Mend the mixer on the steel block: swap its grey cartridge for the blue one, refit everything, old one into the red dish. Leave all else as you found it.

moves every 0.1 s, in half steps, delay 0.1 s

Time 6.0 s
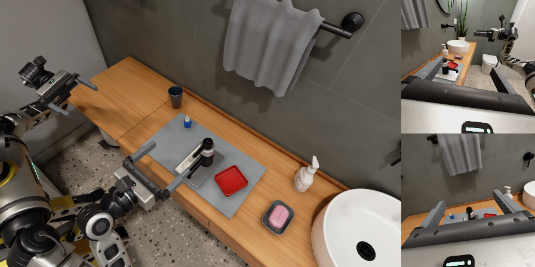C554 R485632328565507576576500435110e463686246 L412638381587508451451513414110e344698434

hold
R500496500 L500496500
R500488500e500488500 L500486500e500488500
R500474500e498476499 L500474500e498474499
R500462500e498464499 L500464500e498464499
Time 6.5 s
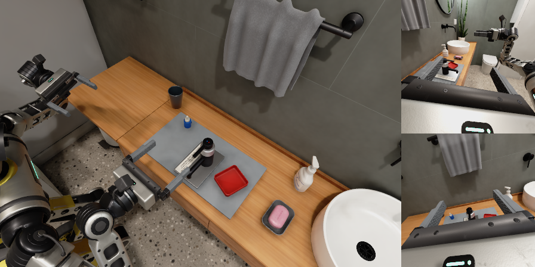C554 R485630328565507576576500435110e463684246 L412636381587508451451513414110e344696435

R500454500e502454501 L500456500e502454501
R500446500e506444501 L500446500e506446505
R500450500e504450500 L500450500e505450504
R500462500e500462500 L500460500e500460500
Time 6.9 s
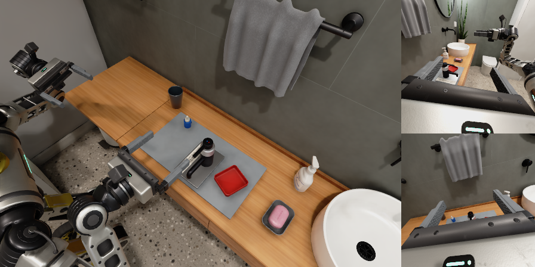C554 R485619328565507576576500435110e464674246 L412625381587508451451513414110e345686435

R500464500e498464499 L500464500e498464499
R500460500e500460500 L500460500e500462500
R500458500e500458500 L500458500e500460500
R500460500e500458500 L500460500e500460500
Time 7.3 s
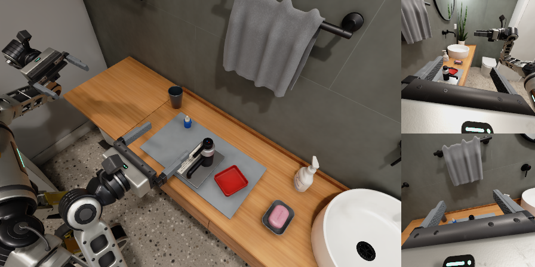C554 R485610328565507576576500435110e464665246 L412617381587508451451513414110e345677435

R500464500e500464500 L500464500e498464499
R500464500e500464500 L500464500e498464499
R500460500e500462500 L500462500e500462500
R500460500e500460500 L500460500e500462500
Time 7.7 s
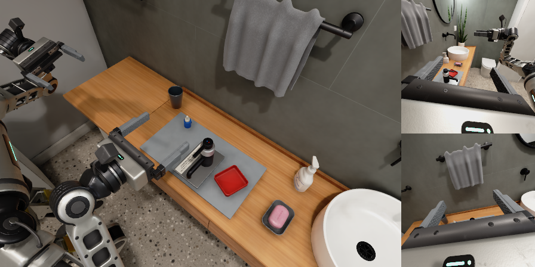C554 R485602328565507576576500435110e464657246 L412608381587508451451513414110e345669435

R500462500e500462500 L500462500e500462500
R500464500e500464500 L500464500e498464499
R500470500e497470501 L500468500e497468496
R500478500e494478499 L500478500e494478495
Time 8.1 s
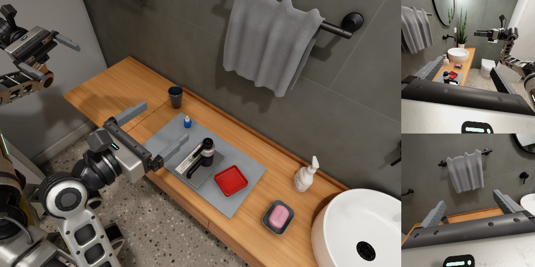C554 R485594328565507576576500435110e464648246 L412600381587508451451513414110e345660435

L500490500
L500498500
hold
R500498500
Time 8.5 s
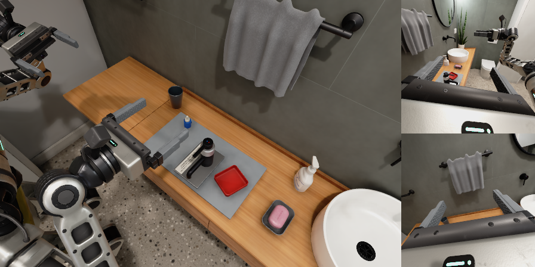C554 R485592328565507576576500435110e463646245 L412598381587508451451513414110e344658434

hold
hold
B502500492
B505500478
B508500462
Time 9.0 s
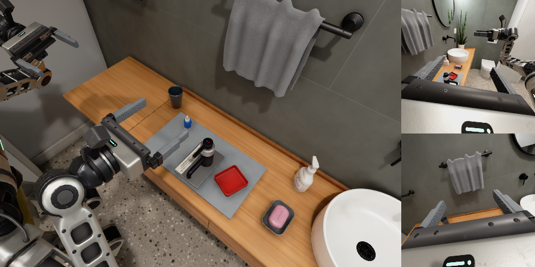C554 R485592327566507575575500434110e463646245 L413598381587508451450513414110e345658435

R501500498 L503500499 B511499448
B514499439
B515499434
R502500499 B515499433
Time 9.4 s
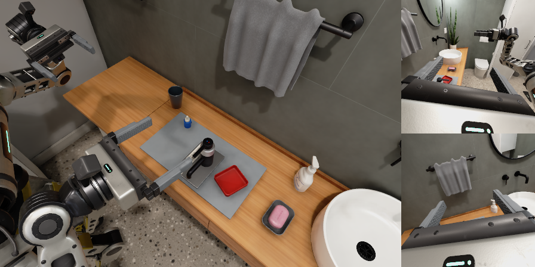C554 R489592311576507565565500424110e455646233 L426598374578508438438513423110e366657438

B514499437
B512500445
R500500502 B509500457
B506500473
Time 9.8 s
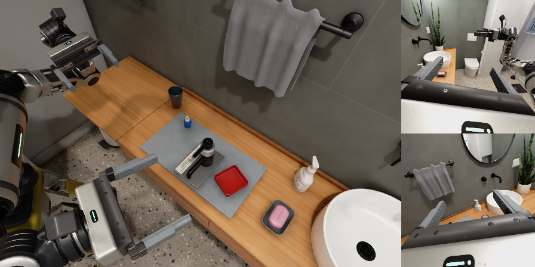C554 R491592288587507549549500413110e442646219 L441598363565508424424513436110e395657437

B504500489
R500498504 B510500499
B524500501
B539500500
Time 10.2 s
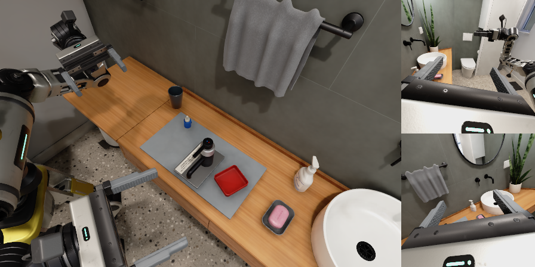C554 R492591284589507545545500411110e440645216 L445598360561508421421513440110e403657436

B547500500
B546500500
R498500500 B536500500
L496498500 B519500500
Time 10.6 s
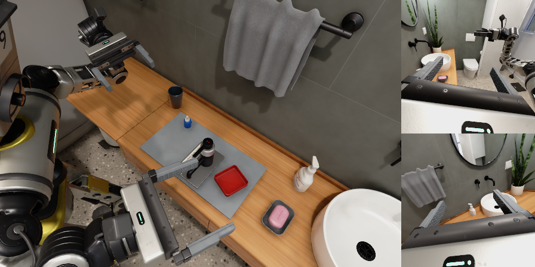C554 R511592289589507545545500411110e458645221 L464598365561508421421513440110e421657441

hold
hold
hold
hold
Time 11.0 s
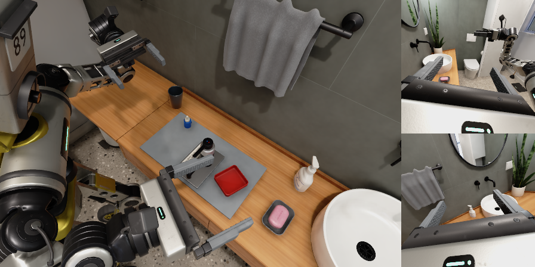C554 R515591290589507545545500411110e463645222 L468598367561508421421513440110e426657442

hold
hold
E503503
E519521
E546551
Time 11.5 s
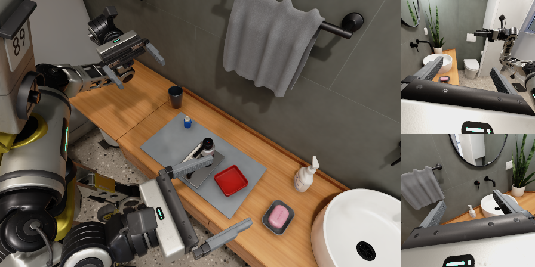C554 R515592290589507545545500411110e463645222 L468598367561508421421513440110e425657442

E572580
E585594
E579587
E555560
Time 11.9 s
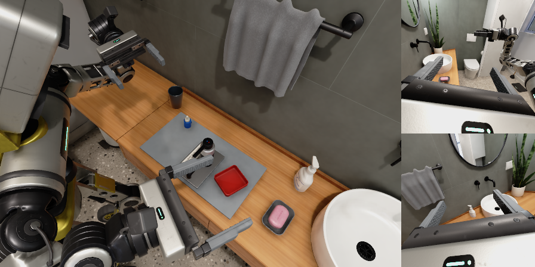C554 R515592290589507545545500411110e463645222 L468598367561508421421513440110e425657442

hold
hold
hold
hold
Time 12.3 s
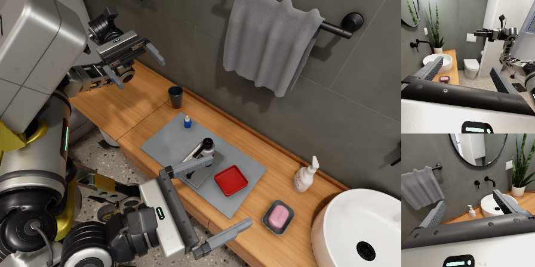C554 R515592290589507545545500411110e463645222 L468598367561508421421513440110e425657442

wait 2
R501512514495498504460 L503508506500496504470
R503528531491494509460 L506518515501492512500
R504548552485490515460 L511532526499488518500
R505566571481488522486 L514542533498484524500
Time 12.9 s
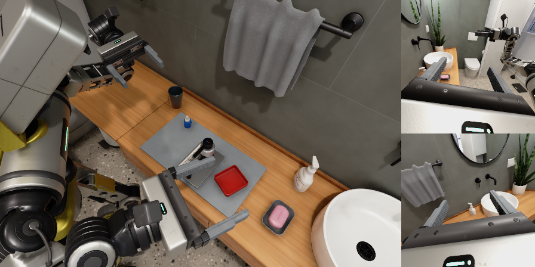C554 R515594293588511546547499411080e464644222 L468600368563510423423510437081e424657443

R505574580478486524500 L515548535500482530500
R503578583478486524500 L515550535502480530500
R501580582480486524500 L515554535503480529500
R498580583480488524500 L513556534504480530500
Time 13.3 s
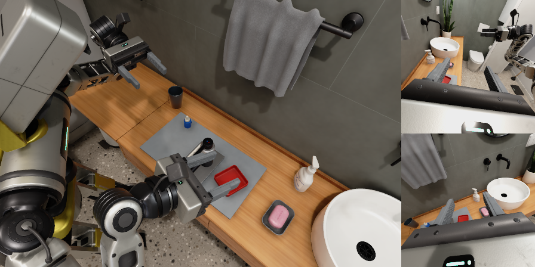C554 R516610310579534551556494417066e473643231 L472610375570524432431495428080e416658447

R496580582480490524500 L513554534504478530500
R495580581480490524500 L511554533505478528500
R492580582481492522500 L509556530507478529500
R490578581481494522500 L509556530507478529500
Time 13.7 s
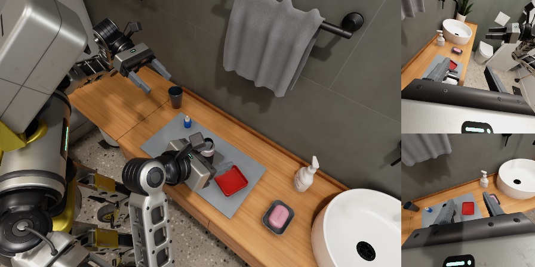C554 R516628328567554550563493423066e482645246 L475622383572542445446484417080e410656450

R490576581480494524500 L508556532508478527500
R487576582480496524500 L504558530510480528500
R486574581480496524500 L504558530510480528500e504492502
R486574581480496524500 L505558528511478526500
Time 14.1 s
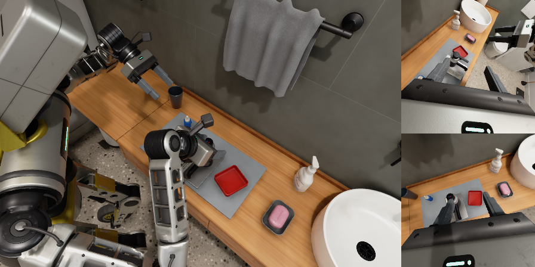C554 R514645346554572543568494427066e488647264 L476635389569560460464479409080e408652452

R486572581480496524500 L504560527511478526500
R486570581482496524500 L503560529511478526500
R486564577485494524500 L500560530511478526500
R488556569487494520500 L500562530513478527500
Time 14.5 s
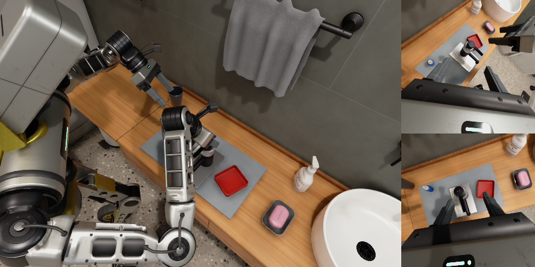C554 R511661364538586533571496429066e489648283 L477648396561576476484482403080e409652452

R493540551491496516500 L500562530513476527500
R496524532496498512500 L500564530512476525500e505490503
R499510515 L502566530510476524500e501490503
Re497506505 L501566532510476524500e502494501
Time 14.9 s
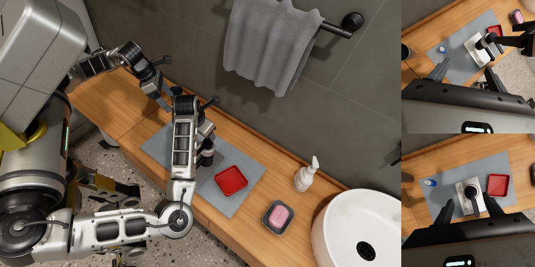C554 R509671376525593527573500432066e487648295 L477662402547588493505490401080e411651452

L501562532507476520500e502494501
L502556530508478515500
L499542522505484512500
L500526513502490508500
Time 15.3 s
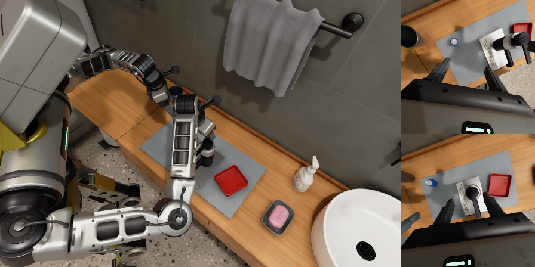C554 R509671376525593527573500432066e487649296 L478675409533594506524498403080e411651452

L501512507
hold
hold
hold
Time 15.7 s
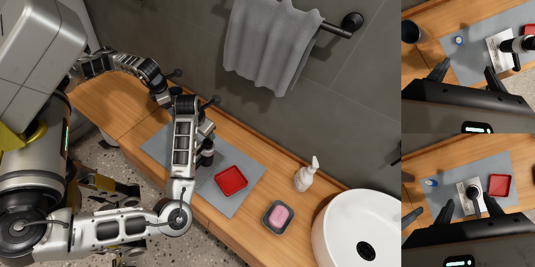C554 R509671376525593527573500432066e487649296 L478679411529595509528500404080e411652452

hold
R506510501
R514524503
R519540503
R519548503
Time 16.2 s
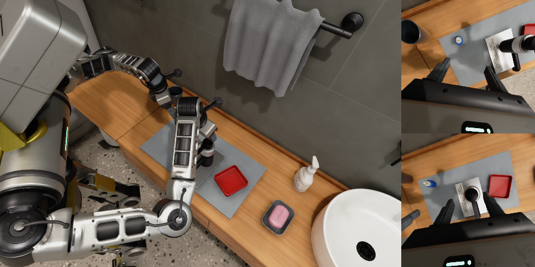C554 R511675377525593527573500432066e487650295 L478679411529595508528500404080e411652452

R513550500
R507548499
R502538501500498500500
R500532500
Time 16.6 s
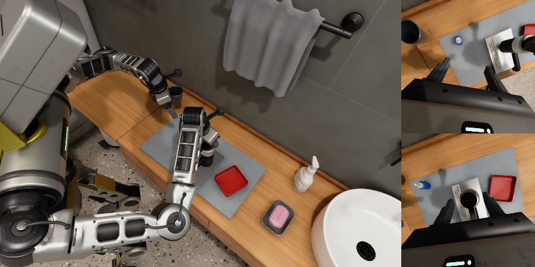C554 R514685377525593527573500432066e485654294 L478679411529595508528500404080e411652452

R501524498
R500518500
hold
hold
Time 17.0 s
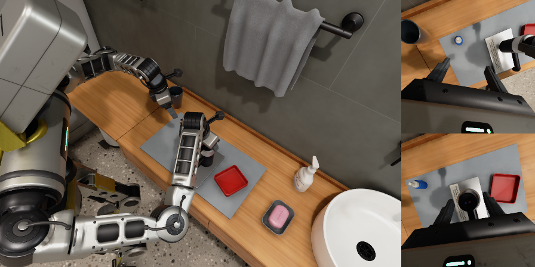C554 R514690377525593527574500432066e484656294 L478679411529595508528500404080e411652452

R500500500
hold
R500500500500500500460
R500500500500500500460
R500500500500500500460
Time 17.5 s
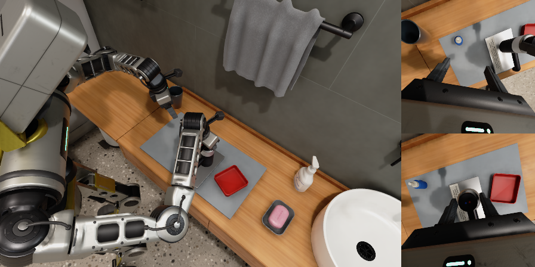C554 R514690377525593527574500432040e484656294 L478679411529595508528500404080e411652452

R500500500500500500490
R500498500500500500490
R500490500500500500490
R500478500
R500468500
R498472499
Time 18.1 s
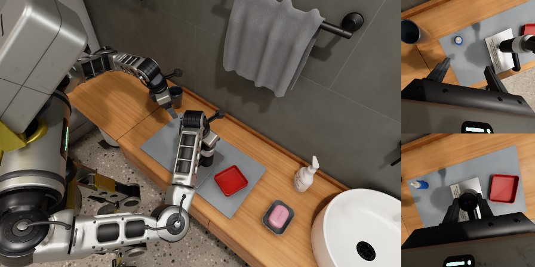C554 R514687377525593527574500432039e485655294 L478679411529595508528500404080e411652452

R501468498
R504464493 L502500496
R519468474500502500500 L512500486
R538478448500506500500e510496465 L528500474500502500500
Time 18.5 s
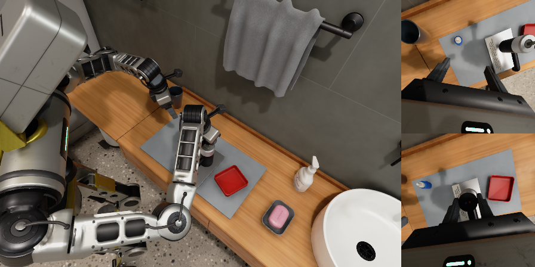C554 R514680376525593527574500432039e486652294 L478679411529595508528500404080e412652451

R550494425499516502500e507506449 L547500455500510500500e559494480
R557512412498526504500 L565500439501518498500e573490471
R561522408498532504500 L574500431500524496500
R560532410496536503500 L577502426500528496500
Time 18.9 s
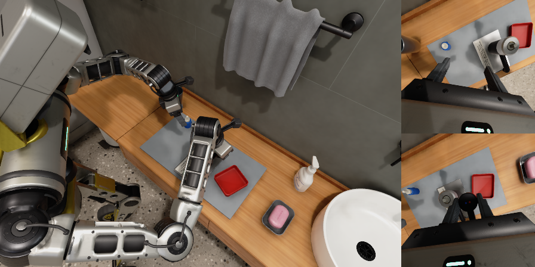C554 R525680359527593523563501422039e487652284 L490679400530595506519500402080e424652446

R557538411497536501500 L577504426500528496500
R558542413500536500500 L576508427500528496500
R556548417500538500500 L570514433499522493500
R553554419498538499500 L559518446498516495500
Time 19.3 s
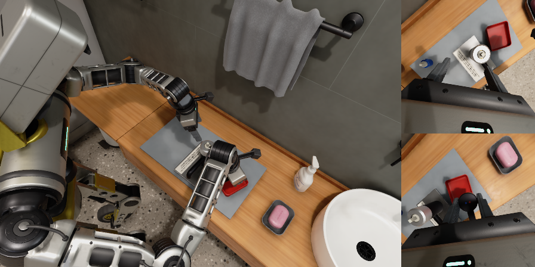C554 R538689339531594514539501408039e486655272 L506680383533594499498500400080e439652435

R550560425499536497500 L540520465499508497500
R548566428500536496500 L520520479
R542576434500532496500 L507514492
R534584446502526496500
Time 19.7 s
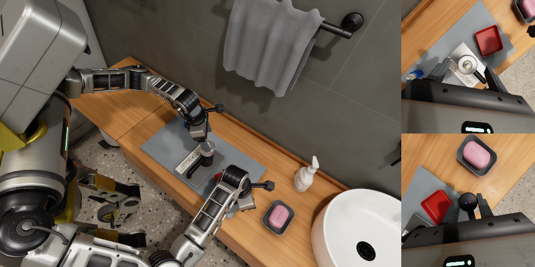C554 R549703323535593504512500401039e484659266 L514685376535594497493500400080e445653427

R524584463501516498500 L502500501
R513578480499506497500
R504564493
R500546500500500500500
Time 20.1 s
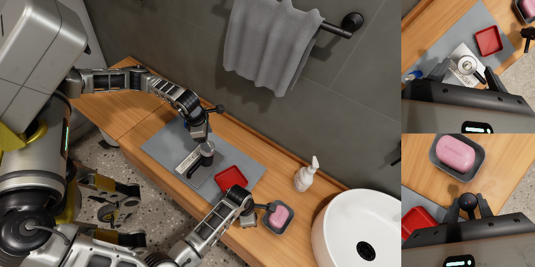C554 R554721315537593500502500400039e481664266 L514685376535594497493500400080e445654427

R499530502
R499518502
hold
hold
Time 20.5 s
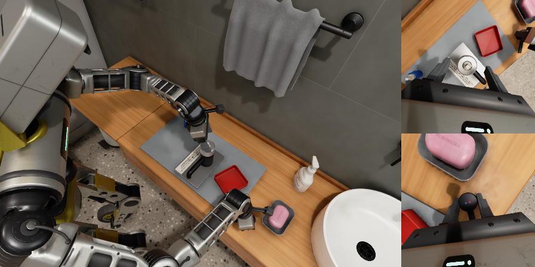C554 R553727315537593501502500400039e480666268 L514685376535594497493500400080e445654427

hold
hold
R500502500500500500527
hold
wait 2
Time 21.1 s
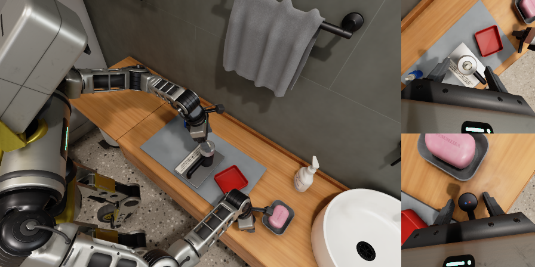C554 R553727315537593501502500400066e479666268 L514685376535594497493500400080e445654427

R500492500 L498506499
R502480501 L498520499
R502464501 L498532499
R500452500 L500540500
R500454500 L500542500
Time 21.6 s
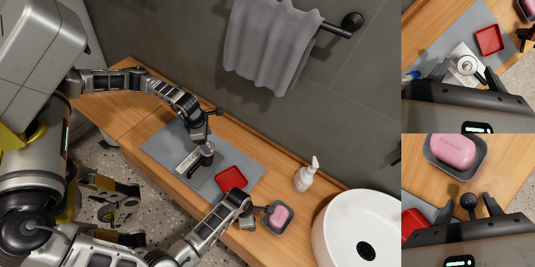C554 R554723315537593501502500400066e480665267 L514689376535594497493500400080e444655427

R500466500 L500536500
R500480500 L500528500
L500522500
L500514500
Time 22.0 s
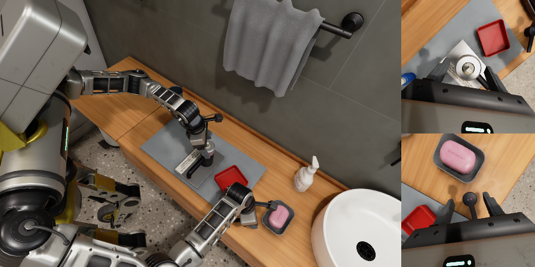C554 R553715315537593501502500400066e481662265 L514697376535594497493500400080e443658426

hold
R500500500
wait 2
L500500500500500500460
L500500500500500500460
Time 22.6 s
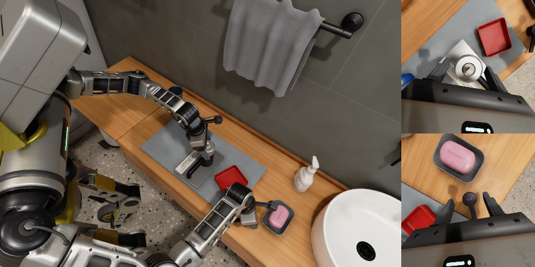C554 R553715315537593501502500400066e481662265 L514698376535594497493500400080e442659426

L500500500500500500460
L500500500500500500490
R499490502 L500494500500500500490
R498474504e500500500 L500486500500500500490
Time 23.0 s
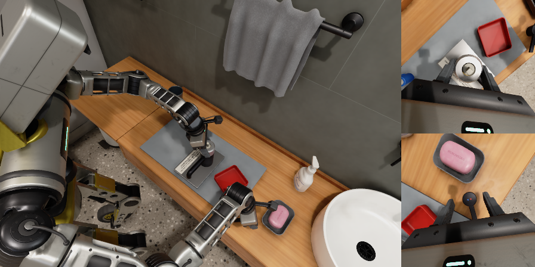C554 R553715315537593500502500400066e481662265 L514698376535594497493500400057e442659426

R490454515504506502500 L500476500
R477440533506514506500 L500474500
R468432551509526509500 L500464500
R456436565513540514500 L500452500
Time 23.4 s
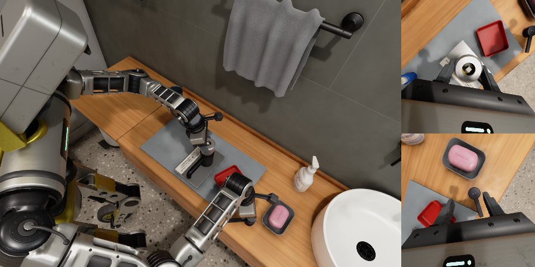C554 R550704320535594501494503400066e482661266 L514693376535594497493500400057e443658426

R449446573514548517500e515480556 L495446504
R446454578513552518500e517472561 L486446509
R445460581512552520500e514468562 L469462524500498500500
R442464582512552520500e511466563 L445488543500494500500
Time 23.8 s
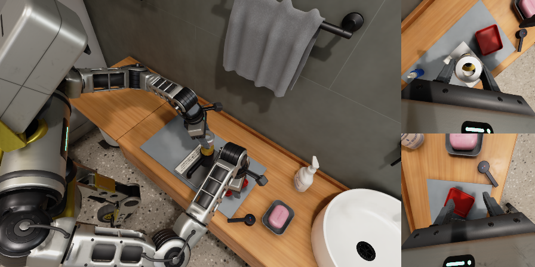C554 R539693337523597500458510410066e486657278 L511682377536593497493500400057e445653428

R441468584508554518500e506468569 L428514557499488502500
R440474586506554519500e501468573 L424530561501484503500
R442478587506554519500e494470574 L425542559501482503500
R443482585505552516500 L427550556500480500500
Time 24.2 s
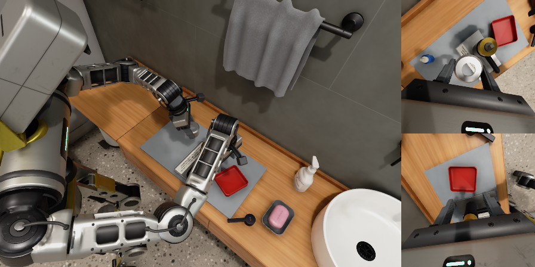C554 R526686356509600500425507435066e487650293 L496686390535594501503500400057e433655439

R445488581502540513500 L430558553500480500500
R450494575501524507500e482478563 L437566550500480500500
R462504557500512504500e485480544 L444574545500482500500
R478510536e488490526 L452582538500484500500
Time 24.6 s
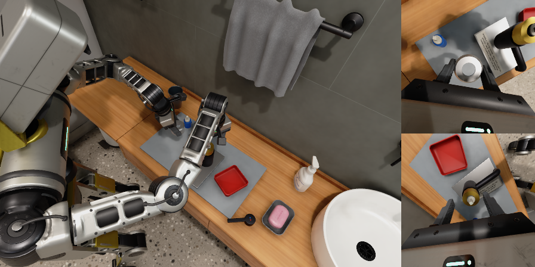C554 R515684373501600500410501456066e484645308 L482699401535594506518500402057e414657448

R490512518 L465584527500488500500
R496506507 L480580516500492500500
L491564509
L496548503
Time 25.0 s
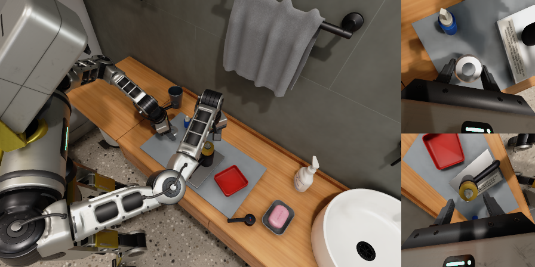C554 R513686376500600500410500457066e482643312 L475717407534594509526500403057e403660450

L498534499
L500522500
L500512500
hold
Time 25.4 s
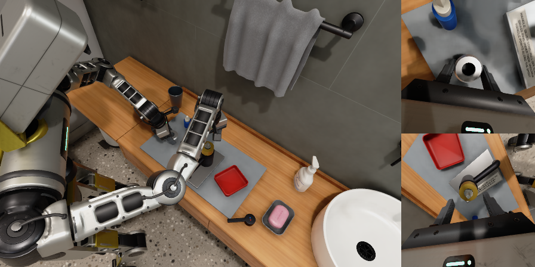C554 R513686376500600500410500457066e482643312 L475723407534593509526499403057e402662449

hold
R500500500500502500500 L500502500500500500523
hold
hold
hold
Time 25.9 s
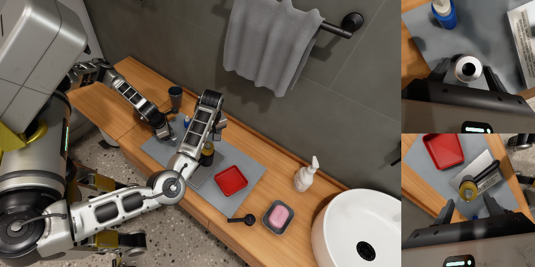C554 R513686376500600500409500458066e482643312 L475724407534593509526500403080e402662449

R500508500 L500492500
R500520500 L500478500
R499532497 L500460500
R501542498 L500446500
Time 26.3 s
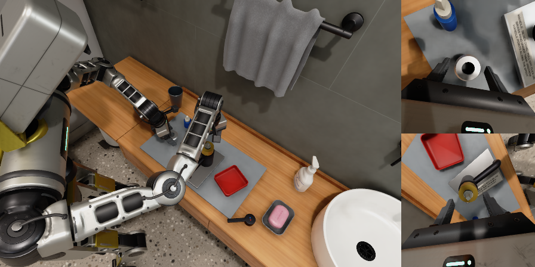C554 R513688376500600500409500458066e482644312 L475720407535593509526500403080e402662449

R500542500 L500446500
R499536502 L500460500
R500528500 L500478500
R500522500
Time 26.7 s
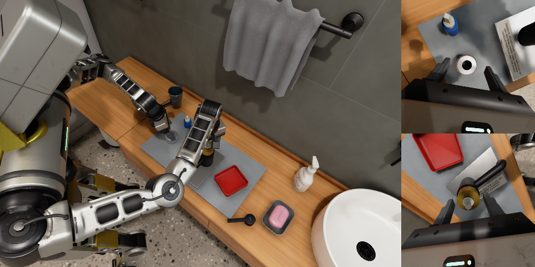C554 R513697376500600500409500458066e481648312 L475710407535593509526500403080e402658451

R500514500
R500506500 L500500500
hold
hold
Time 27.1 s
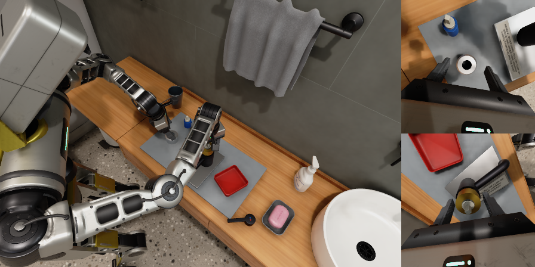C554 R513700376500600500409500458066e480649312 L475710407534593509526500403080e403658451

hold
R500498500500500500460
R500500500500500500460
R500500500500500500460
R500500500500500500490
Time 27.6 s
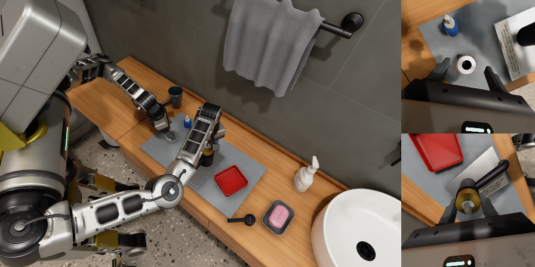C554 R513699376500600500409500458050e480649312 L475710407535593509526500403080e403658451

R500500500500488500490
R500500500500466500490
R500500500500440500500
R500500500500416500500
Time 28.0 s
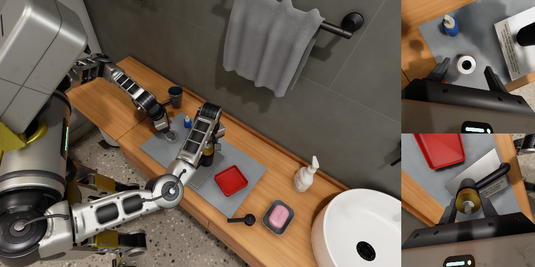C554 R513699376500600500415500447050e480649312 L475710407535593509526500403080e403658451

R500500500500402500500
R500500500500398500500
R500500500500398500500
R500500500500398500500
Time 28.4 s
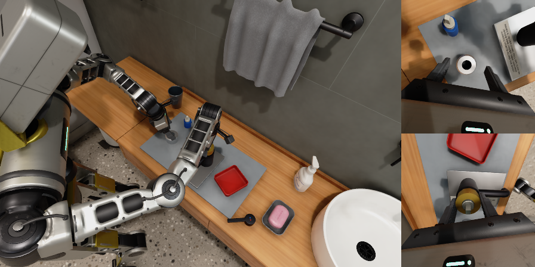C554 R513699376500600500469500405050e482647311 L475710407535593509526500403080e403658451

R500500500500396500500
R498500499500396500500
R498500499500396500500e501500498
R498500499498396499500
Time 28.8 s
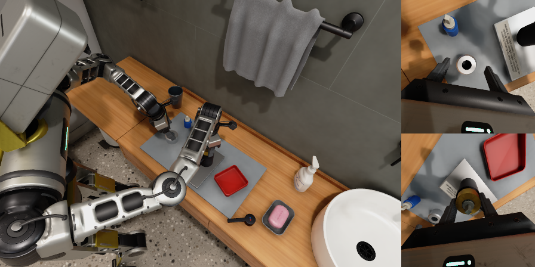C554 R513699376500600500545500410050e483645310 L475710407535593509526500403080e403658451

R499500497498398499500
R501500498498398499500
R501500498498396499500
R501500498498396499500
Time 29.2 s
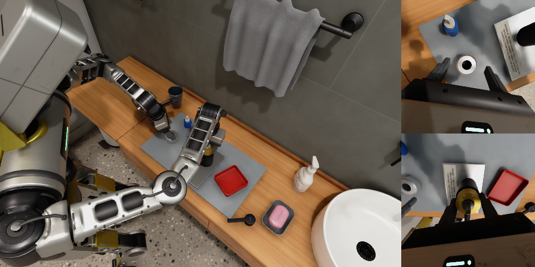C554 R513699376500600500595500468050e483644310 L475710407535593509526500403080e403658451

R501500498498396499500
R501500498498396499500
R501500498498398499500
R501500498500398500500
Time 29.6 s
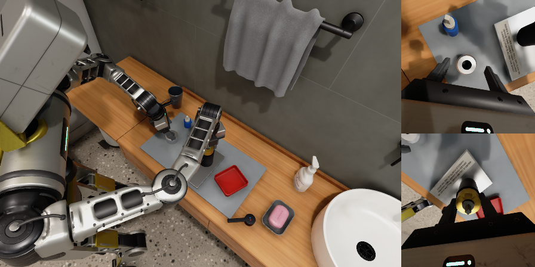C554 R513699376500600500590500544050e484642310 L475710407535593509526500403080e403658451

R501500498500396500500
R501500498500396500500
R501500498500396500500
R501500498500396500500
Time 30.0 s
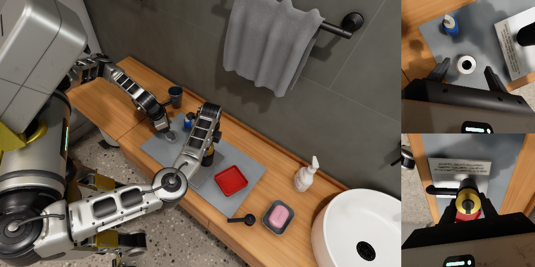C554 R513699376500600500532500595050e484640310 L475710407535593509526500403080e403658451

R503500499500398500500
R503500499500398500500e499500497
R503500499500408500500
R502500501500428500500
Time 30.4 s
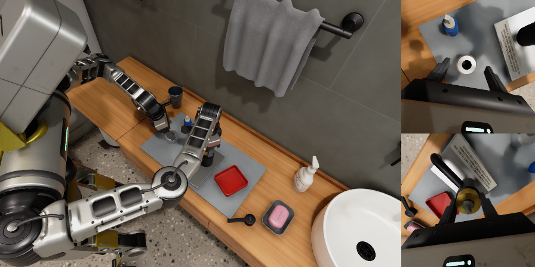C554 R513699376500600500456500590050e484639310 L475710407535593509526500403080e403658451

R502500501500456500500
R502500501500482500500
hold
hold
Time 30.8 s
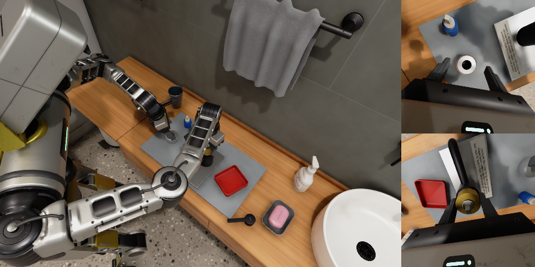C554 R513699376500600500427500569050e484639310 L475710407535593509526500403080e403658451

R502500501500500500512
hold
R500500500
hold
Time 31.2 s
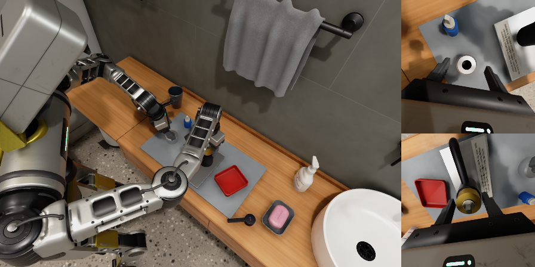C554 R513699376500600500427500568062e485639310 L475710407535593509526500403080e403658451

R500500500500504500500
R500500500500522500500
R499500502500544500500
R499500502501572498500
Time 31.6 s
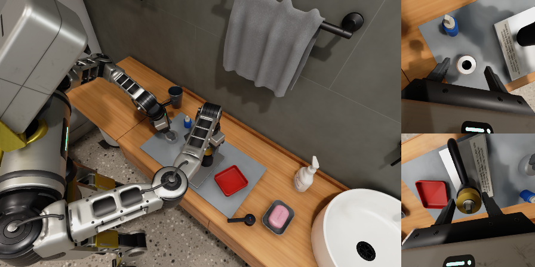C554 R513699376500600500432500573062e485639310 L475710407535593509526500403080e403658451

R500500500501592498500
R500500500500602500500
R500500500502604501500
R500500500502602501500
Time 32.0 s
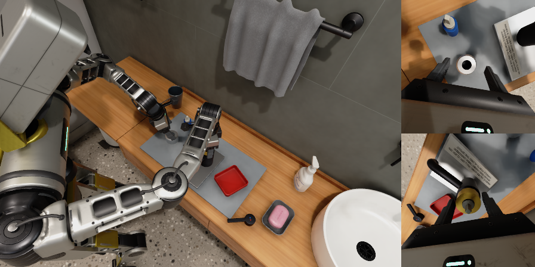C554 R513699376500600500489500599062e484639310 L475710407535593509526500403080e403658451

R501500498500602500500e497512501
R500500500500604500500
R499500502500604500500
R500500500500602500500
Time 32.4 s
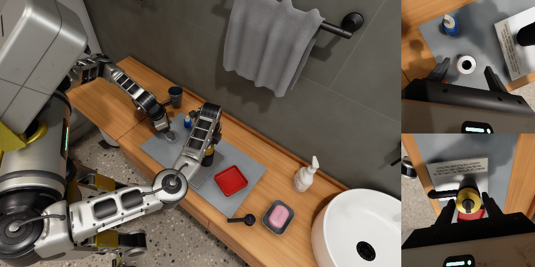C554 R513699376500600500563500578062e484641310 L475710407534593509526500403080e403658451

R500500500500602500500
R500500500500604500500
R500500500500604500500
R500500500500602500500
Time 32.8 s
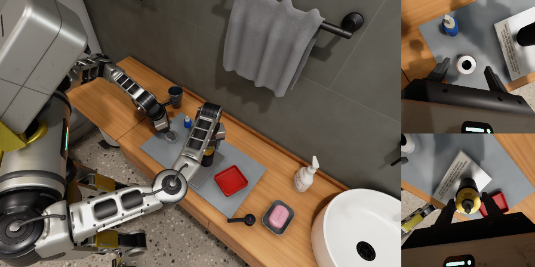C554 R513699376500600500599500511062e484642310 L475710407535593509526500403080e403658451

R500500500500602500500
R500500500501604498500e496514503
R500500500501604498500
R500502500500604500500
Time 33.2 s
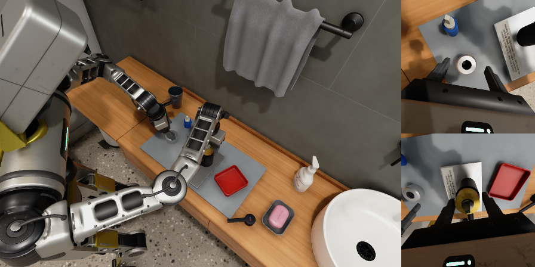C554 R513699376500600500578500438062e483644310 L475710407535593509526500403080e403658451

R500502500500602500500
R500500500500602500500
R500500500500604500500
R500500500500604500500
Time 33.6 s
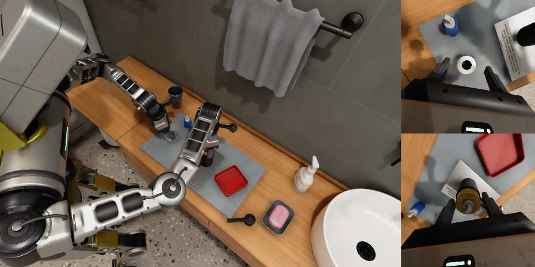C554 R513699376500600500512500401062e482646311 L475710407535593509526500403080e403658451

R500500500500600500500
R500500500500580500500
R500500500500558500500
R500500500500532500500
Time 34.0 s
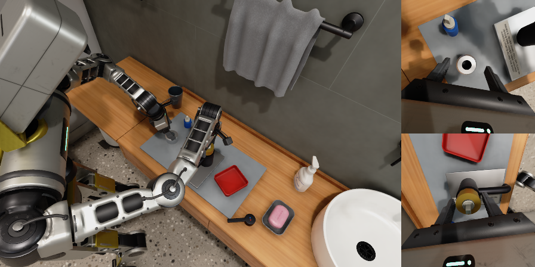C554 R513699376500600500444500417062e481647311 L475710407535593509526500403080e403658451

hold
hold
R500500500500498500460
R500500500500500500460
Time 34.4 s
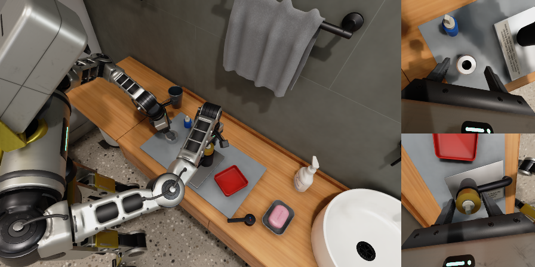C554 R513699376500600500433500426062e481647311 L475710407535593509526500403080e403658451

R500500500500500500460
R500500500500500500490
R500500500500496500490
R500500500500478500490
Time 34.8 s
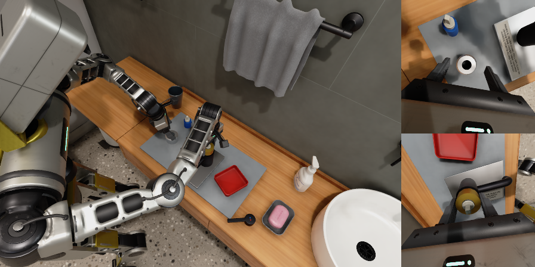C554 R513699376500600500433500426050e481647311 L475710407535593509526500403080e403658451

R500500500500454500500
R500500500500428500500e501500498
R500500500500408500500
R500500500500398500500
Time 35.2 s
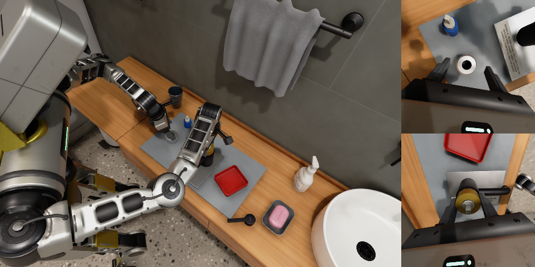C554 R513699376500600500460500408050e482647311 L475710407534593509526500403080e403658451

R498500499500396500500
R498500499500396500500
R498500499500396500500
R498500499500396500500
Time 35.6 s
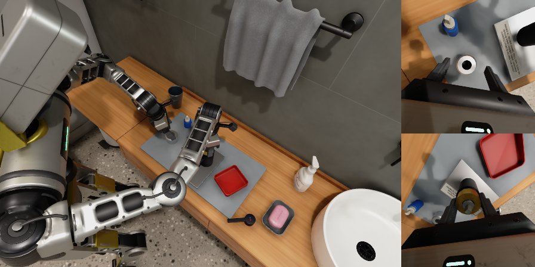C554 R513699376500600500536500407050e483645311 L475710407534593509526500403080e403658451

R498500499500396500500
R499500497500396500500
R499500497500396500500
R499500497498398499500
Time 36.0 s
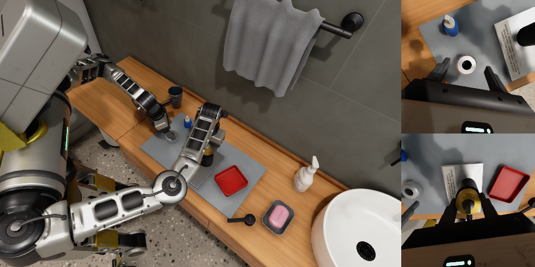C554 R513699376500600500592500460050e483643310 L475710407535593509526500403080e403658451

R501500498498398499500e498500499
R501500498498396499500
R501500498498396499500
R501500498498396499500
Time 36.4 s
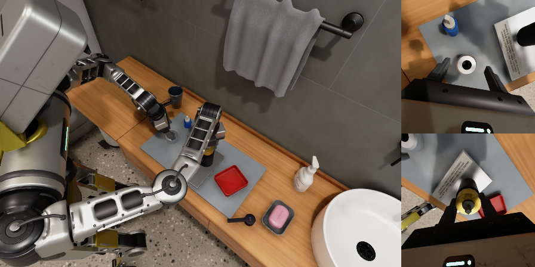C554 R513699376500600500593500536050e484642310 L475710407535593509526500403080e403658451

R501500498498396499500
R501500498498396499500
R501500498500396500500
R501500498500396500500
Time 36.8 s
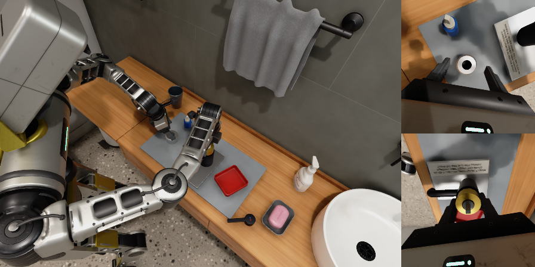C554 R513699376500600500540500592050e484640310 L475710407535593509526500403080e403658451

R503500499500396500500
R503500499500396500500
R503500499501400498500
R503500499501420498500
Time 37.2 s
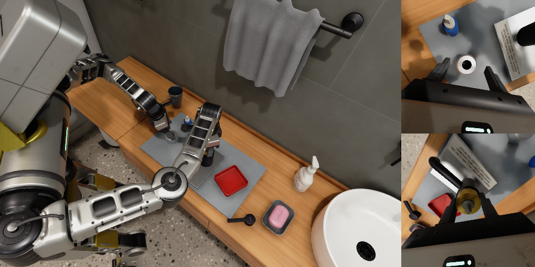C554 R513699376500600500463500593050e484639310 L475710407535593509526500403080e403658451

R502500501500442500500
R502500501500468500500
hold
hold
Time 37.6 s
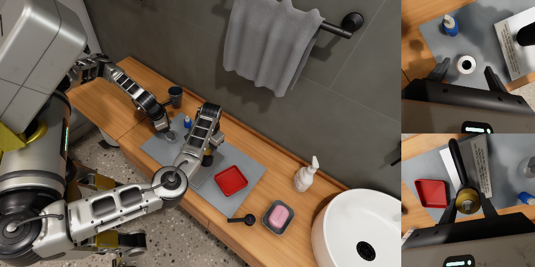C554 R513699376500600500426500567050e485638310 L475710407535593509526500403080e403658451

R502500501500500500512
hold
hold
hold
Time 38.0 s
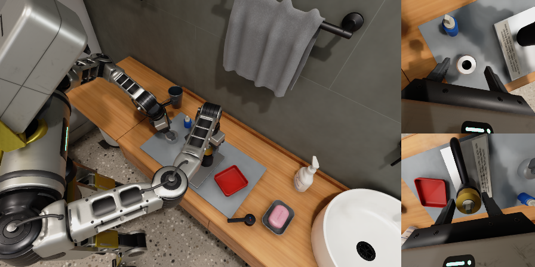C554 R513699376500600500425500567062e485638310 L475710407535593509526500403080e403658451

R498498499500504500500
R498500499500522500500
R500500500501546498500
R500500500500572500500
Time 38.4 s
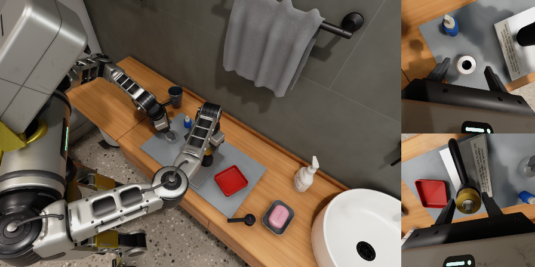C554 R513699376500600500430500572062e485638310 L475710407535593509526500403080e403658451

R500500500500594500500e496512503
R500500500500602500500
R499502502500604500500
R500500500500604500500
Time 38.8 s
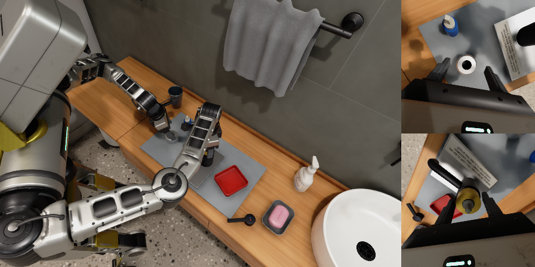C554 R513699376500600500488500599062e484640310 L475710407535593509526500403080e403658451

R500500500500604500500
R500500500501604498500
R499500502501604498500
R500500500502604501500
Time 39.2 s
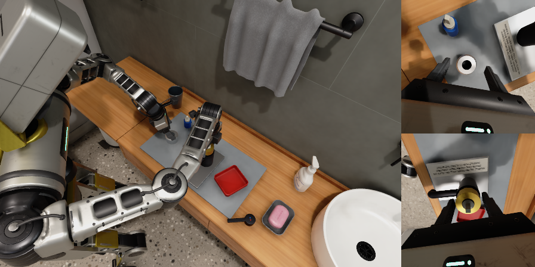C554 R513699376500600500562500578062e484641310 L475710407534593509526500403080e403658451

R500500500502604501500
R501500498500606500500
R500500500500604500500
R500500500500604500500e496512503
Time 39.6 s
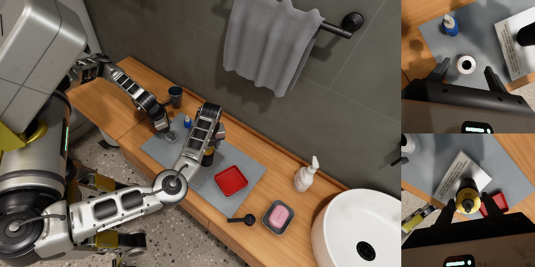C554 R513699376500600500599500511062e484642310 L475710407535593509526500403080e403658451

R500500500500604500500
R500500500500604500500
R500500500500604500500
R500500500500604500500
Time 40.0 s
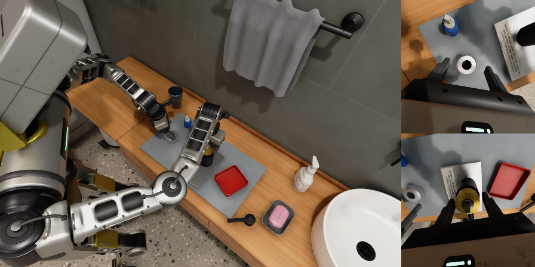C554 R513699376500600500578500437062e483644310 L475710407534593509526500403080e403658451

R500500500500604500500
R500500500500604500500
R500500500500604500500
R500502500500604500500e493514505
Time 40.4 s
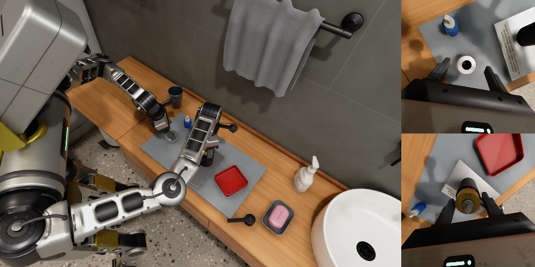C554 R513699376500600500510500401062e483645310 L475710407535593509526500403080e403658451

R500500500500602500500
R500500500500584500500
R500500500500558500500
R500500500500530500500
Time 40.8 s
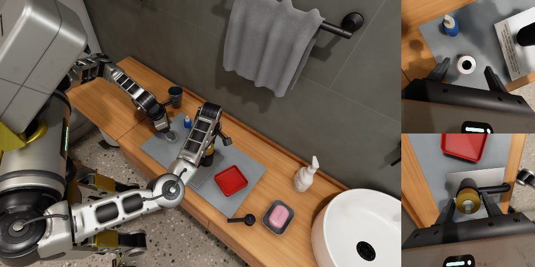C554 R513699376500600500441500419062e481648311 L475710407535593509526500403080e403658451

R500500500500510500500
hold
hold
R500500500500500500460
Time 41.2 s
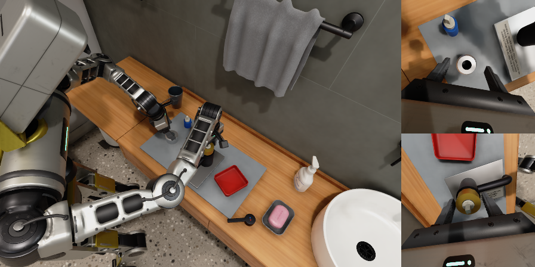C554 R513699376500600500430500428062e481648311 L475710407535593509526500403080e403658451

R500500500500500500460
R500500500500500500460
R500500500500500500490
R500500500500488500490
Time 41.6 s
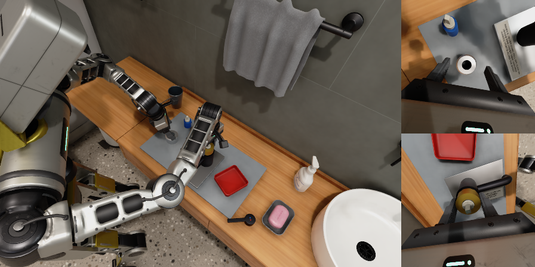C554 R513699376500600500430500428050e481648311 L475710407535593509526500403080e403658451

R500500500500466500490
R500500500500440500500
R500500500500416500500
R500500500500402500500
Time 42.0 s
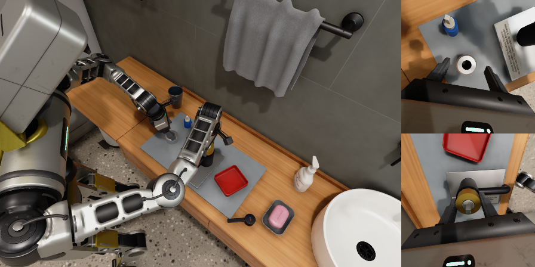C554 R513699376500600500458500409050e482647311 L475710407535593509526500403080e403658451

R498500499500396500500
R498500499500396500500
R498500499500396500500
R498500499500396500500
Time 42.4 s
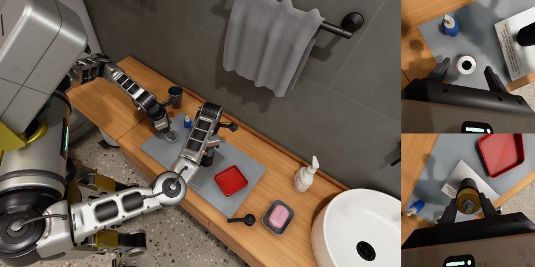C554 R513699376500600500534500406050e483645311 L475710407534593509526500403080e403658451

R498500499500396500500
R499500497500396500500e501502498
R499500497500394500500
R499500497500394500500
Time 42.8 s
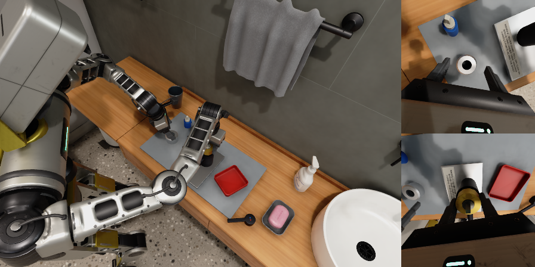C554 R513699376500600500591500458050e483643311 L475710407534593509526500403080e403658451

R499500497500396500500
R501500498500396500500
R501500498500396500500
R501500498500396500500
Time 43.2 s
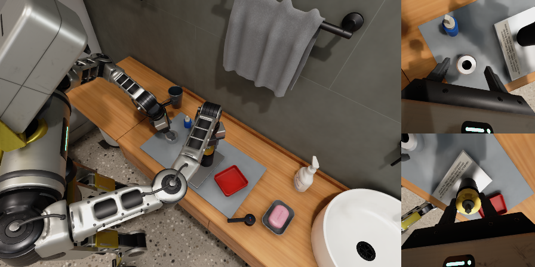C554 R513699376500600500594500535050e484642310 L475710407535593509526500403080e403658451

R501500498500396500500
R501500498500396500500
R501500498500396500500
R501500498500396500500
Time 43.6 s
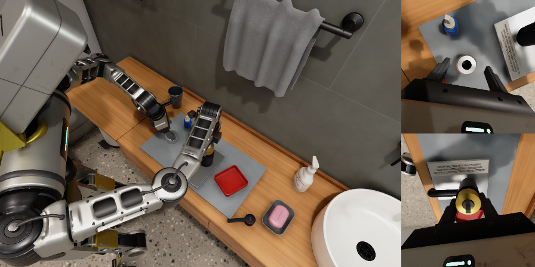C554 R513699376500600500541500591050e484640310 L475710407535593509526500403080e403658451

R503500499500396500500
R503500499500396500500
R503500499500396500500
R503500499500408500500
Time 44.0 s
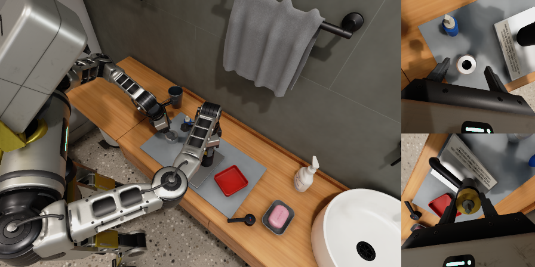C554 R513699376500600500464500593050e485639310 L475710407535593509526500403080e403658451

R502500501500428500500
R502500501500454500500
R502500501500480500500
hold
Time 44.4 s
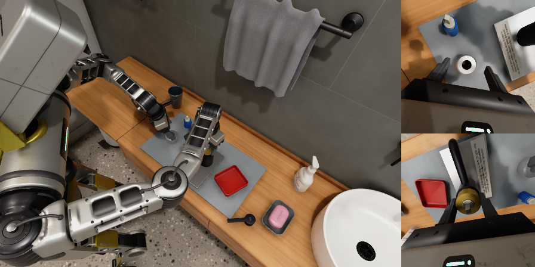C554 R513699376500600500426500568050e485638310 L475710407535593509526500403080e403658451

hold
R502500501500500500512
hold
hold
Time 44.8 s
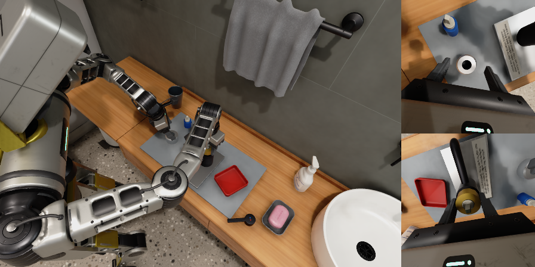C554 R513699376500600500425500567062e485638310 L475710407535593509526500403080e403658451

R499500502500502500500
R497500501500506500500
R500500500500522500500
R500500500500546500500
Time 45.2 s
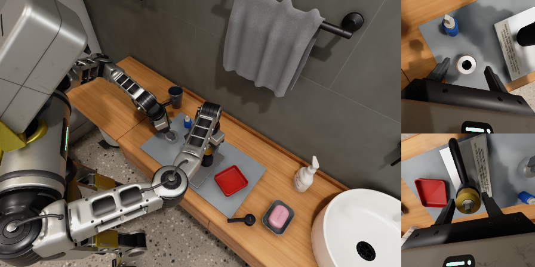C554 R513699376500600500428500570062e485638310 L475710407535593509526500403080e403658451

R500500500500574500500e496512498
R500500500500594500500
R500500500500602500500
R500500500500604500500
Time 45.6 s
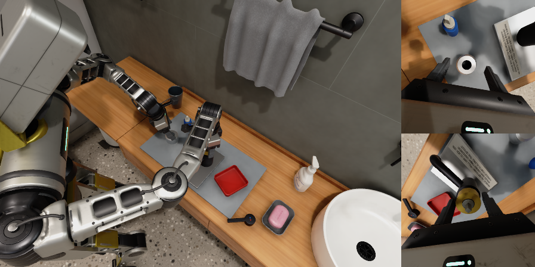C554 R513699376500600500479500598062e484639310 L475710407535593509526500403080e403658451

R500500500501606498500
R500500500501606498500
R500500500500606500500
R500500500502606501500
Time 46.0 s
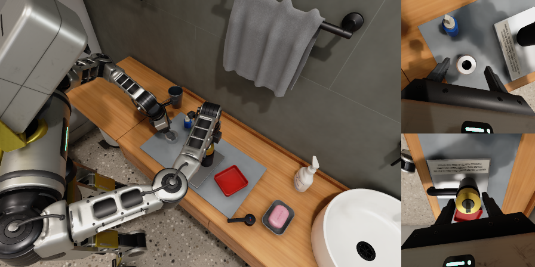C554 R513699376500600500556500583062e484640310 L475710407535593509526500403080e403658451

R500500500500606500500
R500500500500606500500
R499500502500604500500
R500500500500604500500e496514500
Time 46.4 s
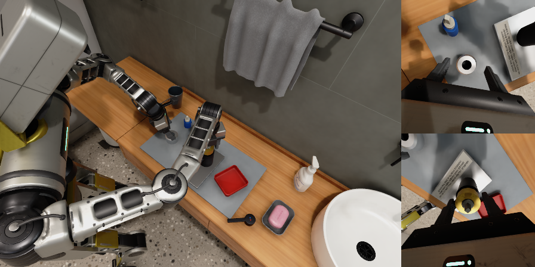C554 R513699376500600500598500517062e484641310 L475710407535593509526500403080e403658451

R500500500500606500500
R500500500501606498500
R500500500501606498500
R501502498500606500500
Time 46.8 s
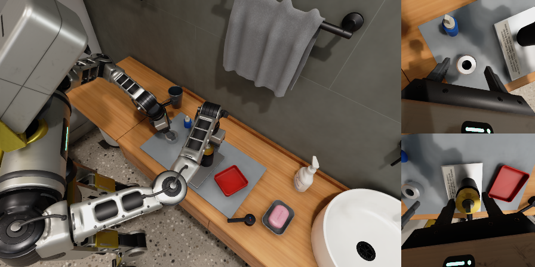C554 R513698376500600500581500442062e483643310 L475710407535593509526500403080e403658451

R500500500500604500500
R500500500500604500500
R500500500500606500500
R500500500500606500500
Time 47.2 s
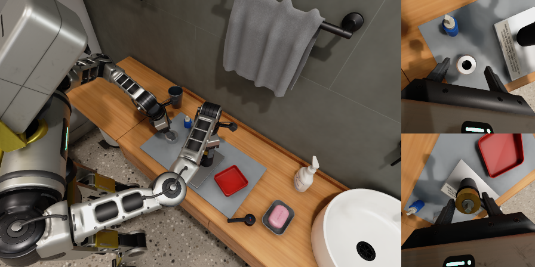C554 R513699376500600500515500401062e483645310 L475710407535593509526500403080e403658451

R500500500500606500500
R500500500500606500500e492514507
R500500500500604500500
R498502499500600500500
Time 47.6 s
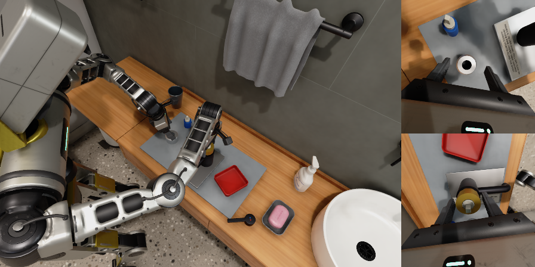C554 R513699376500600500439500421062e482647311 L475710407535593509526500403080e403658451

R500500500500584500500
R499500502500560500500
R500500500500532500500
hold
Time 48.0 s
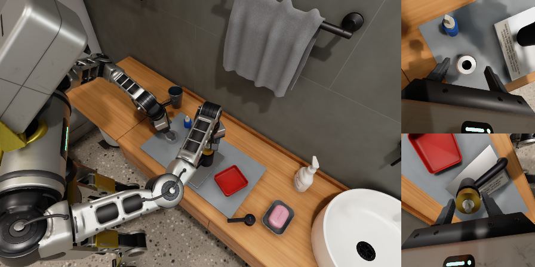C554 R513699376500600500407500464062e480649312 L475710407535593509526500403080e403658451

hold
hold
R500500500500500500460
R500500500500500500460
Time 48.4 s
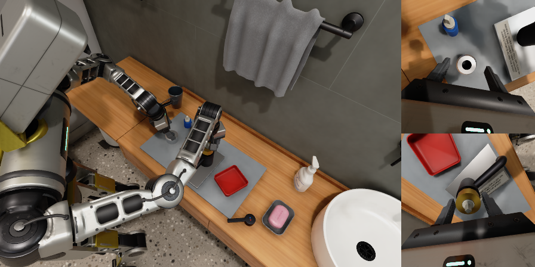C554 R513699376500600500406500466057e480649312 L475710407535593509526500403080e403658451

R500500500500500500490
R500500500500500500490
R500500500500496500490
R500500500500478500500
R500500500500454500500
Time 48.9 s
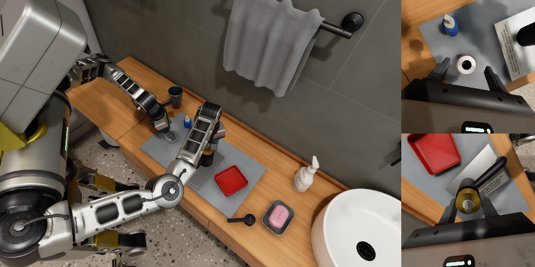C554 R513699376500600500407500463051e480649312 L475710407535593509526500403080e403658451

R500500500500426500500
R500500500500404500500
R500500500500394500500
R500500500500392500500
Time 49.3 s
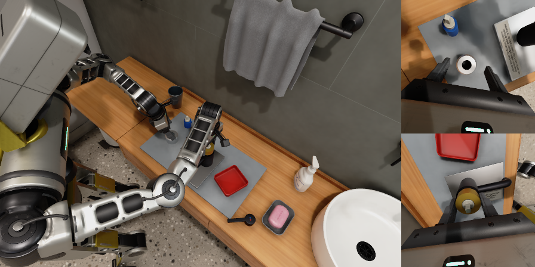C554 R513699376500600500444500417051e481647311 L475710407535593509526500403080e403658451

R500500500500394500500
R500498500500394500500
R500498500500392500500
R500498500500392500500
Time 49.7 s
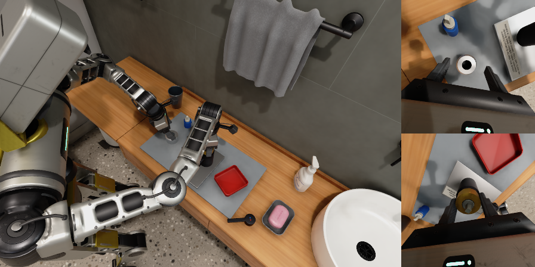C554 R513698376500600500522500402051e483645311 L475710407534593509526500403080e403658451

R498498499500394500500
R498498499500394500500e501498498
R499498497500392500500
R501498498500392500500
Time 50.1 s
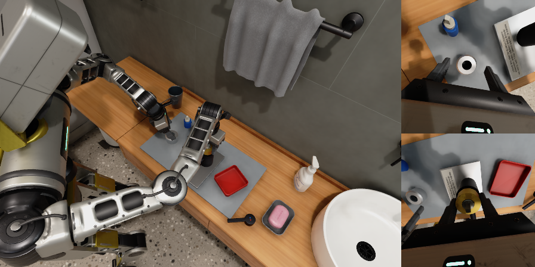C554 R513698376500600500586500448051e483643310 L475710407535593509526500403080e403658451

R501498498498394499500
R501498498500394500500
R501498498500392500500
R501498498498392499500
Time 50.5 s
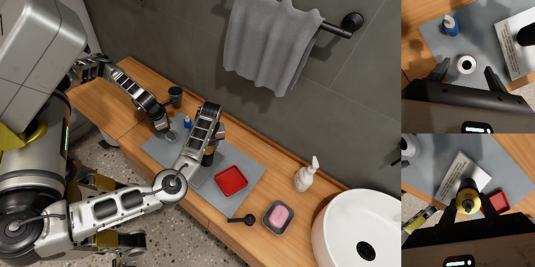C554 R513698376500600500596500527051e484641310 L475710407535593509526500403080e403658451

R501498498500394500500
R501498498500394500500
R501496498500394500500
R501496498500392500500
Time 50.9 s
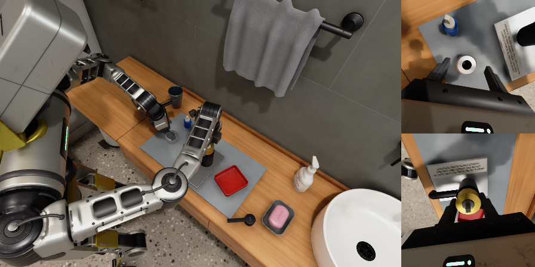C554 R513698376500600500547500588051e484640310 L475710407535593509526500403080e403658451

R501496498500392500500
R501496498500398500500e501500498
R500498500500416500500
R502500501498440499500
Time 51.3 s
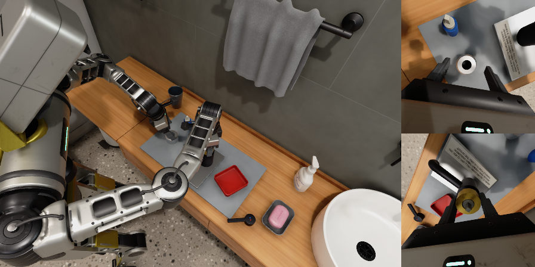C554 R513698376500600500472500596051e485639310 L475710407534593509526500403080e403658451

R502498501500468500500
R500498500501488498500
R500500500501498498500
hold
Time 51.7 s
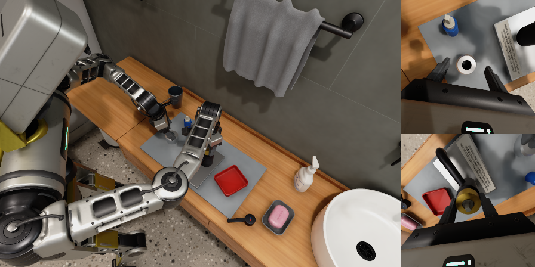C554 R513698376500600500452500588051e485639310 L475710407535593509526500403080e403658451

R500498500 L500500500500500500482
R500486500
R500472500
R500454500
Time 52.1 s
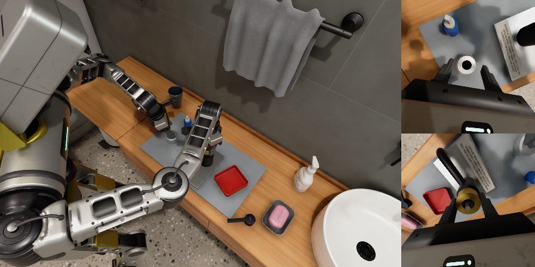C554 R513696376500600500452500588051e485638309 L475710407534593509526500403062e403658451

R501440498 L500498500
R504436484 L503484499
R507444465501500498500 L507464495500502500500
R515460435502502492500 L521442482500506500500
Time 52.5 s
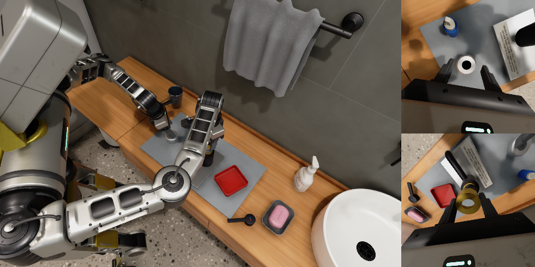C554 R513683374501600500452500588051e487632307 L475708407535593509525500403062e403658451

R524476410504502488500 L537428470499512502500
R527490399506504485500 L552428458499516502500
R528498397507504483500 L563436450500520500500
R527502396506504481500e500516382 L571446445502522501500
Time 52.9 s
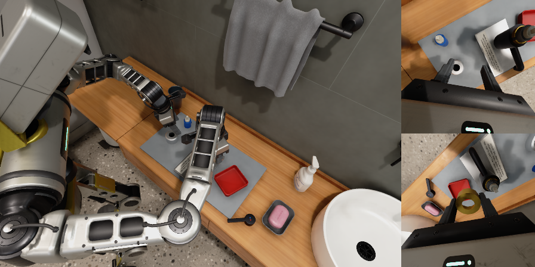C554 R518679354511599504455502589051e493630286 L484693399535594505516499401062e414657448

R527504396506504481500e490512383 L575454441502522501500
R528506397508504481500e481508388 L577462437500522500500
R527508399508504481500 L577468437499520497500
R523508408506502485500 L573480444499516497500
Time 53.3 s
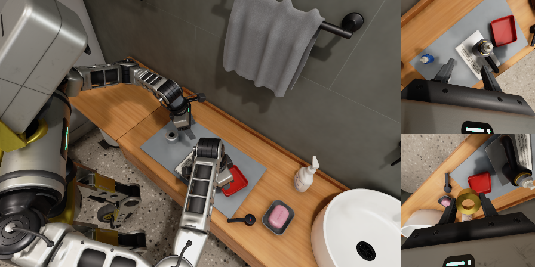C554 R524680331526596509458503590051e491633260 L501683386535594500499500400062e433655438

R519508419502502492500 L562492452501510498500
R515506442 L543506466
R508506464 L526514482
R502502483 L512510495
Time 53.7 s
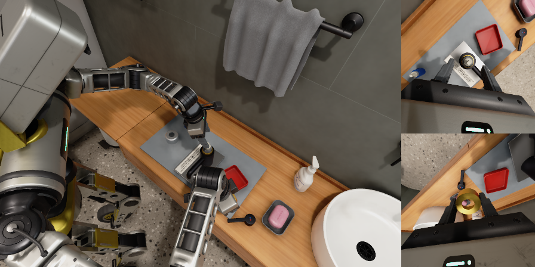C554 R528682316532594511459504591051e484634244 L512682376535594498492501400062e445653428

R500500496501500498500
hold
hold
hold
L498514499
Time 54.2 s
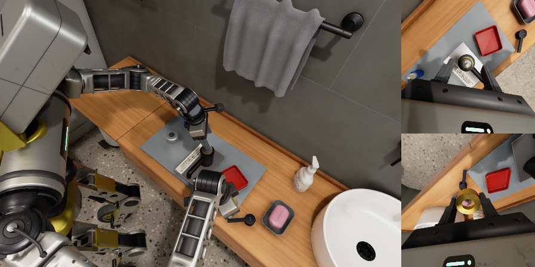C554 R528682315532594511459504591051e483634242 L513683376535594498493500400062e446653426

L499528497
L500538500
L500544500
L500540500
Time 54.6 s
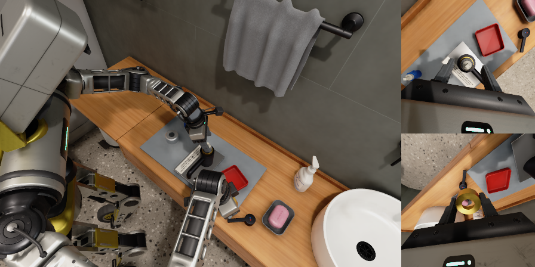C554 R528682315532594511459504591051e483634242 L513688376535594498493500400062e444656426

L500532500
L500526500
L500518500
L500508500
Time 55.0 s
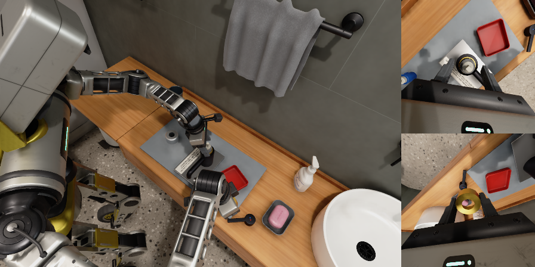C554 R528682315532594511459504591051e483634242 L513696376535594498493500400062e443659426

hold
L500500500
hold
L500500500500500500460
L500500500500500500460
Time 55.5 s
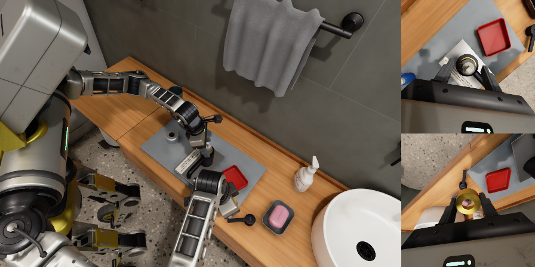C554 R528682315532594511459504591051e483634242 L513697376535593498493500400062e442659426

L500500500500500500460
L500500500500500500490
L500498500500500500490
L500488500500500500490
L500472500
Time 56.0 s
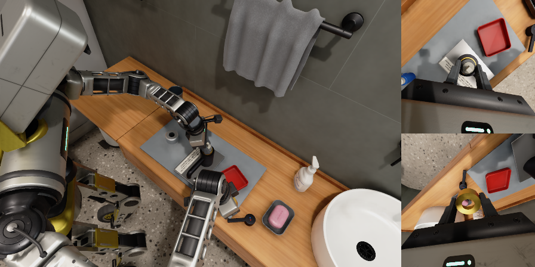C554 R528682315532594511459504591051e483634242 L513697376535594498493500400033e442659426

L500452500
L504442497
L522456480500502500500
L545480463500504500500
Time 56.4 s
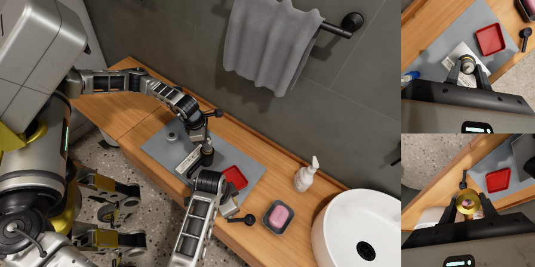C554 R528682315532594511459504591051e483634242 L513688376536593498493500400033e445655426

L563508447500508500500
L572528439500512500500
L573546437501514498500
L568558441499512497500
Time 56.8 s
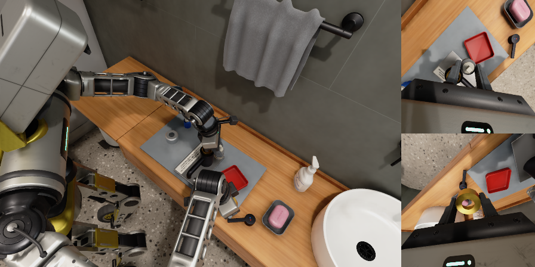C554 R528682315532594511459504591051e483634242 L526688365534594496487500401033e454652414

L556564455499510497500
L539566469499508497500
L520556484
L507538495501502498500
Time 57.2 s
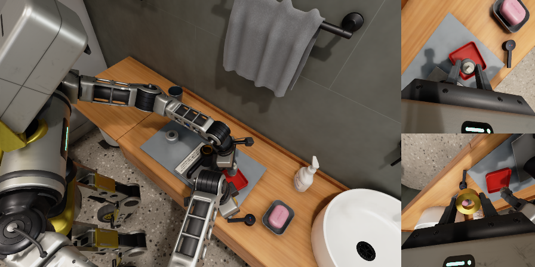C554 R528682315532594511459504591051e483634242 L538702355534594493479500402033e458652398

L503520499
hold
hold
hold
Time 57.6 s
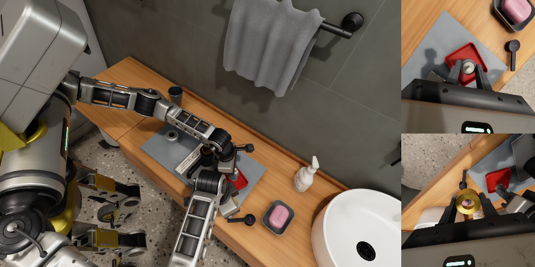C554 R528682315532594511459504591051e483634242 L539707354535593493478501402033e458654395

L497516501
L496530500
L496536500
L497534501
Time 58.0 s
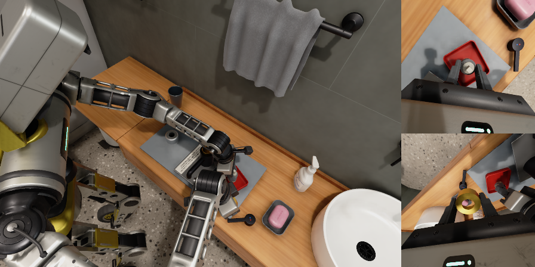C554 R528682315532594511459504591051e483634242 L538711354535593493478501402033e458655395

L498528499
L500516500
L501506498
L500502500
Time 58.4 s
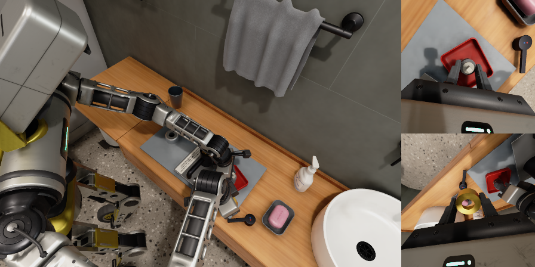C554 R528682315532594511459504591051e483634242 L538716354535593493478501402033e457657394

hold
hold
L500502500500500500527
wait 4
L500500500
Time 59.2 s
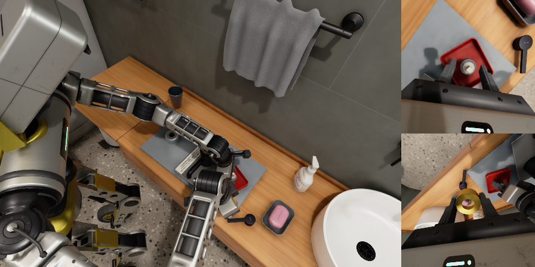C554 R528682315532594511459504591051e483634242 L538717354535593493478500402060e457657394

L500490500
L500472500
L500450500
L499430502
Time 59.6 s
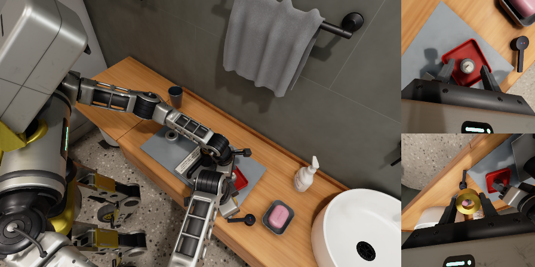C554 R528682315532594511459504591051e483634242 L538713354535593493478500402060e457656394

L490426518499498502500
L473434542498498504500
L458450566499494506500
R500498500 L450464580499486511500
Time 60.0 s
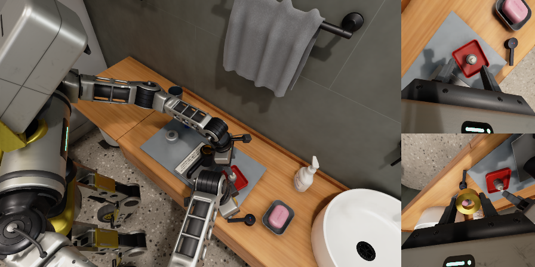C554 R528682315532594511459503591051e483634242 L534698360534594493480500402060e457652403

L444476586497482514500e467508569
L441486588497480519500
L439492592497480519500
L439494592498480517500
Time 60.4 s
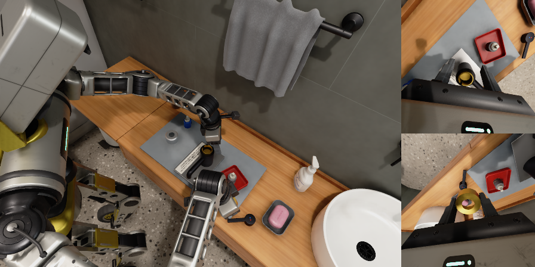C554 R528682315532594511459504591051e483634242 L522693379524597495493496400060e451653419

R500500500 L439498592499478518500
L440504590499478518500
L440508590499478518500
L441510593502478517500
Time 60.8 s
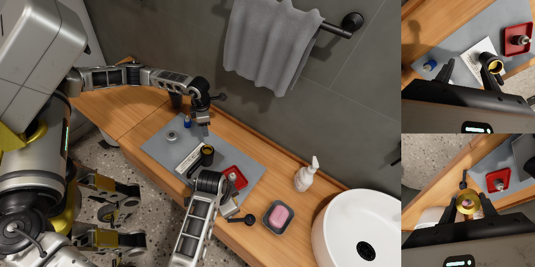C554 R528682315532594511459504591051e483634242 L509692399513599497510496401060e441653432

L440514590502480517500
L441520588501482514500
L446528582501486510500
L456536569501492507500
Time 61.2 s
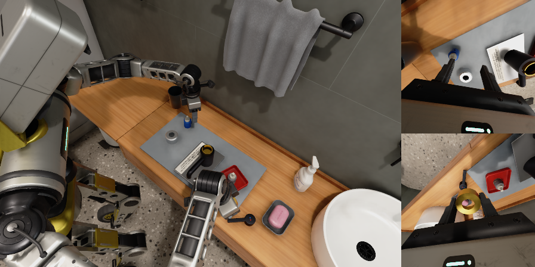C554 R528682315532594511459504591051e483634242 L496696419503600499525499403060e430652443

L469536549502496505500
L483532527
L494522511
L499510502
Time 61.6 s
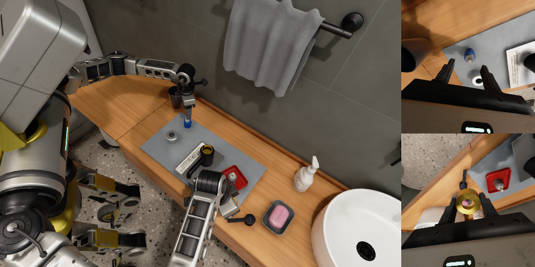C554 R528682315532594511459504591051e483634242 L491703428500600500527500404060e422653447

L500502500
hold
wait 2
L502512496
L504526493
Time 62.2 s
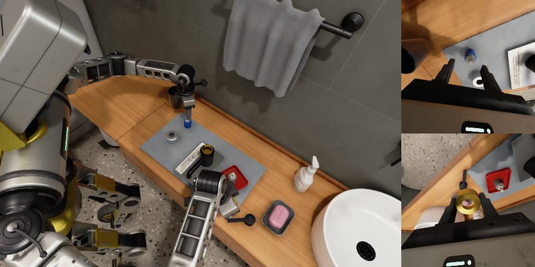C554 R528682315532594511459504591051e483634242 L491704428500600500527500404060e421653447

L502538492
L501544494
L501540498
L500532500
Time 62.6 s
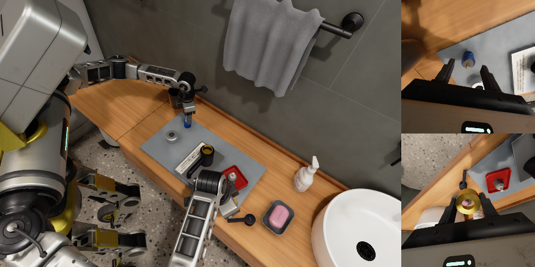C554 R528682315532594511459504591051e483634242 L491713427500600500527500404060e422656445

L500526500
L500520500
L500510500
hold
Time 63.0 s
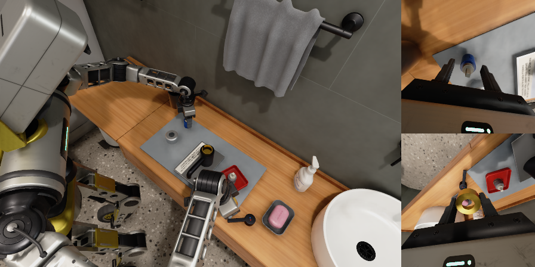C554 R528682315532594511459504591051e483634242 L491718427500600500527500404060e422658444

hold
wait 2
L500500500500500500460
L500500500500500500460
L500500500500500500460
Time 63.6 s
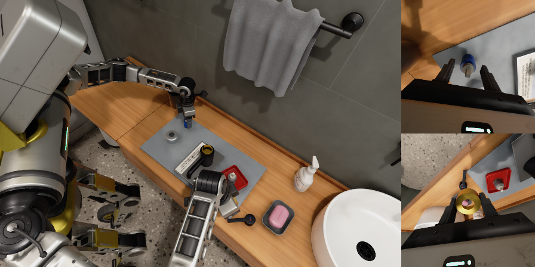C554 R528682315532594511459504591051e483634242 L491718427500600500527500404046e421658444

L500500500500500500490
L500496500500500500490
L500486500500500500490
L501468498500502500500
L505446491500516500500
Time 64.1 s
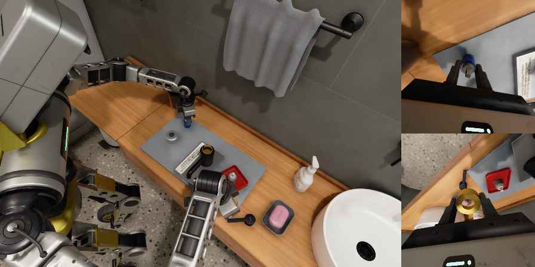C554 R528682315532594511459504591051e483634242 L491717427500600500527500404033e421658444

L508432481500534500500
L512438474500558500500
L513452471499578502500
L513464471499588502500
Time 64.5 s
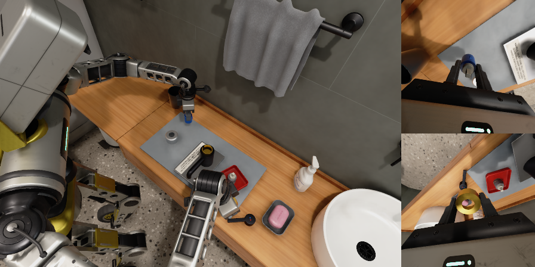C554 R528682315532594511459504591051e483634242 L493704423500600500502500400033e424653445

L511470472498590499500
L511474472498588499500
L513474471500588500500
L514476469500588500500
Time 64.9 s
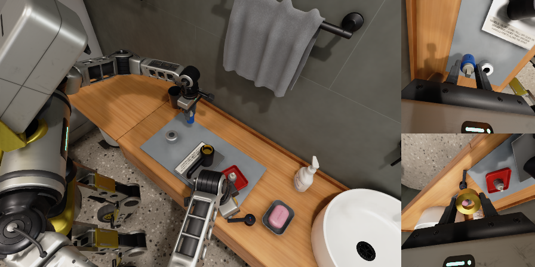C554 R528682315532594511459504591051e483634242 L495697417500600500439500421033e429649444

L514478469500588500500
L514480469500588500500
L514480469500590500500
L514480466498590499500
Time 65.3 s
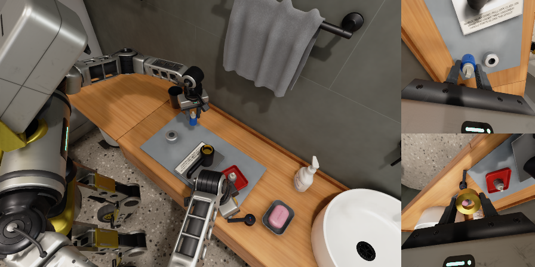C554 R528682315532594511459504591051e483634242 L499692410500600500403500476033e434646442

L514480466500588500500
L514482466500588500500
L515484465500588500500
L516486466500588500500
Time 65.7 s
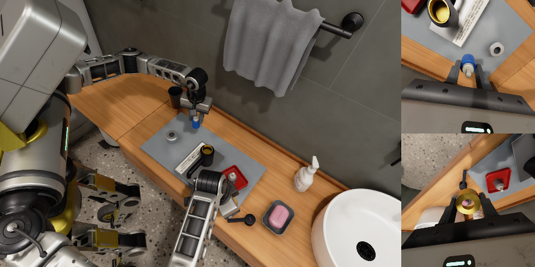C554 R528682315532594511459504591051e483634242 L502688403500600500409500542033e440643439

L516486466500590500500e523494478
L515486465500590500500
L515488465500588500500
L516488466498588499500
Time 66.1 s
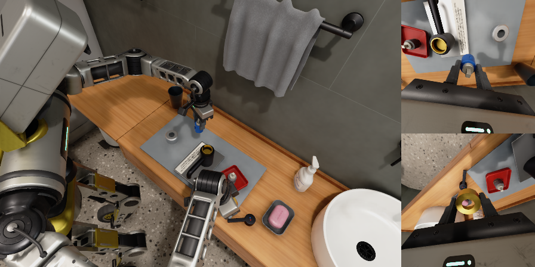C554 R528682315532594511459504591051e483634242 L505685395500600500456500590033e445640434

L517490464498590499500
L518492458500590500500
L521496452501584498500
L522506446501566498500
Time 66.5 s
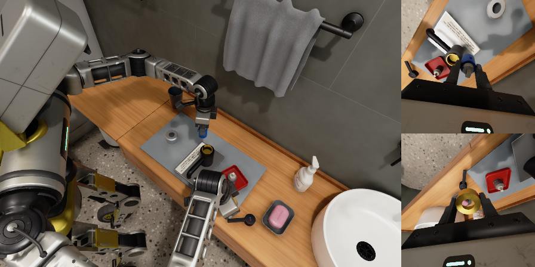C554 R528682315532594511459504591051e483634242 L509683387500600499522501598033e450637428

L521518448500544500500
L514526466500522500500e517498473
L507526488e504498493
L501516498
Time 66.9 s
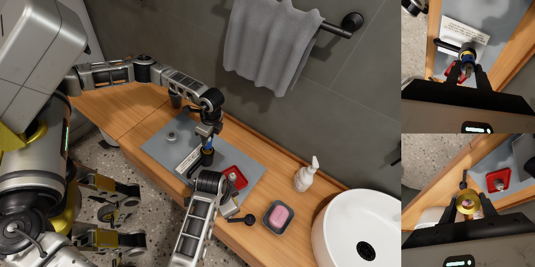C554 R528682314532594511459504591051e483634242 L513686376500600500555500584033e455637420

hold
L499500502
hold
hold
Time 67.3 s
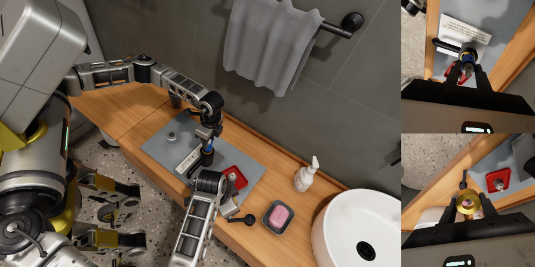C554 R528682315532594511459504591051e483634242 L513688376500600500555500583033e455637420

hold
L500508500500502500500
L500516500e499496502
L498522499e498494504
L500522500e498494504
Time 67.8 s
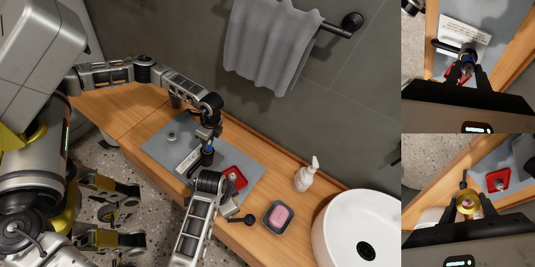C554 R528682315532594511459504591051e483634242 L513690376500600500556500583033e455637420

L500524500e500498500
L502520501
L500520500e501500498
L499520502501500498500e498496504
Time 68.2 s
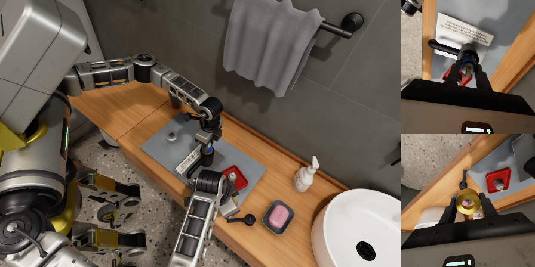C554 R528682315532594511459504591051e483634242 L513695376500600499556501583033e455636420

L500512500e498494504
hold
hold
L502504501500500500540
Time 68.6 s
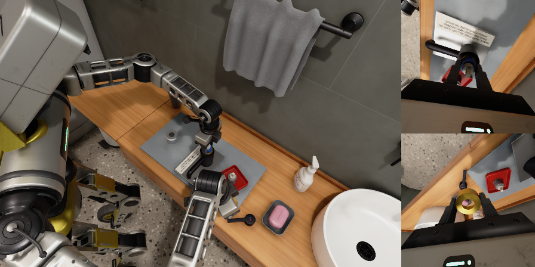C554 R528682315532594511459504591051e483634242 L513697376501600500556500583033e456635420

L502504501500500500540
L500502500500500500529
hold
hold
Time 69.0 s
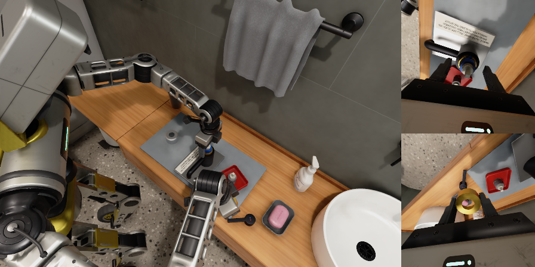C554 R528682315532594511459504591051e483634242 L513698376500600500556500583080e456636420

hold
L500496500
L500480500
L500462500
L497442501
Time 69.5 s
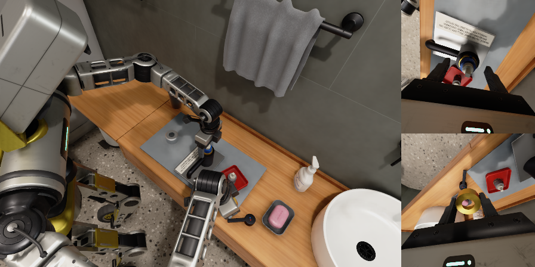C554 R528682315532594511459504591051e483634242 L513696376501600500556500583080e456635421

L493432505500498500500
L477446517499478497500
L459472530499454497500
L457492534500430496500
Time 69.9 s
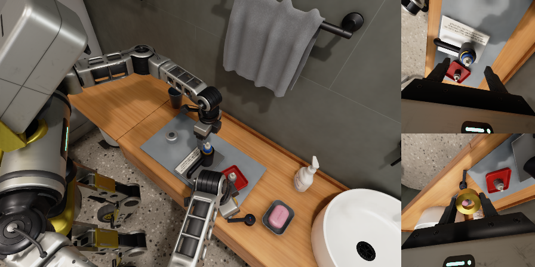C554 R528682314532594511459503591051e483634242 L510684378502600500550499587080e454629425

L463502530498414495500
L468508526497408494500
L471508523497408494500
L471510521495408493500
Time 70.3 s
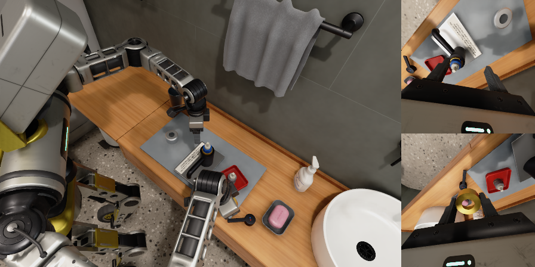C554 R528682315532594511459504591051e483634242 L502683385506600501492500600080e447629435

L472512521493408492500
L472512523491408491500
R501498503 L472512521491408491500
R497496514 L474512522491408491500
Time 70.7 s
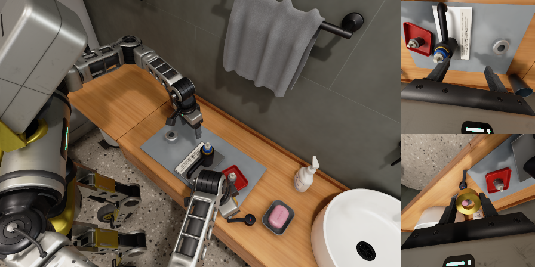C554 R528682315532594511459504591051e483634242 L496686390512599502430507571080e440632441

R492494532 L474516522490408490500
R487492554498498504500 L472516521487408491500
R483490573495496509500 L473516520485408490500
R478488586493494512500 L475518521484410487500
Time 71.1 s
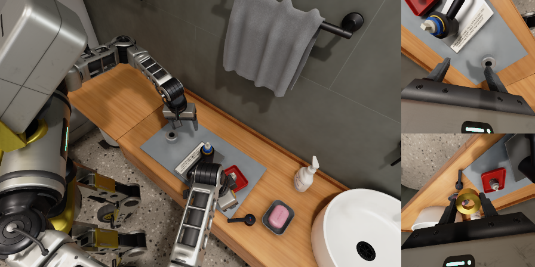C554 R526681321531594511458504591051e486634247 L490689395517598504402517509080e433635446

R476488591492494514500 L475520521483410489500
R475490593493492517500 L475520521482410488500
R475492593493492517500 L476520519482410488500
R475494593493492517500 L476522519479410489500
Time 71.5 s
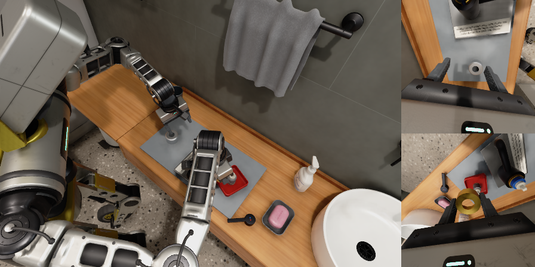C554 R522678341520598507453503588051e492632268 L485693399523597505421522443080e424640450

R474498595493492517500 L479524518479410489500
R476500594493494517500 L479526518478410486500e465512510
R476506590494494515500 L477530517478412486500
R480514580496494512500 L476540519477422488500
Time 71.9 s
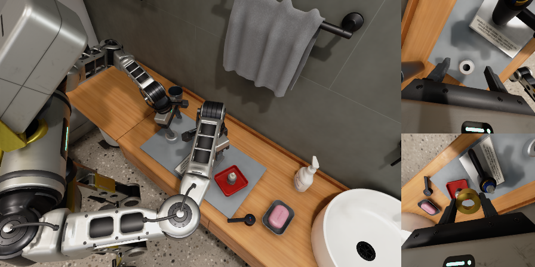C554 R516678362506600502448502586051e492630292 L480698403528596507478514403080e416644453

R485522562 L477548517481438490500
R492526536 L484544512489464494500
R499524515502500501500 L493534505496486498500
R501514503 L497518501
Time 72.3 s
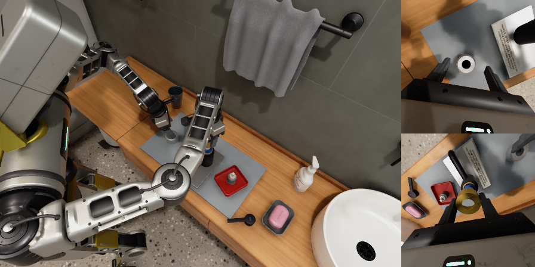C554 R513682376501600500446501584051e487631308 L475707407532595508523500403080e408647454

R499504502500500500500 L498506499
hold
L500500500
hold
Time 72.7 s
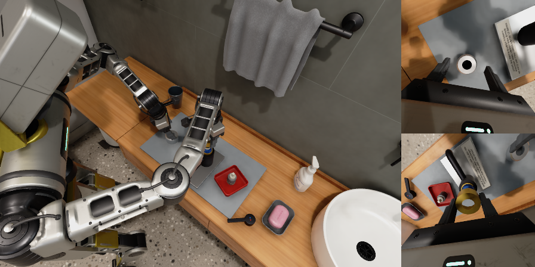C554 R513684376500600500446500584051e486632309 L475710407532595508525500403080e408648454

hold
R501516498
R501532498
R500546500
R500550500
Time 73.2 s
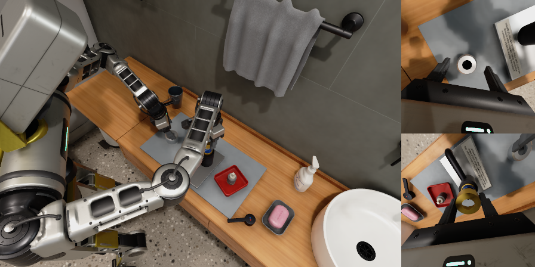C554 R513688376500600500446500584051e486633309 L475710407532595508525500403080e408648454

R500542500
R500528500
R500520500
R500516500500504500500
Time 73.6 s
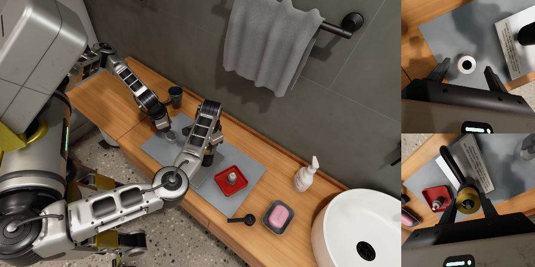C554 R513697376500600500446500584051e485638310 L475710407532595508525500403080e408648454

R500508500500522500500
R503502499500546500500
R503502499500576500500
R503502499500598500500
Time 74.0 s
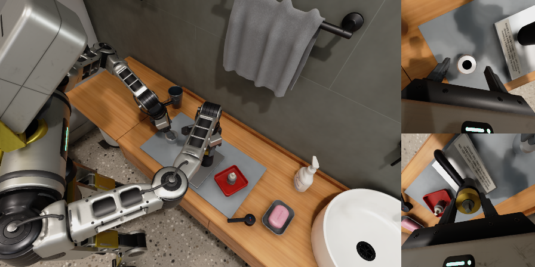C554 R513698376500600500461500592051e485639310 L475710407532595508525500403080e408648454

R503502499500606500500
R503502499500606500500
R503502499500608500500
R503502499500608500500e496514500
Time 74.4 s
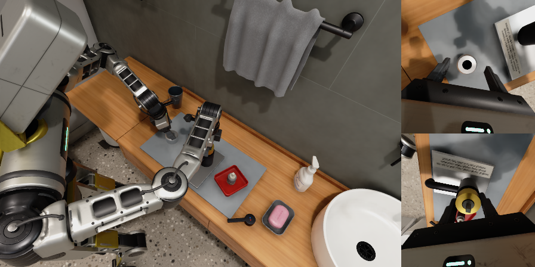C554 R513698376500600500535500594051e484639310 L475710407532595508525500403080e408648454

R501502498500608500500
R501502498500608500500
R501502498500608500500
R501502498500608500500
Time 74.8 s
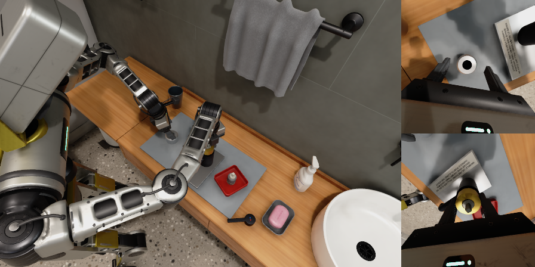C554 R513698376500600500592500539051e484641310 L475710407532595508525500403080e408648454

R501502498500608500500
R501502498500606500500
R501502498500606500500
R501502498500606500500
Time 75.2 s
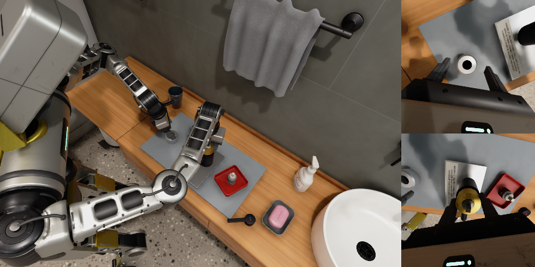C554 R513698376500600500592500460051e483643310 L475710407532595508525500403080e408648454

R501502498500606500500
R501502498500608500500
R501502498500608500500e495516502
R501502498500606500500
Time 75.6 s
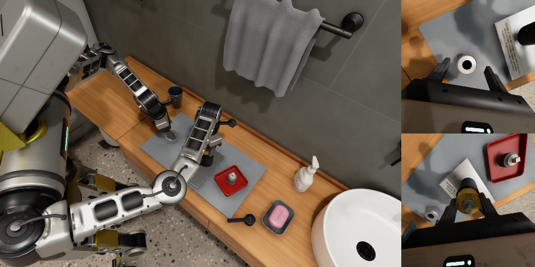C554 R513699376500600500535500406051e483644311 L475710407532595508525500403080e408648454

R500502500500606500500
R500502500500606500500
R500502500501606498500
R500502500501608498500
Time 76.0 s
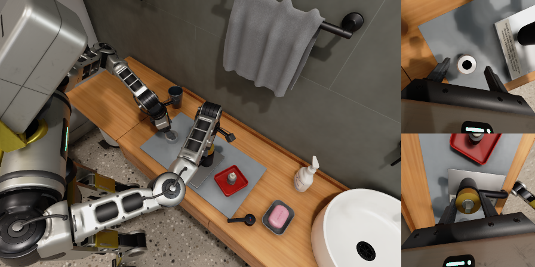C554 R513699376500600500456500410051e482646311 L475710407532595508525500403080e408648454

R500502500500608500500
R500502500500602500500
R500502500501584498500
R500502500501560498500
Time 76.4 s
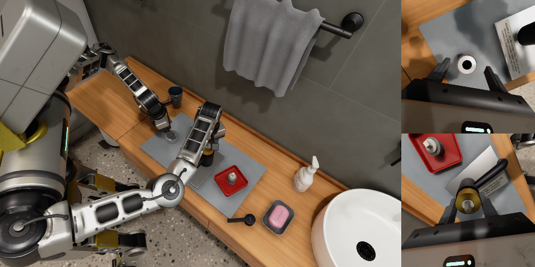C554 R513699376500600500405500468051e481648312 L475710407532595508525500403080e408648454

R502502501501532498500
hold
R502502501501502498500
hold
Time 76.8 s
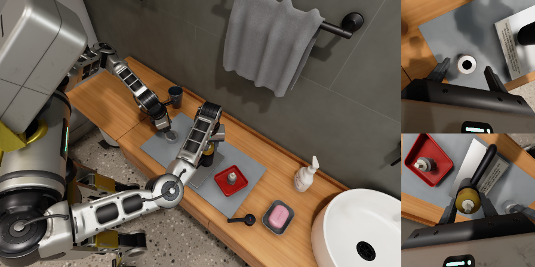C554 R513699376500600500400500497051e481649312 L475710407532595508525500403080e408648454

hold
R502502501500498500511
hold
hold
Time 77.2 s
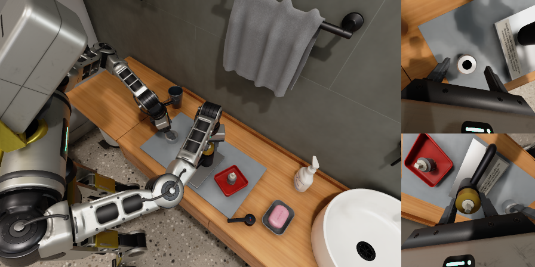C554 R513699376499600500400499497059e480649312 L475710407532595508525500403080e408648454

R500500500501500498500
R500500500501496498500
R500500500500478500500
R500500500500456500500
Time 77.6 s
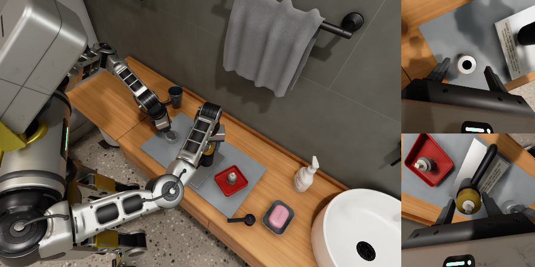C554 R513699376500600500400500496062e481649312 L475710407532595508525500403080e408648454

R500500500500430500500
R499500502500410500500
R500498500500402500500
R500498500500400500500e501496498
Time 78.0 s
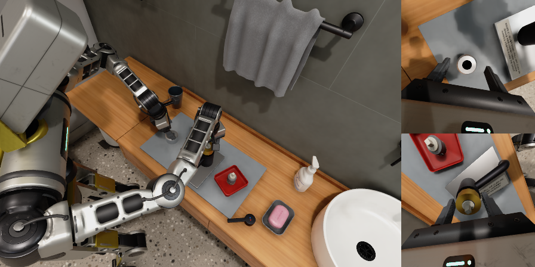C554 R513699376500600500414500449062e481647311 L475710407532595508525500403080e408648454

R500500500500400500500
R500502500500400500500
R500500500500400500500
R500498500500398500500
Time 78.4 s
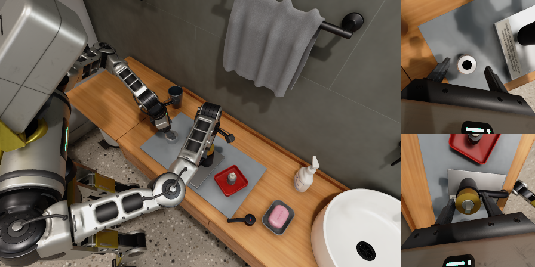C554 R513699376500600500473500404062e482646311 L475710407532595508525500403080e408648454

R500498500500398500500
R500500500500400500500
R500500500500400500500
R500500500500400500500
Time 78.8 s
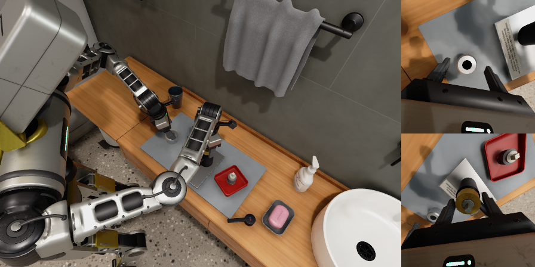C554 R513699376500600500547500412062e483644310 L475710407532595508525500403080e408648454

R500500500500400500500
R500500500500400500500
R500500500500400500500
R500498500500400500500
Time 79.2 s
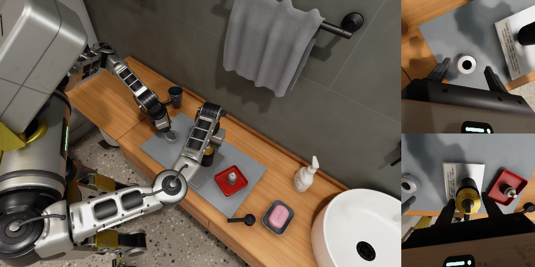C554 R513699376500600500595500469062e484642310 L475710407532595508525500403080e408648454

R502500501500400500500e499500502
R500500500500398500500
R498500499500398500500
R500498500500400500500
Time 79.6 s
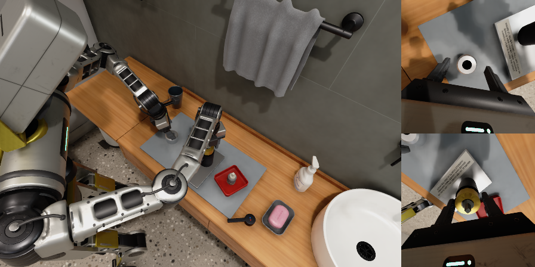C554 R513699376500600500590500543062e484641310 L475710407532595508525500403080e408648454

R500500500500400500500
R502500501500404500500
R500500500500420500500
R500500500498442499500
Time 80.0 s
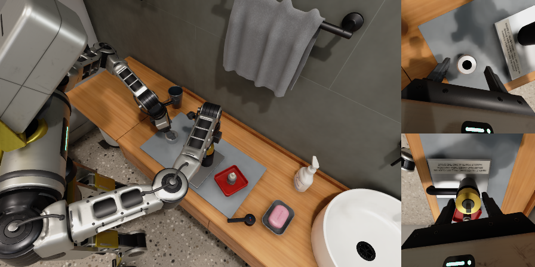C554 R513699376500600500536500593062e484640310 L475710407532595508525500403080e408648454

R500500500500470500500
hold
R500500500500500500500
hold
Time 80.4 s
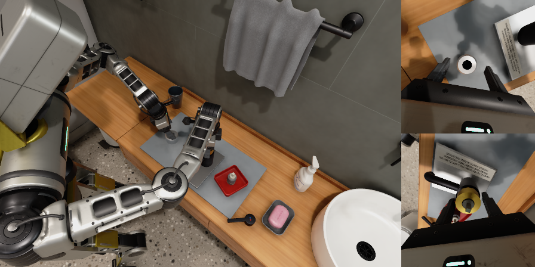C554 R513699376500600500510500599062e485639310 L475710407532595508525500403080e408648454

R500500500500500500460
R500500500500500500460
R500500500500500500460
R500500500500500500490
R500500500500504500490
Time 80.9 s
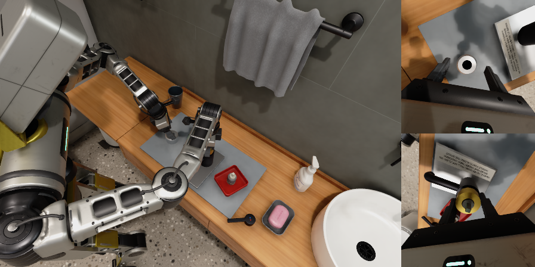C554 R513699376500600500510500600050e485639310 L475710407532595508525500403080e408648454

R500500500500522500490
R500500500500544500500
R500500500500570500500
R500500500500590500500
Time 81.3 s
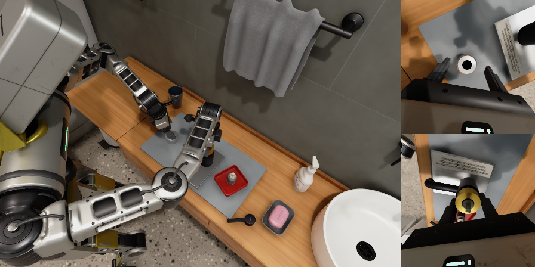C554 R513699376500600500533500594050e484639310 L475710407532595508525500403080e408648454

R500500500500600500500
R500500500500602500500e496512503
R500500500500602500500
R500500500500600500500
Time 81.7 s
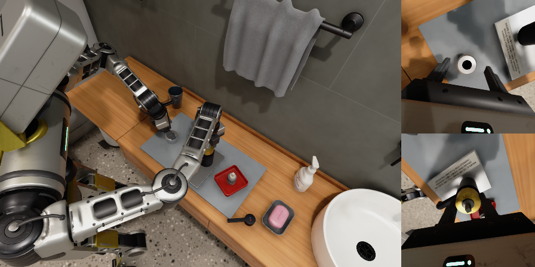C554 R513699376500600500589500546050e484641310 L475710407532595508525500403080e408648454

R502500501500600500500
R502500501500602500500
R502500501501602498500
R502500501501602498500
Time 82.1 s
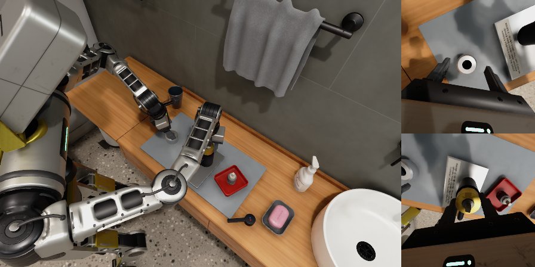C554 R513699376500600500596500472050e483642310 L475710407532595508525500403080e408648454

R502500501501602498500
R502500501501602498500
R502500501501602498500
R502500501501600498500
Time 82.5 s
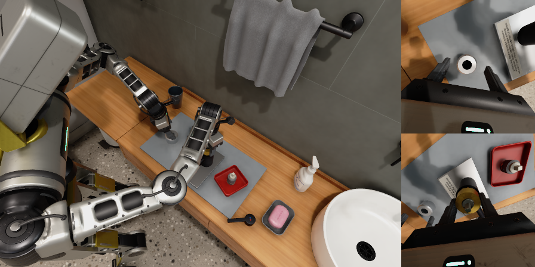C554 R513699376500600500549500413050e483643310 L475710407532595508525500403080e408648454

R503500499501600498500e496514503
R503500499501602498500
R503500499501602498500
R503500499500602500500
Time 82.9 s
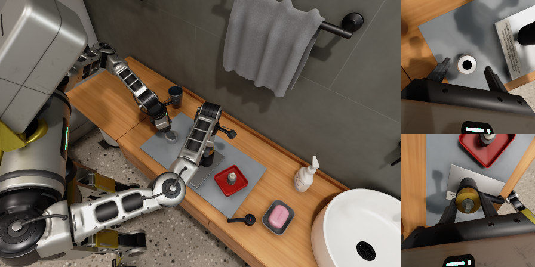C554 R513699376500600500476500403050e482646311 L475710407532595508525500403080e408648454

R503500499500602500500
R503500499500602500500
R503500499500602500500
R503500499500598500500
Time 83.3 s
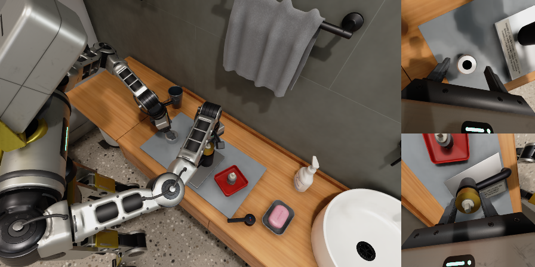C554 R513699376500600500415500448050e481647311 L475710407532595508525500403080e408648454

R503500499500580500500
R501500498500558500500
R501500498500530500500
R501500498500510500500
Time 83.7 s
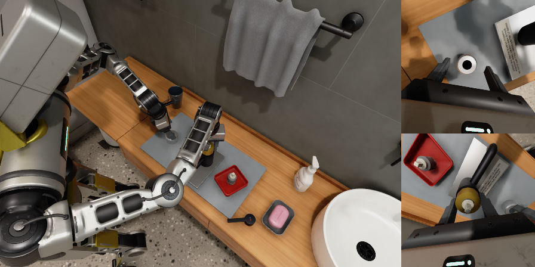C554 R513699376500600500400500498050e480648312 L475710407532595508525500403080e408648454

hold
hold
R501500498500498500512
hold
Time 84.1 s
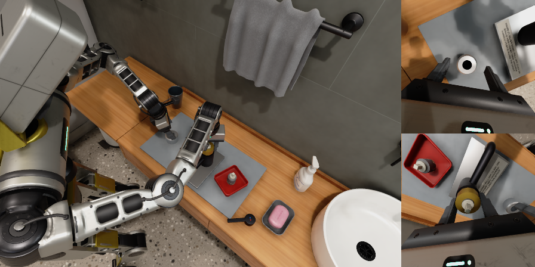C554 R513699376500600500400500500050e480649312 L475710407532595508525500403080e408648454

hold
R500500500
R500500500500496500500
R500500500500480500500
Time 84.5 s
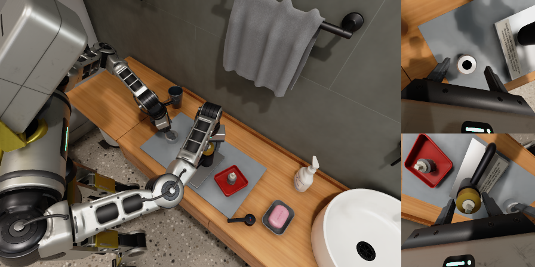C554 R513699376500600500400500499062e481649312 L475710407532595508525500403080e408648454

R500500500500456500500
R499500502500428500500
R499500502500408500500e501498498
R500500500500400500500
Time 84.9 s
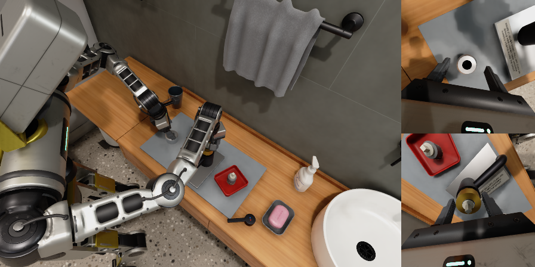C554 R513699376500600500409500459062e481648312 L475710407532595508525500403080e408648454

R498500499500398500500
R500500500500398500500
R500500500500398500500
R500500500500398500500
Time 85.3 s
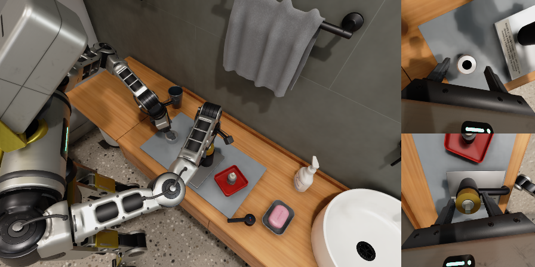C554 R513699376500600500463500407062e482646311 L475710407532595508525500403080e408648454

R500500500500398500500
R500500500500400500500
R500500500500400500500
R500500500500398500500
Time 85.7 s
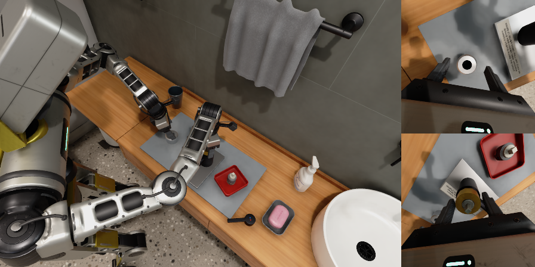C554 R513699376500600500538500407062e483644311 L475710407532595508525500403080e408648454

R500500500500398500500
R500500500500398500500
R500500500500398500500
R500498500500398500500
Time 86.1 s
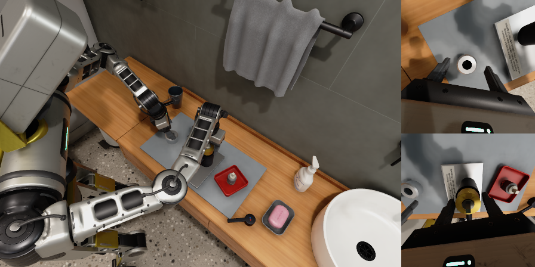C554 R513699376500600500592500460062e484642310 L475710407532595508525500403080e408648454

R500500500500398500500e500500500
R500500500500398500500
R499500502500398500500
R500500500500398500500
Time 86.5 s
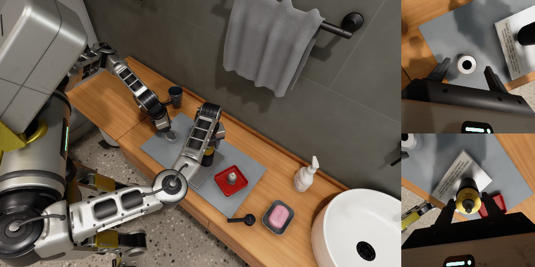C554 R513699376500600500593500536062e484642310 L475710407532595508525500403080e408648454

R500500500500398500500
R500500500500398500500
R500500500500402500500
R500500500498420499500
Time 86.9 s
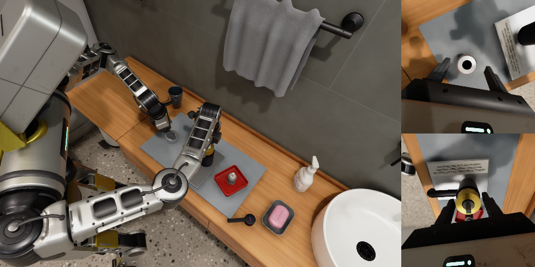C554 R513699376500600500542499591062e484640310 L475710407532595508525500403080e408648454

R500500500500442500500
R500500500499470502500
R500500500
R499500502500498500500
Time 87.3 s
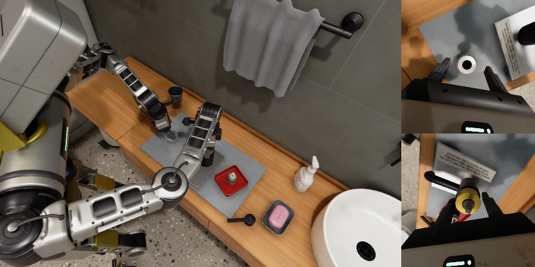C554 R513699376500600500507500600062e485639310 L475710407532595508525500403080e408648454

hold
hold
R500500500500502500460
R500500500500502500460
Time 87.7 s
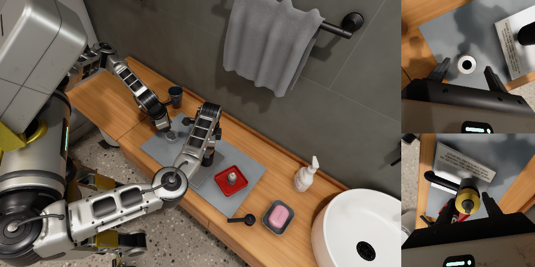C554 R513699376500600500507500600060e484639310 L475710407532595508525500403080e408648454

R500500500500500500460
R500500500500500500490
R500500500500504500490
R500500500500522500490
R500500500500544500500
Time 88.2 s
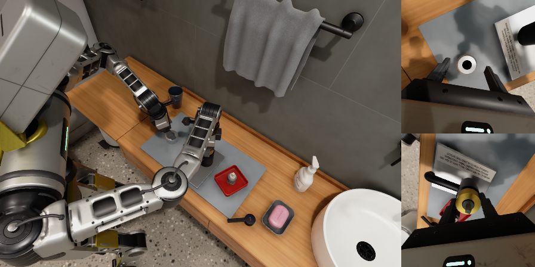C554 R513699376500600500510500599050e484639310 L475710407532595508525500403080e408648454

R500500500500570500500
R500500500500592500500
R500500500500600500500e497510501
R500500500500602500500
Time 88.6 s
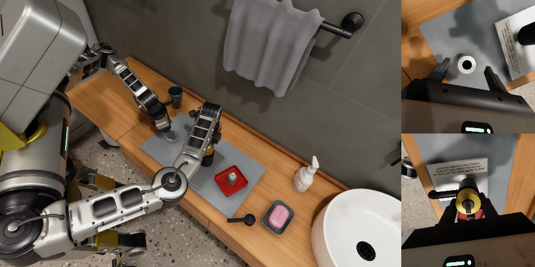C554 R513699376500600500563500578050e484639310 L475710407532595508525500403080e408648454

R500500500500602500500
R500500500501602498500
R500500500501602498500
R500500500500602500500
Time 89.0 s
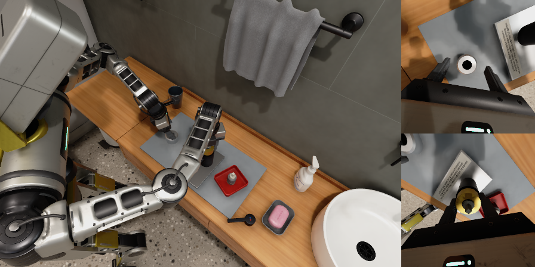C554 R513699376500600500599500512050e484641310 L475710407532595508525500403080e408648454

R500500500501602498500
R500500500501602498500
R500500500500602500500e495514502
R500500500500602500500
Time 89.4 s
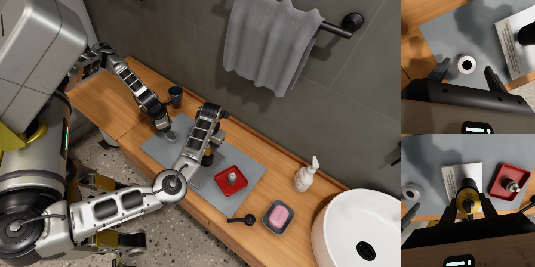C554 R513699376500600500580500439050e483642310 L475710407532595508525500403080e408648454

R498500499500602500500
R498500499500602500500
R498500499500602500500
R499500502500602500500
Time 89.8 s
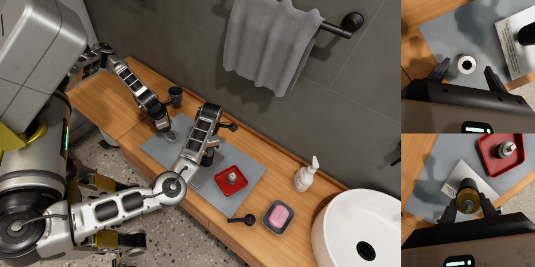C554 R513699376500600500515500401050e483645311 L475710407532595508525500403080e408648454

R499500502500602500500
R499500502500602500500
R499500502500602500500
R499500502500602500500
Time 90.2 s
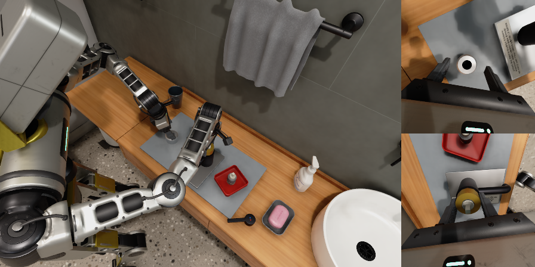C554 R513699376500600500441500419050e482646311 L475710407532595508525500403080e408648454

R499500502500602500500
R499500502500600500500e493512505
R499500502500582500500
R499500502500558500500
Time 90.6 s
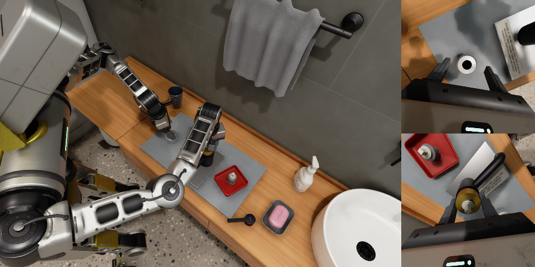C554 R513699376500600500402500481050e481648311 L475710407532595508525500403080e408648454

R499500502500530500500
hold
hold
R499500502500500500512
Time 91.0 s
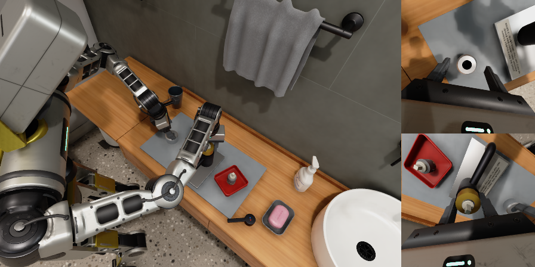C554 R513699376500600500400500500050e480649312 L475710407532595508525500403080e408648454

hold
hold
hold
R501500498500496500500
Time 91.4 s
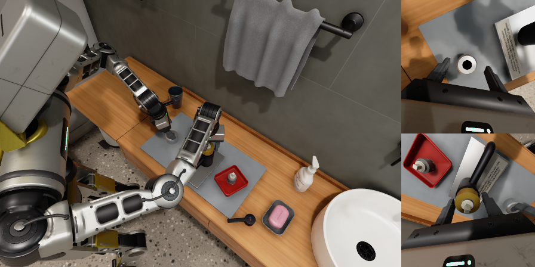C554 R513699376500600500400500500062e480649312 L475710407532595508525500403080e408648454

R501500498500478500500
R500500500500456500500
R500500500500428500500
R500500500500406500500
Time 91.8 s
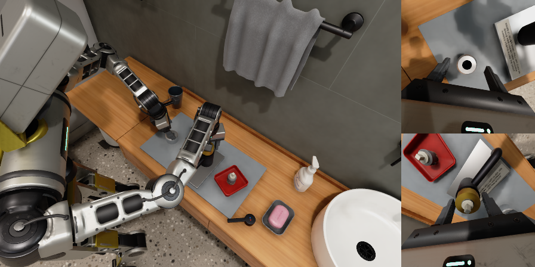C554 R513699376500600500403500476062e481649312 L475710407532595508525500403080e408648454

R500500500500398500500
R500500500500398500500
R500500500500398500500
R501500498500396500500
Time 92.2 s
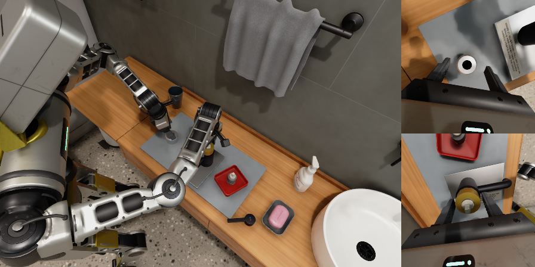C554 R513699376500600500446500416062e482646311 L475710407532595508525500403080e408648454

R501500498500396500500
R500500500500396500500e500498500
R500500500500396500500
R500500500500396500500
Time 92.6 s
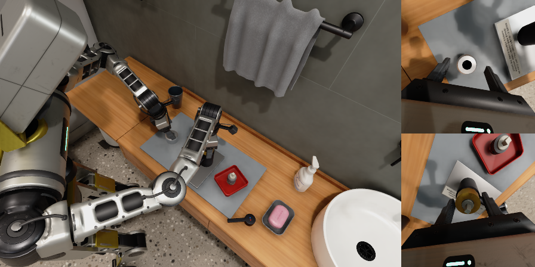C554 R513699376500600500522500402062e483645311 L475710407532595508525500403080e408648454

R502500501500398500500
R500500500500398500500
R499500502500396500500
R500500500500396500500
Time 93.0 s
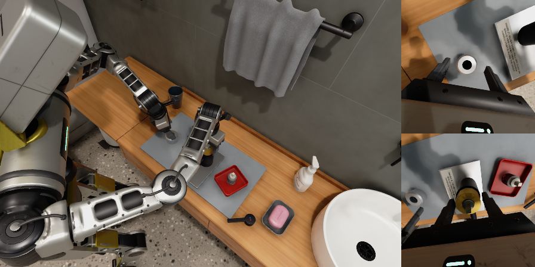C554 R513699376500600500584500446062e483643310 L475710407532595508525500403080e408648454

R500500500500396500500
R500500500500396500500
R500500500500398500500
R500500500500398500500
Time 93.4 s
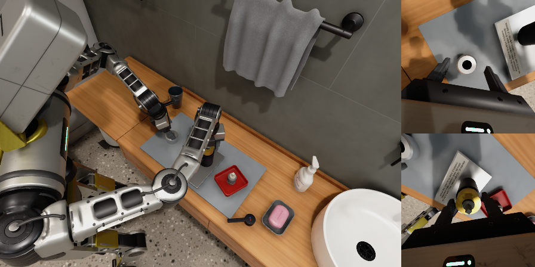C554 R513699376500600500598500522062e484641310 L475710407532595508525500403080e408648454

R500500500500396500500
R500500500500396500500
R500500500500396500500
R500500500500396500500e500504500
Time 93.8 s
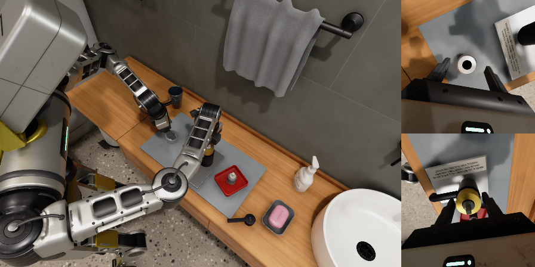C554 R513699376500600500553500585062e484640310 L475710407532595508525500403080e408648454

R500500500499398502500
R500500500499402502500
R500498500500418500500
R500500500500440500500
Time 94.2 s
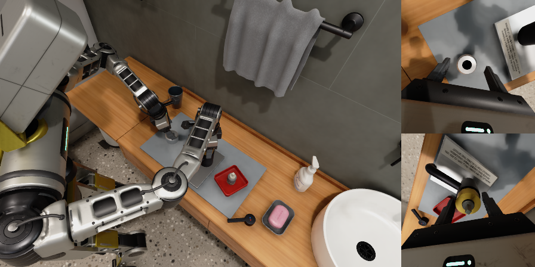C554 R513699376500600500482500598062e484640310 L475710407532595508525500403080e408648454

R500500500500468500500
R500500500
hold
hold
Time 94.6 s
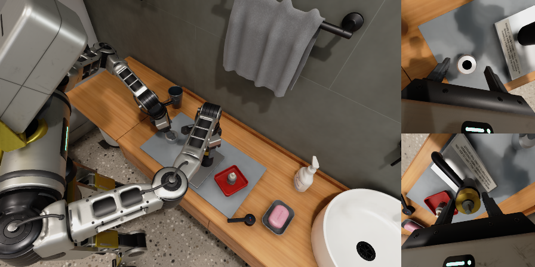C554 R513699376500600500462500592062e484639310 L475710407532595508525500403080e408648454

R500500500500500500460
R500500500500500500460
R500500500500500500460
R500500500500500500490
R500500500500512500490 L500508500
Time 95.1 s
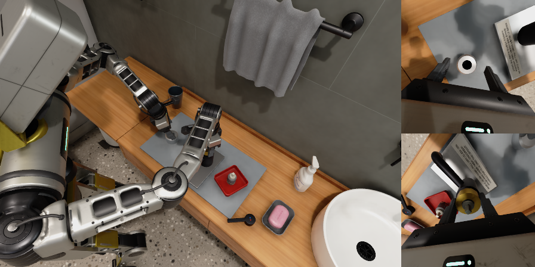C554 R513699376500600500462500592050e484639310 L475710407532595508525500403080e408648454

R500500500500532500490 L500520500
R500500500500558500500 L500532500
R500500500500584500500 L500542500
R500502500500598500500 L500542500
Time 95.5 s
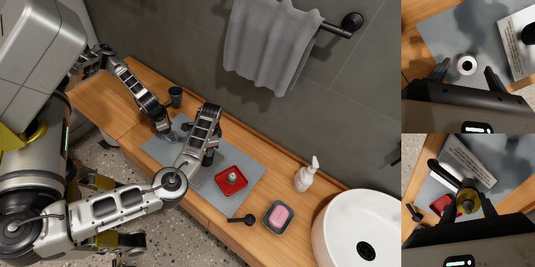C554 R513699376500600500485500599050e484639310 L475714407531595508525500403080e408650453

R500502500500602500500 L499536502
R500502500500602500500 L500528500
R500500500500602500500 L500522500
R500500500500602500500 L500514500
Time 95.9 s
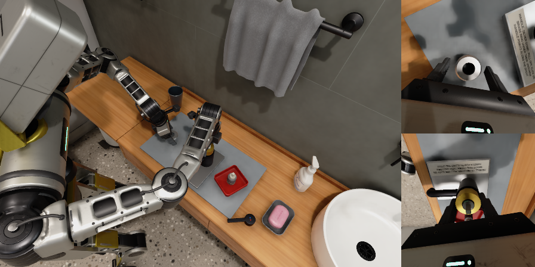C554 R513699376500600500557500582050e484640310 L475722407531595508525500403080e408653452

R500500500500604500500
R500500500500604500500e496512503
R500500500500602500500
R500500500500602500500
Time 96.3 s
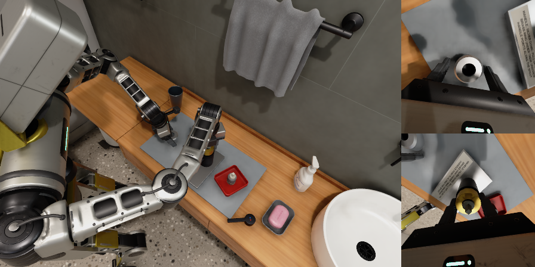C554 R513699376500600500598500518050e484642310 L475724407532595508525500403080e408654452

R498502499500602500500
R498502499500602500500
R498502499500604500500
R498502499500604500500
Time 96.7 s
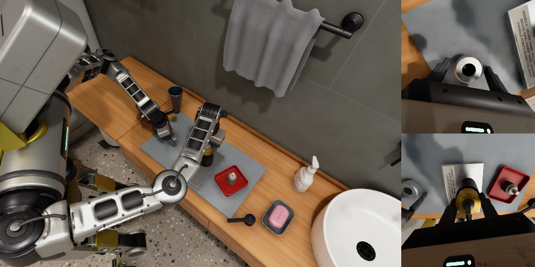C554 R513699376500600500583500444050e483643310 L475723407532595508525500403080e408654452

R498502499500602500500
R498502499500602500500
R498502499500602500500
R498502499500602500500e495514502
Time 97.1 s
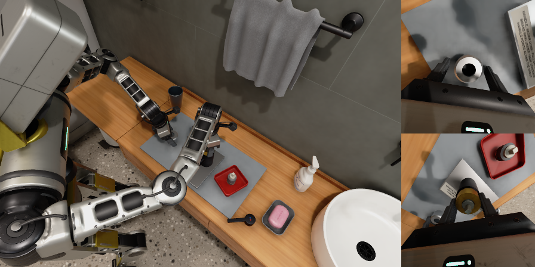C554 R513699376500600500520500402050e483644311 L475723407532595508525500403080e408654452

R498502499500602500500
R498502499500604500500
R500502500500604500500
R500502500500590500500
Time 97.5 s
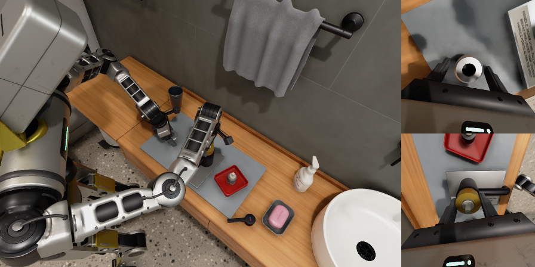C554 R513699376500600500445500416050e482646311 L475723407532595508525500403080e408654452

R500502500500568500500
R500502500500548500500
R500502500500534500500
R500500500500524500500
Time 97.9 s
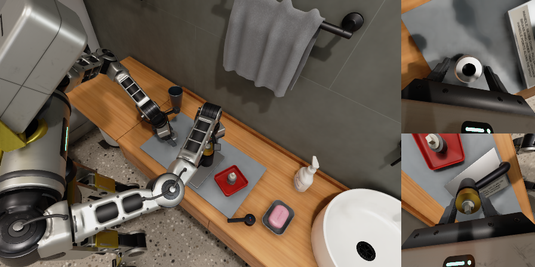C554 R513700376500600500411500455050e481648311 L475723407532595508525500403080e408654452

R500500500500518500500
R500500500500512500500
hold
hold
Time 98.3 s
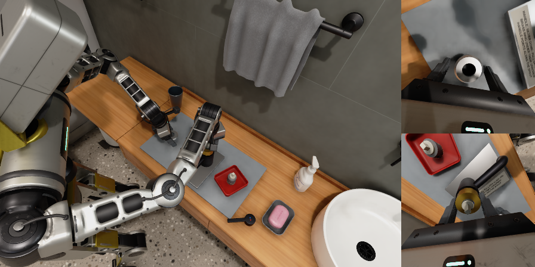C554 R513700376500600500406500465050e481648311 L475723407532595508525500403080e408654452

R501500498500506500522 L500500500500500500460
L500500500500500500460
L500500500500500500460
R499500502 L500500500500500500490
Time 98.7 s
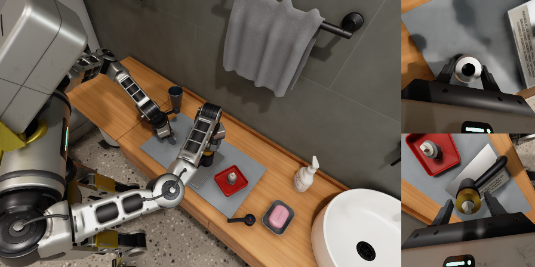C554 R513700376500600500406500467072e481648311 L475723407532595508525500403057e408654452

R499492502 L500492500500500500490
R500476500 L500476500500500500490
R503458495 L504452497
R508448486 L509428491500504500500
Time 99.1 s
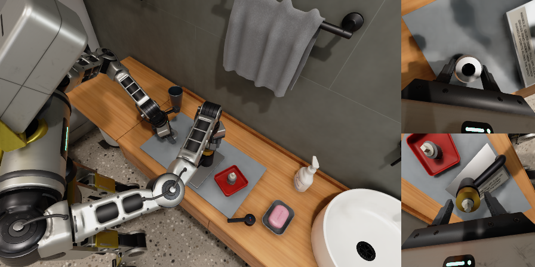C554 R513697376500600500405500468072e481647311 L475721407532595508525500403057e408653452

R520456468501492498500 L520412484500508500500e525470504
R540474442500480496500 L535406473500512500500e542472498
R553492424500466491500 L548410462499516502500e559478488
R556504417499450486500 L556418455499518502500
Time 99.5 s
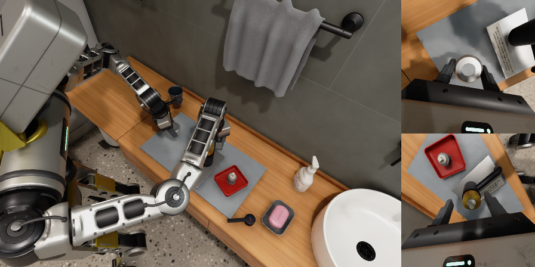C554 R517688369502600500408502461072e486644304 L479703404532594506519500402057e413647453

R557516415498438483500 L564426448500520500500
R559520416496434482500e510514414 L571434445500520500500
R559524416493434480500 L575444441500518500500
R558528418491434479500 L579454438501518498500
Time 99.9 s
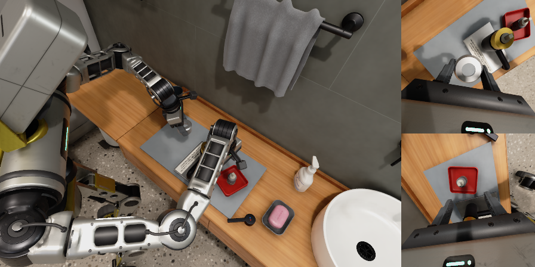C554 R530691350514599502434511426072e490646286 L493687393532595501505500400057e429644447

R555532419488434480500 L576468439501516498500
R555536420486436479500 L572484443499510497500
R555542423485438481500 L557502458499506497500
R553548424484442480500 L533518477
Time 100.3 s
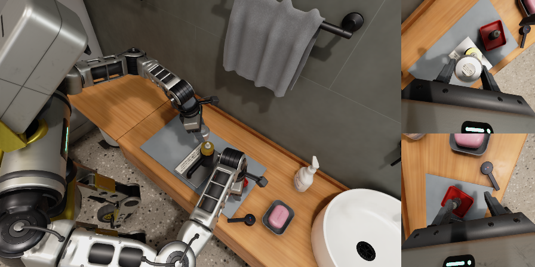C554 R542698332528596504479510403072e489648269 L509679379532595498493500400057e445641434

R544554435486454483500 L513520493
R534556450491470491500
R524550465496486495500 L500502500
R512538482
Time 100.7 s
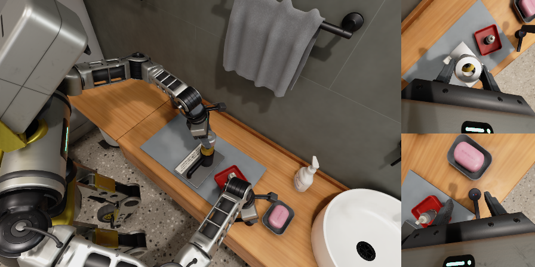C554 R552709318536593506514501401072e486650260 L514682376533594497492500400057e448642430

R504524493
R500510500
hold
R500500500500498500500
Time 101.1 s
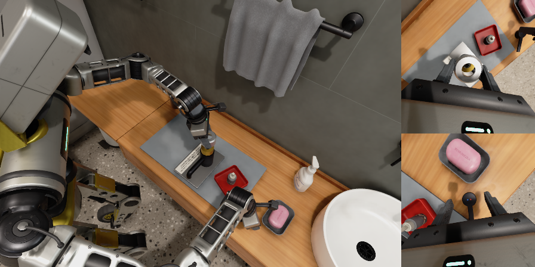C554 R554715315537593506516500401072e485652259 L514682376533594497492500400057e448642430

hold
hold
hold
R499516502 L499516502
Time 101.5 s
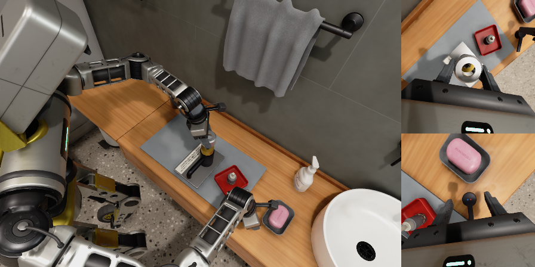C554 R554715315537593507517500401072e485652259 L514682376533594497492500400057e448642430

R499536502 L499534502
R497546501 L500540500
R500542500 L500538500
R500532500 L500534500
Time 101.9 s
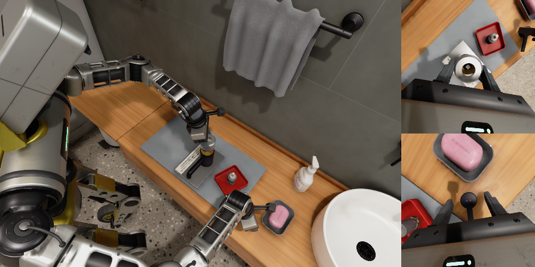C554 R553722315537593506517500401072e485655261 L514689376533594497492500400057e447645430

R500524500 L500532500
R500514500 L500532500
L500532500
L500528500
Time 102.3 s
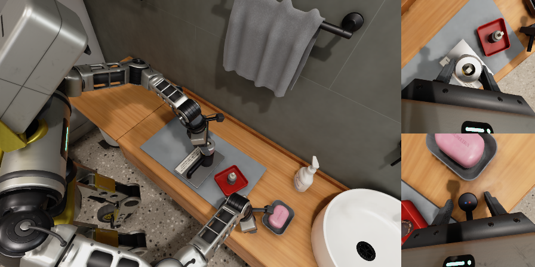C554 R553727315537593507517500401072e484657263 L514696376533594497492500400057e446648430

L500524500
L500526500
L499532502
L499532502
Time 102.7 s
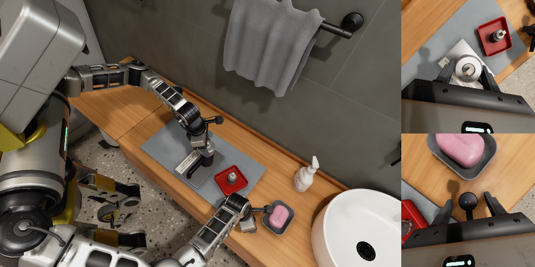C554 R553727315537593507517500401072e484657263 L514698376534594497492500400057e445650429

hold
hold
R502502501
L499532502
R504504502
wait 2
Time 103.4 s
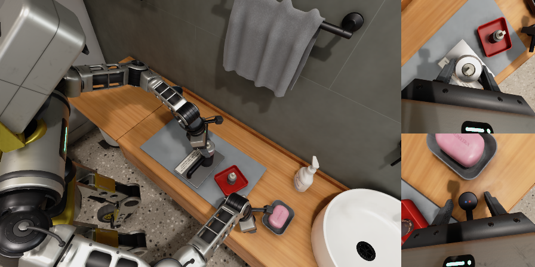C554 R553727315537593507517500401072e484657263 L514698376535594497492500400057e445650430

R503502499
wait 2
L499522502
L499512502
L499504502
L499496502
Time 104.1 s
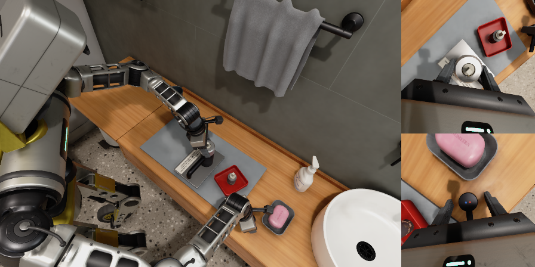C554 R553727315537593507517500401072e484657263 L514698376534594497492500400057e445650430

L499494502
hold
hold
R500500500500500500460 L500494500500500500522
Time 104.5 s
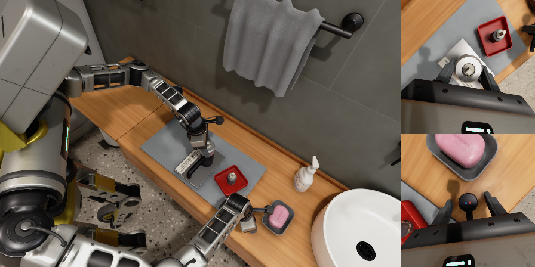C554 R554727315537593507517500401072e484657263 L514698376533594497492500400057e445650429

R500500500500500500460
R499502502500500500460
R500502500500500500490 L500500500501500503500
R500494500500500500490 L500492500
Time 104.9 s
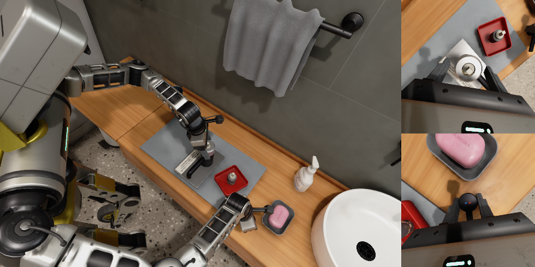C554 R554727316537593506517500401039e484657263 L514698376533594497492500400079e445649430

R500480500500500500490 L500476500500500500500
R497454505 L495458504
R493428510500498500500 L490444510
R485414524499490502500 L476444528500494500500
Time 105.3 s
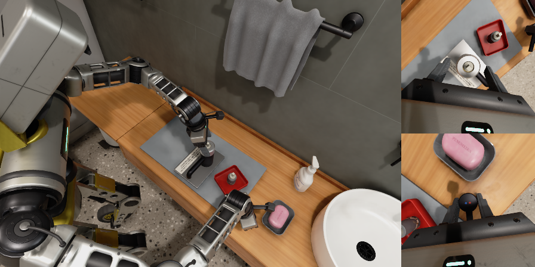C554 R553720316537593507517500401039e484655261 L513691377533594497492500400079e446647430

R474410540498480504500 L455456549499486502500
R464416553498474504500 L441472568501478503500
R457424563498468504500 L432482575501474503500
R452432572499464502500 L430490578499472502500
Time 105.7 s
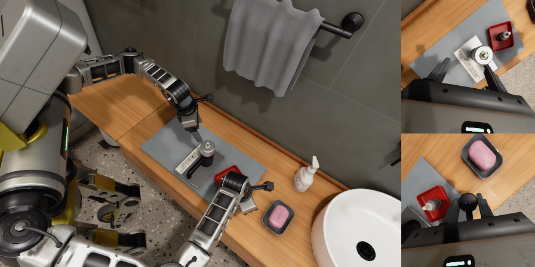C554 R547701326534593511533500405039e487648260 L503682388532595502505500400079e439643439

R450438575501464503500 L429496580499472502500
R447446581501464503500 L433500573501474503500
R446452582500464500500 L442498564501480503500e428482541
R444458583501464498500 L454500552499488502500
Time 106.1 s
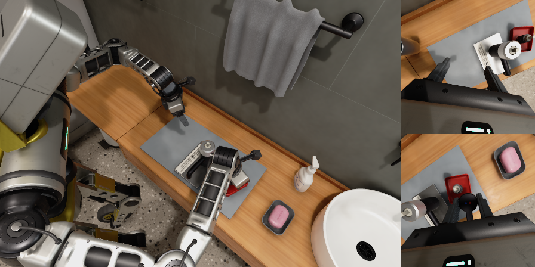C554 R536688343528594520557500418039e490643265 L488681405531595508524500403079e423641450

R443462585503464499500 L468502535
R441468588503466499500 L483502518
R443474589503468499500
R444486583501476498500 L499500502
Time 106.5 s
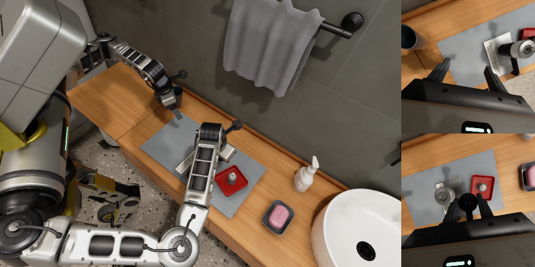C554 R523680362523593528577500436039e491640276 L482681412530595508528500404079e413638455

R450500575501486498500
R462512557503492499500
R479520530
R492518511
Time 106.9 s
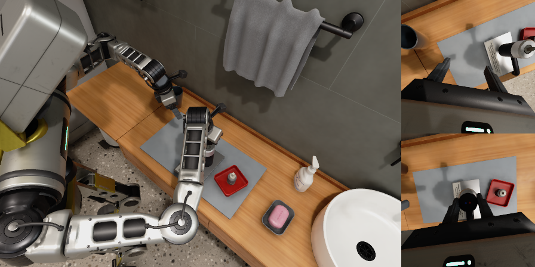C554 R514681377521593531583500444039e491640288 L482681412530595508528500404079e413638455

R498510504
hold
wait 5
R498498499
hold
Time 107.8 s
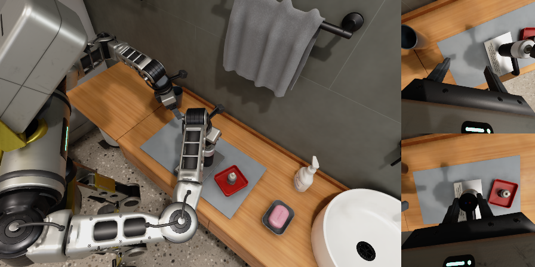C554 R513683377521593532583500444039e490641289 L482681412530595508528500404079e413638455

hold
R501498498
hold
R500500500
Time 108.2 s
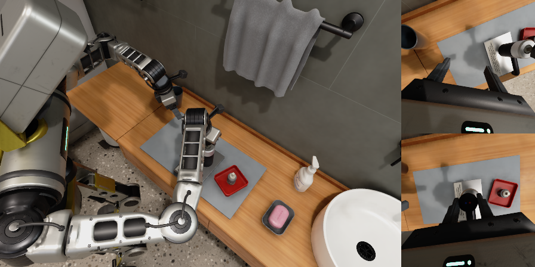C554 R513683377521593532583500444039e490641289 L482681412530595508528500404079e413638455

R500510500
R502522501
R502524501
R500522500
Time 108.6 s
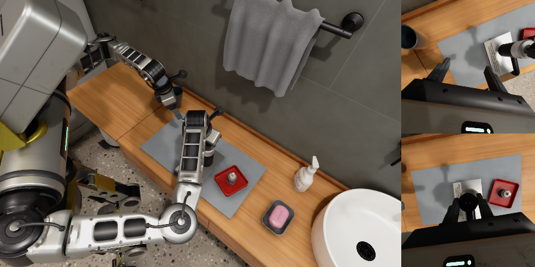C554 R513686377521593531583500444039e490642289 L482681412530595508528500404079e413638455

R500520500
R500522500
R498522499
R498520499
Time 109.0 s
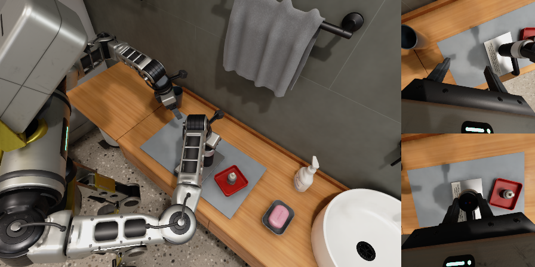C554 R514690377521592532583500444039e490645289 L482681412530595508528500404079e413638455

R498528499
R498536499
hold
hold
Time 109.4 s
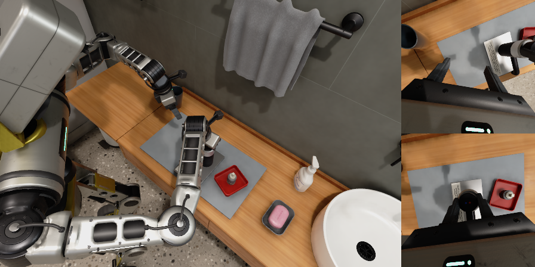C554 R514690377522592533583500444039e489645289 L482681411530595508528500404079e413638455

R498524499
R498512499
R498502499
R498494499
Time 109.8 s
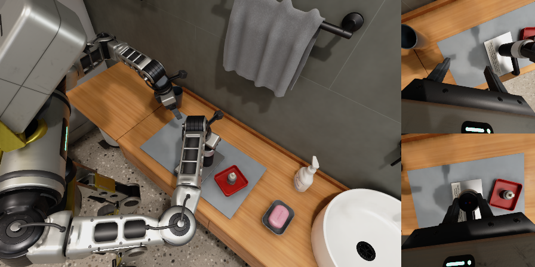C554 R514690377522592532583500444039e489645288 L482681412530595508528500404079e413638455

R498492499
hold
hold
R498492499500500500522
hold
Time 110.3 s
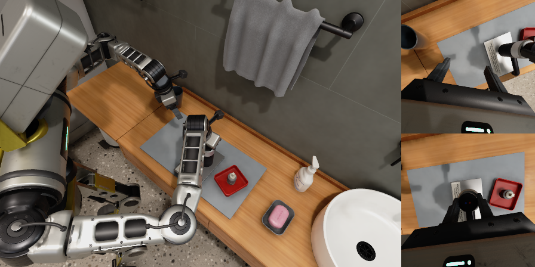C554 R514690377521593532583500444039e490645289 L483681412530595508528500404079e413638455

hold
hold
R502492501
R500474500
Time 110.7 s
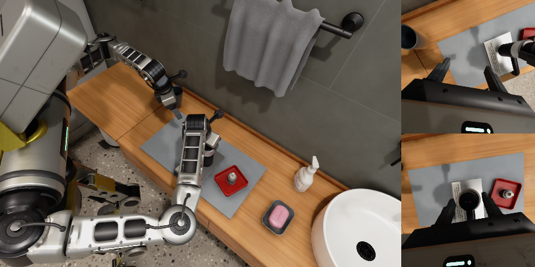C554 R513689377521593532583500444061e490644289 L482681412530595508528500404079e413638455

R503458490499502502500
R506450472499506502500
R511454449499514502500
R518466425496526503500
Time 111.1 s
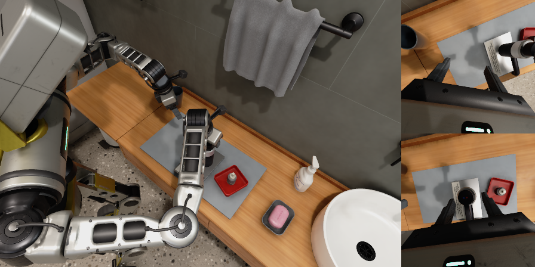C554 R514680373521593531581501442061e491640287 L482681412530595508528500404079e413638455

R523478410495534504500
R524486406498536504500
R522492409498532504500
R521496416497528501500
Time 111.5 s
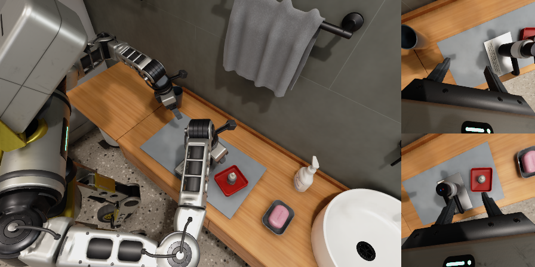C554 R519675353526594523564501423061e492638273 L482681412530595508528500404079e413638455

R517496432497520501500
R512498452
R507500474
R503502490500500500500
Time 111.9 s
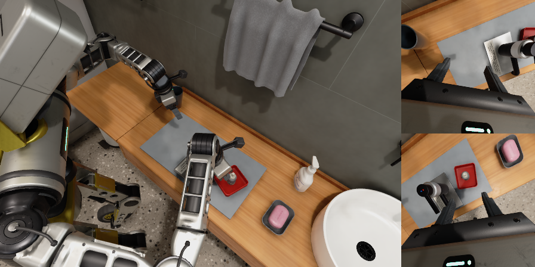C554 R522674340528594519555501416061e490638262 L482681412530595508528500404079e413638455

hold
R500500500
hold
hold
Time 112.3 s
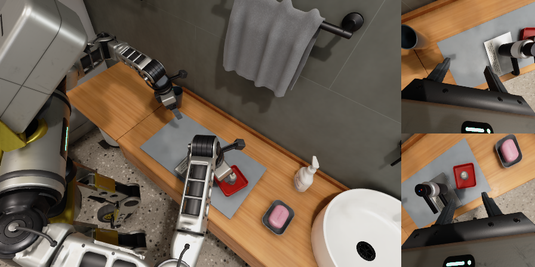C554 R522674340528594519555501416061e490638261 L482681412530595508528500404079e413638455

hold
hold
hold
hold
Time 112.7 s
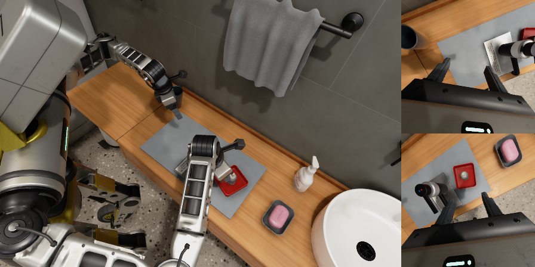C554 R522674340528594519555501416061e490638261 L482681412530595508528500404079e413638455

done
